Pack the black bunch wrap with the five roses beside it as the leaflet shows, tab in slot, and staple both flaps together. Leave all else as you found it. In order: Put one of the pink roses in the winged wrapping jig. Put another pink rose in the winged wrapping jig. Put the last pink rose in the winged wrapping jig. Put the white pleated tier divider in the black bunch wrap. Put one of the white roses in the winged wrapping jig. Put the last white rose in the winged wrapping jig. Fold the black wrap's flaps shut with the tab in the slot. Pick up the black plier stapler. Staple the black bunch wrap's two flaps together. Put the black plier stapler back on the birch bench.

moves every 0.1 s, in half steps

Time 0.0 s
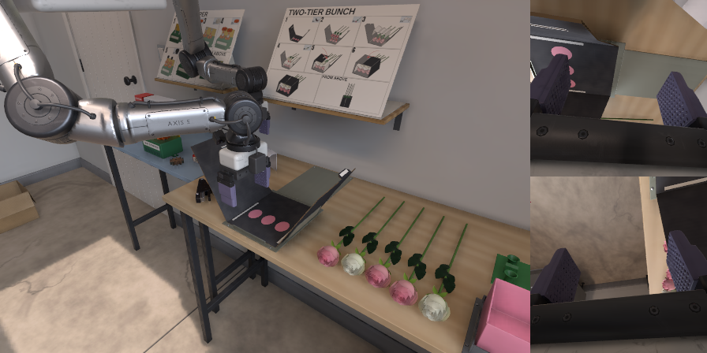C528 R491588401500600500566500575094e412535384 L492590492500600500566500575094e440537554

hold
R500494500 L500494500
R500482500e500482500 L500482500e500482500
R500464500e500464500 L500464500e500464500
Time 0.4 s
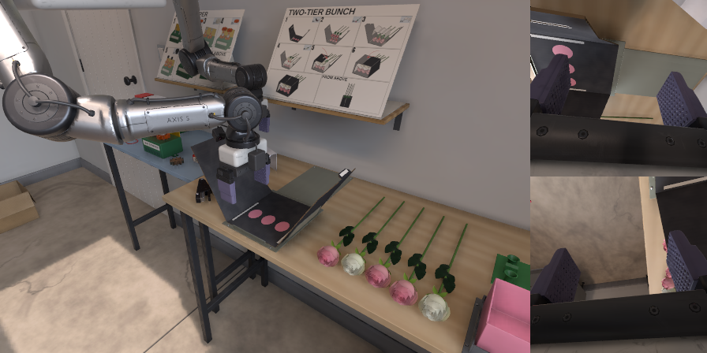C528 R491585401500600500566500575094e412533384 L492587492500600500566500575094e440535554

R502452500e500454500 L500452500e500454500
R500450500e500456498 L500450500e500456502
R500452500e500458498 L500454500e502458500
R500458500e500460500 L500458500e500460500
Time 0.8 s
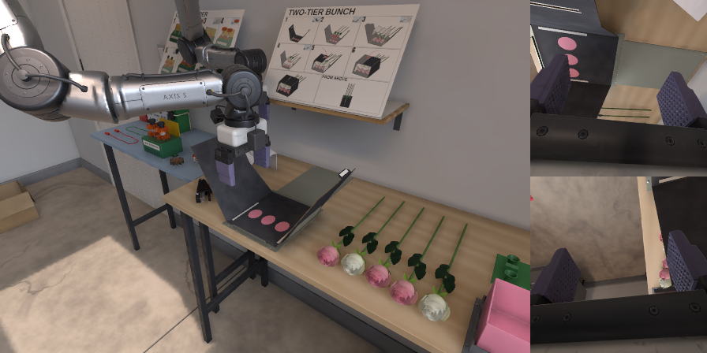C528 R491574401500600500566500575094e412524383 L492576492500600500566500575094e440526554

R500466500e500460502 L500464500e500460500
R498478500e499464504 L500476500e498464498
hold
R500500500 L500500500
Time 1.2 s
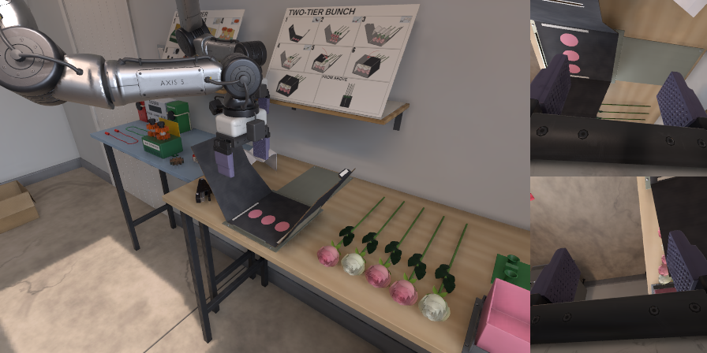C528 R491570401500600500566500575094e412517384 L492572492500600500566500575094e440519554

hold
hold
hold
R461494521 L500458500
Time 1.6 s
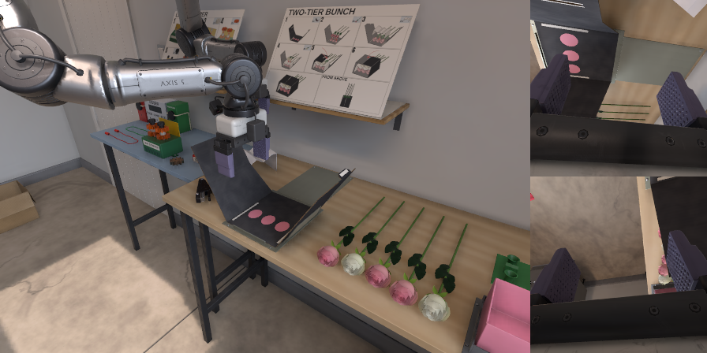C528 R491570401500600500566500575094e412517384 L492572492500600500566500575094e440519554

R422488540 L500416500
R405490550 L498400502
R407490550 L500400500
R407490550 L502398500e541494511
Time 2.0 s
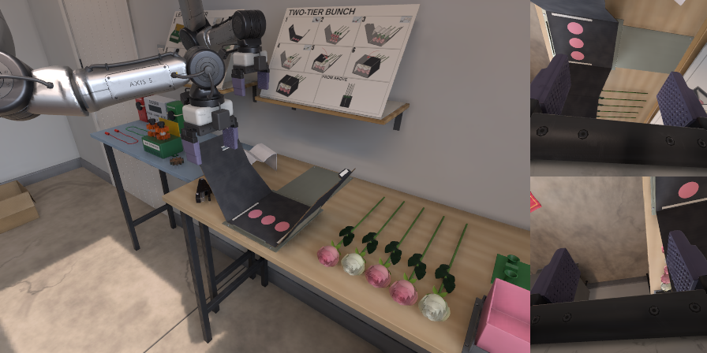C528 R471567412501600500566500575094e396524384 L492550492500600500566500575094e443518556

R405490550e429520501 L500406500e565482525
R409490551e431516503 L500440500e554484521
R413490547e436514508
R444494529
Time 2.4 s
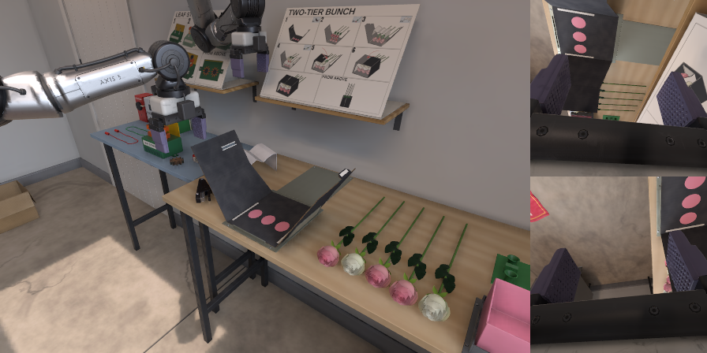C528 R452565422500600500566500575094e381527385 L492540492500600500566500575094e453516560

R481498510
hold
hold
hold
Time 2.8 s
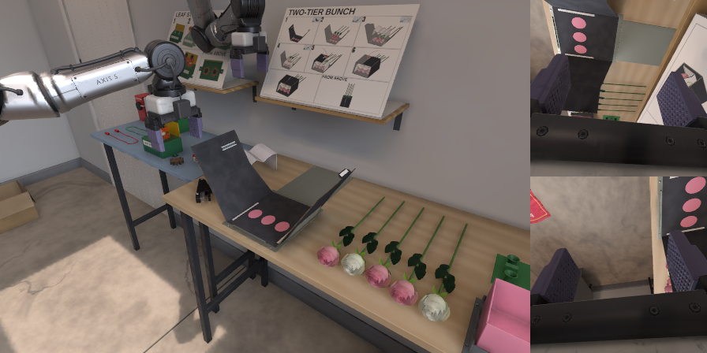C528 R452565423500600500566500575094e379528385 L492540492500600500566500575094e453516560

B501500504
B503500510
B505500517
B508500524
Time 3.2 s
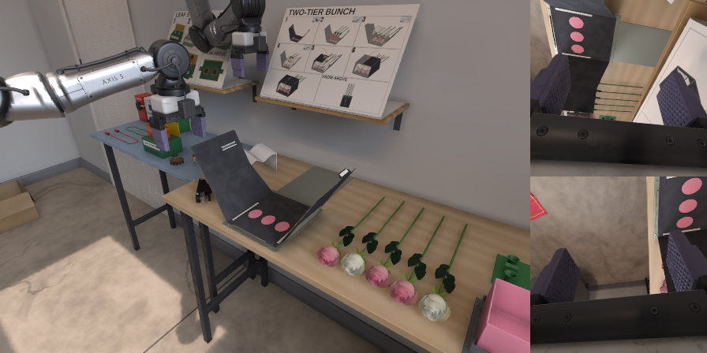C528 R454565423500600500563500578094e383528384 L492540494500600500563500578094e451516560

B510500531
B512500537
B515500544
B517499550
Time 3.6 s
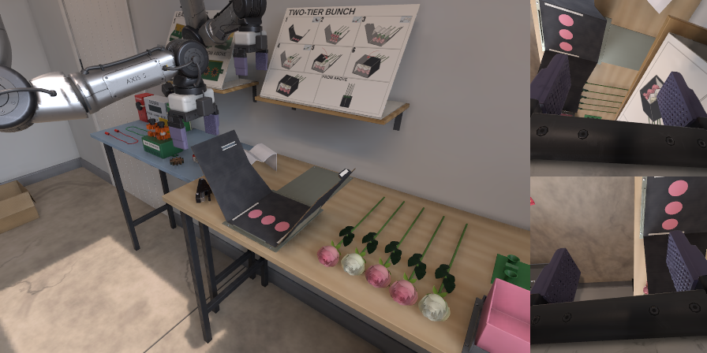C528 R464565427500600500553500585094e396528379 L493540501500600500553500585094e444516562

B519497556
R498500500 B522496560
L500500500 B524496565
B526494570
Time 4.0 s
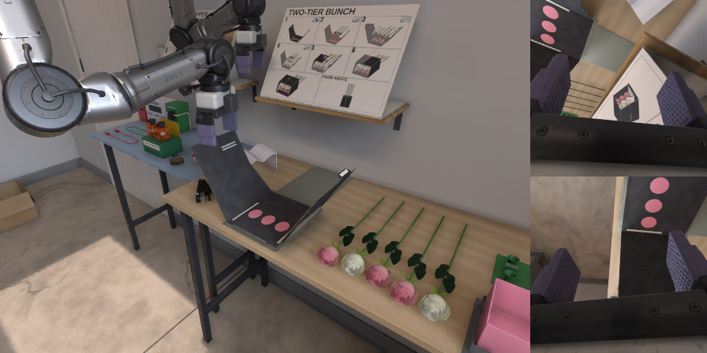C528 R477565432500600500537500593094e418528373 L492540510500600500537500593094e433516561

B527492574
B529490577
B529488580
B530485582
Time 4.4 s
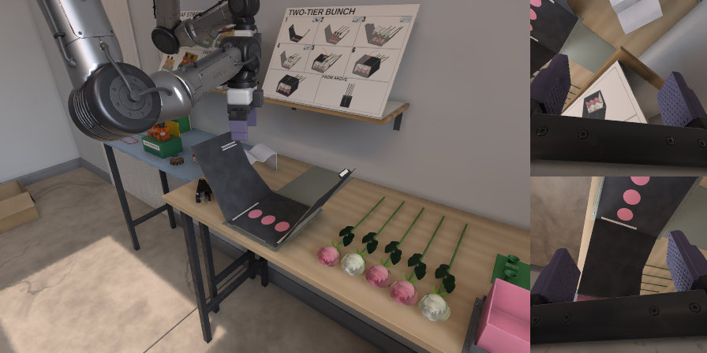C528 R491565438500600500514500599094e447528368 L487540519500600500514500599094e419516555

B530483583
B529481584
B528479585
B526478584
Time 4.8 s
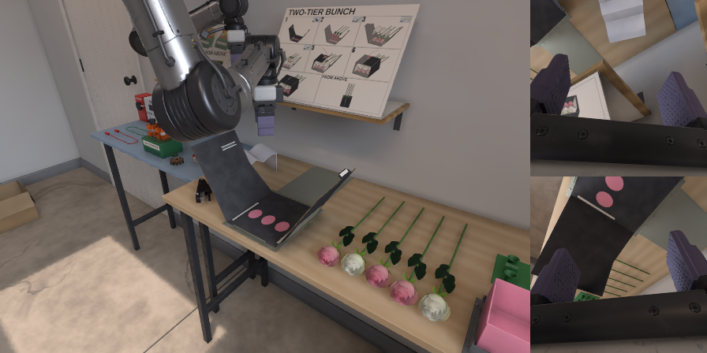C528 R503565446500600500488500599094e479528367 L479540523500600500488500599094e404516541

B524476583
B522475582
B520475580
B517476578
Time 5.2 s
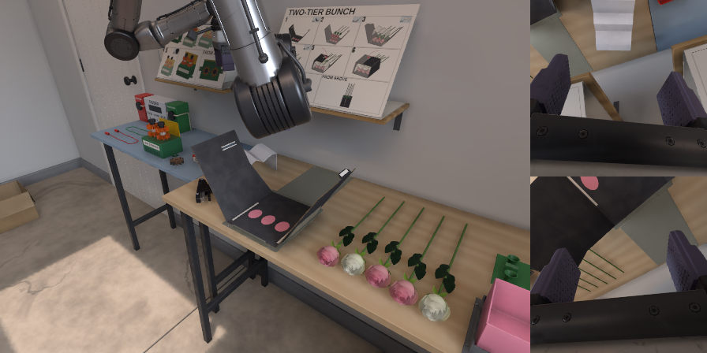C528 R510565453500600500464500593094e506528371 L468540522500600500465500594094e391516521

B515476574
B512477570
B510478566
B508480561
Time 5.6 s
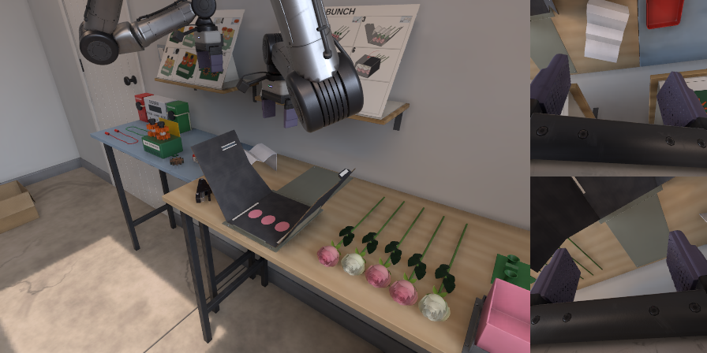C528 R512565459500600500446500584094e526528378 L457540517500600500446500584094e382516500

B506482556
B505484551
B504486545
B503488538
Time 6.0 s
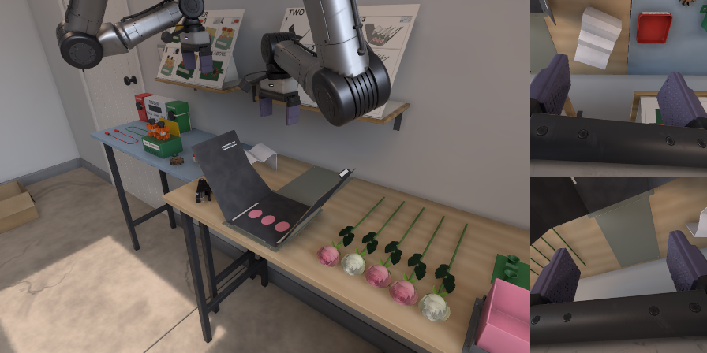C528 R512565462500600500434500575094e538528385 L449540512500600500434500575094e376516483

B502490531
B501492525
B500495518
B500497511
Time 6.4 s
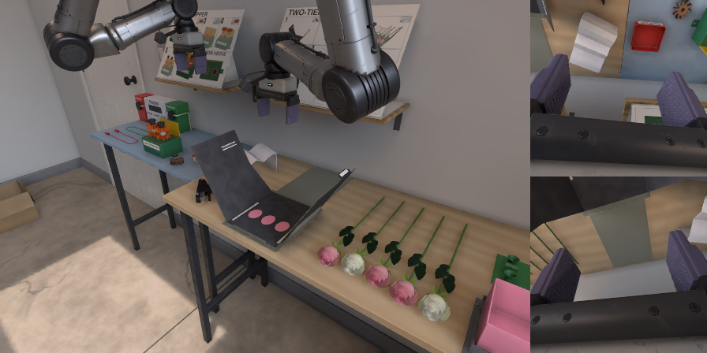C528 R511565463500600500429500570094e543528389 L444540509500600500429500571094e374516474

hold
hold
hold
hold
hold
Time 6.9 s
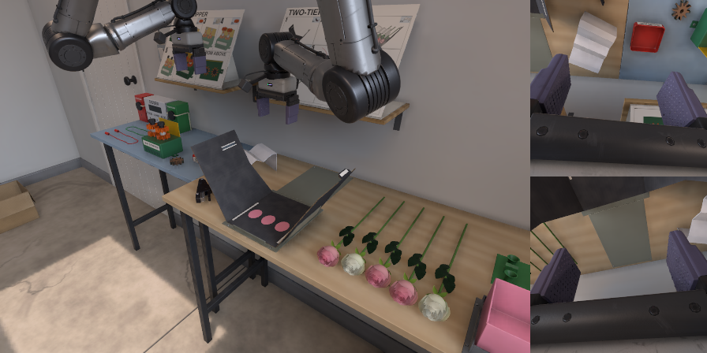C528 R511565464500600500429500570094e544528389 L444540509500600500429500570094e374516473

R500504500 L500504500
R500516500e500516500 L500516500e500516500
R500534500e500534500 L500534500e500534500
R500546500e500544500 L500546500e500544498
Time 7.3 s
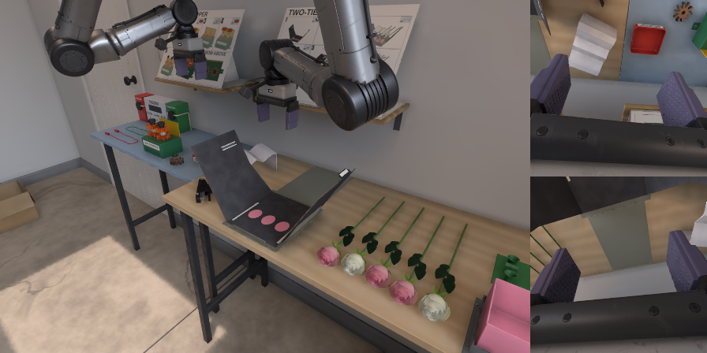C528 R511570464500600500429500570094e544531389 L444545509500600500429500570094e374519473

R500550500e498544498 L500550500e498542498
R500548500e498542498 L500548500e498540498
R500542500e500540500 L500542500e500540500
R500538500e500540500 L500540500e500540500
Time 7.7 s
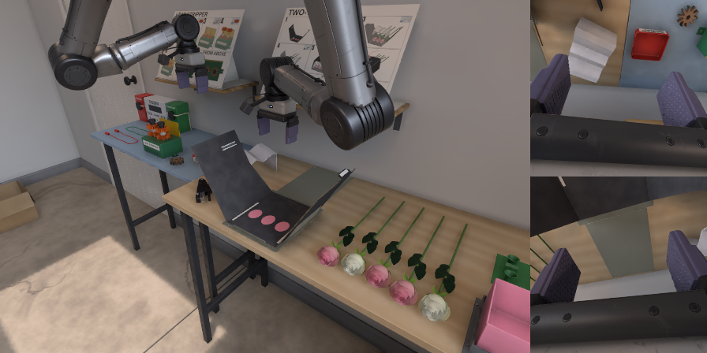C528 R511580464500600500429500570094e543540389 L444555509500600500429500570094e374528473

R500540500e500540500 L500540500e500540500
R500540500e500540500 L500540500e500540500
R500536500e502540500 L500534500e500540502
R500522500e504536502 L500522500e501538504
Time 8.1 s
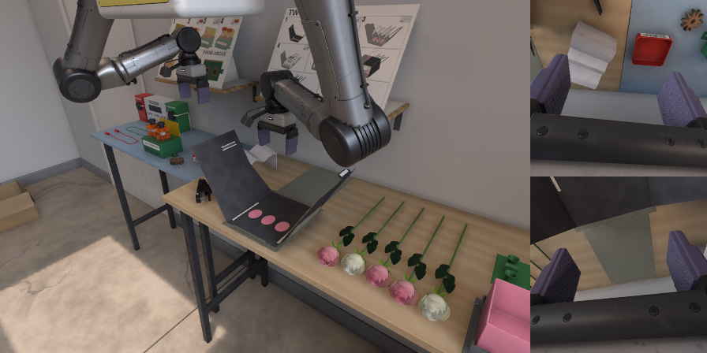C528 R511588464500600500429500570094e543549389 L444562509500600500429500570094e374537473

hold
hold
hold
hold
hold
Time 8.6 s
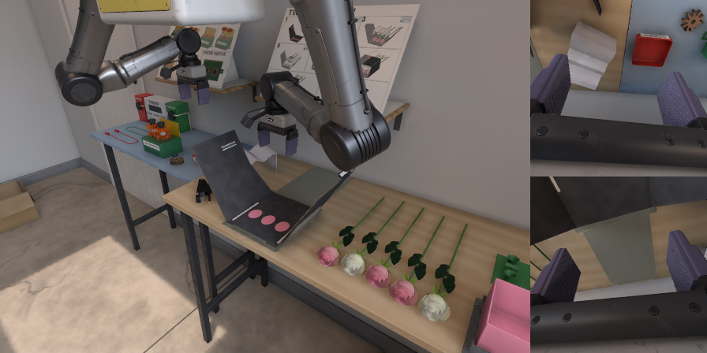C528 R511589464500600500429500570094e544551389 L444563509500600500429500570094e374539473

R494502457 L527510463e498496516
R485502413500498500500 L549520434500502498500e500496530
R484504391 L537518446e501500522
R486504405
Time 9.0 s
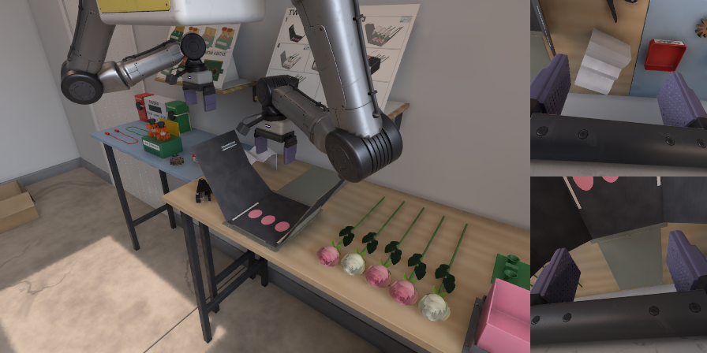C528 R509589452500600500428500570094e545551376 L450566500500600500430500571094e374539477

R491502444 L500500502500500500500
hold
R500500500
hold
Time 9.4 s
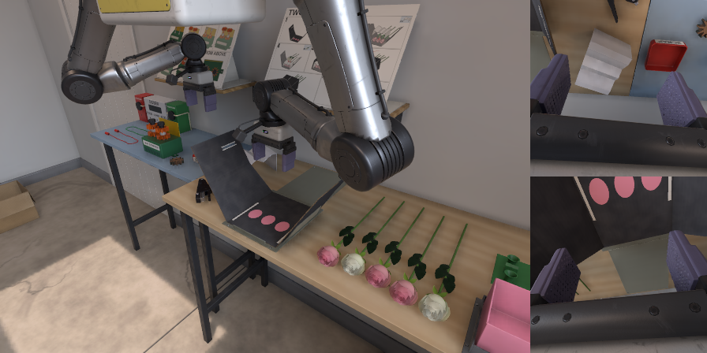C528 R507589442500600500428500570094e545550370 L451566500501600500430500571094e374539477

R497500492 L505502493
R489500458500498500500 L530514468500502500500
R478500421 L557528437502502498500
R475500398 L567534418502502498500
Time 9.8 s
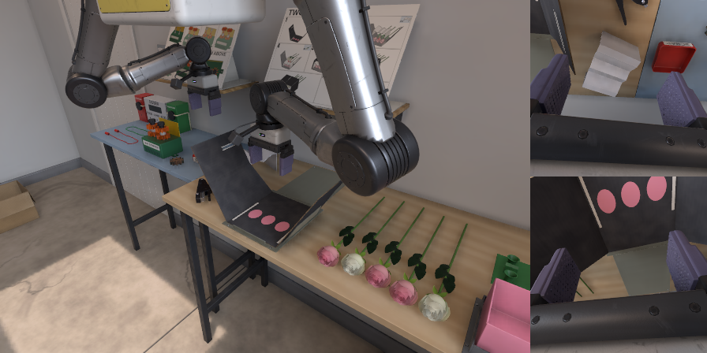C528 R505589433500600500428500569094e545549362 L457569493501600501430500572094e379543474

R477500398500498500500 L565532416502504498500
R482500403e515464419 L563530419502504496500
R491500400500498500500 L557532415501504496500
R501500397498498500500 L554532410501504496500
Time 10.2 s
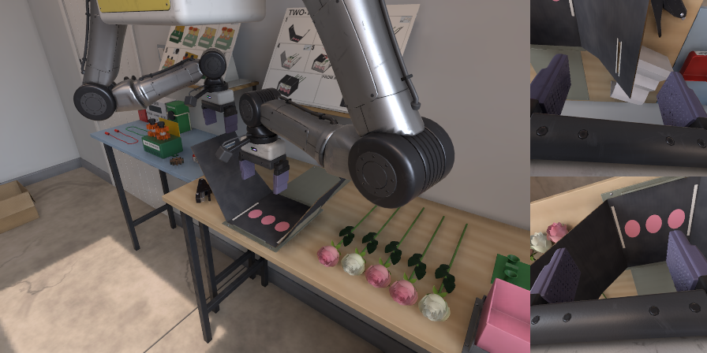C528 R501589411500600501427500568094e547542344 L470576474503600502432500573094e390549464

R511500399498498500500 L550532408502504496500
R525502402500498500500 L544532407502504496500
R538502406500496500500 L536532406502504498500
R553502416e560412445 L529534403502506498500
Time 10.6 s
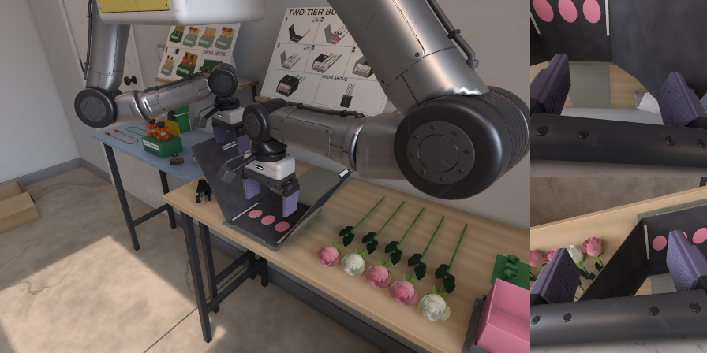C528 R506589390500600500425500567094e555527327 L480583454504600504434500575094e397551452

R566504426500498500500 L519536402501506496500
R580504442500498500500 L504540404503506494500
R587504451 L488546406503506494500
R595504468500496500500 L468552417502506496500e468484480
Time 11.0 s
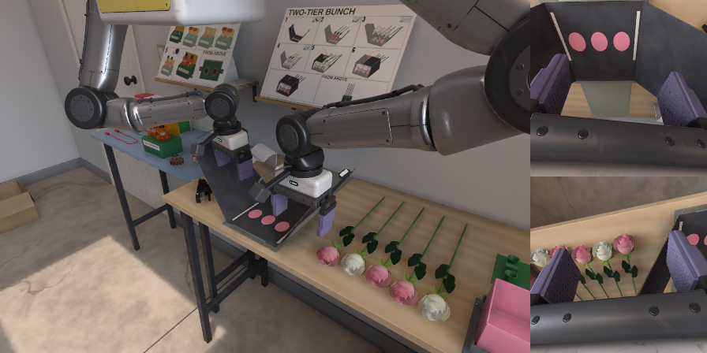C528 R522590376500600500424500566094e567507320 L481592433508599506438500578094e397549442

R600504479 L448556433502506496500
R602504493500498500500 L429556457502506496500
R601504499500498500500 L421552474502506496500
R600504509500498500500 L447534491
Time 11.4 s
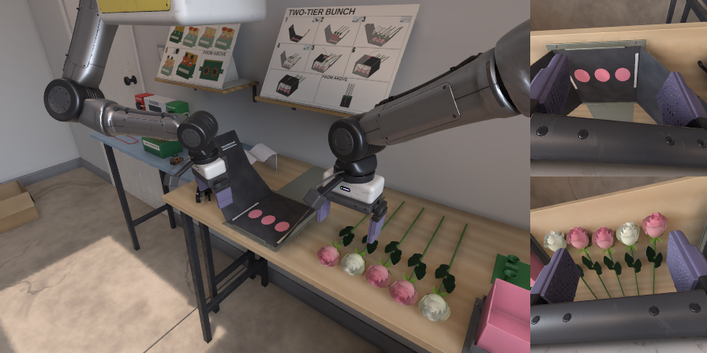C528 R541591373500600500423500564094e576493319 L469603423510599508441500581094e386544443

R593504514 L482512498
R561502510
R522500503
hold
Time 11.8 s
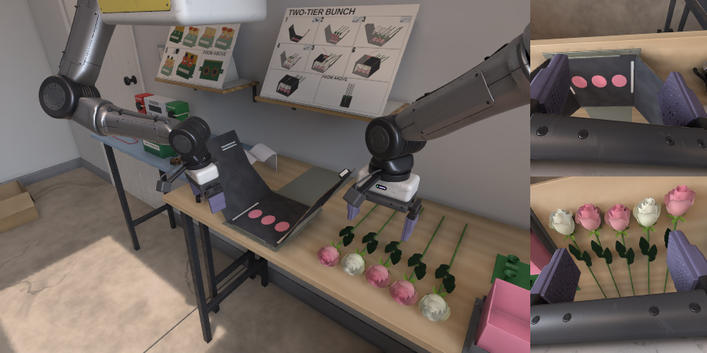C528 R557591375500600500423500563094e578489320 L465606422511599508442500581094e384543443

hold
hold
hold
R498502500
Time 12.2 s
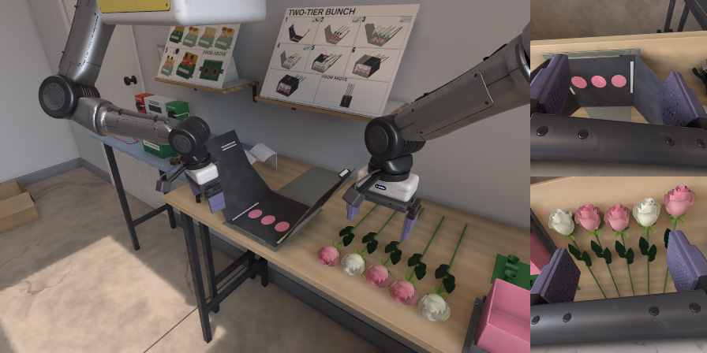C528 R557591375500600500423500563094e578489320 L465606422511599508442500581094e384543443

R498502500
hold
hold
hold
Le504506519
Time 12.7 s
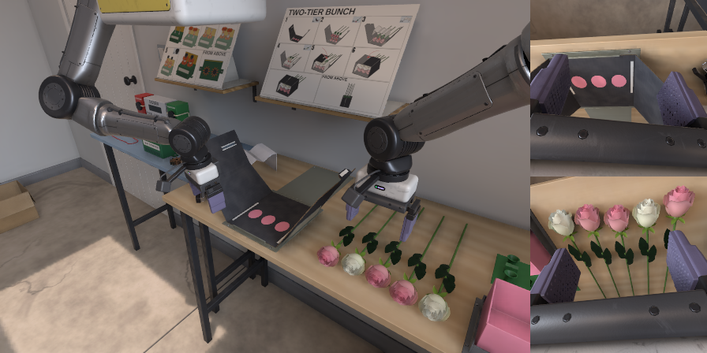C528 R556592375500600500423500563094e578489320 L465605422511599508442500581094e384543443

Le512516544
Le518522561
Le522522563
Le526520562
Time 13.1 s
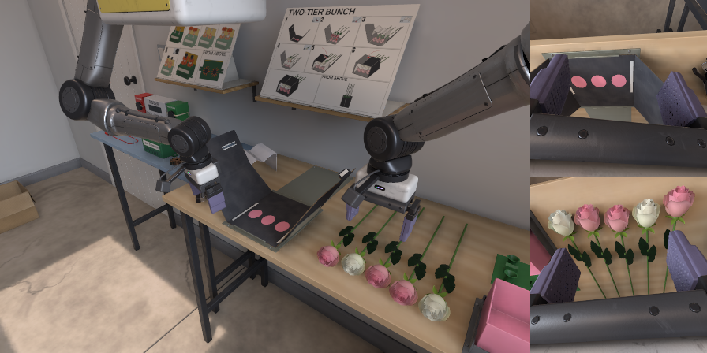C528 R556592375500600500423500563094e578489320 L465606422511599508442500581094e388547454

Le525516554
hold
hold
hold
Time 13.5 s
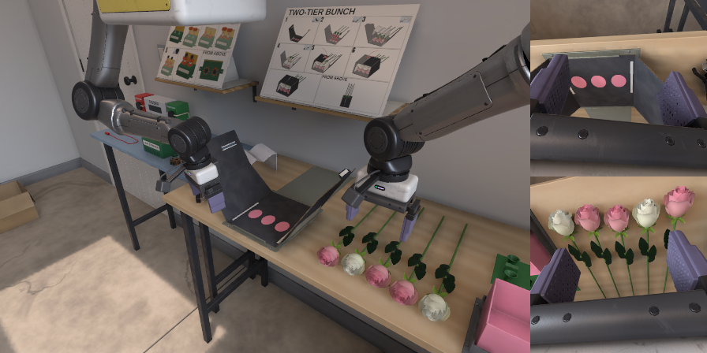C528 R556592375500600500423500563094e578489320 L465606422511599508442500581094e391549461

hold
R501502506500498500460
R510514536503498504460
R520530567507500509460
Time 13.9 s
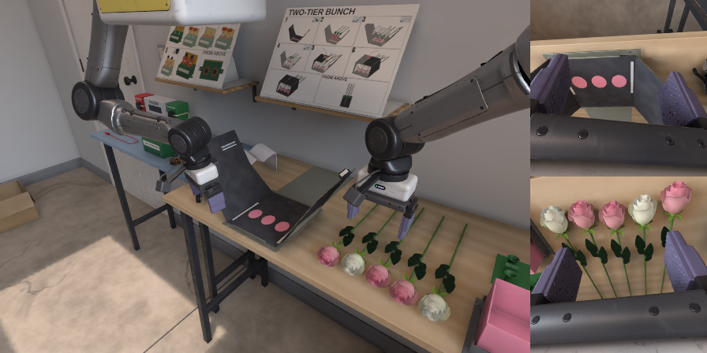C528 R558594380498600502422497563085e578491321 L465606422511599508442500581094e391549461

R525536584507500509460
R525538586507500509460
R525538584509500509462e506556549
R525540584509500509500
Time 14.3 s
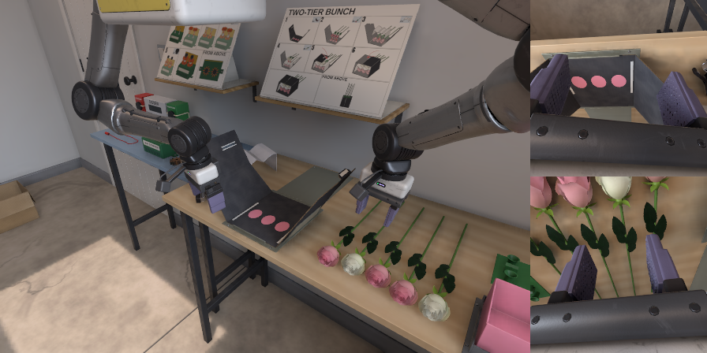C528 R564602399491599507423488562052e579504330 L465605422511599508442500581094e391549461

R525540584509500511500
R523538584509500511500
R525534584509500509500
R525532584507500509500
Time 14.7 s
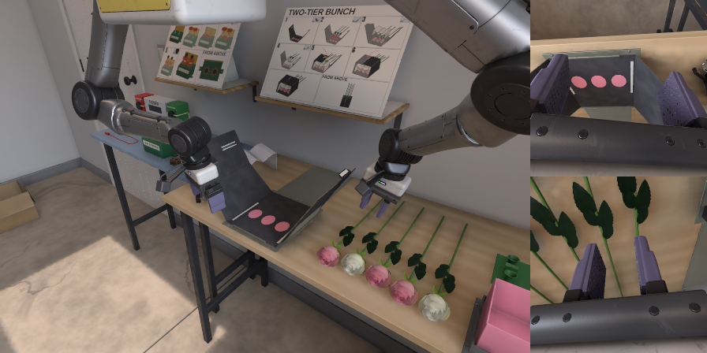C528 R569610417483598514424478561034e579516343 L465606422511599508442500581094e391549461

R521536583507500509500
R518538577507500507500
R510524546
hold
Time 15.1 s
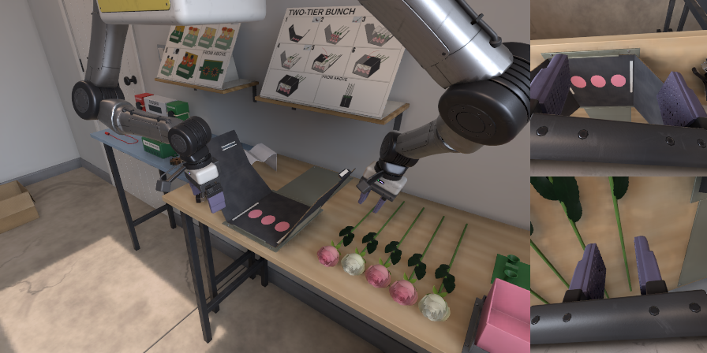C528 R572616430478596517425473560034e578524355 L465606422511599508442500581094e391549461

R500500498
hold
hold
hold
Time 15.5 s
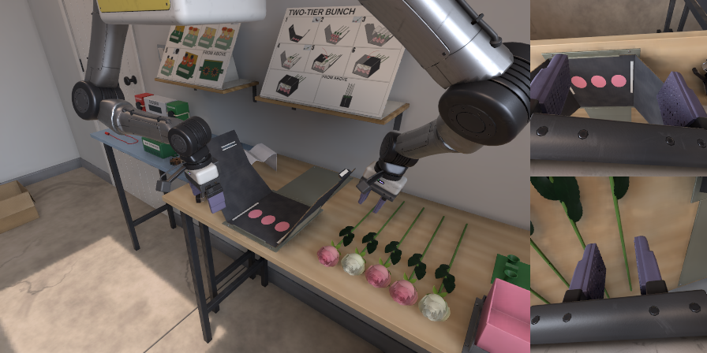C528 R572616430479596517425473560034e578524355 L465606422511599508442500581094e391549461

R495532507500500500486
R488564515
R481576520500502500500
R484572516500502500500
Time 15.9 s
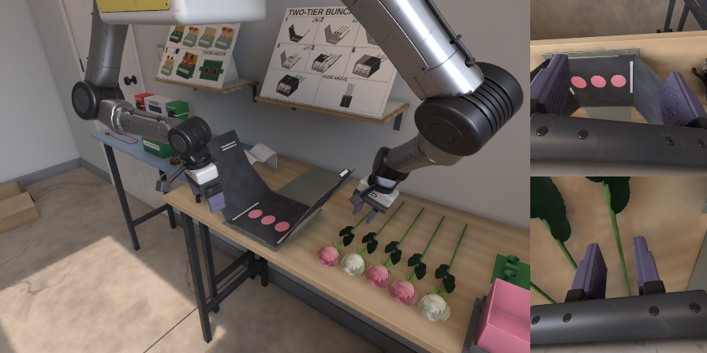C528 R570629433479596517426473561027e574531362 L465606422511599508442500581094e391549461

R488556513
R491538509
R496518503
hold
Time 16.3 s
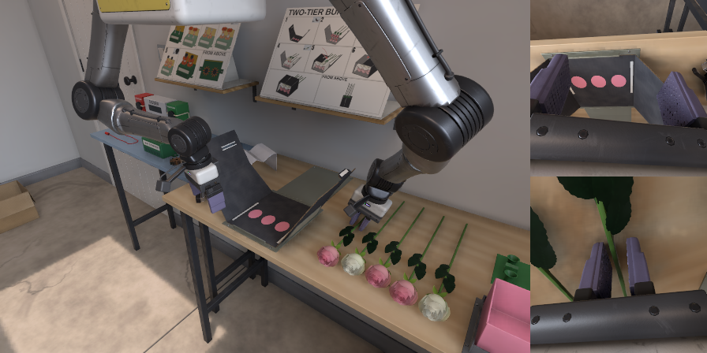C528 R568636434479596517426473561020e570536367 L465606422511599508442500581094e391549461

hold
R502500500500500500480
hold
hold
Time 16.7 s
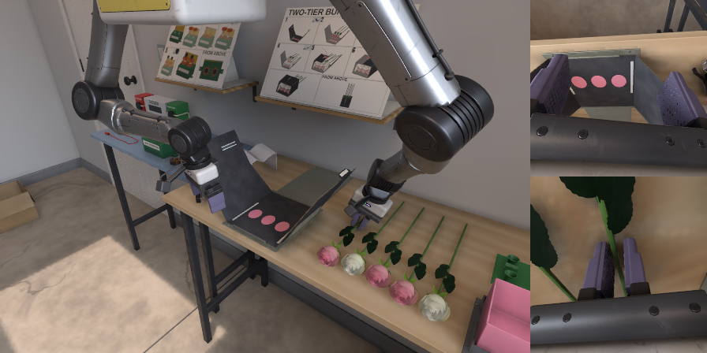C528 R568636434479596517426473561010e570536367 L465606422511599508442500581094e391549461

hold
hold
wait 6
R502498500
hold
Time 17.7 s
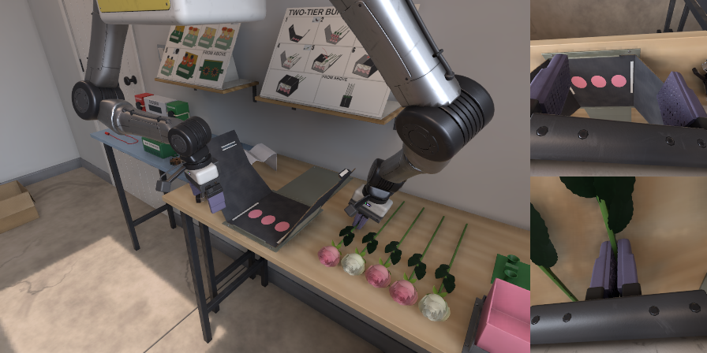C528 R568636434479596517426473561004e570536367 L465606422511599508442500581094e391549461

hold
hold
R505466495e523480481
R511430491
R522406485
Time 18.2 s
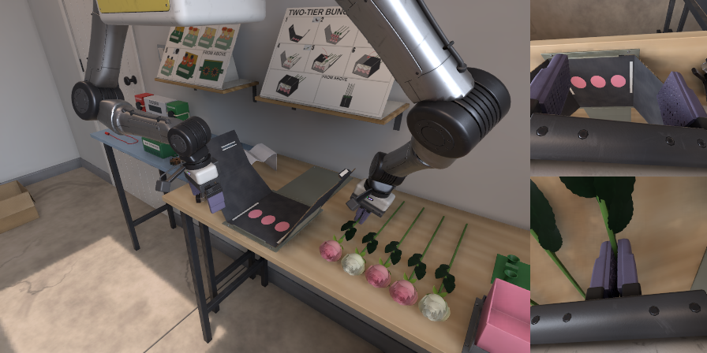C528 R569631434479596517426473561004e574532363 L465606422511599508442500581094e391550461

R520396484
R520392484
R520392486
R518390486
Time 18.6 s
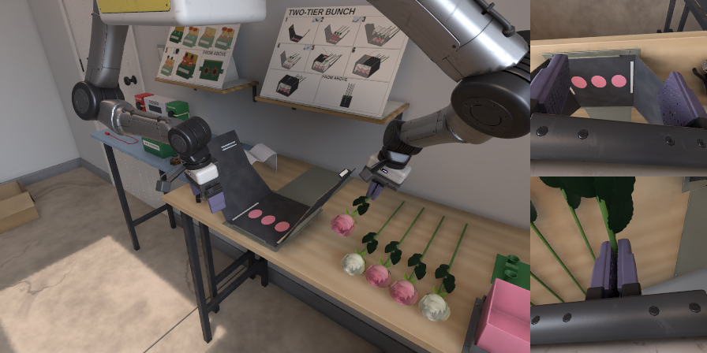C528 R574606430479596517426473561004e581520352 L465606422511599508442500581094e391549461

R512398487
R507436493
R502478498
hold
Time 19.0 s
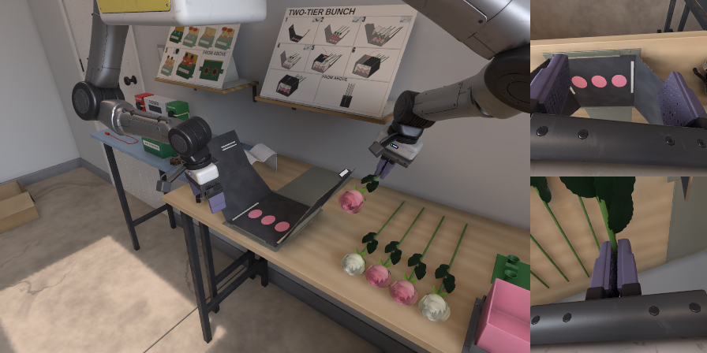C528 R576592428479596517426473561004e585512347 L465606422511599508442500581094e391549461

R500500500
R500492500
R491460505
R476428511500502500500e515472494
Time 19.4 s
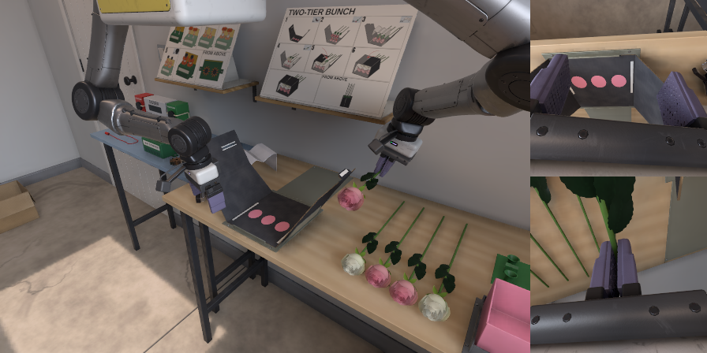C528 R575589429479596517426473561004e585511346 L465606422511599508442500581094e391549461

R454436526
R434466542
R419502552 L498500502
R418528554
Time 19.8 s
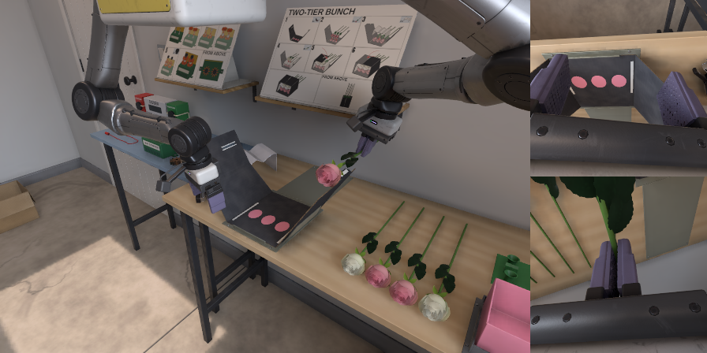C528 R562581437479596517426473562004e586514351 L465606422511599508442500581094e391550461

R422544554
R429550553
R431556554
R433558552
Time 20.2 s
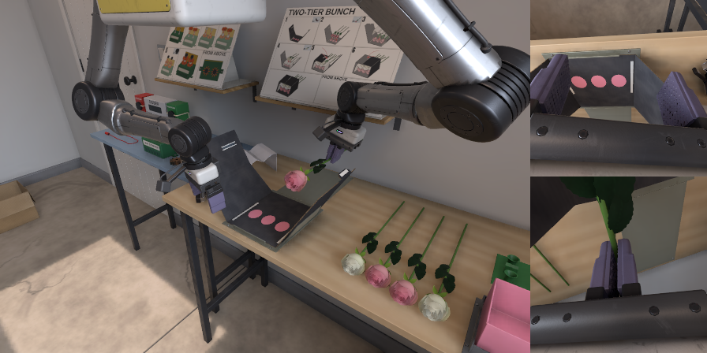C528 R546591448479596517426473562004e578528364 L465606422511599508442500581094e391550461

R435560552
R437564552e454546563
R440564555e453542565
R444564557e449540564
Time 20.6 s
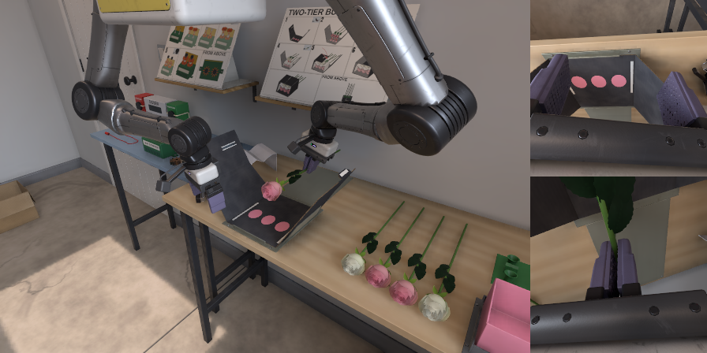C528 R534603459479596517426473562004e568538378 L465606422511599508442500581094e391549461

R446566558e445538565
R448566558e443532567
R454564563500502500500e440526571
R463562566e442520575
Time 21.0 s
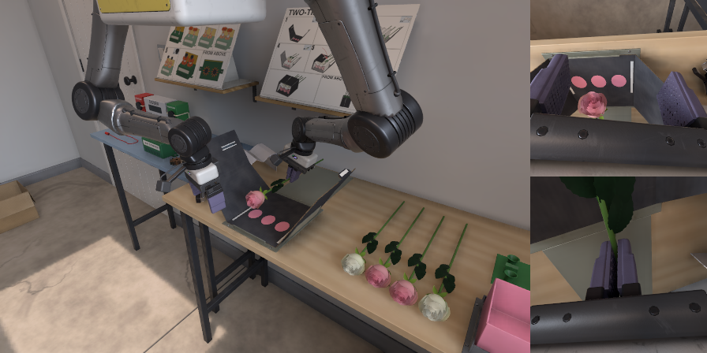C528 R522620473479596517427473562004e556546393 L465606422511599508442500581094e391549461

R484558564e450510574
R505552555e461500568
R512546532
R505542511500500500518
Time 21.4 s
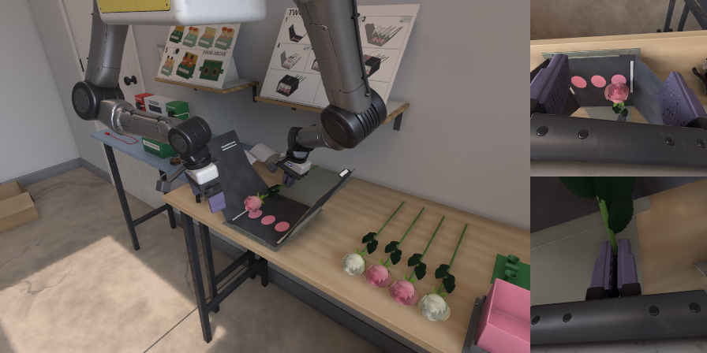C528 R521631485479596517427473562004e546547407 L465606422511599508442500581094e391549461

R500528498
hold
hold
hold
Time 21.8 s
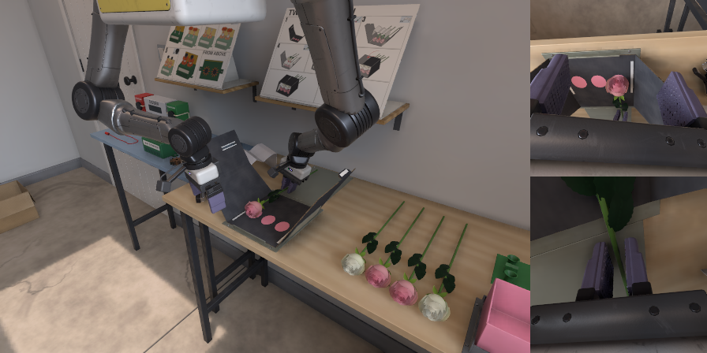C528 R521635485479596517427473562021e545547409 L465606422511599508442500581094e391549461

hold
hold
hold
R517466476501500496512
R535436450501500492500
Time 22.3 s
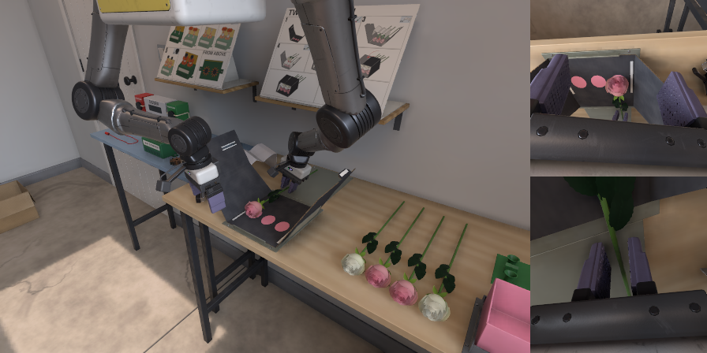C528 R521632483480596518426473562022e547547406 L465606423511599508442500581094e391549461

R550440422500500488500
R553456414498502486500
R557458417498502484500e559476417
R565450422498500484500
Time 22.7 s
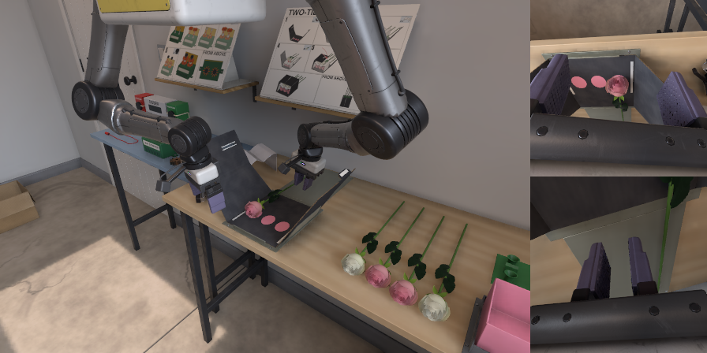C528 R533621466490598517425481563027e560544386 L465606422511599508442500581094e391549461

R569440432498500486500
R570432445498500488500
R571428451499500490500
R575432453499500492500
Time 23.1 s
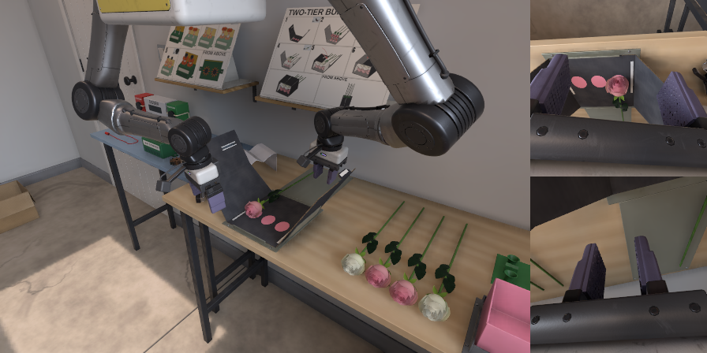C528 R547606453499599516423489563034e572535372 L465606422511599508442500581094e391549461

R581442448499500492500
R584456442499500492500e546440441
R585476434499500494500
R586496430499500494500
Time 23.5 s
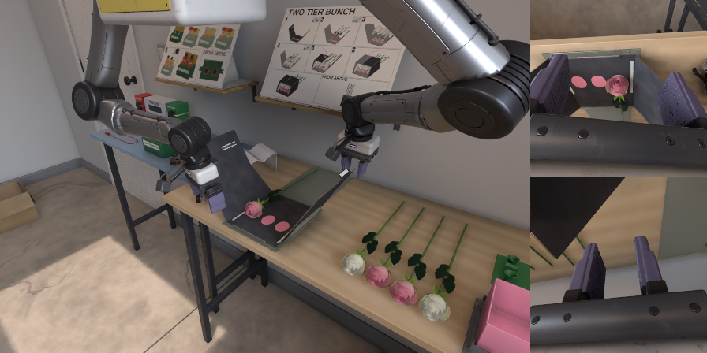C528 R563597443504599516423493563034e581523359 L465606422511599508442500581094e391549461

R580518428499500496500
R574534427499502494500
R568546428499502494500
R562558429499500494500
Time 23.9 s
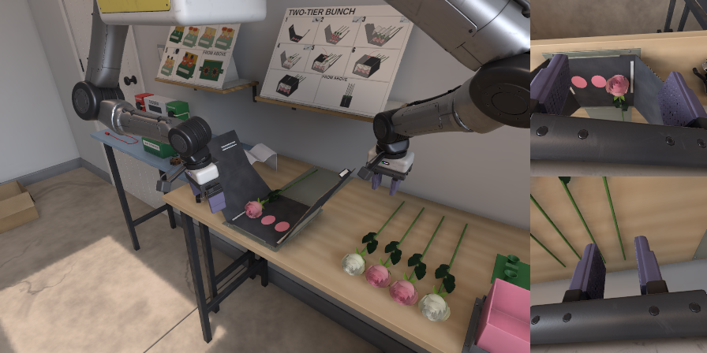C528 R579602427509598515423497564034e582516348 L465606422511599508442500581094e391549461

R557568435
R548570442501500496500
R529544465
R507516489
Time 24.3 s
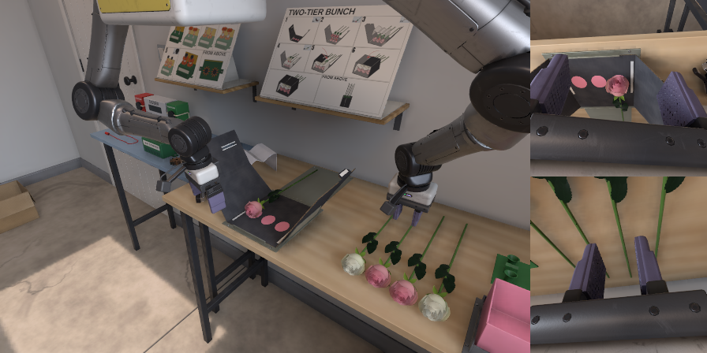C528 R591616413512598515423500563034e581516346 L465606422511599508442500581094e391549461

hold
hold
hold
hold
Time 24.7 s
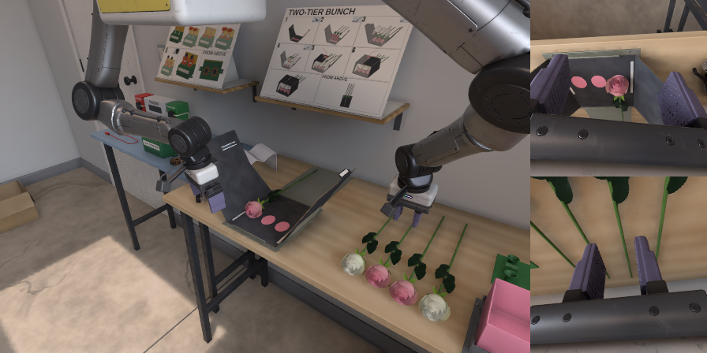C528 R591617413512598515423500563034e580517346 L465606422511599508442500581094e391549461

R505532507500500500490e497516522
R511564511e491536541
R510578517
R508574513
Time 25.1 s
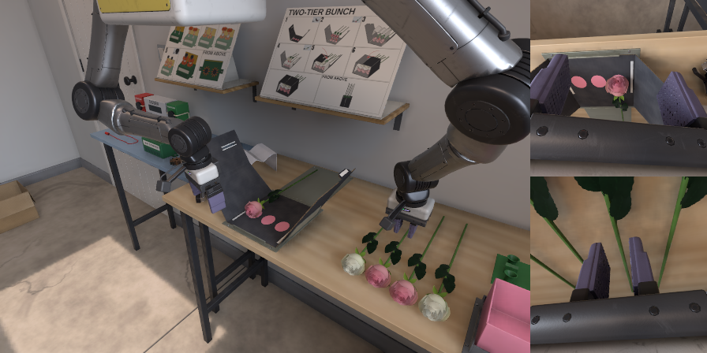C528 R593630416512598515423499563024e579523353 L465606422511599508442500581094e391549461

R507556509
R505536505
R504518501
hold
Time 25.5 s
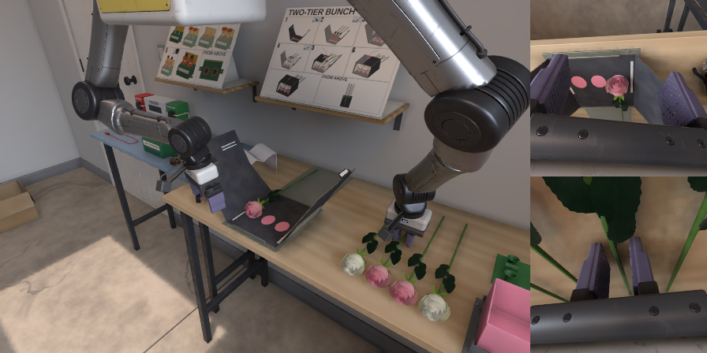C528 R594637417512598515423499563024e576529359 L465606422511599508442500581094e391549461

hold
R500500500500500498476
hold
hold
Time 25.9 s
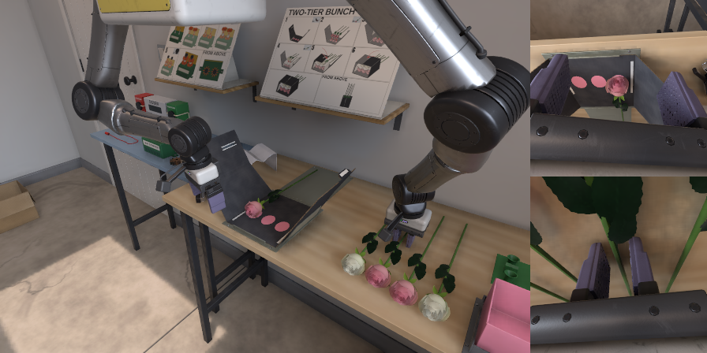C528 R594637417513598515423500563024e575529359 L465606422511599508442500581094e391549461

hold
hold
hold
hold
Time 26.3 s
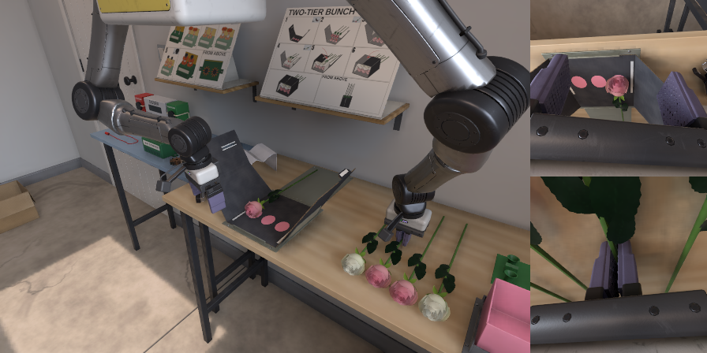C528 R594637417513598515423500563005e575529359 L465606422511599508442500581094e391549461

hold
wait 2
R496468499
R494436501498502502500
R492416501
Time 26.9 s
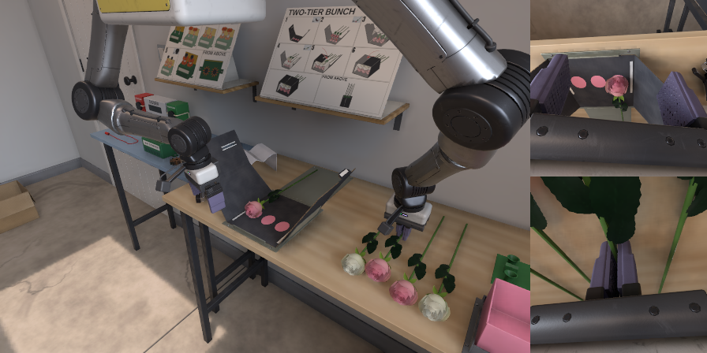C528 R593632417513598515423500564004e577525355 L465606422511599508442500581094e391549461

R487408510
R480406516e526452469
R475406523e525456479
R472408529
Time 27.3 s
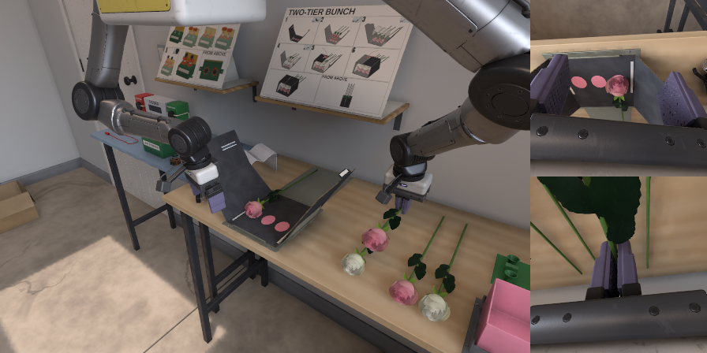C528 R589610420512598514423500564004e583515348 L465606422511599508442500581094e391549461

R468410532
R463414536
R463422536
R477452523
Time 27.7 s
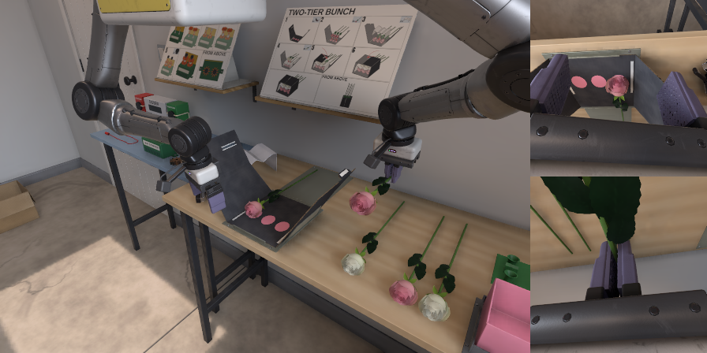C528 R582592427512598514423500564004e585511347 L465606422511599508442500581094e391549461

R493482509
hold
hold
R473472525
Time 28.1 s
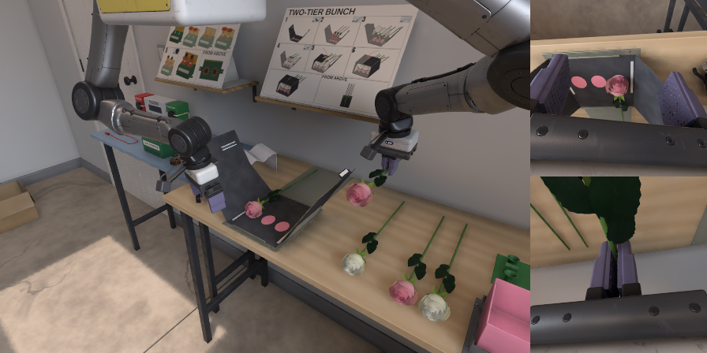C528 R581589428512598514423500564004e585511347 L465606422511599508442500581094e391549461

R443446549500498500500
R425452563
R419480564e490546563
R419514564e481558572
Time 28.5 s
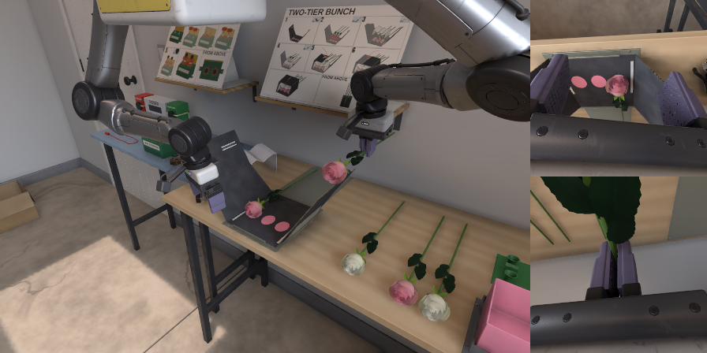C528 R566581440512598514423500563004e585518357 L465606422511599508442500581094e391549461

R425540565e468564573
R430558561e459564569
R436568558e453558565
R440574555e452554562
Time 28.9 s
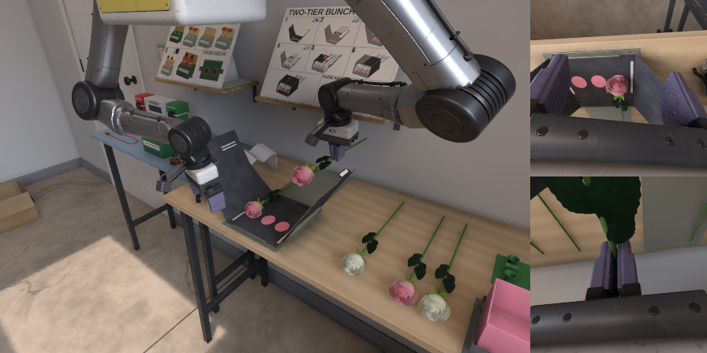C528 R551593453512598514423500563004e576531373 L465606422511599508442500581094e391549461

R445576553e450548560
R449580554e446544562
R451580554e444540561
R453582554e441536563
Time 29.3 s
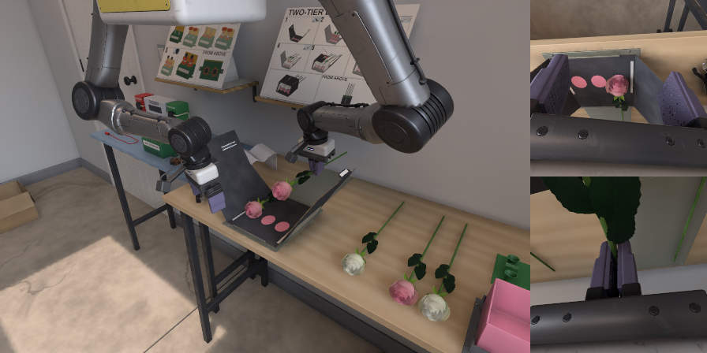C528 R540610465512598514423500563004e565541386 L465606422511599508442500581094e391549461

R455584553e437530562
R462582547e438524560
R469580538e443520553
R483568520e455514538
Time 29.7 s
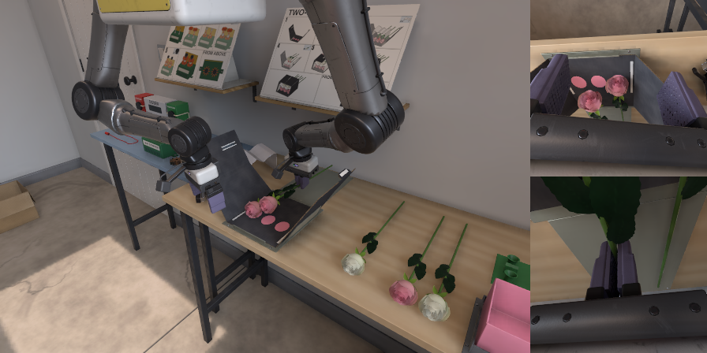C528 R532628476512598514423500564004e551547400 L465606422511599508442500581094e391549461

R495554507502500500518
R502530500
R502510498500500500500
R500498500
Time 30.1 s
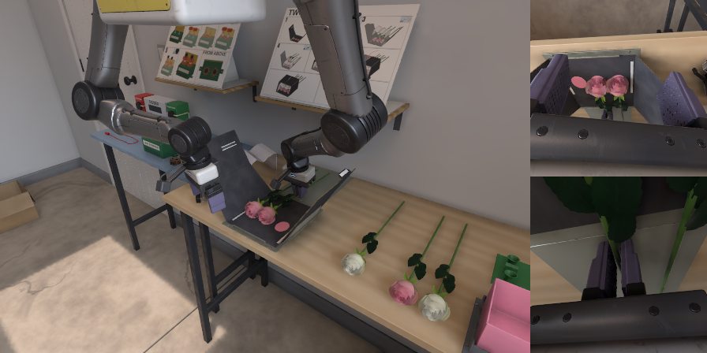C528 R531636476512598515423500563014e547548403 L465606422511599508442500581094e391549461

hold
hold
hold
hold
R514462486500500500512
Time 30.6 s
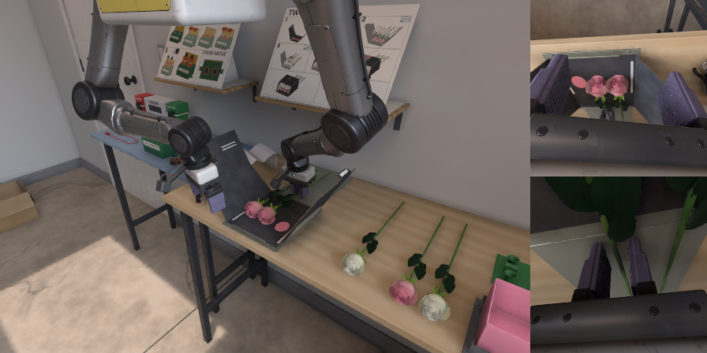C528 R531635476512598514423500563022e547548403 L465606422511599508442500581094e391549461

R528426469
R548418456
R553424452e570470439
R557430451e570464441
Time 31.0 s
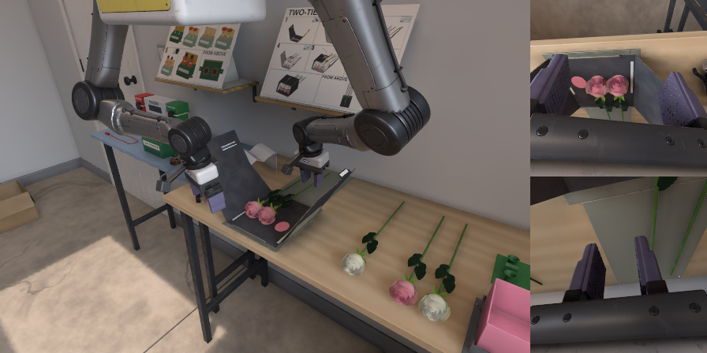C528 R540617467512598515423500563034e560544390 L465606422511599508442500581094e391549461

R561436447
R566440444
R568444442
R568450440
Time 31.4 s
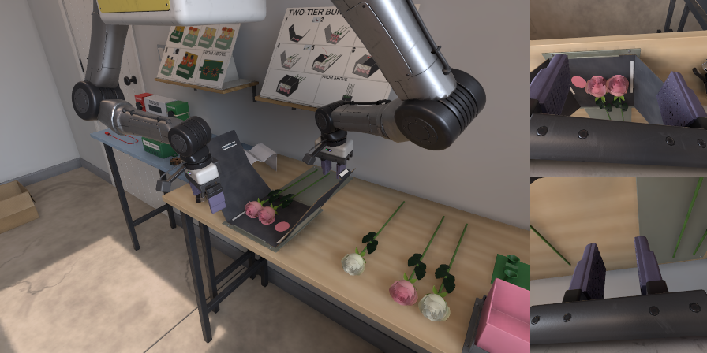C528 R554604455512598515423500563034e572535376 L465606422511599508442500581094e391549461

R569454436
R567462432e543444431
R568470428e539440430
R566484424
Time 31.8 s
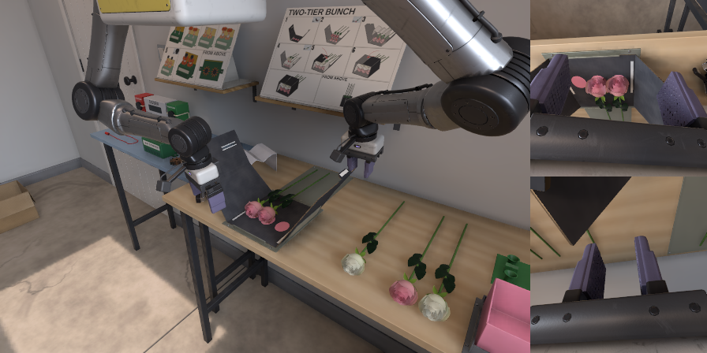C528 R569597440512598515423500563034e581523361 L465606422511599508442500581094e391549461

R563500421
R555520418
R551534418
R550546422
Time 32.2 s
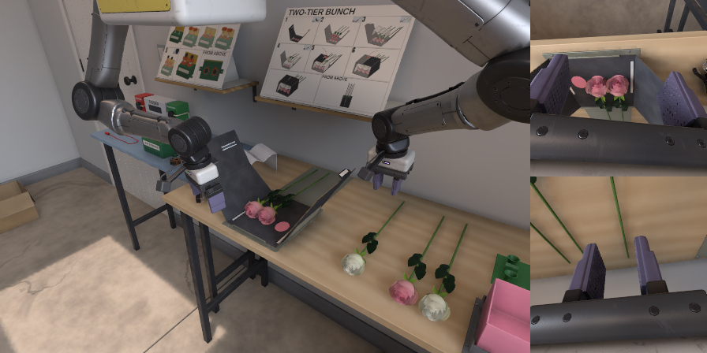C528 R579600424512598514423500563034e583514347 L465606422511599508442500581094e391549461

R550550426
R554548428
R561546431
R571544437e505486495
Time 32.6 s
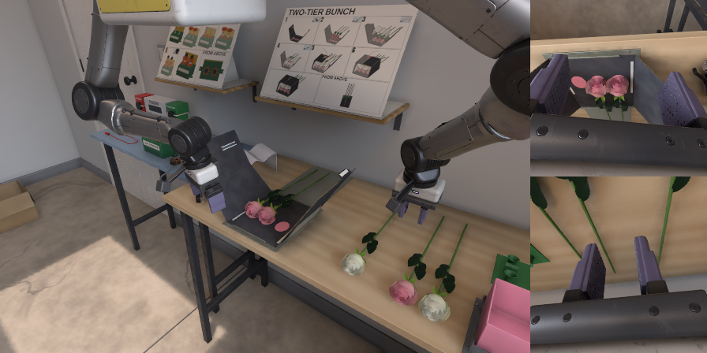C528 R593612407512598514423500563034e582511341 L465606422511599508442500581094e391549461

R567540446e508492503
R544524469
hold
hold
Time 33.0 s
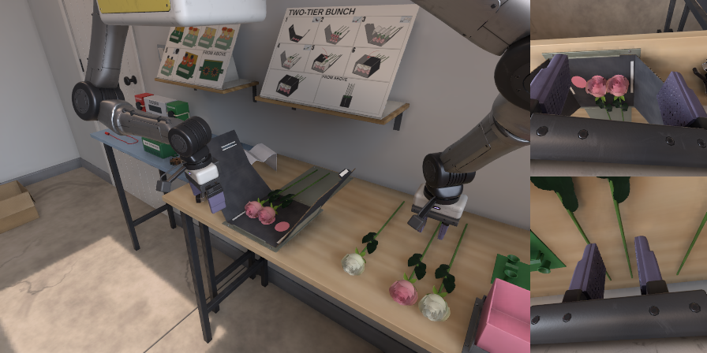C528 R601617401512598515423500563034e583510342 L465606422511599508442500581094e391550461

hold
R503532506500500500490
R508566513
R508580517
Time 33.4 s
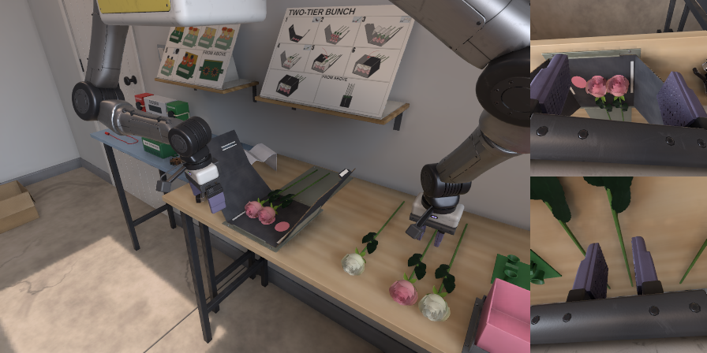C528 R602626403512598515423500563025e582515346 L465606422511599508442500581094e391550461

R510572515
R509556511
R505538507
R502518502
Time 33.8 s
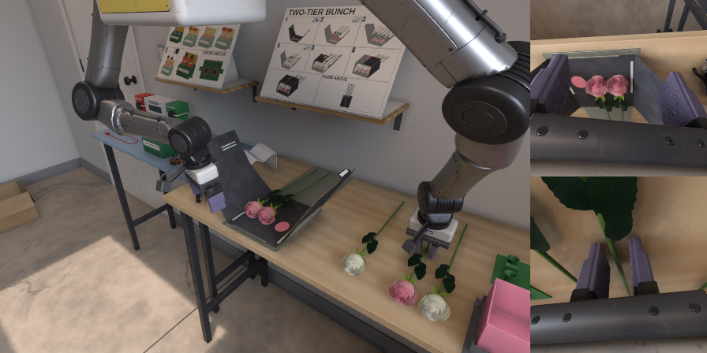C528 R603637405512598515423500563024e579524355 L465606422511599508442500581094e391550461

hold
hold
R500500500500500500476
R500500500
hold
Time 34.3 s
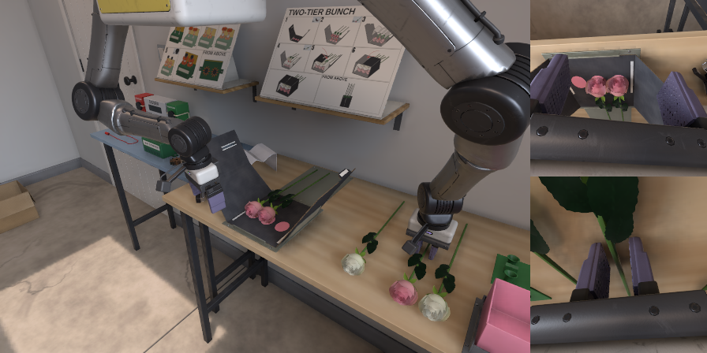C528 R603637405512598515423500563024e579524356 L465606422511599508442500581094e391550461

hold
hold
hold
hold
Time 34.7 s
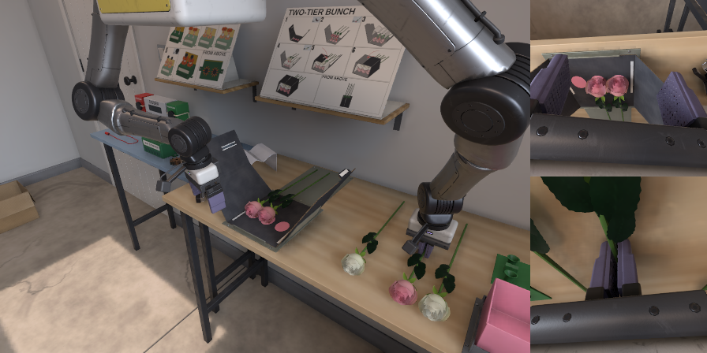C528 R603637405512598515423500563004e579524356 L465606422511599508442500581094e391550461

hold
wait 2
R494466503
R483432508
R473414519
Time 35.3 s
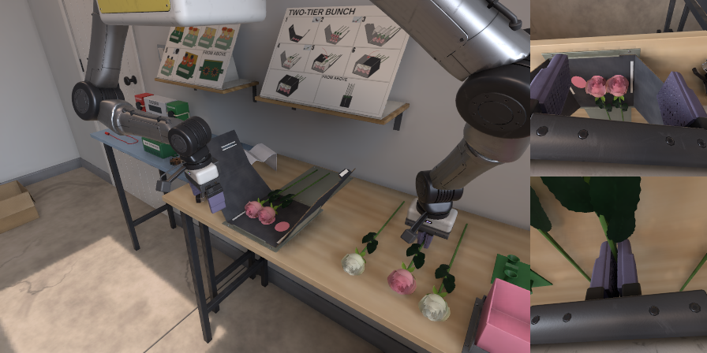C528 R601627406512598515423500563004e580520351 L465606422511599508442500581094e391550461

R461410535e518456468
R454408546e517460478
R452408546e514468484
R450410546e511476489
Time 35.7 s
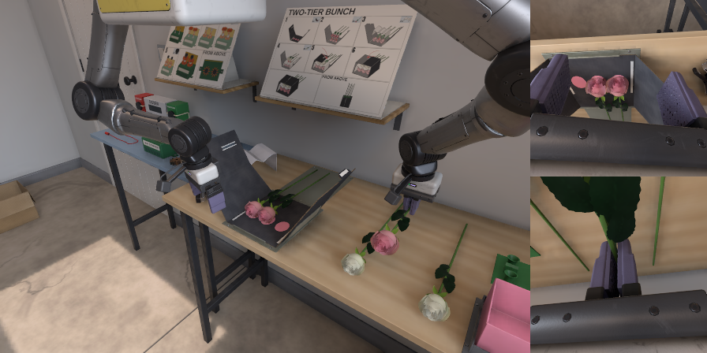C528 R591607416512598515423500563004e584512345 L465606422511599508442500581094e391549461

R452418544e511482495
R470448528e506490501
R489482511e502496500
R498498502
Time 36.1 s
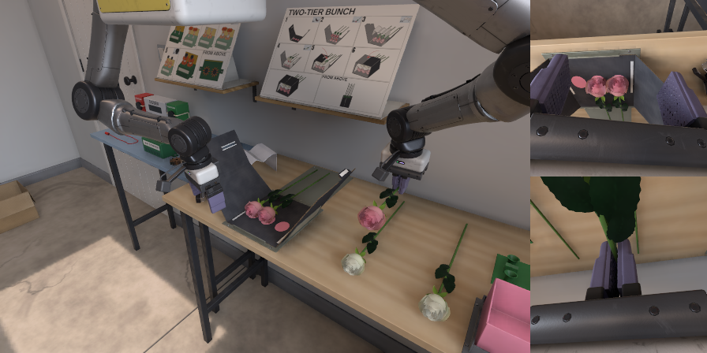C528 R586598420512598515423500563004e585509345 L465606422511599508442500581094e391549461

hold
R498494504
R479468520
R459440539
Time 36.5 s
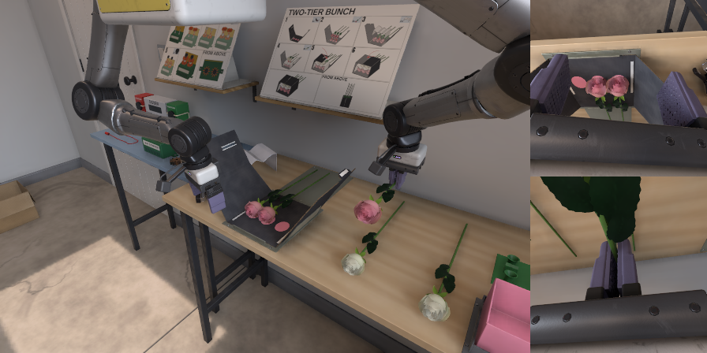C528 R583594423512598515423500563004e585509345 L465606422511599508442500581094e391549461

R445430551
R439436553
R434450558
R429468563e496540560
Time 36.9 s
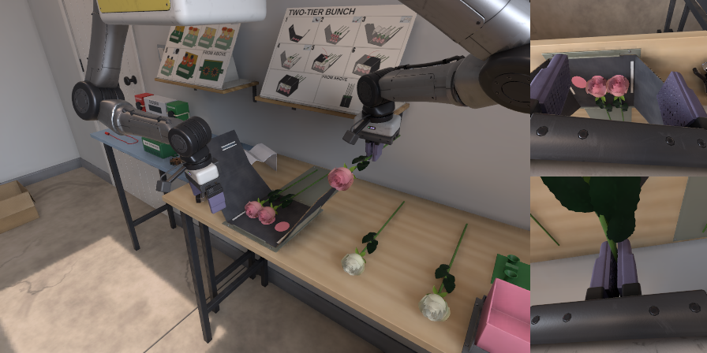C528 R569581435512598515423500563004e586513351 L465606422511599508442500581094e391549461

R429500565e487552569
R433530564e477560572
R442556561e467562568
R448568556e461558564
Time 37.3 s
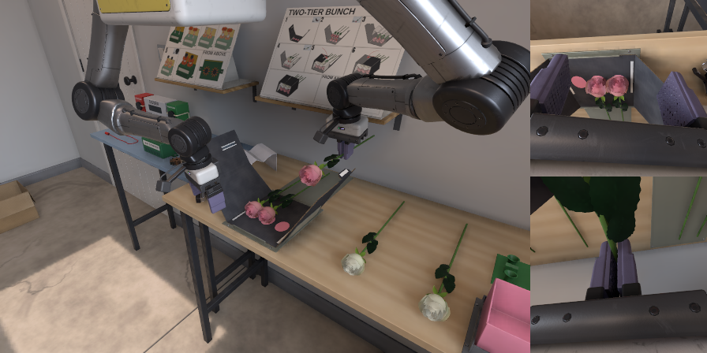C528 R556589449512598514423500563004e581525366 L465606422511599508442500581094e391550461

R455576551e458552557
R460582547e457548555
R462584545e453544552
R464586544e451542552
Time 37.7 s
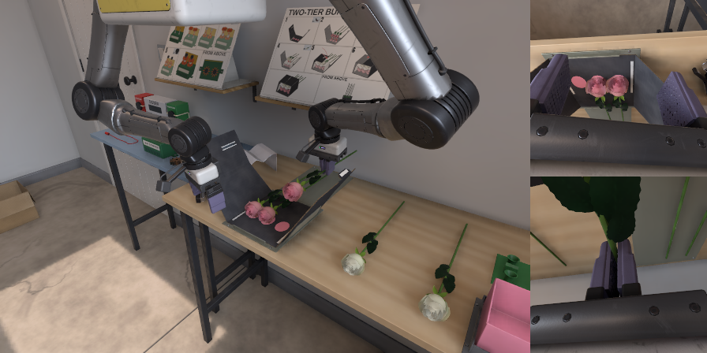C528 R547607460512598514423500563004e572536379 L465606422511599508442500581094e391549461

R469588540e451538552
R473590537e449534550
R478588529e450528546
R483580522e454524540
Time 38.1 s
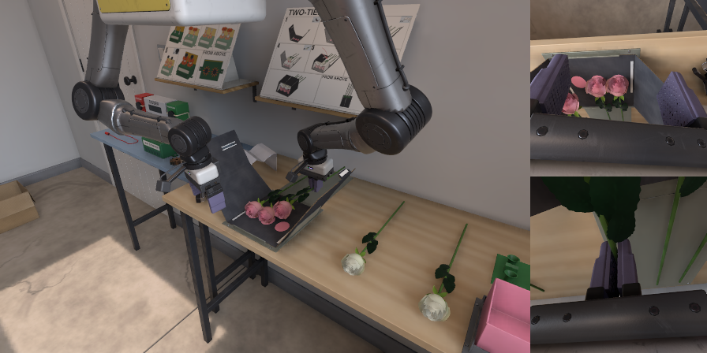C528 R542624466512598514423500563004e561543390 L465606422511599508442500581094e391549461

R492566513e464518532
R497550506500500500518e473512521
R500528500e485506510
Re496502501
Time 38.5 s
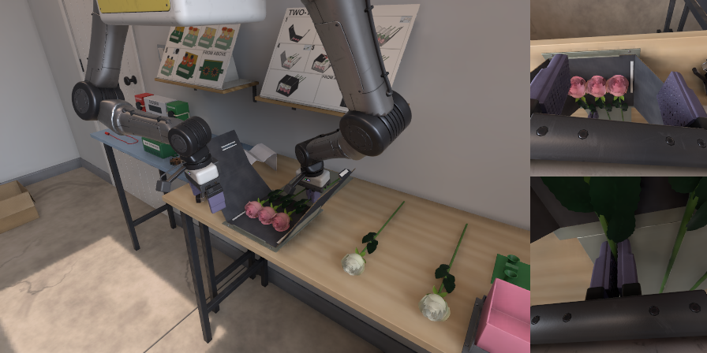C528 R541635468512598514423500563005e555546395 L465606422511599508442500581094e391549461

hold
hold
hold
hold
hold
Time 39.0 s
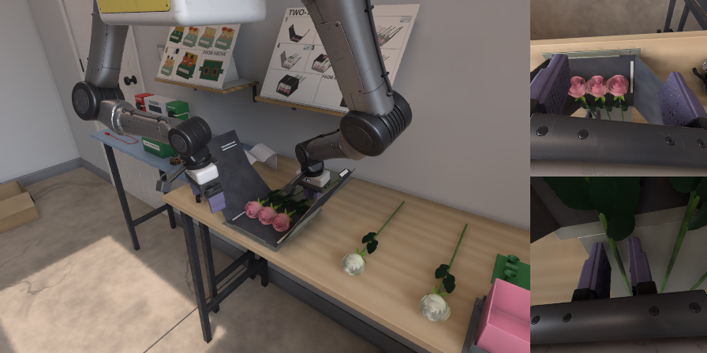C528 R541635468512598514423500563022e555546395 L465606422511599508442500581094e391550461

R503456490500500500512 L471512524502514496460
R509412479 L441526547505530493460e455476579
R522398471 L426532561507536491460e449466594
R535404464 L428530561507536491460e452462589
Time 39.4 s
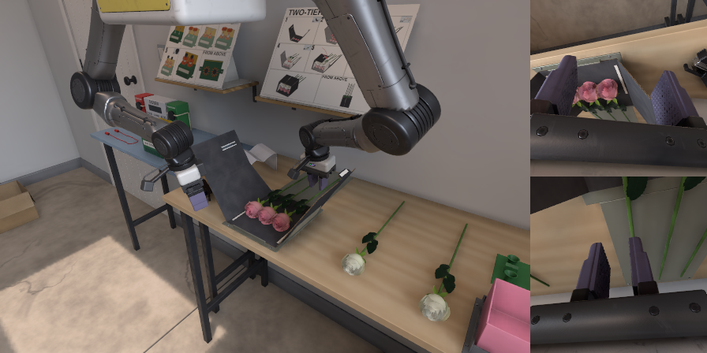C528 R544618463512598515423500563028e563542387 L453611432518598509460499591075e384545474

R548412454500500500500 L431526562505536491460e457458585
R559420449 L439522567505534493460e463456582
R568432444 L454518575507534493467e474458579
R571444437 L470514579507534491500e484460577
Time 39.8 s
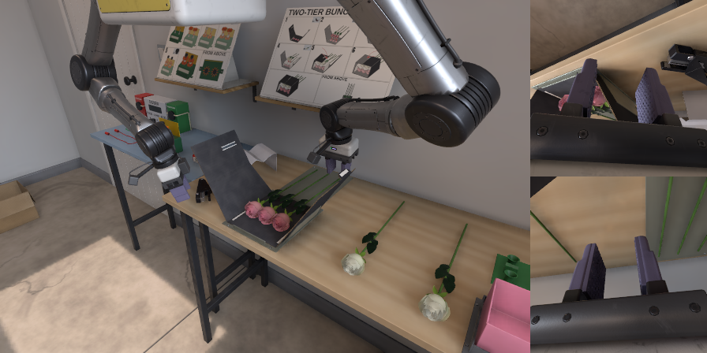C528 R557602452512598515423500563034e575532373 L442615447526596508485496599039e376536492

R574456429 L485510583507536491500
R574468425 L495506586507536493500
R573486421e530440427 L505504587505534493500
R567506418e521444432 L509502590505534491500
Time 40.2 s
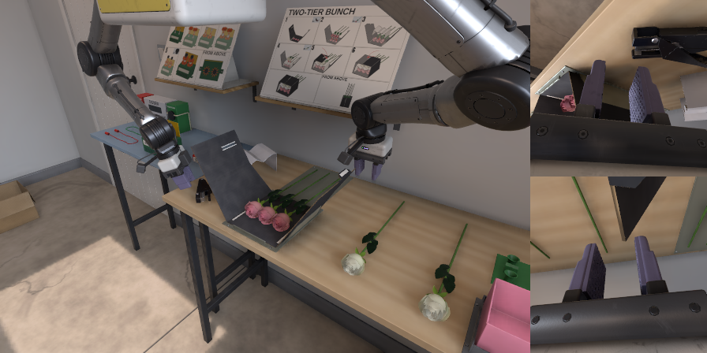C528 R571596437512598515423500563034e583520357 L441616463533594505507493599029e375528507

R555534420e505464444 L514500591507534491500
R537562430e493488463 L514500591507534493500
R520588456e483518492 L516500591507536493500
R506594483e478538515 L516498591505536491500
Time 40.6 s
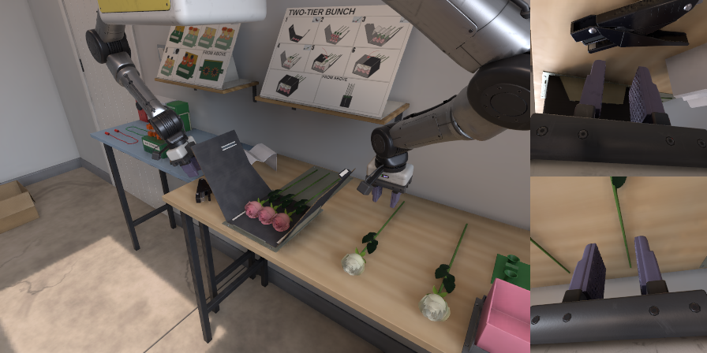C528 R580609423512598515423500563034e582517350 L444617483540592500533486594029e378519520

R499562496 L516498591505534491500
R498520498 L515498589507534493500
R502500498 L517500587507534493500
L517500589507534491500
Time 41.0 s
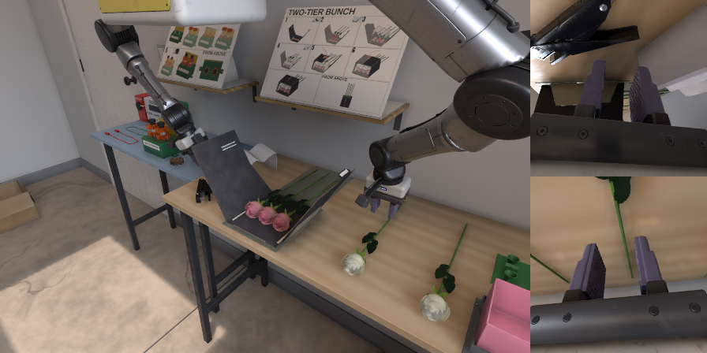C528 R580617423512598515423500563034e580521352 L448616504545589492557479579029e383511530

L514500591507536491500
L515502589505536493500
L515504587505534493500
L513506586507534491500
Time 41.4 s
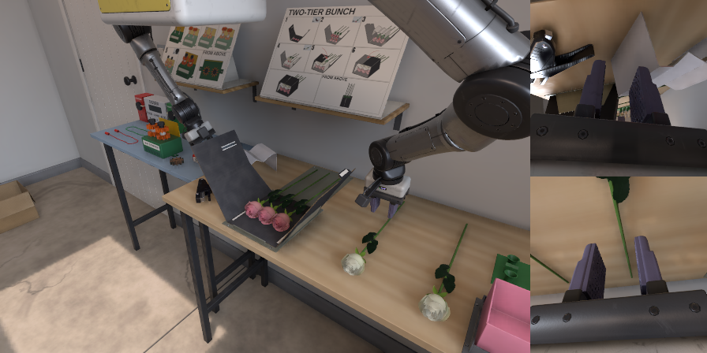C528 R580616423512598515423500563034e580521352 L452617524548586484574471561029e392505540

L513512584507534491500
L516518579507532493500
L512512548504520497500
hold
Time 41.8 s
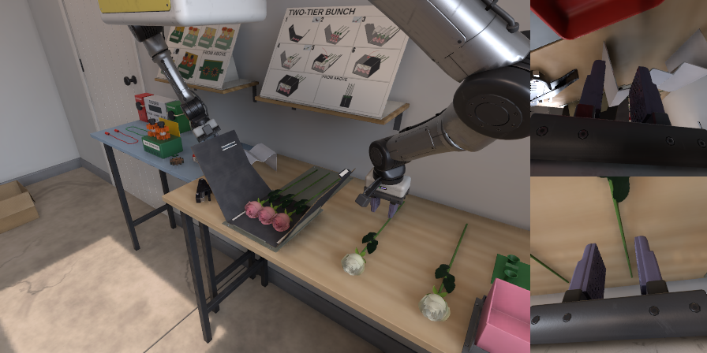C528 R580616423512598515423500563034e580521352 L454619537548585478582465545029e401504544

L498502500
hold
L502500500500500500500
L500502498500500500496
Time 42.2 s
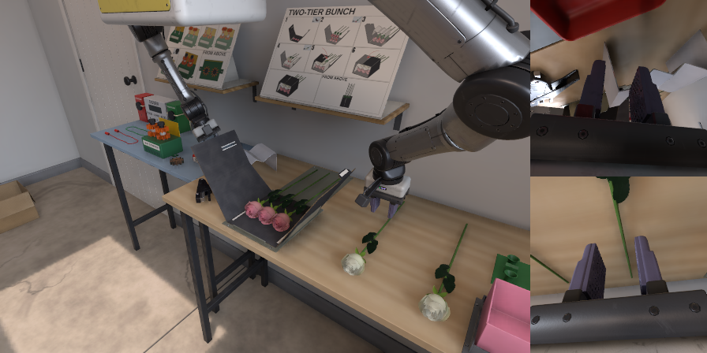C528 R579617423512598515423500563034e580521352 L454620537548585478583465545029e401505544

L511518491
L522534485
L529542480498498500500
L527540481
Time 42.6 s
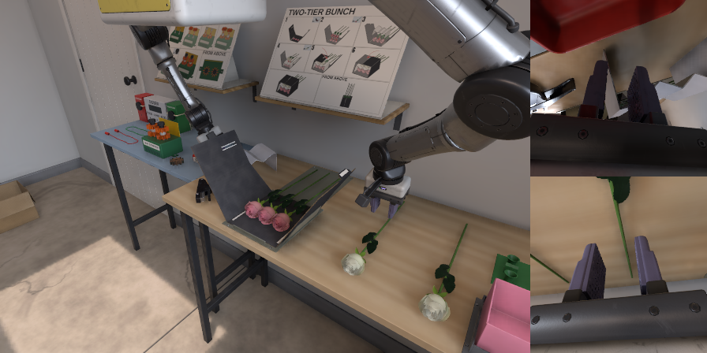C528 R580616423512598515423500563034e580521352 L459627534548585477582466546025e405511542

L524534483
L520526484502498500500
L511514491
hold
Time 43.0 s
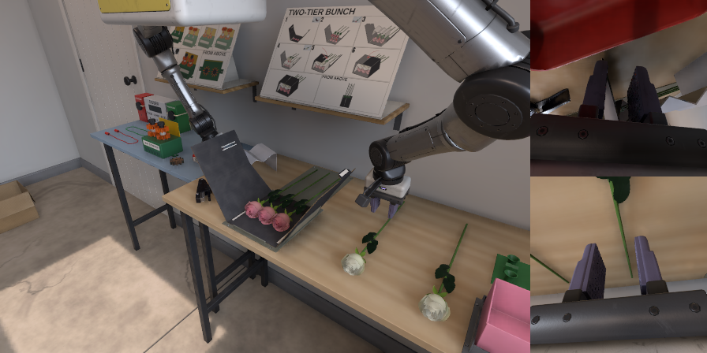C528 R580616423512598515423500563034e580521352 L462631531548585478582465546025e409516539

hold
L500498500500500500475
hold
L500500500
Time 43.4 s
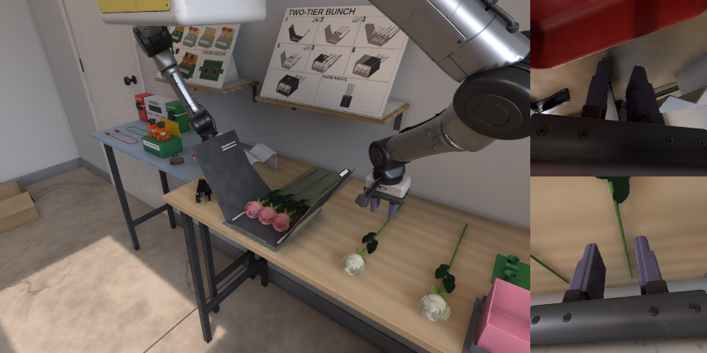C528 R579617423512598515423500563034e580521352 L462631531548585478582465546017e409516539

hold
hold
hold
hold
hold
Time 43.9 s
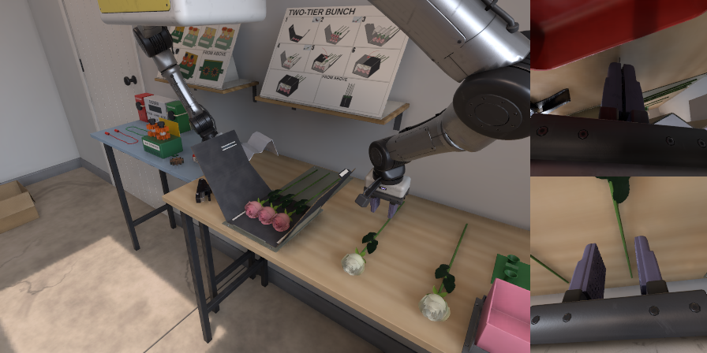C528 R579617423512598515423500563034e580521352 L462631531548585478582465546001e409516539

hold
hold
L492464497
L483428490
L466410483
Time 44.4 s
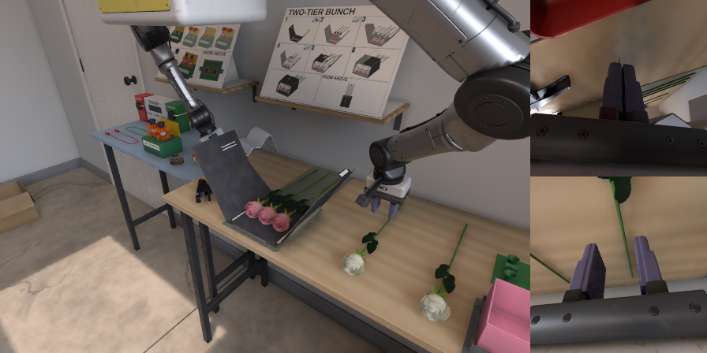C528 R580616423512598515423500563034e580521352 L460624530548585479582465546001e405510542

L455410472
L445416461
L443426456
L461454471
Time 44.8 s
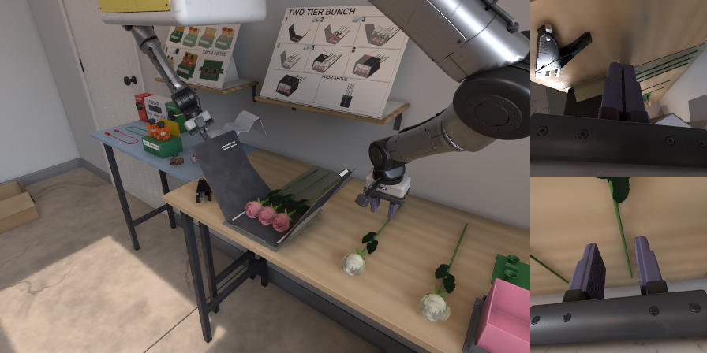C528 R579617423512598515423500563034e580521352 L451608524548585479582466546001e391494544

L487484488
hold
hold
L471478472
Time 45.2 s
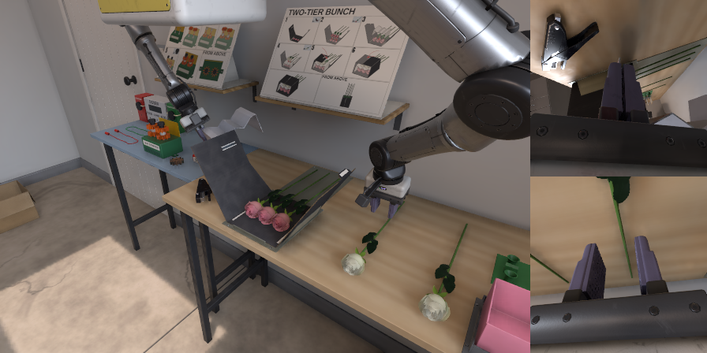C528 R579616423512598515423500563034e580521352 L448604521548585478582465546001e389493544

L447456443
L435448427
L444452422
L455458415
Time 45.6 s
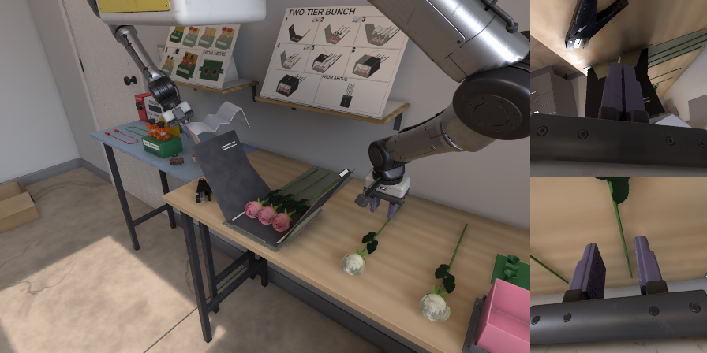C528 R579617423512598515423500563034e580521352 L436594507548585479582465546001e375486538

L461464408498500500500e467486478
L474470404e480500483
L489476402498496500500e490518487
L501484395498490502500
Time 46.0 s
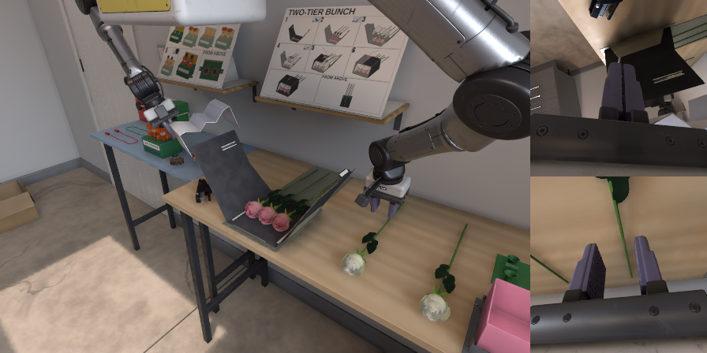C528 R579617423512598515423500563034e580521352 L430587487548585478581466547001e369486534

L518490395496484499500
L533498399494480499500
L543502405494476501500
L556506410494470501500
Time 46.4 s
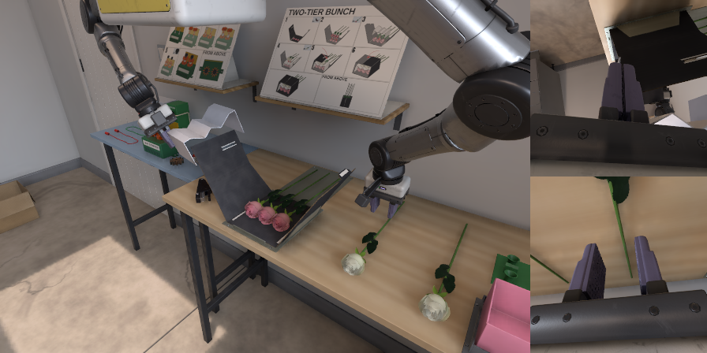C528 R579617423512598515423500563034e580521352 L436586465550585483574468560001e374502529

L563510415492468501500e544612453
L569514422492466499500e549608446
L571514433494466499500
L570514439494466501500
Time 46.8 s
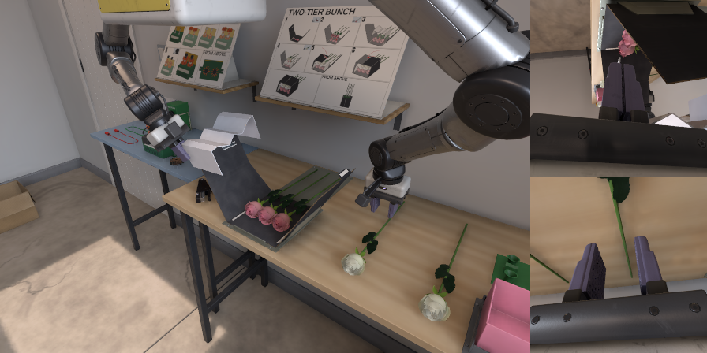C528 R580616423512598515423500563034e580521352 L448588450553584491558472576001e383526518

L569516446492466501500
L567516452492464501500e543570429
L566516458492464501500e545562429
L563516462492464501500e541552431
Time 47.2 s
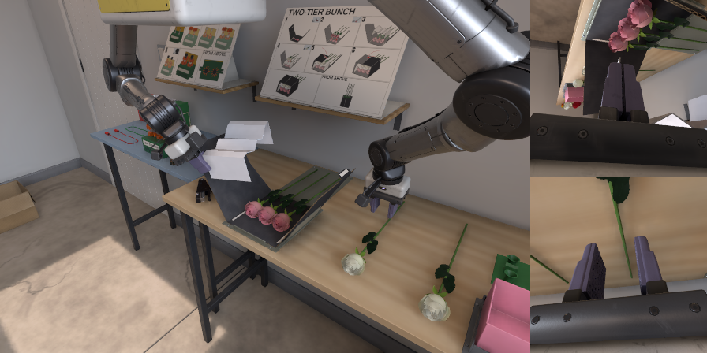C528 R579617423512598515423500563034e580521352 L463592438554584500536477590001e393541502

L561516468494464501500
L556516471494466501500
L554516473492466501500
L549514476492464499500
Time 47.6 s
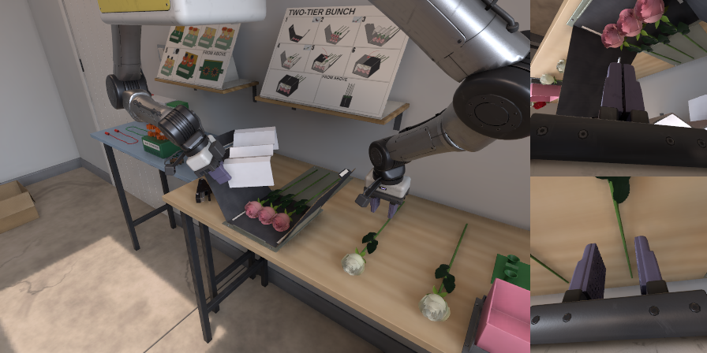C528 R579617423512598515423500563034e580521352 L477596431551585510508483598001e400550487

L547514478492464499500e532524438
L545516482494466501500e534520442
L544516484494466501500e532516442
L539516483492464501500e528512439
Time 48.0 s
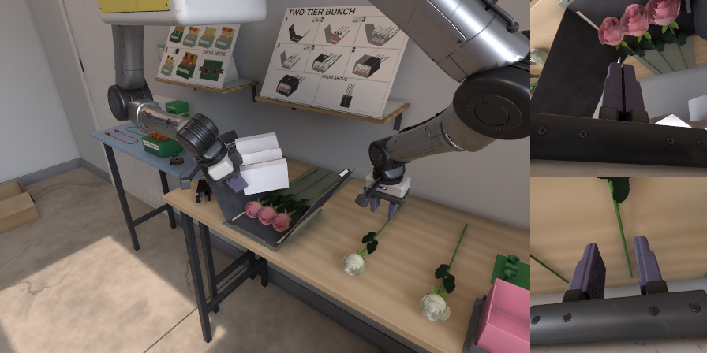C528 R580616423512598515423500563034e580521352 L487599426547586519481488598001e407554474

L537518483492464501500e528510441
L536518485492466501500e530508443
L537520483492466501500e532506444
L537522481494464501500e534504442
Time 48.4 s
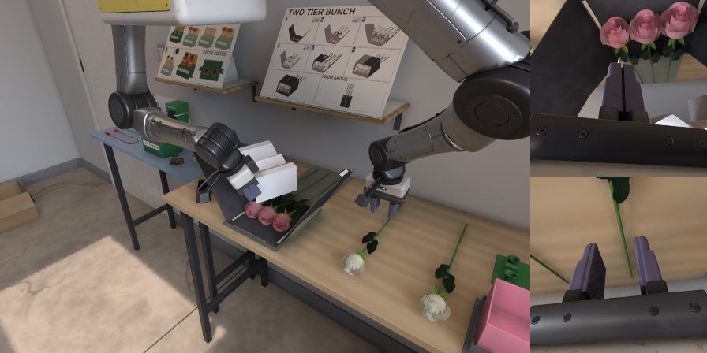C528 R579617423512598515423500563034e580521352 L494603423541588525459493591001e413556461

L537524481494464499500e536500442
L537526479492464499500e537498444
L537526479492466501500
L537526477492466501500
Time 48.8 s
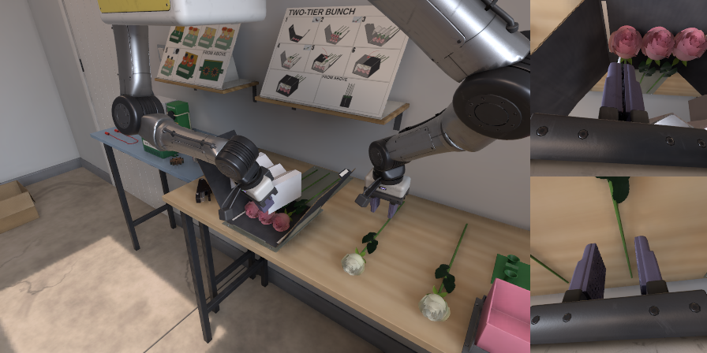C528 R579617423512598515423500563034e580521352 L502609419533589530436498577001e421556449

L535526478494468501500
L522516487496480499500
L506504497498492500500
L498500502
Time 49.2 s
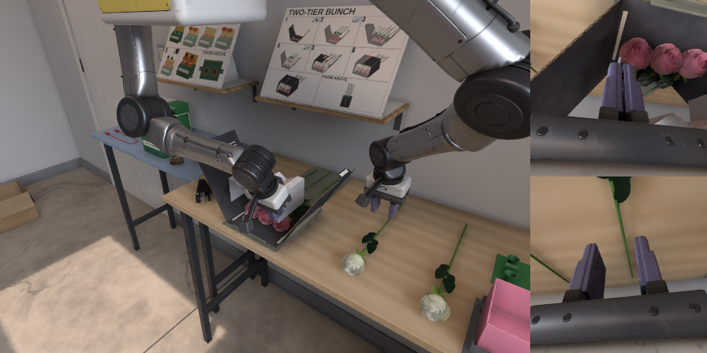C528 R580616423512598515423500563034e580521352 L508613415527591532423500563001e427555441

hold
L500504498
L502526500500500502500
L502550502497500506500
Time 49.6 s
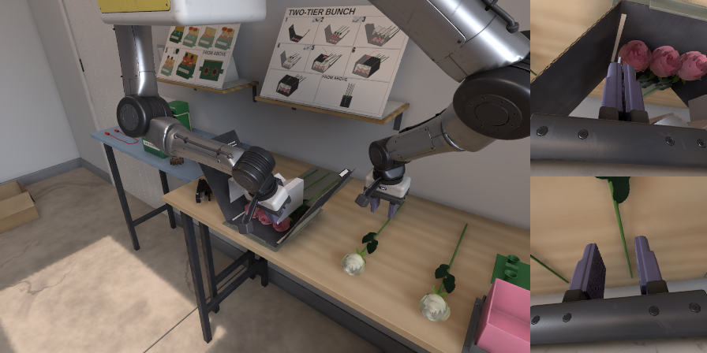C528 R579617423512598515423500563034e580521352 L508615415526591532422500563001e428555441

L502560502
L502558502
L500548500
L500536498500500500514e520500503
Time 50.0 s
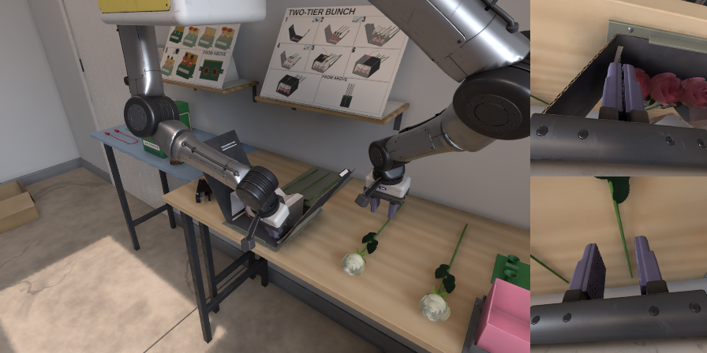C528 R579617423512598515423500563034e580521352 L509627416524592531422499563001e433554440

L500520500
L500506502
hold
hold
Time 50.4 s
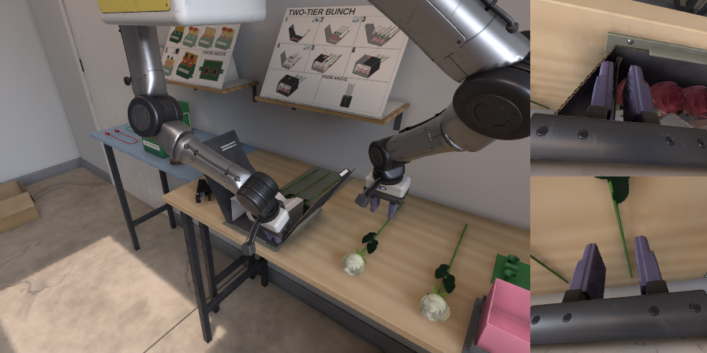C528 R579617423512598515423500563034e580521352 L509630415524592531422499563015e435554441

hold
L488484484
L476468469500500500540
L464460465498500502540
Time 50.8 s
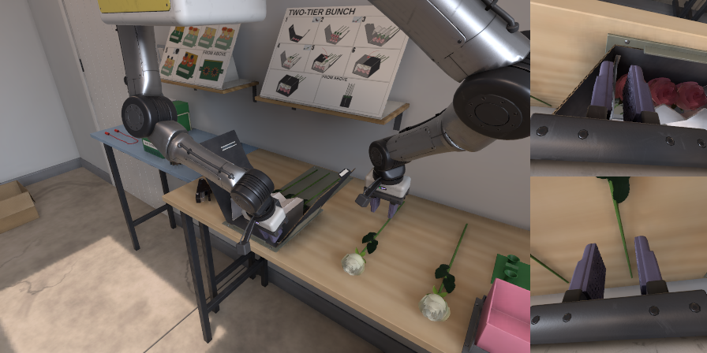C528 R580616423512598515423500563034e580521352 L506627412524592531422499563015e431554439

L457460474498502502540
L442462498495508505540
L426466523491514511540e422504544
L417466536488516513540e416502558
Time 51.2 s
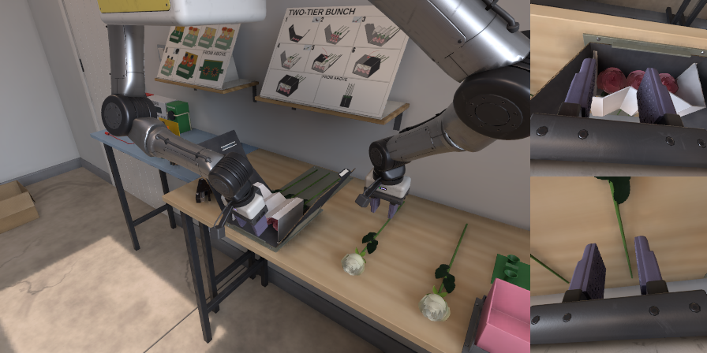C528 R579617423512598515423500563034e580521352 L492617412521595524427499569051e418554443

L417466536488518513534e418496558
L416464529488518513500e420490554
L416462527488516513500e425486553
L415462531488516513500e428482555
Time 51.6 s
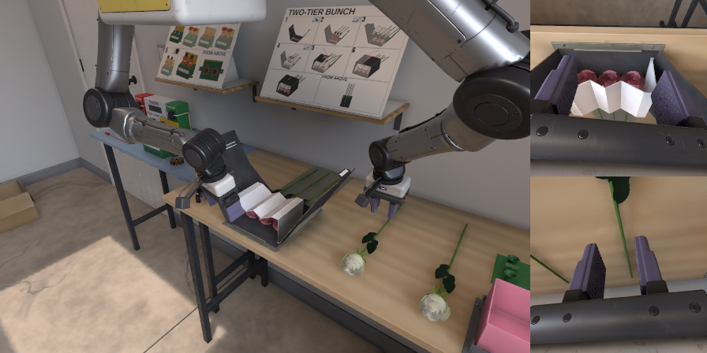C528 R579617423512598515423500563034e580521352 L476610418516598515435499576080e401552455

L421466530489516511500e435480554
L451480520493510507500
L483494508498504504500
hold
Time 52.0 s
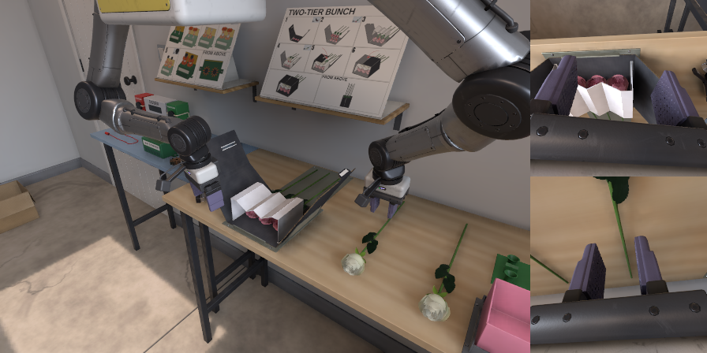C528 R579616423512598515423500563034e580521352 L465605422511599508442500581080e391550462

hold
hold
hold
R505532507500500500490
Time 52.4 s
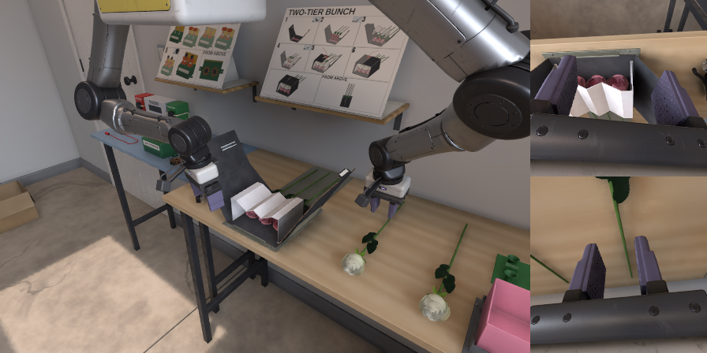C528 R580617423512598515423500563034e580521352 L465605422511599508441500581080e392550462

R510564513
R510578517
R510574515
R509556509500502498500
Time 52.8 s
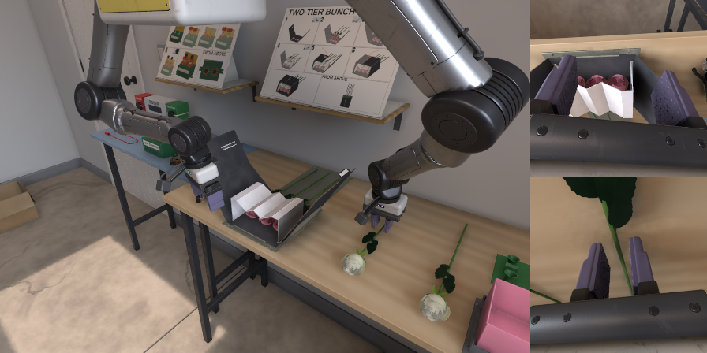C528 R582633426512598515423500564024e575529360 L465605422511599508441500581080e392550462

R505536507
R504518502
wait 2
R500500500500500500476
R500500500
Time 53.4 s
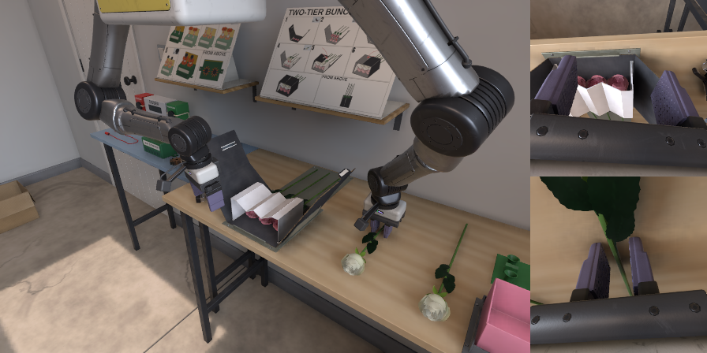C528 R583637427513598515423500564024e573532364 L465605422511599508441500581080e392550462

hold
hold
hold
hold
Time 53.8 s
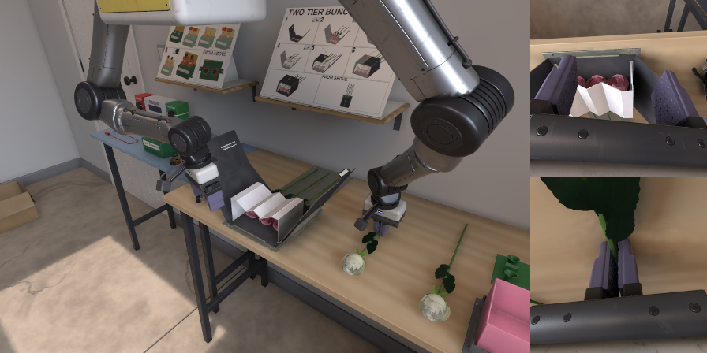C528 R583637427513598515423500564005e573532364 L465605422511599508441500581080e392550462

hold
hold
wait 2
R498466500
R498430500e532460468
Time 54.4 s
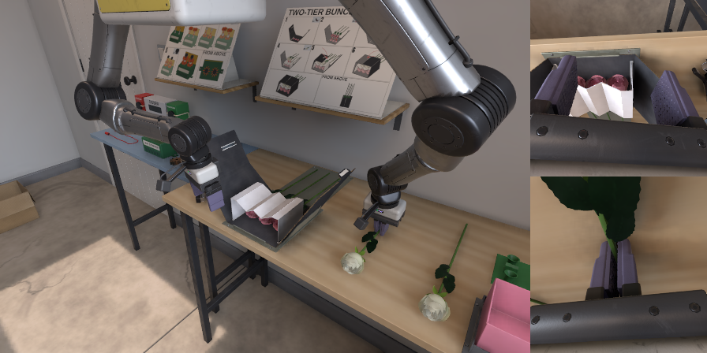C528 R582634427513598515423500564004e574531362 L465605422511599508441500581080e392550462

R502406498500500502500
R501396504
R497392510498500502500
R494392511496500501500
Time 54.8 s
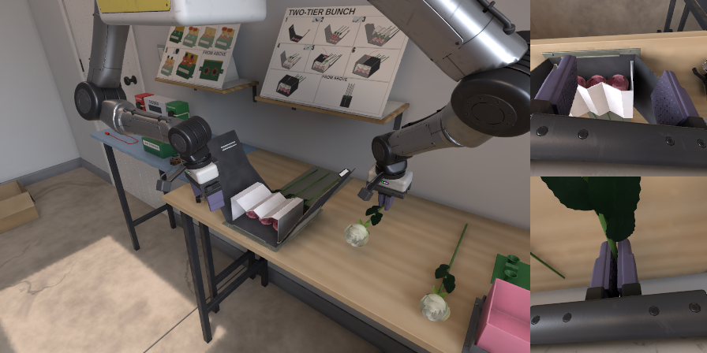C528 R582612428512598515423500564004e582520354 L465605422511599508441500581080e392550462

R491394511496500503500 L500500500
R485402508
R487438504
hold
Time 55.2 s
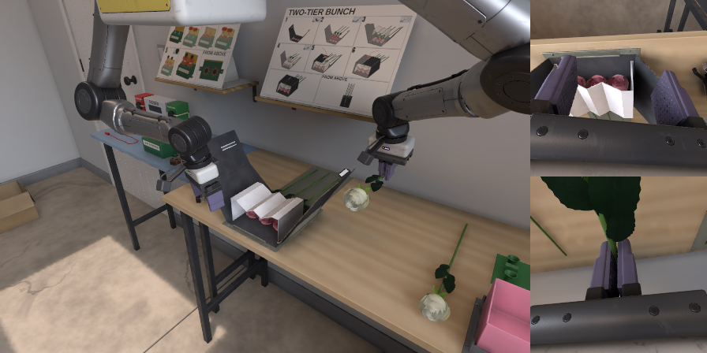C528 R580594429511599513423500564004e586512350 L465605422511599508441500581080e392550462

hold
R500500500
R496494501498500502500
R477464505498500504500e509488505
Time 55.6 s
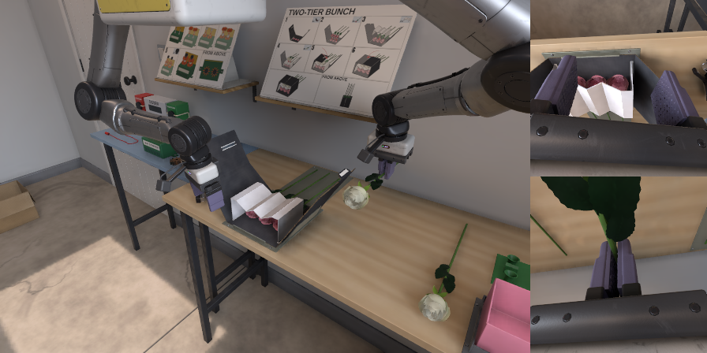C528 R579592429510599512423500564004e586512351 L465605422511599508441500581080e392550462

R452438512496498503500
R431442517496498503500
R414468525495500505500
R409496533495500505500
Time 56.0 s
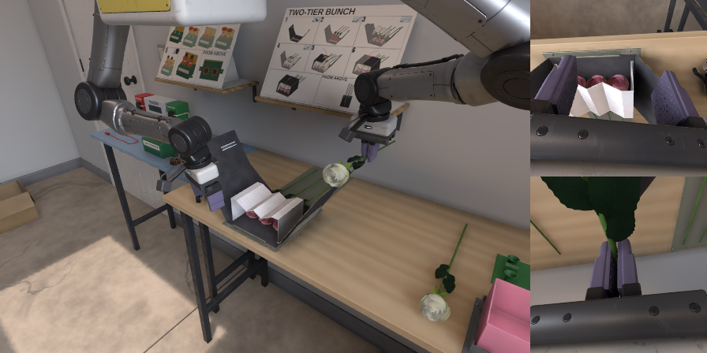C528 R566582433507599509423500563004e587513354 L465605422511599508441500581080e392550462

R412518539496500503500
R418534544496500503500
R421544548e465560570
R429550553498500502500e462554572
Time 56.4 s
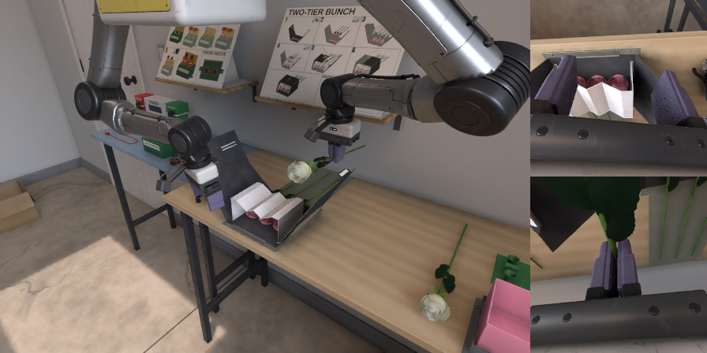C528 R550587441505600506423500563004e580526367 L465605422511599508441500581080e392550462

R436554558498500502500
R442556561498500504500
R446558562498500502500
R451558564498500502500
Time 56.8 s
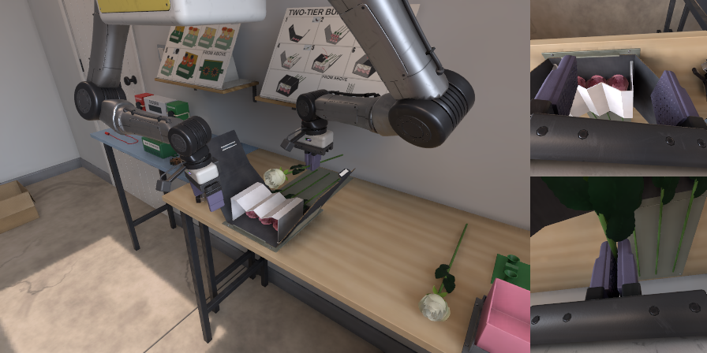C528 R536599454503600504423500563004e570537383 L465605422511599508441500581080e392550462

R455560567498500502500
R459560567498500502500
R463562566e448520574
R472564559500500502500
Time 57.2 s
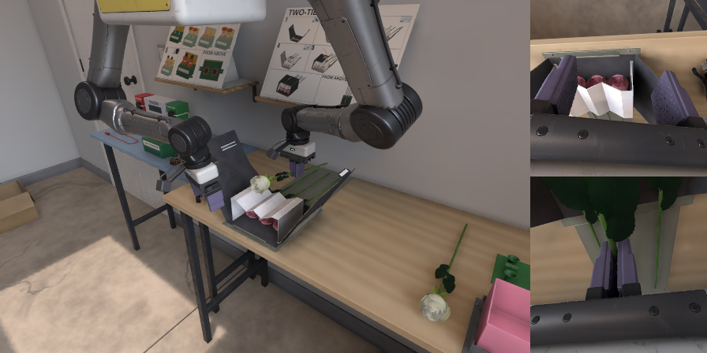C528 R527612468502600502423500564004e558543399 L465605422511599508441500581080e392550462

R482562548
R488554527
R495546509500500500518
R502526500
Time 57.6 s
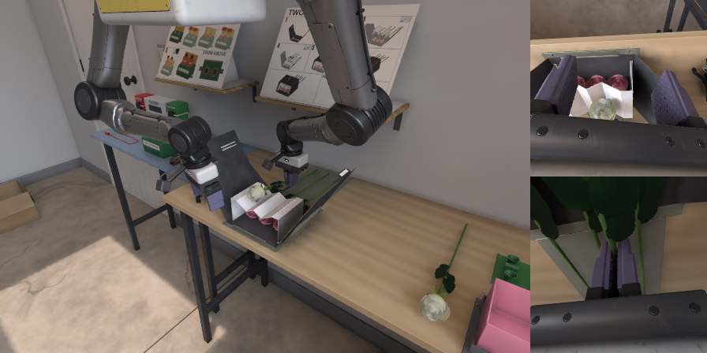C528 R523627477501600502423500564004e549546407 L465605422511599508441500581080e392550462

R502508498
hold
hold
R500500500
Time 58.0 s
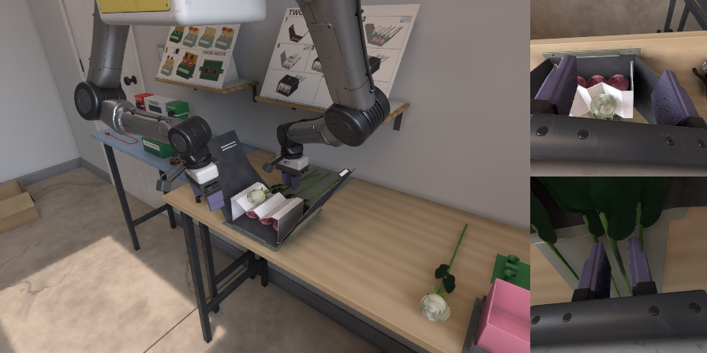C528 R523628477501600502423500564022e549546407 L465605422511599508441500581080e392550462

hold
hold
R508458485500500500512
R518418468502500498500e558484455
R533412450
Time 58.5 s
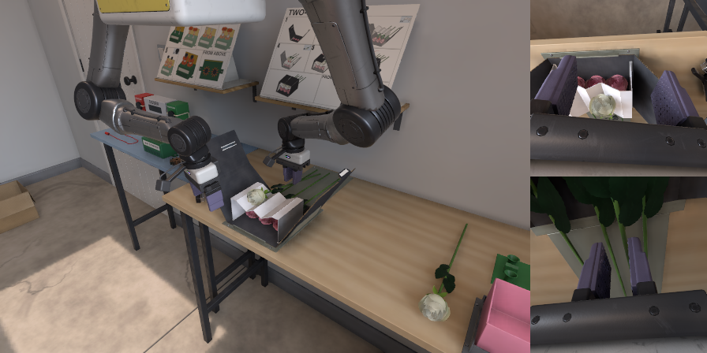C528 R525619474502600503423500564022e555544402 L465605422511599508442500581080e392550462

R540428437502500496500
R550442428504500497500
R558454423504500497500
R571462422504500497500e559460417
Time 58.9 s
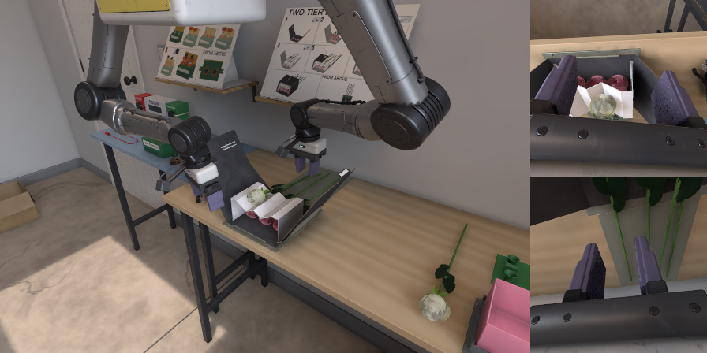C528 R535605459504600506423500564034e568539385 L465605422511599508441500581080e392550462

R576468429504500497500e557452419
R586468441505500495500e550448426
R591470449505498495500e545446433
R596478456504498497500e540446439
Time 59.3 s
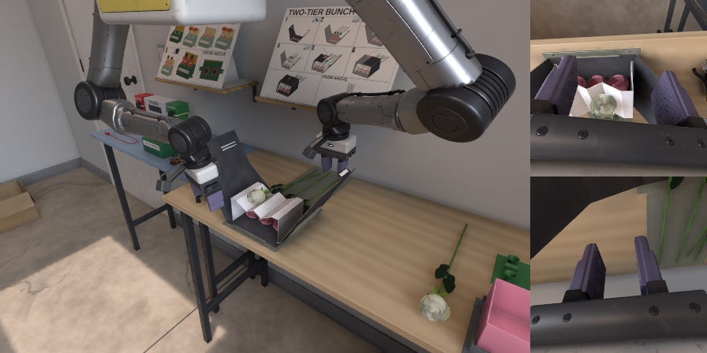C528 R553598445508599510422500563034e579528369 L465605422511599508441500581080e392550462

R598486456502500498500e535446444
R595494450502500498500
R592504443502500498500
R585514432502500498500
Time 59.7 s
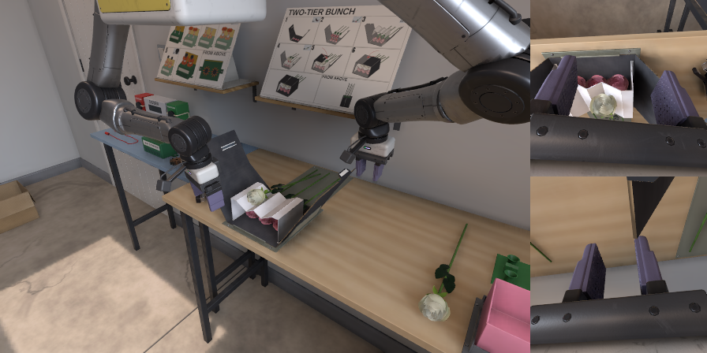C528 R571597436509599512422500563034e585517357 L465605422511599508441500581080e392550462

R582520430
R576524427502500498500
R574526425
R571530420500500498500
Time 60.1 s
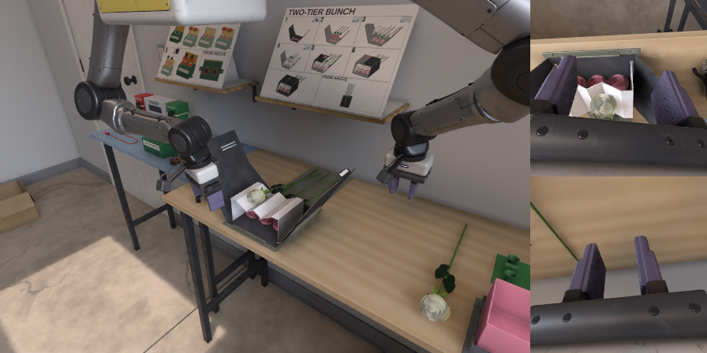C528 R590602419510599513422500563034e586509346 L465605422511599508441500581080e392550462

R569534422e504472472
R564538424502500498500
R565540422
R561544421
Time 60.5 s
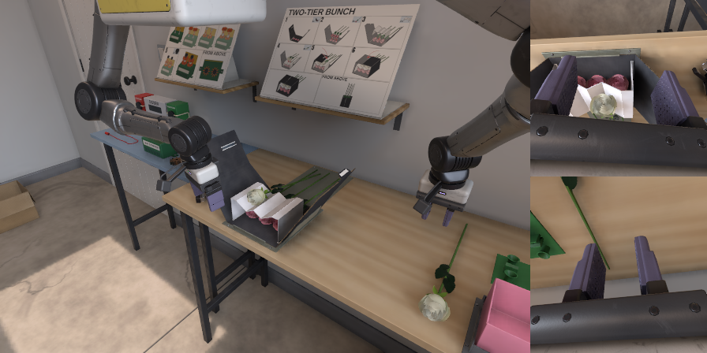C528 R605610402511598514422500563034e586505341 L465605422511599508441500581080e392550462

R556546429500500498500
R534530458
hold
R500500500
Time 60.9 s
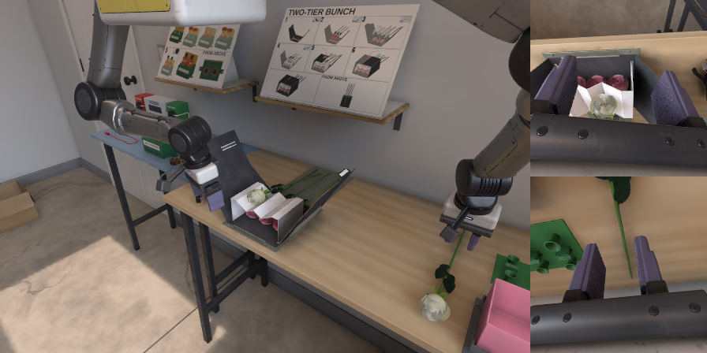C528 R612617392512598515422500563034e585506341 L465605422511599508441500581080e392550462

R500500500
R500506500500500500490
R505532509
R510562517500502500500
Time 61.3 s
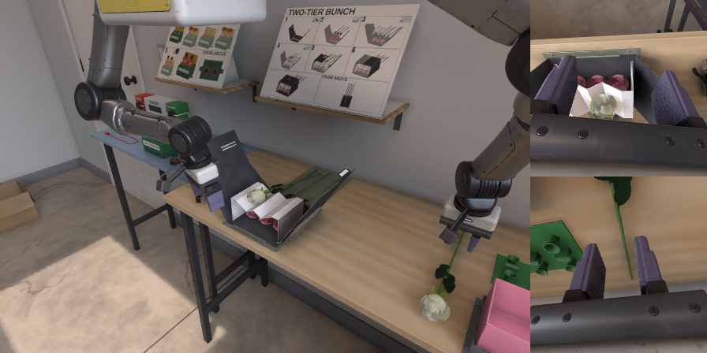C528 R613619392512598515422500563032e585508343 L465605422511599508441500581080e392550462

R511576522
R512574520
R510556513
R507538507e491528537
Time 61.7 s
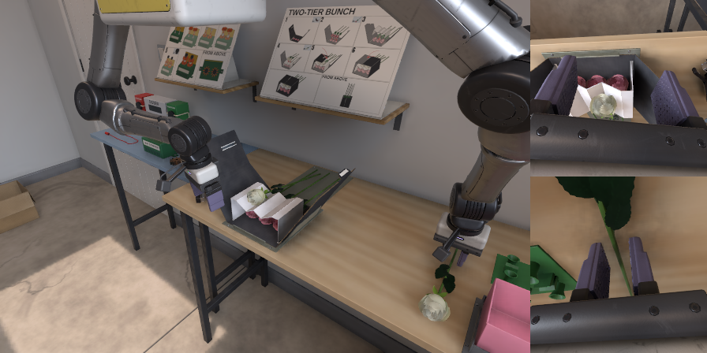C528 R615634396512598515423500564024e582520355 L465605422511599508441500581080e392550462

R504518501e497512522
hold
R500500500
R500500500500500500476
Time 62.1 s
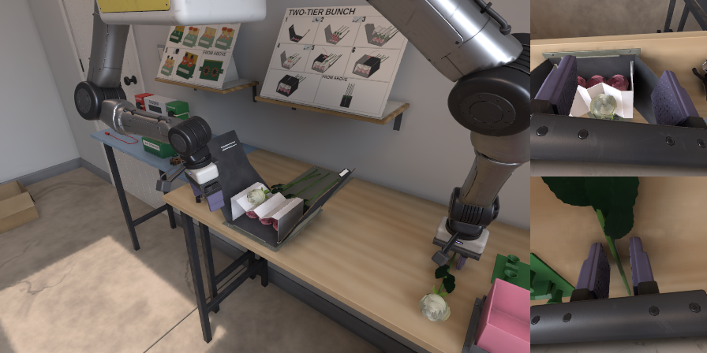C528 R616637397512598515423500564024e581522357 L465605422511599508441500581080e392550462

R500500500
hold
hold
hold
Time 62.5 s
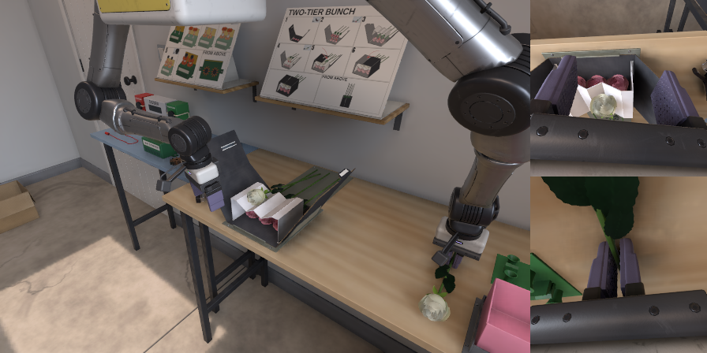C528 R616637396512598515423500564005e581522357 L465605422511599508441500581080e392550462

hold
hold
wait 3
R491470505
R482438512
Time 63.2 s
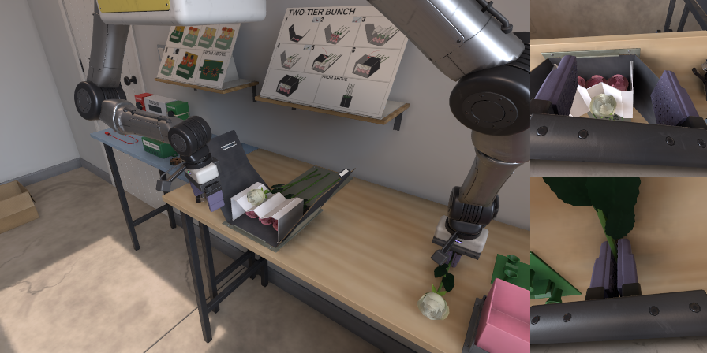C528 R615635397512598515423500564004e582520356 L465605422511599508441500581080e392550462

R471422524
R456420541500500502500
R445422551
R442424555500500502500
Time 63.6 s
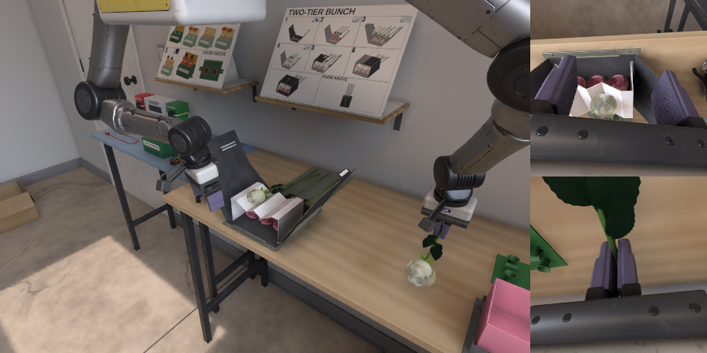C528 R606617404512598514423500564004e585510346 L465605422511599508441500581080e392550462

R441426553498500502500
R439428553498500502500
R435430550498500504500
R438434546
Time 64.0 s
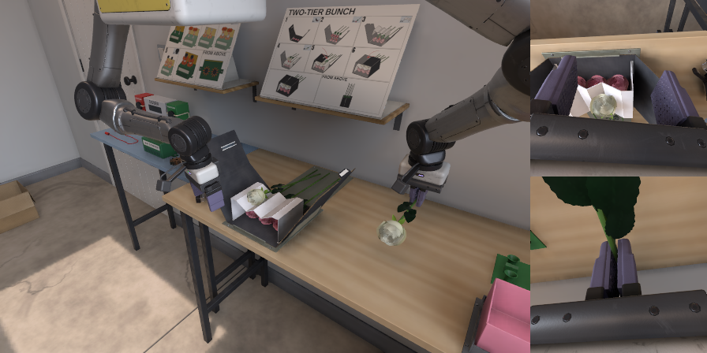C528 R595604414511599513423500564004e587507344 L465605422511599508441500581080e392550462

R462458529
R487486510
hold
hold
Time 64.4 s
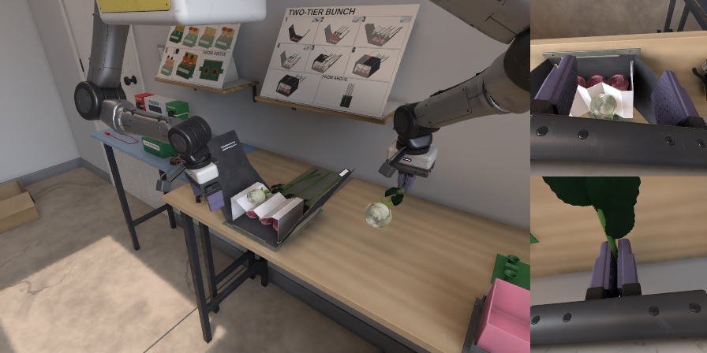C528 R588597419510599512423500564004e587506345 L465605422511599508441500581080e392550462

R469474518498500502500e507496509
R437450534
R424442543498500502500
R420448540496500503500
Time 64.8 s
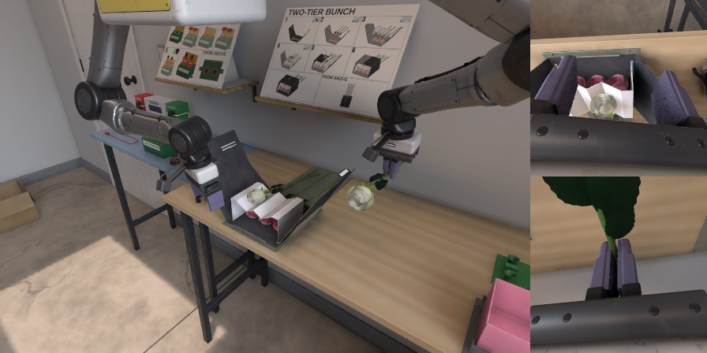C528 R578588425509599511423500564004e588507347 L465605422511599508441500581080e392550462

R414458539496500503500
R410472539496500503500
R410498539496500503500e487548555
R414522541496500503500e480556562
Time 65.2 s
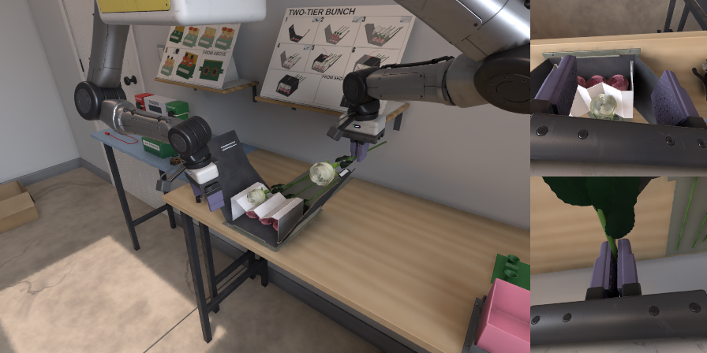C528 R561582432507599508423500564004e586515357 L465605422511599508441500581080e392550462

R425544547496500503500e471562567
R437560550496500503500
R448566556498500504500
R454570561498500504500
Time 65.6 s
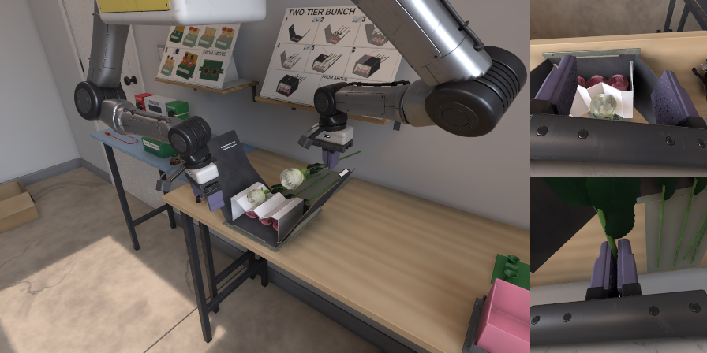C528 R546592443505600505423500564004e579528371 L465605422511599508441500581080e392550462

R460572563
R465570564498500502500
R469568565
R471570565500500502500e454528573
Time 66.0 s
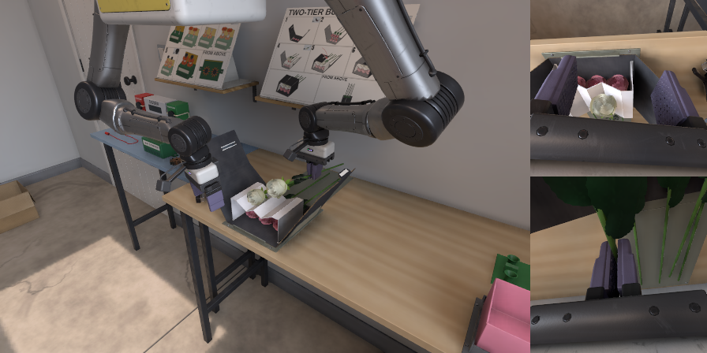C528 R537610458503600503423500564004e569538387 L465605422511599508441500581080e392550462

R476568559500500502500
R484564548
R490558527
R497548510500500500518
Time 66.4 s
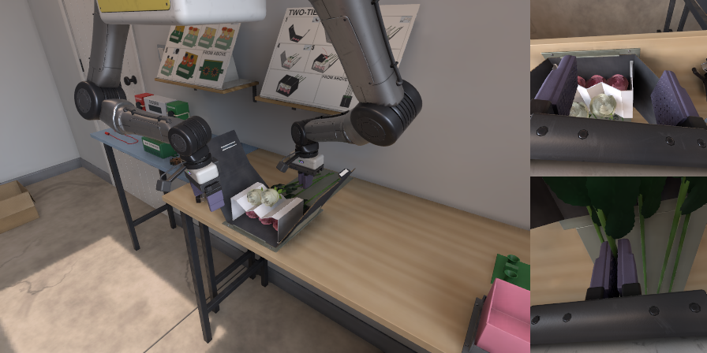C528 R533624469502600502423500564004e559543399 L465605422511599508441500581080e392550462

R500526500
R500508500
hold
hold
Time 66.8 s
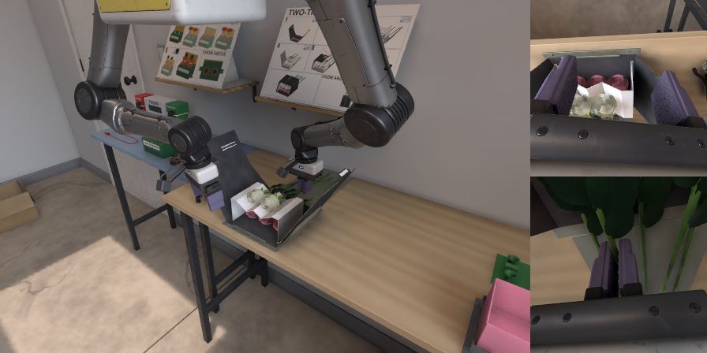C528 R533628469502600502423500564010e557543400 L465605422511599508441500581080e392550462

hold
hold
hold
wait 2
R497458490507500495508 L499500508508494487460
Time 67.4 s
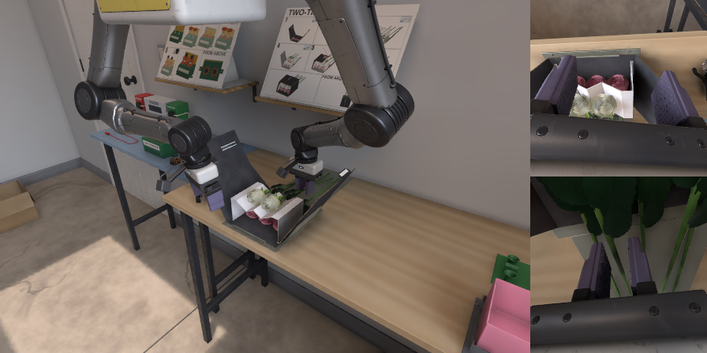C528 R533628469502600502423500564022e557543400 L465605422511599508441500581080e392550462

R493416477511500489500 L496500518516490474460
R492408469516500488500e543484445 L491500519516488470460
R490420468520500484500e535486448 L493500521518488470460
R489434464523500481500 L495500524518488468462
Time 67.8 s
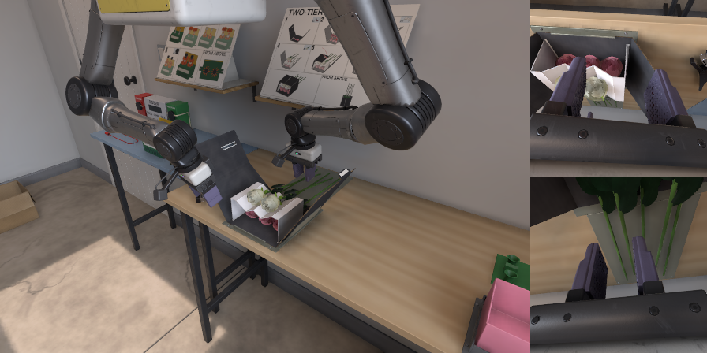C528 R532610463511598514423500564030e565541389 L464605427530593521435503576059e385547463

R486448456525500479500 L493498519518488468500
R486462454527500479500 L491498521518488470500e481488504
R488470454527500477500 L493498521518486470500e485492504
R486478452529500478500 L495498522518486468500
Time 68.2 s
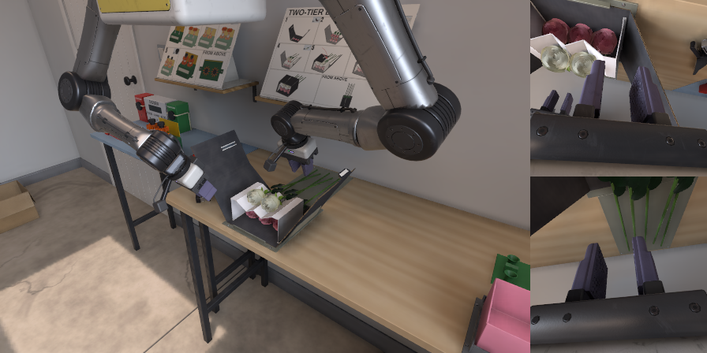C528 R529601455524592530423500564030e566540376 L463605431545582535430509571030e381544464

R484482452529500478500 L493496519518488468500
R484486452529500480500 L491496519518488470500
R486490454531502482500 L491496523518488470500
R486492452532502484500e483498447 L491496521518488470500
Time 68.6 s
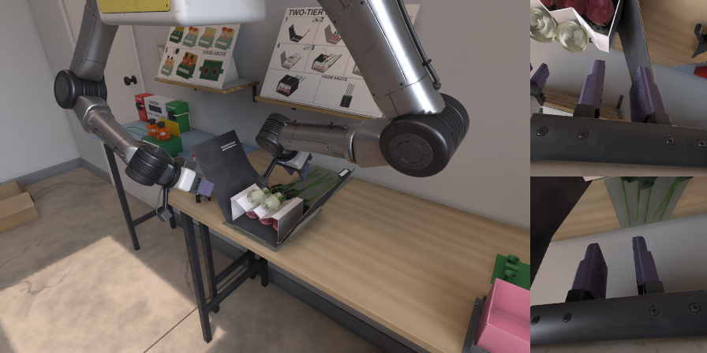C528 R526597445538579548423498564030e562541363 L461604435558564549426516566030e379543464

R484494452532504486500e482496451 L491496519518488470500
R486496454534504488500e480496453 L493496519516486470500
R484500454536504490500e478498455 L491496521516486470500
R484500452536504490500e477498459 L489496521518486470500
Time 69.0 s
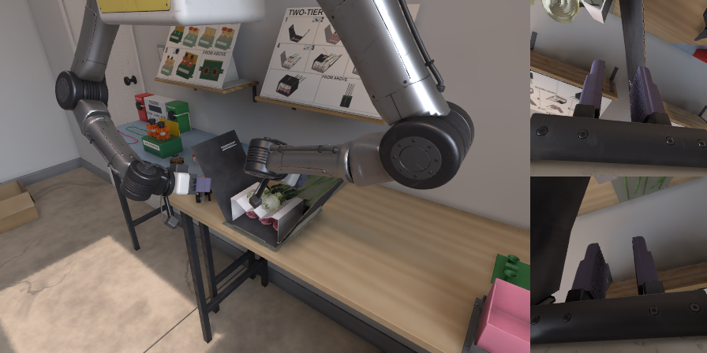C528 R522596433547558566425488565030e558540352 L459603440566540564425527561030e381544462

R484500450536504490500e476500465 L489494521518486468500
R484502450534504490500 L491494521518486468500
R484504450534504490500 L491496521518486470500
R482504449536506490500 L489496521516486470500
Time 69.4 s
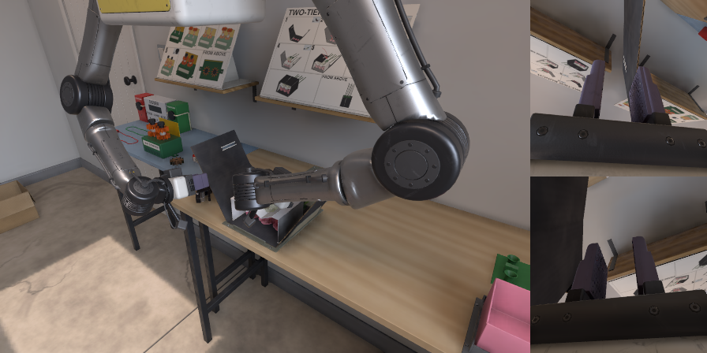C528 R519597423552539576425478563030e552540345 L457602444566518573426535558030e385546460

R483504447535508492500 L487494521516486470500
R483504447533510492500 L487494521516486470500
R485506446531512492500 L489496521516486470500
R485506442533514492500e458516499 L489496521518486470500
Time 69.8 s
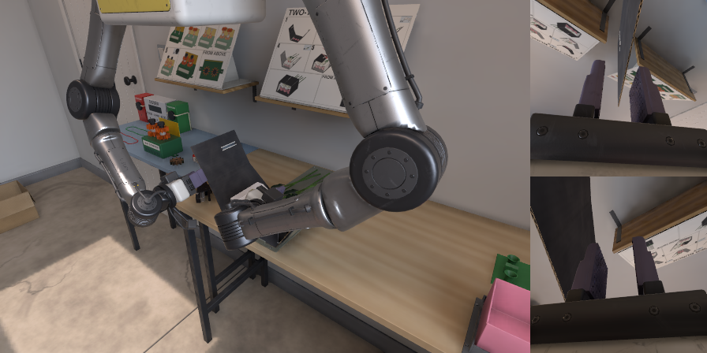C528 R515598412559515579427467560030e544543342 L455601448559494580430545555030e390549457

R490506440533514494500e456514498 L489494519518486472500e525508475
R503512444533514494500e451508488 L494496511510492483500e513502477
R521516448531514492500e448506481
R537516466531514492500e457508490
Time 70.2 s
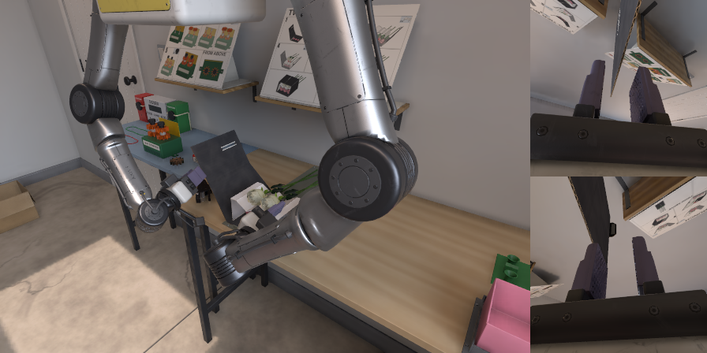C528 R515600398568490573432455557030e534545340 L453600451551478583434551555030e393550454

R544514486529512494500e467510502
R531508496519508496500e481506506 L500500502
Re492502501
hold
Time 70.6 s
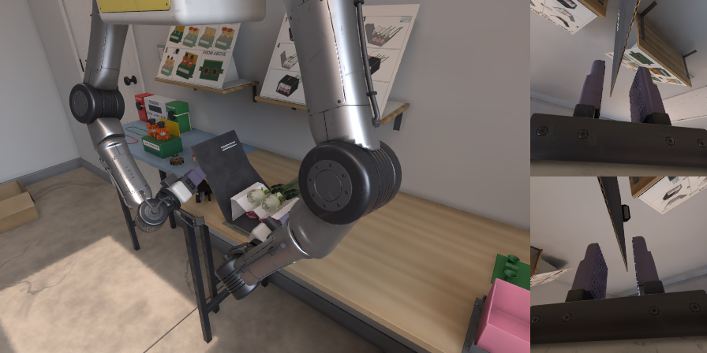C528 R522602396571478566433449554030e529546341 L453600452551478583434551555030e393550454

R500500500500500500500
hold
R502500502500500500486 L502500502500500500486
R512500516e500500498 L512500516
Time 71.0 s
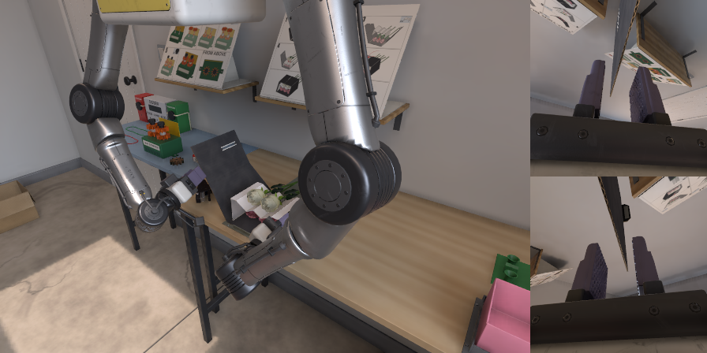C528 R522602396571478566434449554030e529546341 L453600452551478583433551555030e393550454

R524500531e502500498 L524500529
R530500536e508500503 L532500536
R528500534 L528500534
R518500520 L516500520
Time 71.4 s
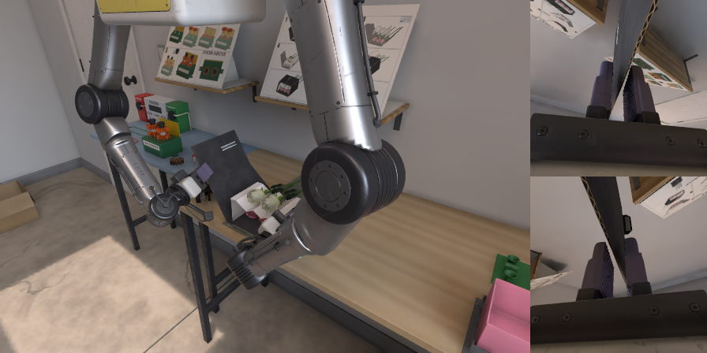C528 R527602403571478566434449554016e531546341 L459600459551478583433551555016e395551458

hold
hold
R498500498498500500484 L500500500498500500484
hold
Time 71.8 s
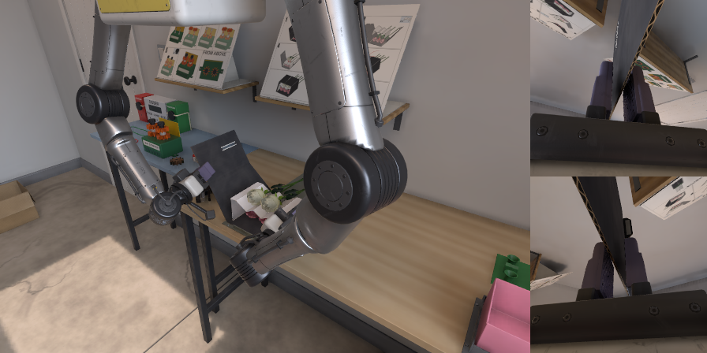C528 R528602404571478566433449555016e531546342 L460600459551478583433551554016e395551459

hold
hold
hold
hold
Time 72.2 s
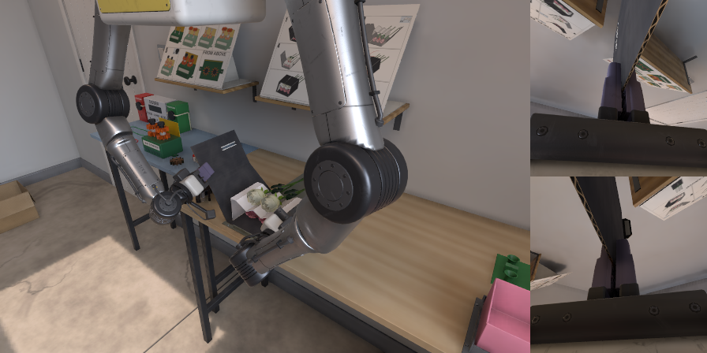C528 R528602404571478566433449555002e531546342 L460600460551478583434552554002e395551459

hold
hold
L507496493511498511500
L514492488521498525500
L518490484524500529500
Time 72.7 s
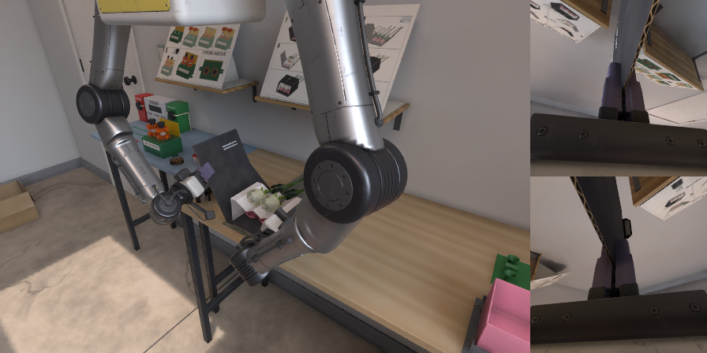C528 R528602404571478566433449555001e531546342 L461599458553477582429541557001e395551458

R500500498500500500500 L520490484524500529500
L520492484524498529500
R500500500498500498500 L520494484524498529500
R494496503492500487500 L520494484524500529500
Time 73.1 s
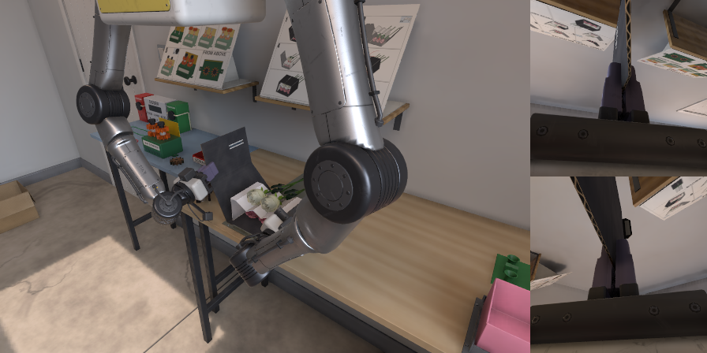C528 R528602404571478567433450555001e531546342 L465598455558475577423515562001e395551458

R487492508483500478500 L520496482524500529500
R482490514479500473500 L520498482524500529500
R482490514478500471500 L520498482524500529500
R482492514478500471500 L520500484524498529500
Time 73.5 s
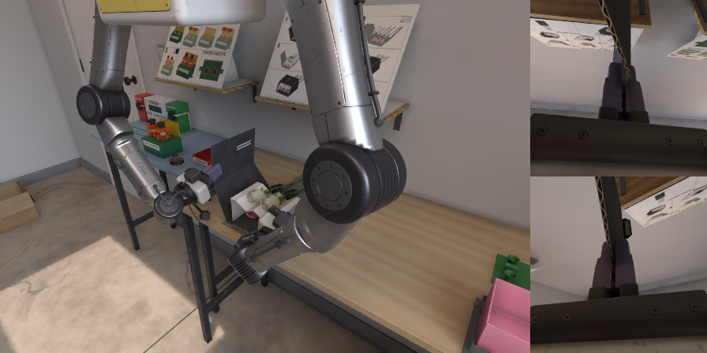C528 R525600406568476569427468560001e531546342 L468597452563474573423490563001e396551457

R482492514478500471500 L520502484524498529500
R482494514478500471500 L520502484524500529500
R482496514478500471500 L520504484524500529500
R482496514478498471500 L518506484524500529500
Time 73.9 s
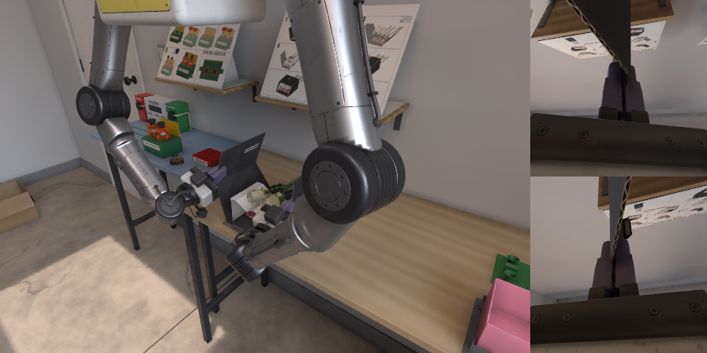C528 R521599409562474574423498564001e531546342 L473597449569476568429460558001e396551456

R482498514478498471500 L518506484522500529500
R482498514478500471500 L518508484522500529500
R482498516478500471500 L518508486524498529500
R480500516478498471500 L518510486524498531500
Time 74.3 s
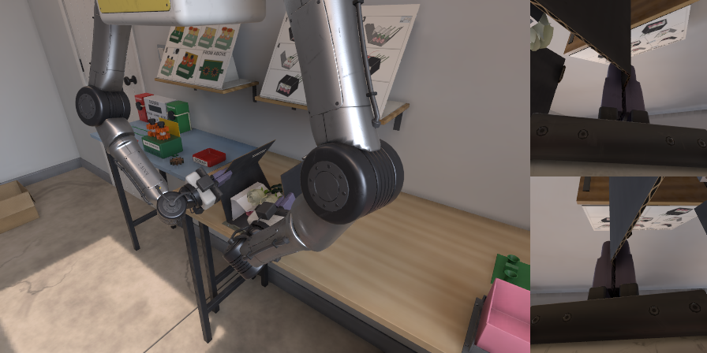C528 R517598412557475579425525562001e530546341 L477598446574480564440436548001e397551454

R482502514478498471500 L518510486522500529500
R482502514480498471500 L516512488522500529500
R482504514480500471500 L516514488522500529500
R482504514478498471500 L515514490522500529500
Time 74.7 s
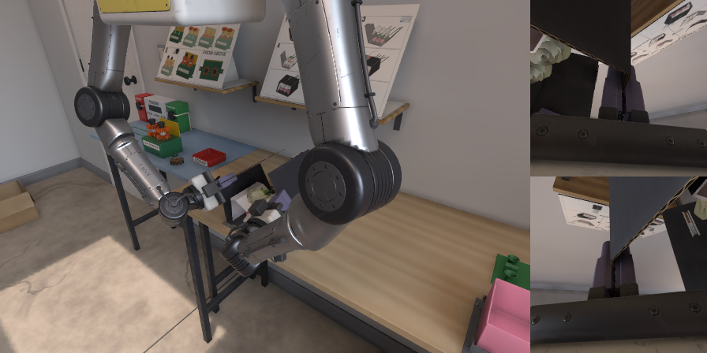C528 R514598415552477583434550555001e529547341 L480600443578485561457417535001e397551452

R482506512477498473500 L513514490522498529500
R482506512477498473500 L513516490522498529500
R482508512478498471500 L513516490522500531500
R482508512478498471500 L511516491522500531500
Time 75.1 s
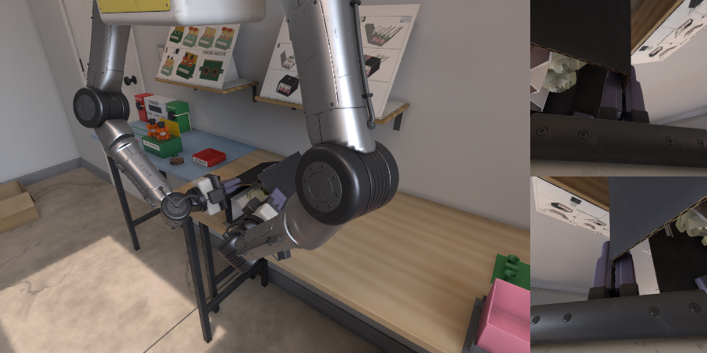C528 R510599418547482586446572544001e528547341 L483602440580492559476405519001e398551449

R484510512478498471500 L509518493522498529500
R485510510477498473500 L509518493522498529500e503496478
R485510508477498473500 L509516493521500527500e503496478
R485512508477498473500 L504512497512500518500
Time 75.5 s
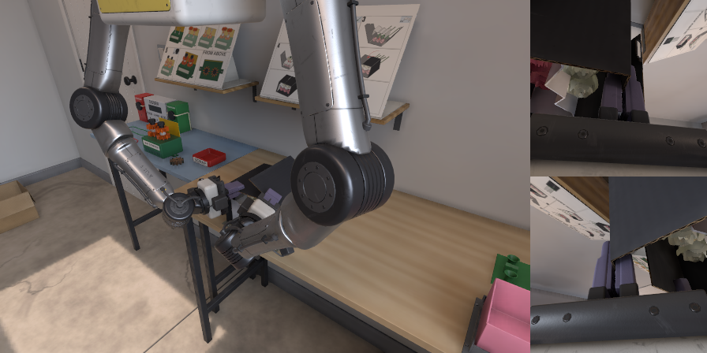C528 R507601421544488589463588530001e527547341 L485605439581499558497400502001e398550446

R487512508479498473500
R491512505481498475500
R496510499484498480500 L500504500500500500500
R498508498489498489500
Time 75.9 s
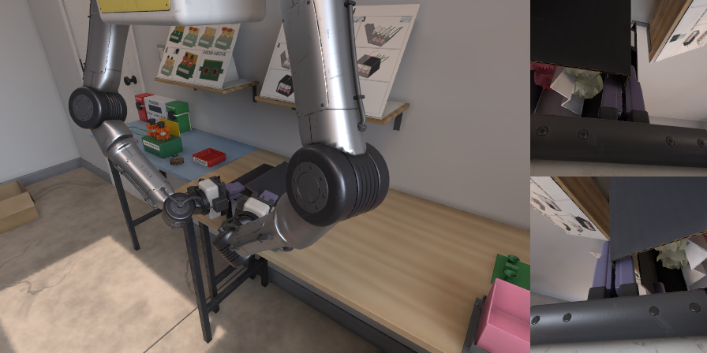C528 R505603422542493590480597517001e525547340 L485606439581500558500400499001e398550445

hold
hold
R501504496498498498500
R503504494497498496500
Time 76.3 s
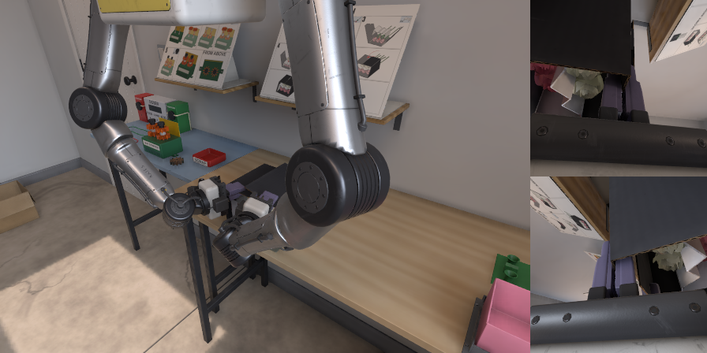C528 R505603422542494590483598514001e525547340 L485606438581500558500400499001e398550445

R503506494495498493500
R500506498493498493500
R498506498493498493500
R498506498493498491500
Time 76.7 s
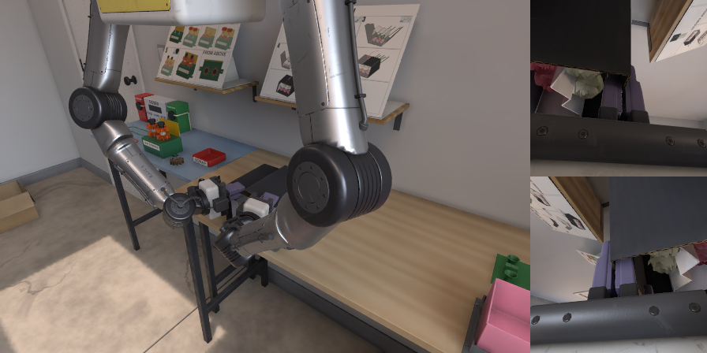C528 R506604422542496591489599509001e525546339 L485606438581500558500400499001e398550445

R498508498493498491500
R498508498493498491500
R498506500493498493500
R498506500493498493500 L500502502
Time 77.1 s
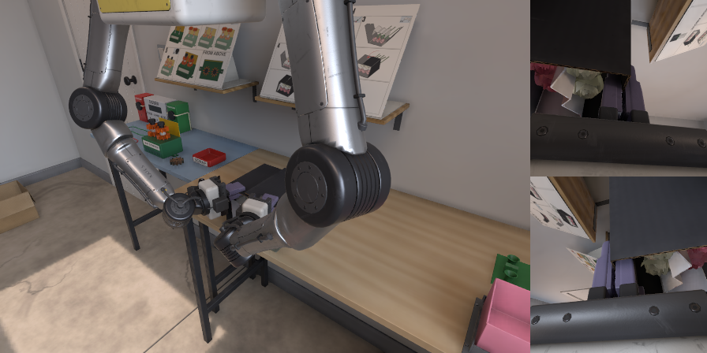C528 R506605422542498591496600504001e525546339 L485606438581500558500400499001e398550445

R498506500493498493500
R496506499495498493500
hold
hold
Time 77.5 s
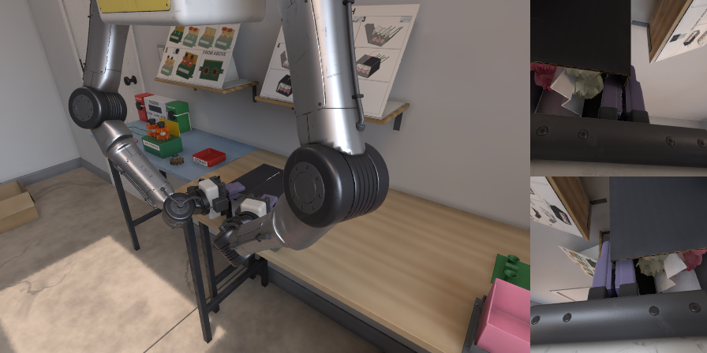C528 R505605422541500591501600500001e524546339 L485606439581500558500400499001e398550445

R501504496
hold
R501504496500498500516 L500502502498500500516
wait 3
L500502500
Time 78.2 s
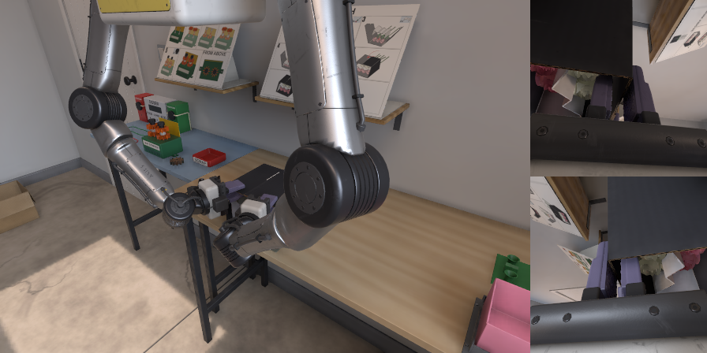C528 R505606422541500591501600500014e524546339 L485606439581500559500400500017e398550445

R500500500500500500500
hold
hold
hold
R481500475 L477500473498500500540
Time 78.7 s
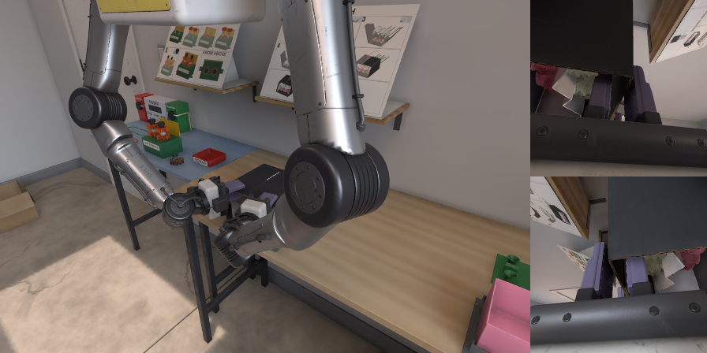C528 R505606422541500591501600500017e524546339 L485606439581500558500400500017e398550445

R464500453500498500540 L456500452496498501540
R463500445500490500540 L453504462483496506540
R479498457500480500540 L468506496473496509540
R496496469500474500540 L481506520466494510540
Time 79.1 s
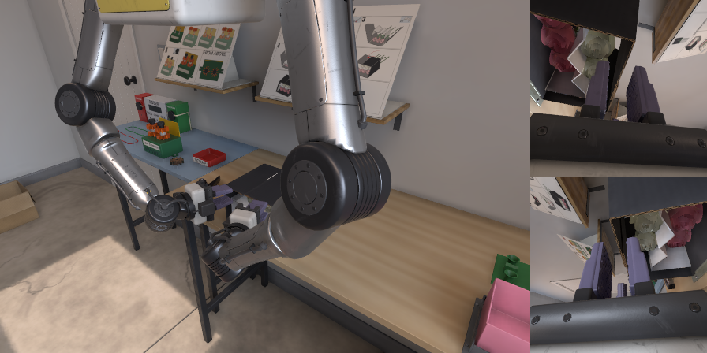C528 R499605413536500593501600499020e525544335 L477607432580508560503400509022e392547442

R496496471500472502540 L481508524464494511540
R494496467500470502540 L479508523466494512540
R496496469502468500540 L483508526466494512540
R498496469502468500540 L486508528466494512540
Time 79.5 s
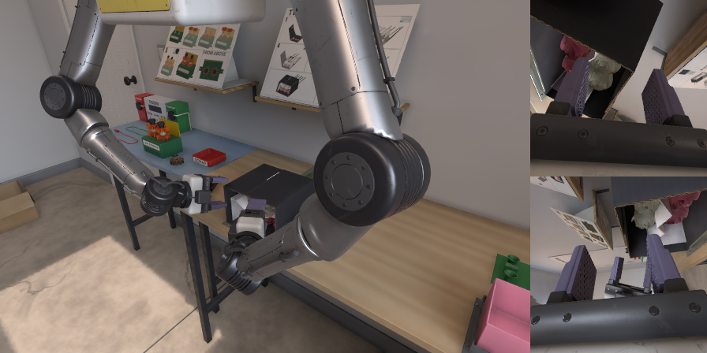C528 R498604406513500599500600500060e534540332 L473608438575532558511408537063e383543445

R498496469500470500534 L484506528466494512500
R498498482500482500500 L484506528464494511500
R501500494500494500500 L484508526464494511500
R498500500 L484508528466494512500
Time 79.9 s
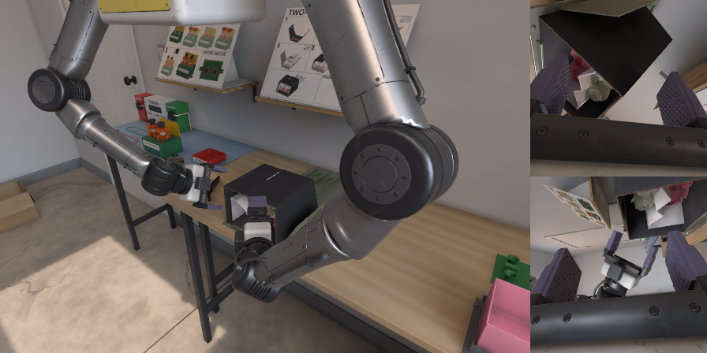C528 R497604401499500600500600500094e540538331 L470610444569553549517422561094e376539447

L482508528466494512500
L484506528466494512500
L486506530466494510500
L486506528466494510500
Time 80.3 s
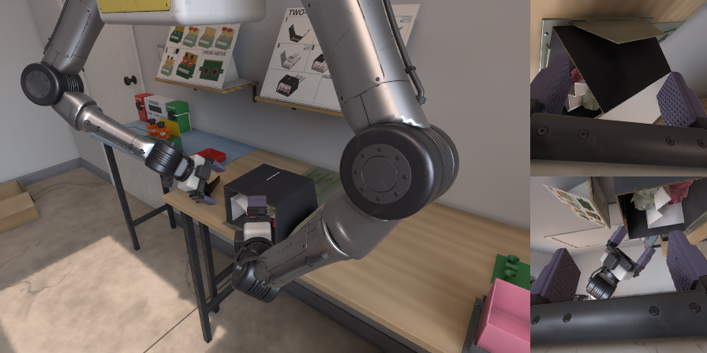C528 R497604401499500600500600500094e540538331 L466611450561570537519442579094e371536452

L486508528464494511500
L486508528464494511500
L486506530466496512500
L484506532472502515500
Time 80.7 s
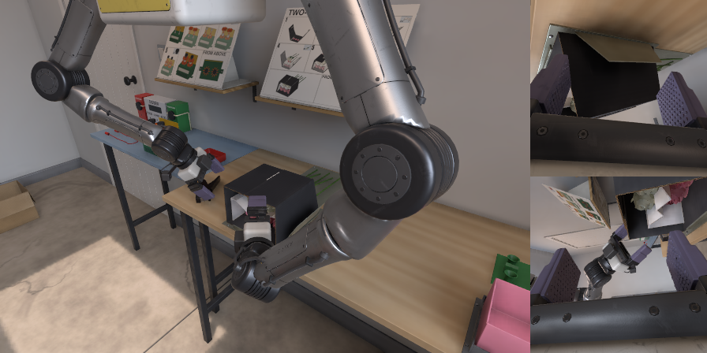C528 R497604401499500600500600500094e540538331 L463613457554582519520466592094e369536466

L483508536478508517500
L483508538486518518500
L483506540494528517500
L485506538500532516500
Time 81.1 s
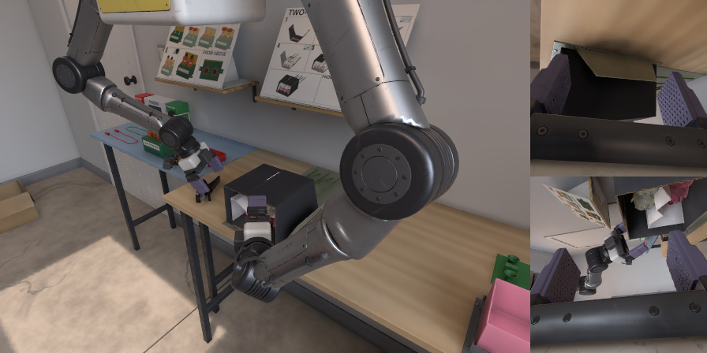C528 R497604401499500600500600500094e540538331 L460614465544590504535479591094e371534486

L485506536504534515500
R500500500 L485506534506534515500
L485506534506534515500
L487506535506534515500
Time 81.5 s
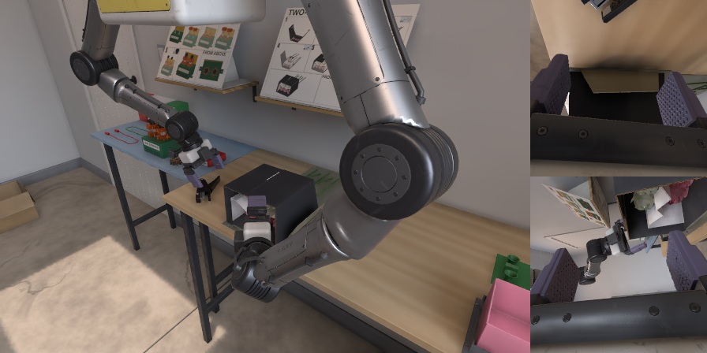C528 R497604401499500600500600500094e540538331 L457615471535594498556481580094e375531501

L489506535506534513500
L487506535506532513500
L487506535506532513500
L487506537508534515500
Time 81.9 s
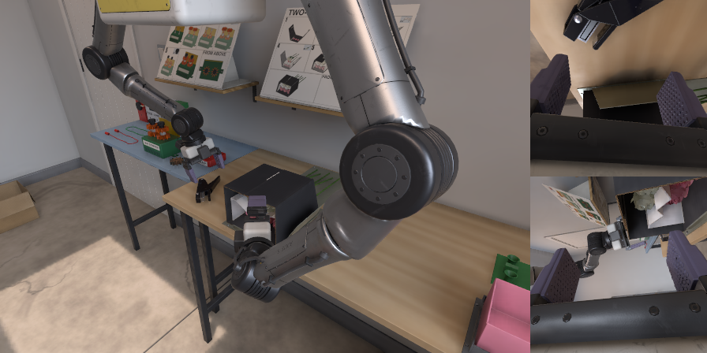C528 R497604401499500600500600500094e540538331 L454617480523597495578484560094e380529511

L489506535508534513500
L489506535506534513500
L487508535506534515500
L489510537506532515500
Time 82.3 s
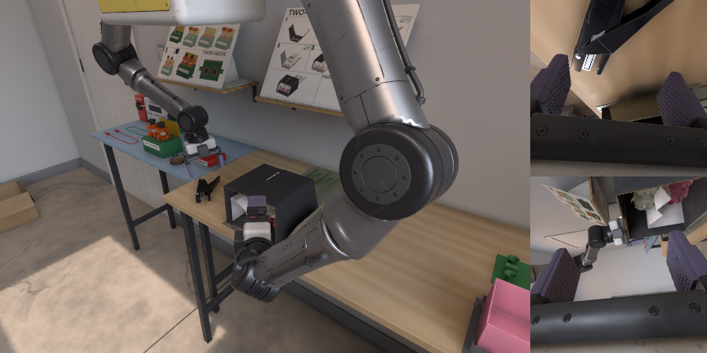C528 R497604401499500600500600500094e540538331 L451618488512599496592491537094e384526518

L491512535506532513500
L489518535506534513500
L490524533506532513500
L495516522505520509500
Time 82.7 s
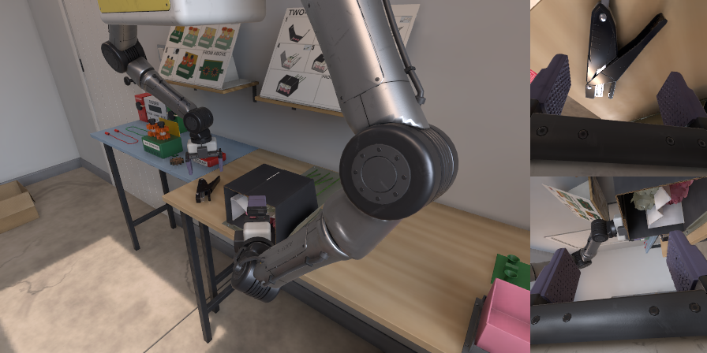C528 R497604401499500600500600500094e540538331 L449622495501600499599499513094e389526522

hold
hold
hold
L501544496500500500494
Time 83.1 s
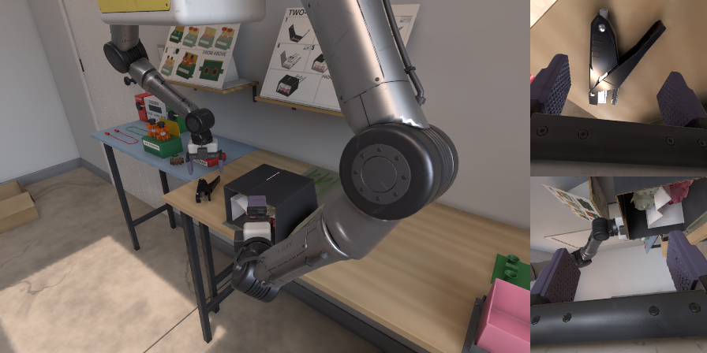C528 R497604401499500600500600500094e540538331 L449622496500600500600500510094e390526522

L499582494
L499576492
L500546498
L499520504
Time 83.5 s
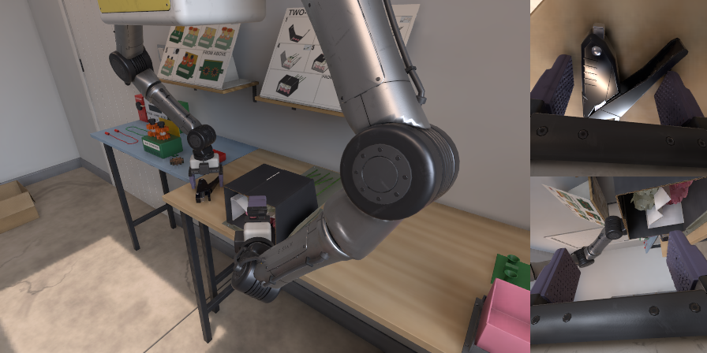C528 R497604401499500600500600500094e540538331 L449636495500600500600500510088e395533517

L500506502
hold
L500500500500500498493
hold
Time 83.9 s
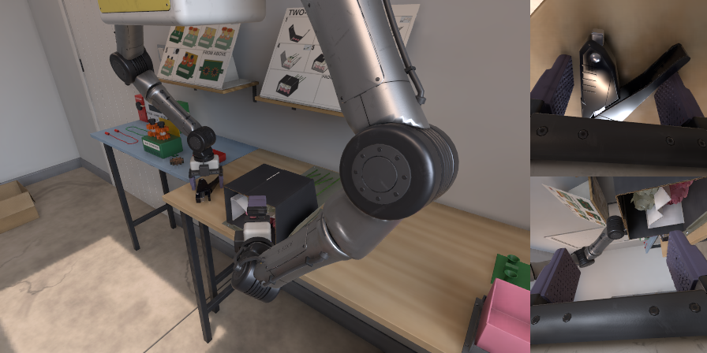C528 R497604401499500600500600500094e540538331 L449638496501600500600499510088e395534517

hold
hold
L502500500500500500493
hold
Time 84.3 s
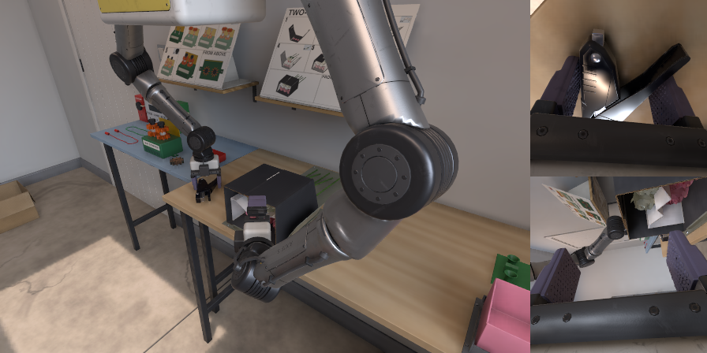C528 R497604401499500600500600500094e540538331 L449638496501600500600499510074e395533517

L500500500500500500493
hold
L500500500500500500493
hold
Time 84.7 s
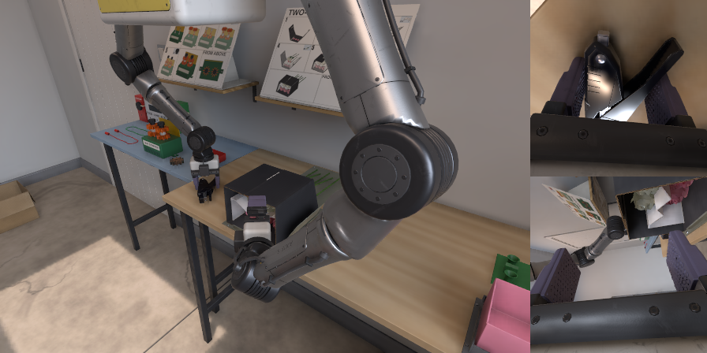C528 R497604401499500600500600500094e540538331 L449638496500600500600500510063e395533517

L502500500500500500493
hold
hold
L500500500
L500500500500498500493
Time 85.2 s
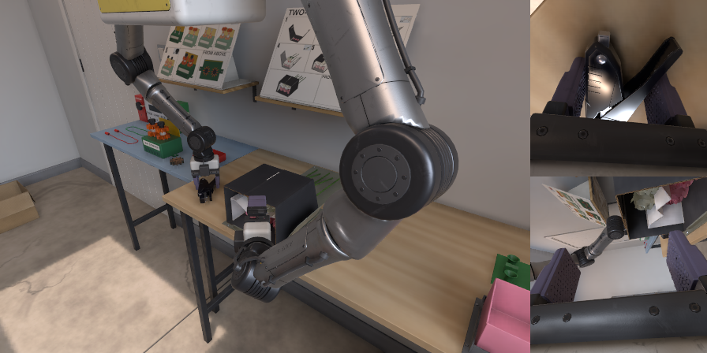C528 R497604401499500600500600500094e540538331 L449638496500600500600500510061e395534517

L500500500500498500504
L500500500500500500500
hold
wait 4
L500482500
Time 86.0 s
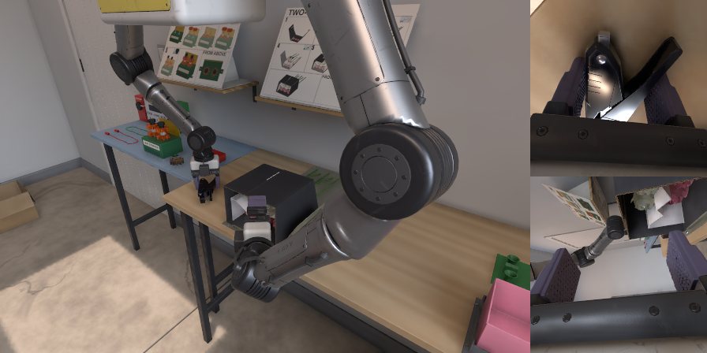C528 R497604401499500600500600500094e540538331 L449638496500600500599500510062e395534517

L500466500
L500458500
L500460500
L500474500
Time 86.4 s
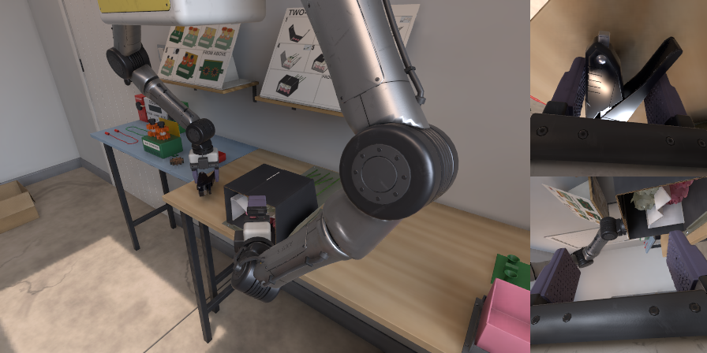C528 R497604401499500600500600500094e540538331 L449630495500600500599500510062e392530519

hold
hold
hold
L509472489488490502500
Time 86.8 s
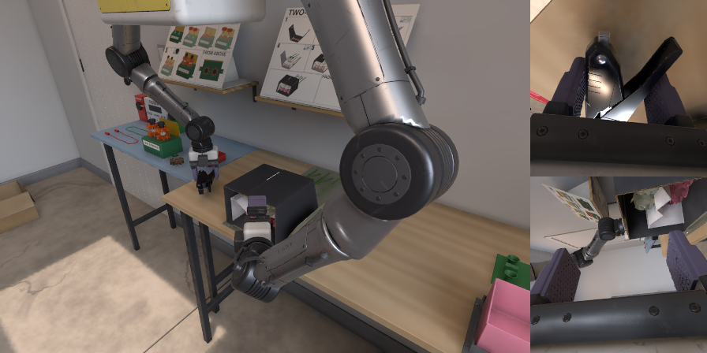C528 R497604401499500600500600500094e540538331 L449629496500600500599500510062e392529520

L519448480477480507500
L523444479473476509500
L521454475473474507500
L518460470473474507500
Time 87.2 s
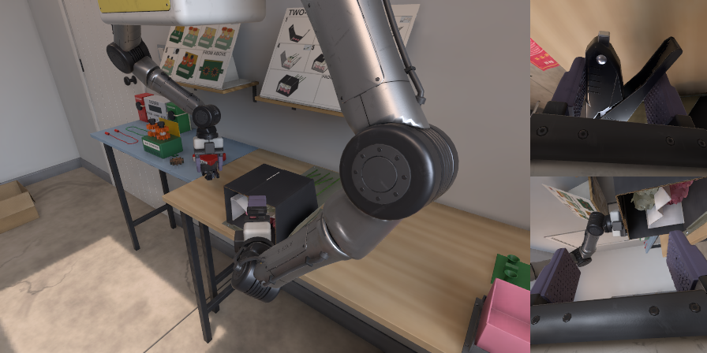C528 R497604401499500600500600500094e540538331 L453618491497598482596508526062e392526523

L516464468471476506500
L518464468471476506500
L517468466473474507500
L513470461473474507500
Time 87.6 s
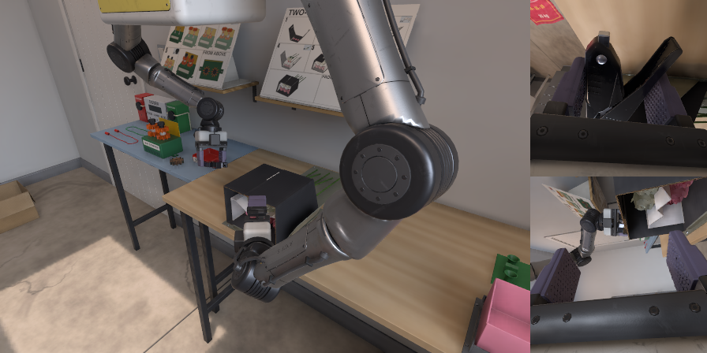C528 R497604401499500600500600500094e540538331 L457610483498591459588521543062e392526524

L512472457473476507500
L512474455473476507500
L512474453473476507500
L508478451473474507500
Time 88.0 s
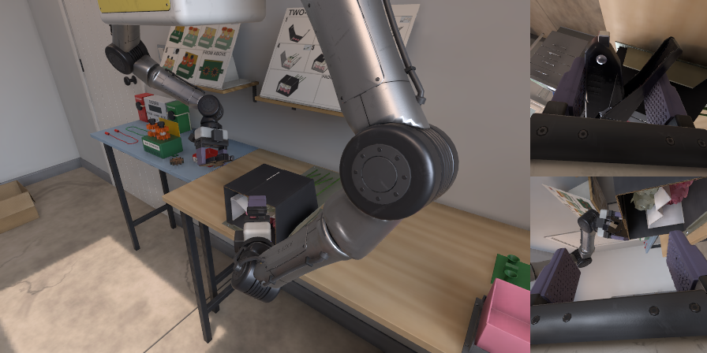C528 R497604401499500600500600500094e540538331 L459605474502583444579533552062e391527522

L507480448473474507500
L505482444473476507500
L506484440473476505500
L504488438473474505500
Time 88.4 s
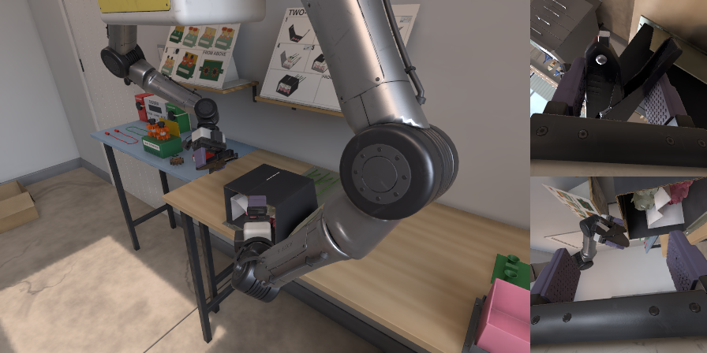C528 R497604401499500600500600500094e540538331 L460602462510570430566548557062e389529518

L502490436471474506500
L502492436471476506500
L503494434473476507500
L501498432473476507500
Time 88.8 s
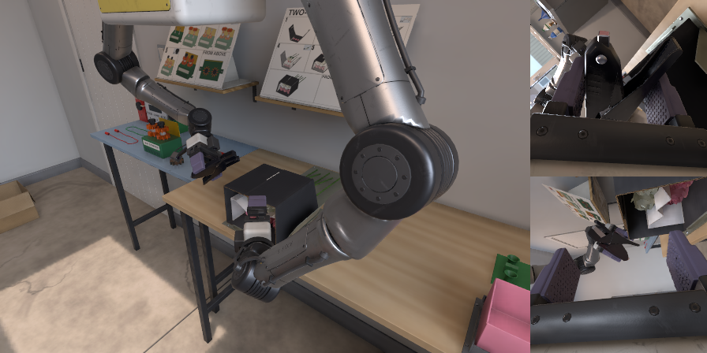C528 R497604401499500600500600500094e540538331 L461600448521555419552563557062e386533511

L501498430473474505500
L501500432473474507500
L501502432473476507500
L505504434475476507500
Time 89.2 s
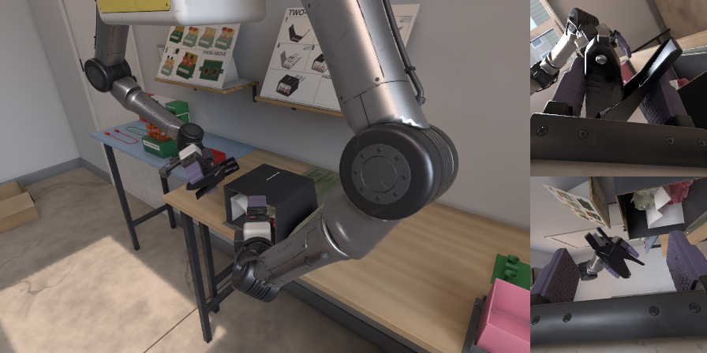C528 R497604401499500600500600500094e540538331 L461601433534540415539577551062e383537500

L505504434473474507500
L506504436473474505500
L508504439473476505500
L512506441473476507500
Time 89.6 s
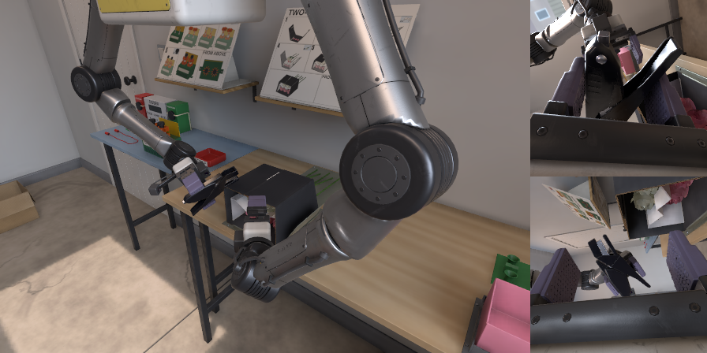C528 R497604401499500600500600500094e540538331 L463602417551523417524589539062e380541484

L513506445473474507500
L515506447475474507500
L516506452475476507500
L522506456473476507500
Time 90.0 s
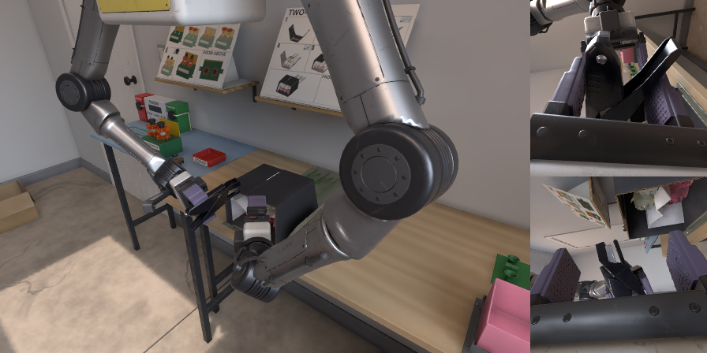C528 R497604401499500600500600500094e540538331 L466603406565510425513596524062e380544466

L529506463473476507500e519508430
L536508470475476507500e527510435
L539510479477476505500e530510439
L524506487486484502500
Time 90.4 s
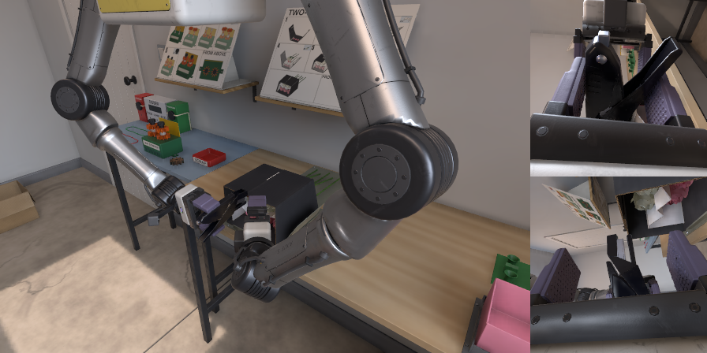C528 R497604401499500600500600500094e540538331 L474605400577500436506600508062e385546451

L509502495
L500500502
hold
L502500500
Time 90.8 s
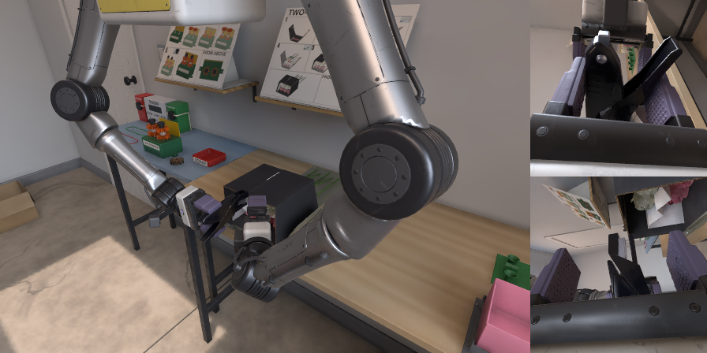C528 R497604401499500600500600500094e540538331 L474605400578500437506600507062e386546450

L509500509
L516502518
L514502518
L509500511
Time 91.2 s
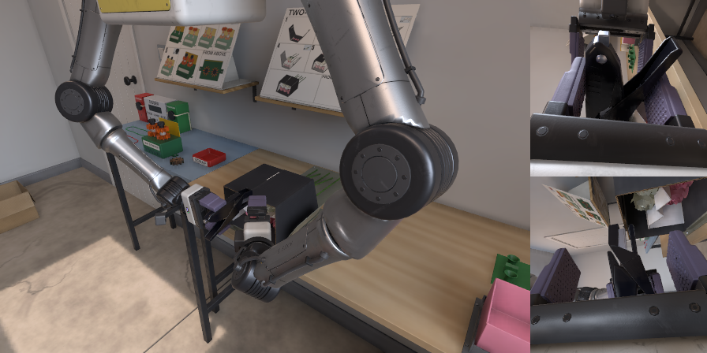C528 R497604401499500600500600500094e540538331 L476606403578500437506600507062e387547451

L507496509
L509494511
L510496513
L510498513
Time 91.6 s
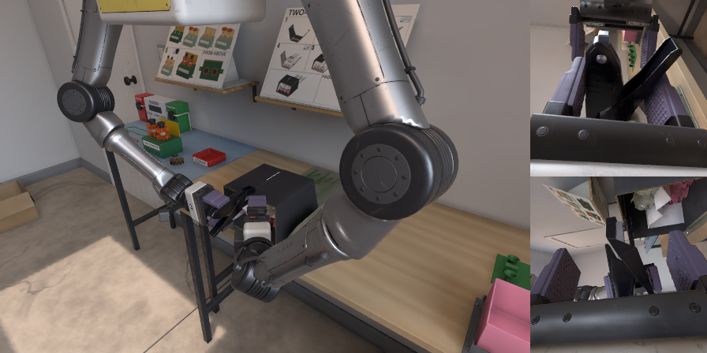C528 R497604401499500600500600500094e540538331 L478605406578500437506600507062e388547453

L514500516
L516500518
L510500513
hold
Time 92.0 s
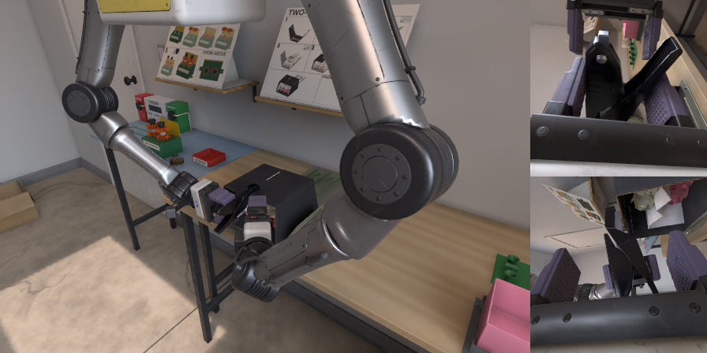C528 R497604401499500600500600500094e540538331 L481605409578500437506600507062e389548455

hold
hold
R455508486504496497496
R411516470507492495500
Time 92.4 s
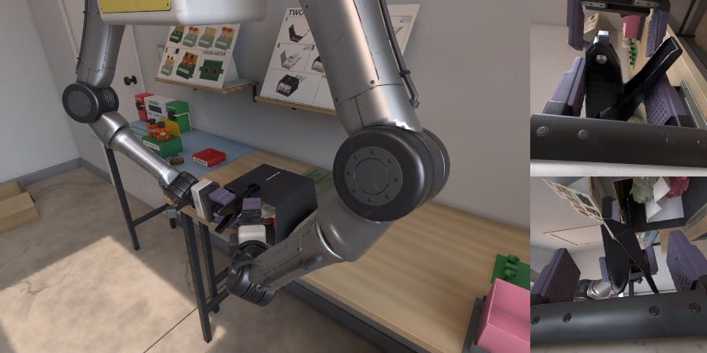C528 R491605399496498600502600502094e538539332 L481605409578500437506600507062e389548455

R388518463509490495500
R399516471509490493500
R430510499505492495500
R460504529502494498492
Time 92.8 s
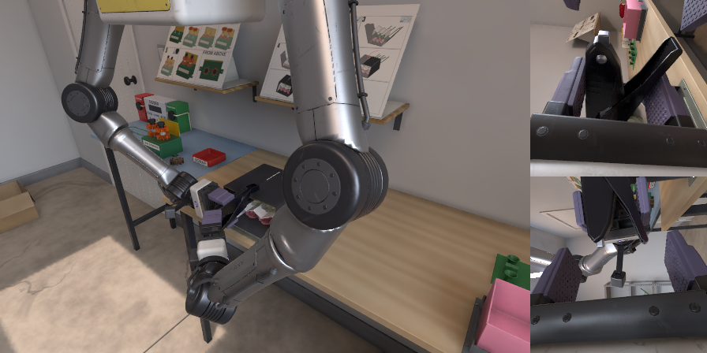C528 R473608396490494599505600507086e524544336 L481605408578500437506600507062e389548455

R483500550500498500500
R493498554
R496498534
R498498512
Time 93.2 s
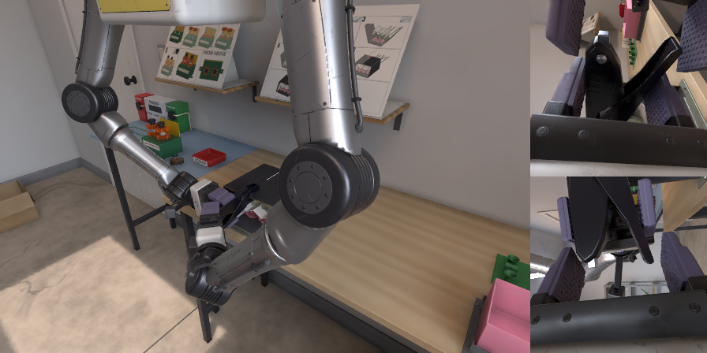C528 R471607405490494599505600507082e523547339 L481605409578500437506600507062e389548455

hold
R502500498500500500492
hold
R500500500
hold
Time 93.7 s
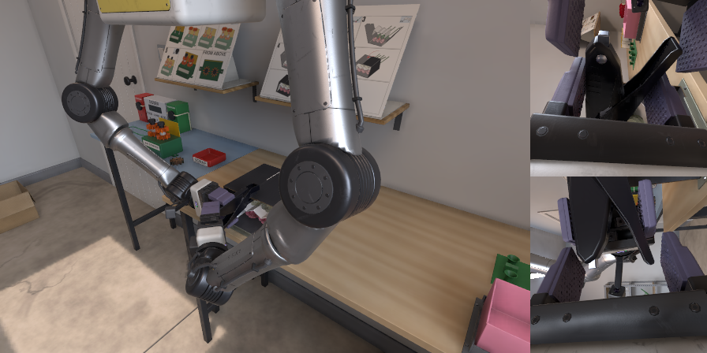C528 R471607405490494599505600507080e523547339 L481605408578500437506600507062e389548455

hold
R500500500500500500492
hold
R500502500500500500492
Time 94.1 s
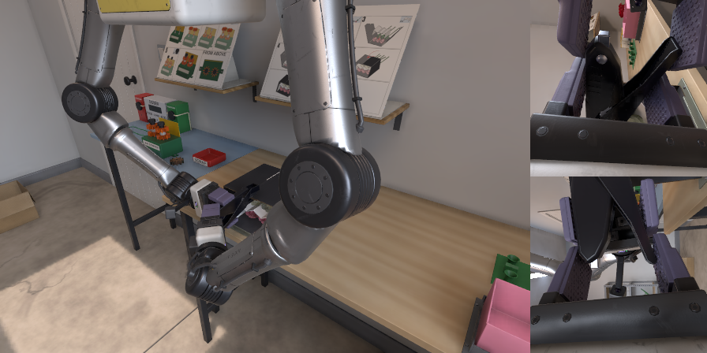C528 R471607405490493599505600507067e523547339 L481606409578500437506600508061e389548455

hold
L500496500498500500504
hold
R500502500498500500492
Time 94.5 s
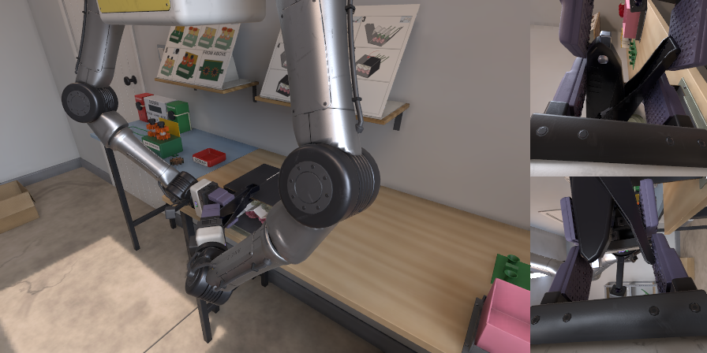C528 R471607405490493599505600507061e523547340 L481605409577500437506599508058e389548455

hold
R502504500500500500492 L502498498498500502504
hold
R502504500498500500492
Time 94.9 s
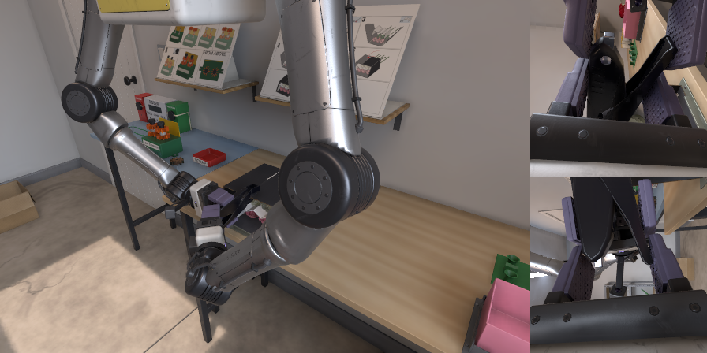C528 R471607405490493599505600508059e523547339 L481605408577500437506599508057e389548455

hold
hold
R502504500500500500527
hold
hold
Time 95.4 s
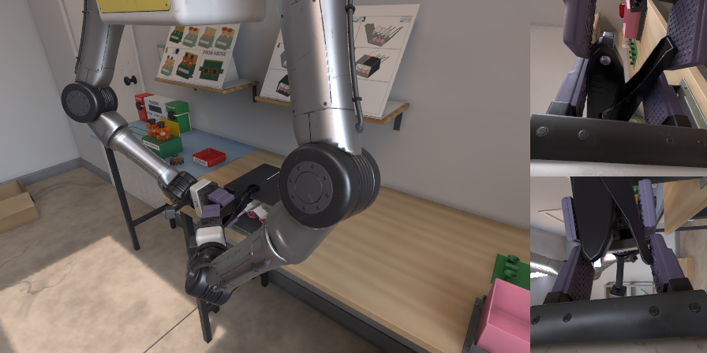C528 R471607405490493599505600508065e523547339 L481605408578500437506599508058e389548455

L500500500
hold
hold
R499500496 L500502500498500502510
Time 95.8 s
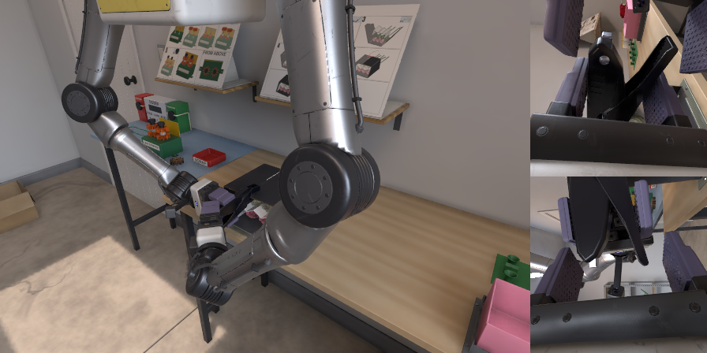C528 R471607405490493599505600507086e523547340 L481605408577500437506600508058e389548455

R501502476 L500502500498500502503
R504502454
R507502442 L500504500
R507500442 L500502500
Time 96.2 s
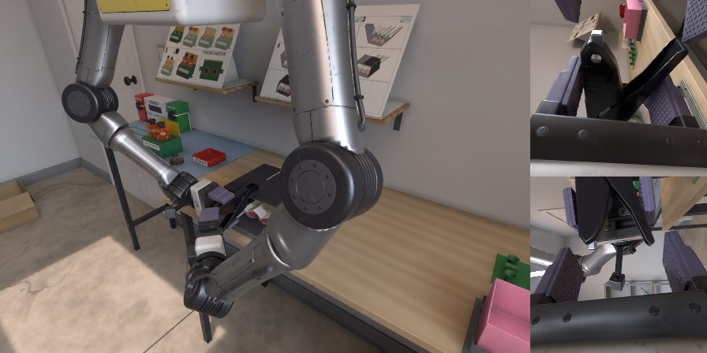C528 R472608397490493599505600507086e523545337 L481605408577500437506600507068e389548455

R507490442
R507480446 L500500500
R504484466
hold
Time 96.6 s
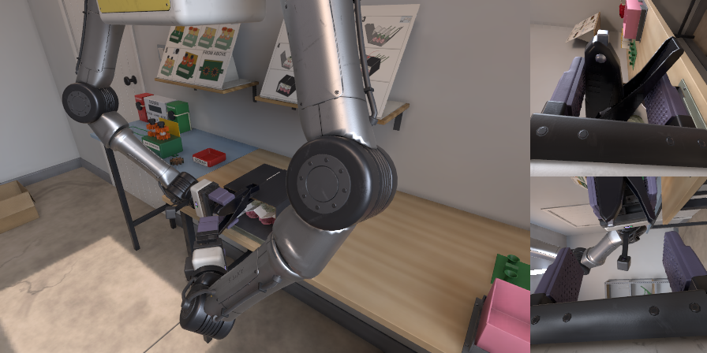C528 R473605386490493599506600507086e525542332 L481606408577500437506600507063e389548455

hold
hold
R513488506495510489500 L483500478500500500500
R528474514493520479500 L463500459502502500493e482490482
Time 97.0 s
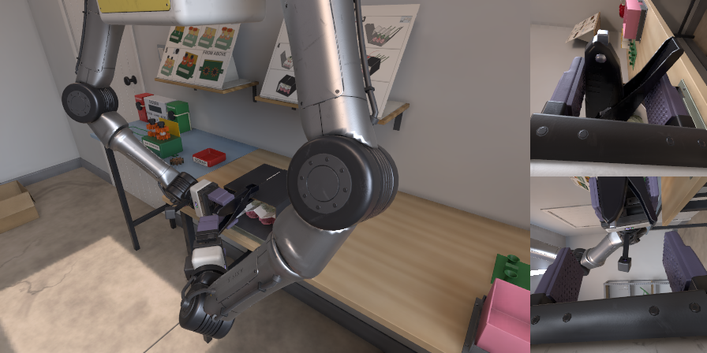C528 R474604387493495600509599506086e525541330 L480606407577500437506600507063e389548453

R535468513491524473500 L453500460506508499500e476488495
R534470515491524473500 L452498480513514496500e476490515
R534470519491524473500 L457498503521518493504e475492539
R534470515493524473500 L461500517525522491504e479492556
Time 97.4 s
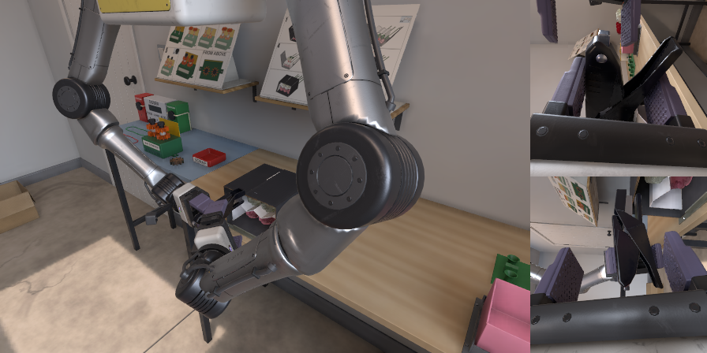C528 R482597390510501599529596496086e527535323 L470606402571505430509598516062e383545456

R535470513493526473500 L466500528525526491500e484494564
R536470515491526473500 L468500532525526493500e487492567
R532468514491524475500 L469502534525524493500
R533468512493524475500 L469504536525524491500
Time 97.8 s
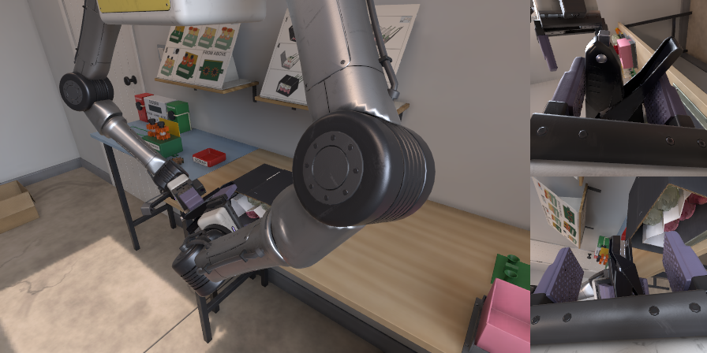C528 R489591393529504596546587483086e525531318 L462606409558516420519593532062e381544470

R535468513493524473500 L473504539525526491500
R534468515493526473500 L475504539525526493500
R532468514493526473500 L475506541525524493500
R531470512493522475500 L474506543525524491500
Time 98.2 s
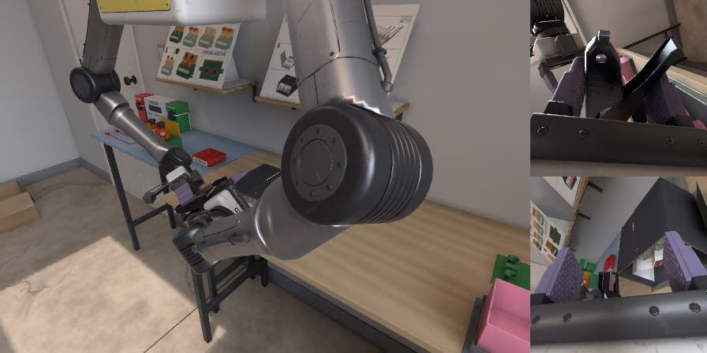C528 R497584396546501589558575469086e522529315 L457607417543529415531584544062e380541484

R519480507496514485500 L476508545525526491500
L480508546525526493500
L480508546525524493500e509486556
R498500500500500500500 L480510548525524491500
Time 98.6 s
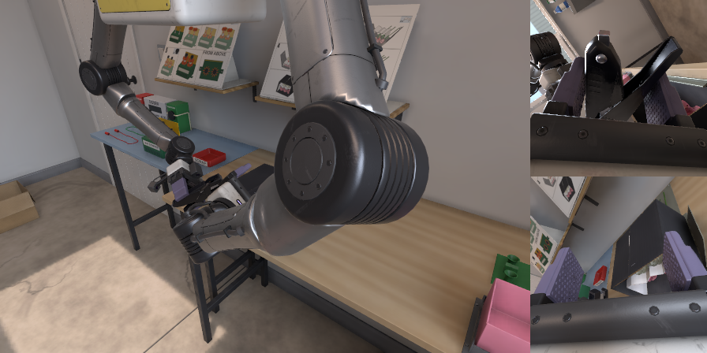C528 R499581397552500585560571464086e521529315 L452609427529543415545572552062e382538496

R500500500 L483512550525524491500
L485512551525526493500
L485512551525526493500
L489512553525524491500
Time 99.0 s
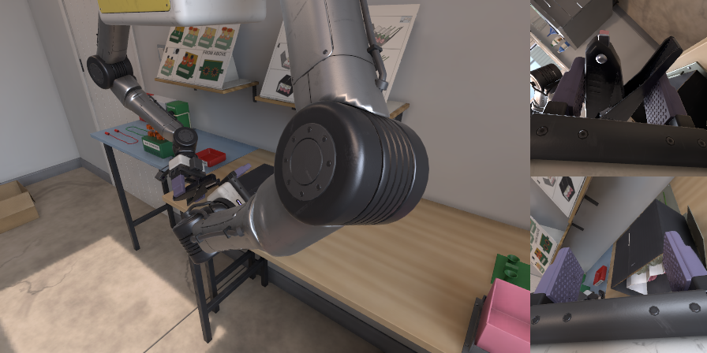C528 R499581397552500585560571463086e521529315 L448612438516558420560559555062e383535505

L487512553525524493500
L489514553525524493500
L493514556525524491500
L493514554525526491500
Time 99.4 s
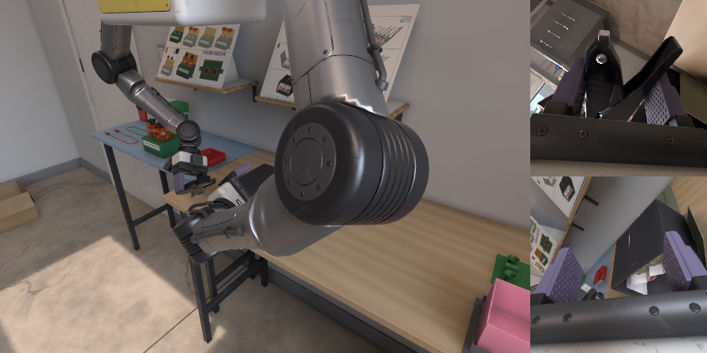C528 R499581397552500585560571463086e521529315 L446615450507572431573544553062e385532510

L495514554525526493500
L495516554525524493500
L497516556525524493500
L499516556525524493500
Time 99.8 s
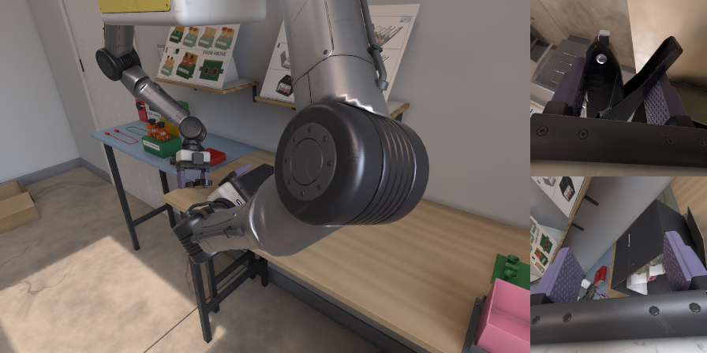C528 R499581397552500585560571463086e521529315 L445619461499584445584530545062e387531514

L501516555525524491500
L503516555525524491500
L501516555527524493500
R500500500 L503516555525526493500
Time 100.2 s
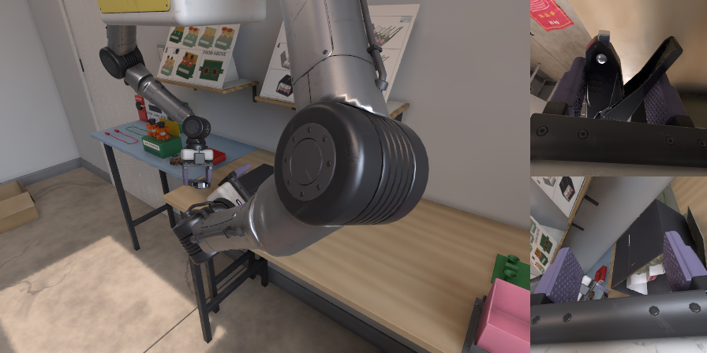C528 R499581397552500585560571463086e521529315 L445623473496593463593517533062e388530517

L505516553525526493500
L505518553525524493500
L505520551525524491500
L507522553525524491500
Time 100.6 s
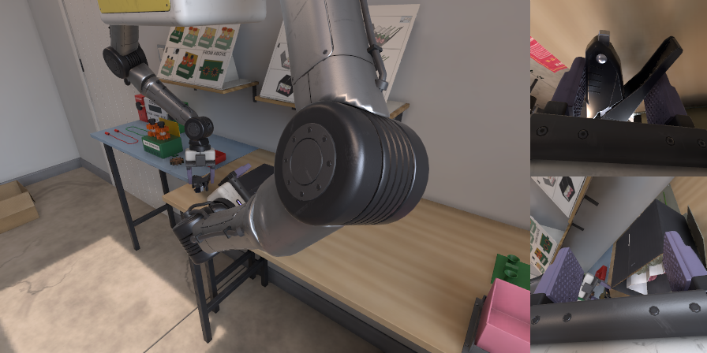C528 R499581397552500585560571463086e521529315 L447627485496598482598507517062e390530519

L509526552525524493500
L508532545523522493500
L506538529517514494500
L502538516508508497500
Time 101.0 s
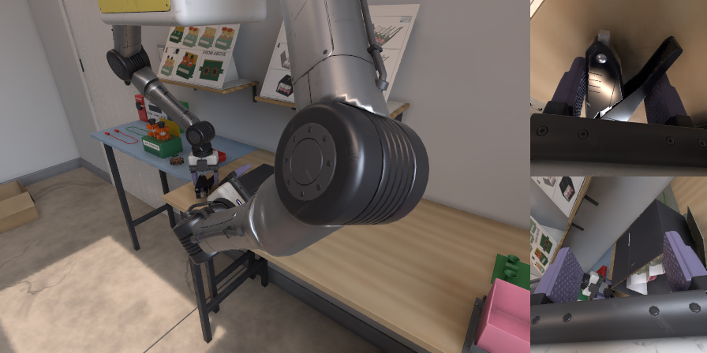C528 R499581397552500585560571463086e521529315 L448634494500600499600500502062e393532518

L501526504
L500514502500500500527
hold
hold
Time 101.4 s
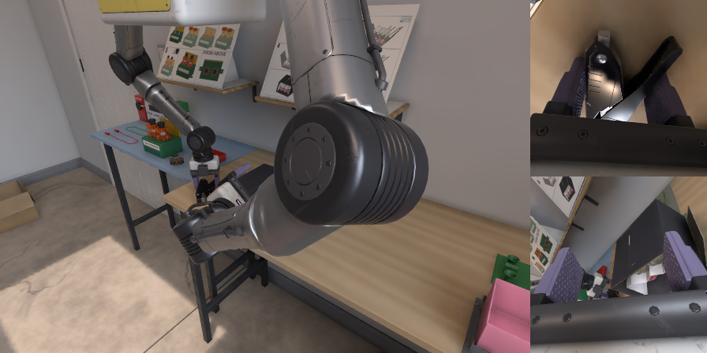C528 R499581397552500585560571463086e521529315 L449638495500600500600500501061e395534516

hold
hold
hold
hold
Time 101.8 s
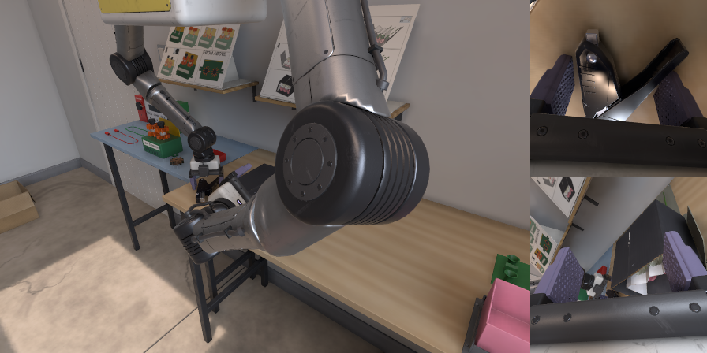C528 R499581397552500585560571463086e521529315 L449638495500600500600500501088e395534516

hold
L496502499500500500500
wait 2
L496466498
L493428495
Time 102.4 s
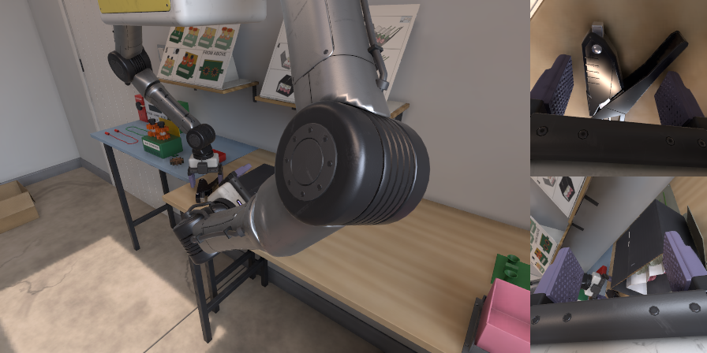C528 R499581397552500585560571463086e521529315 L448633494500600500600500501089e394533517

L489410493
L486408484
L481406475
L479410473
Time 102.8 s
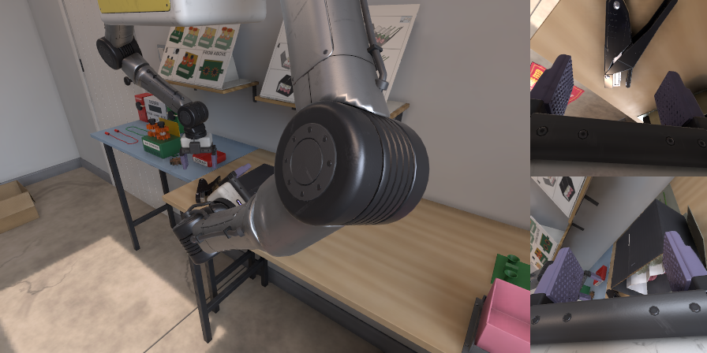C528 R499581397552500586560571464086e521529315 L445613491500600500600500501089e385523522

L486442482
hold
L500498500
L500500500
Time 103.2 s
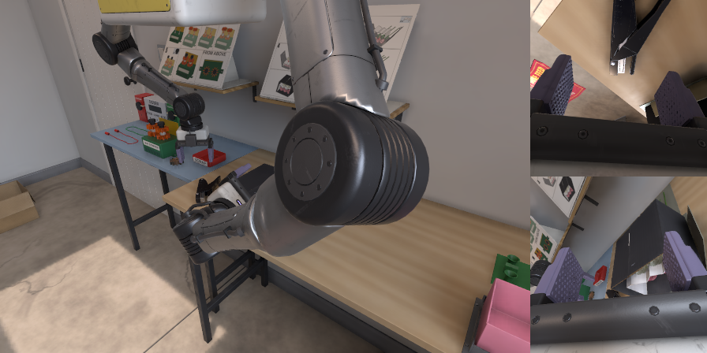C528 R499581397552500585560571463086e521529315 L444608489500600500600500501089e382520523

hold
hold
hold
hold
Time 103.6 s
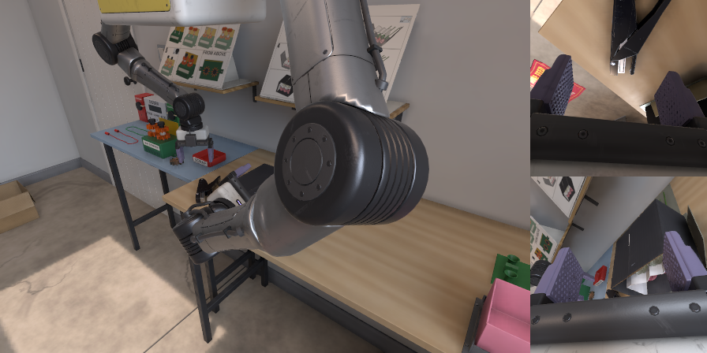C528 R499581397552500585560571463086e521529315 L444608489500600500600500501089e382520523

hold
hold
hold
hold
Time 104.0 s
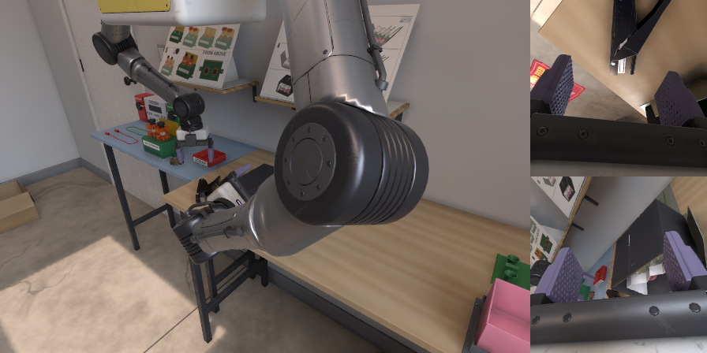C528 R499581397552500585560571463086e521529315 L444608489500600500600500501089e382520523

done
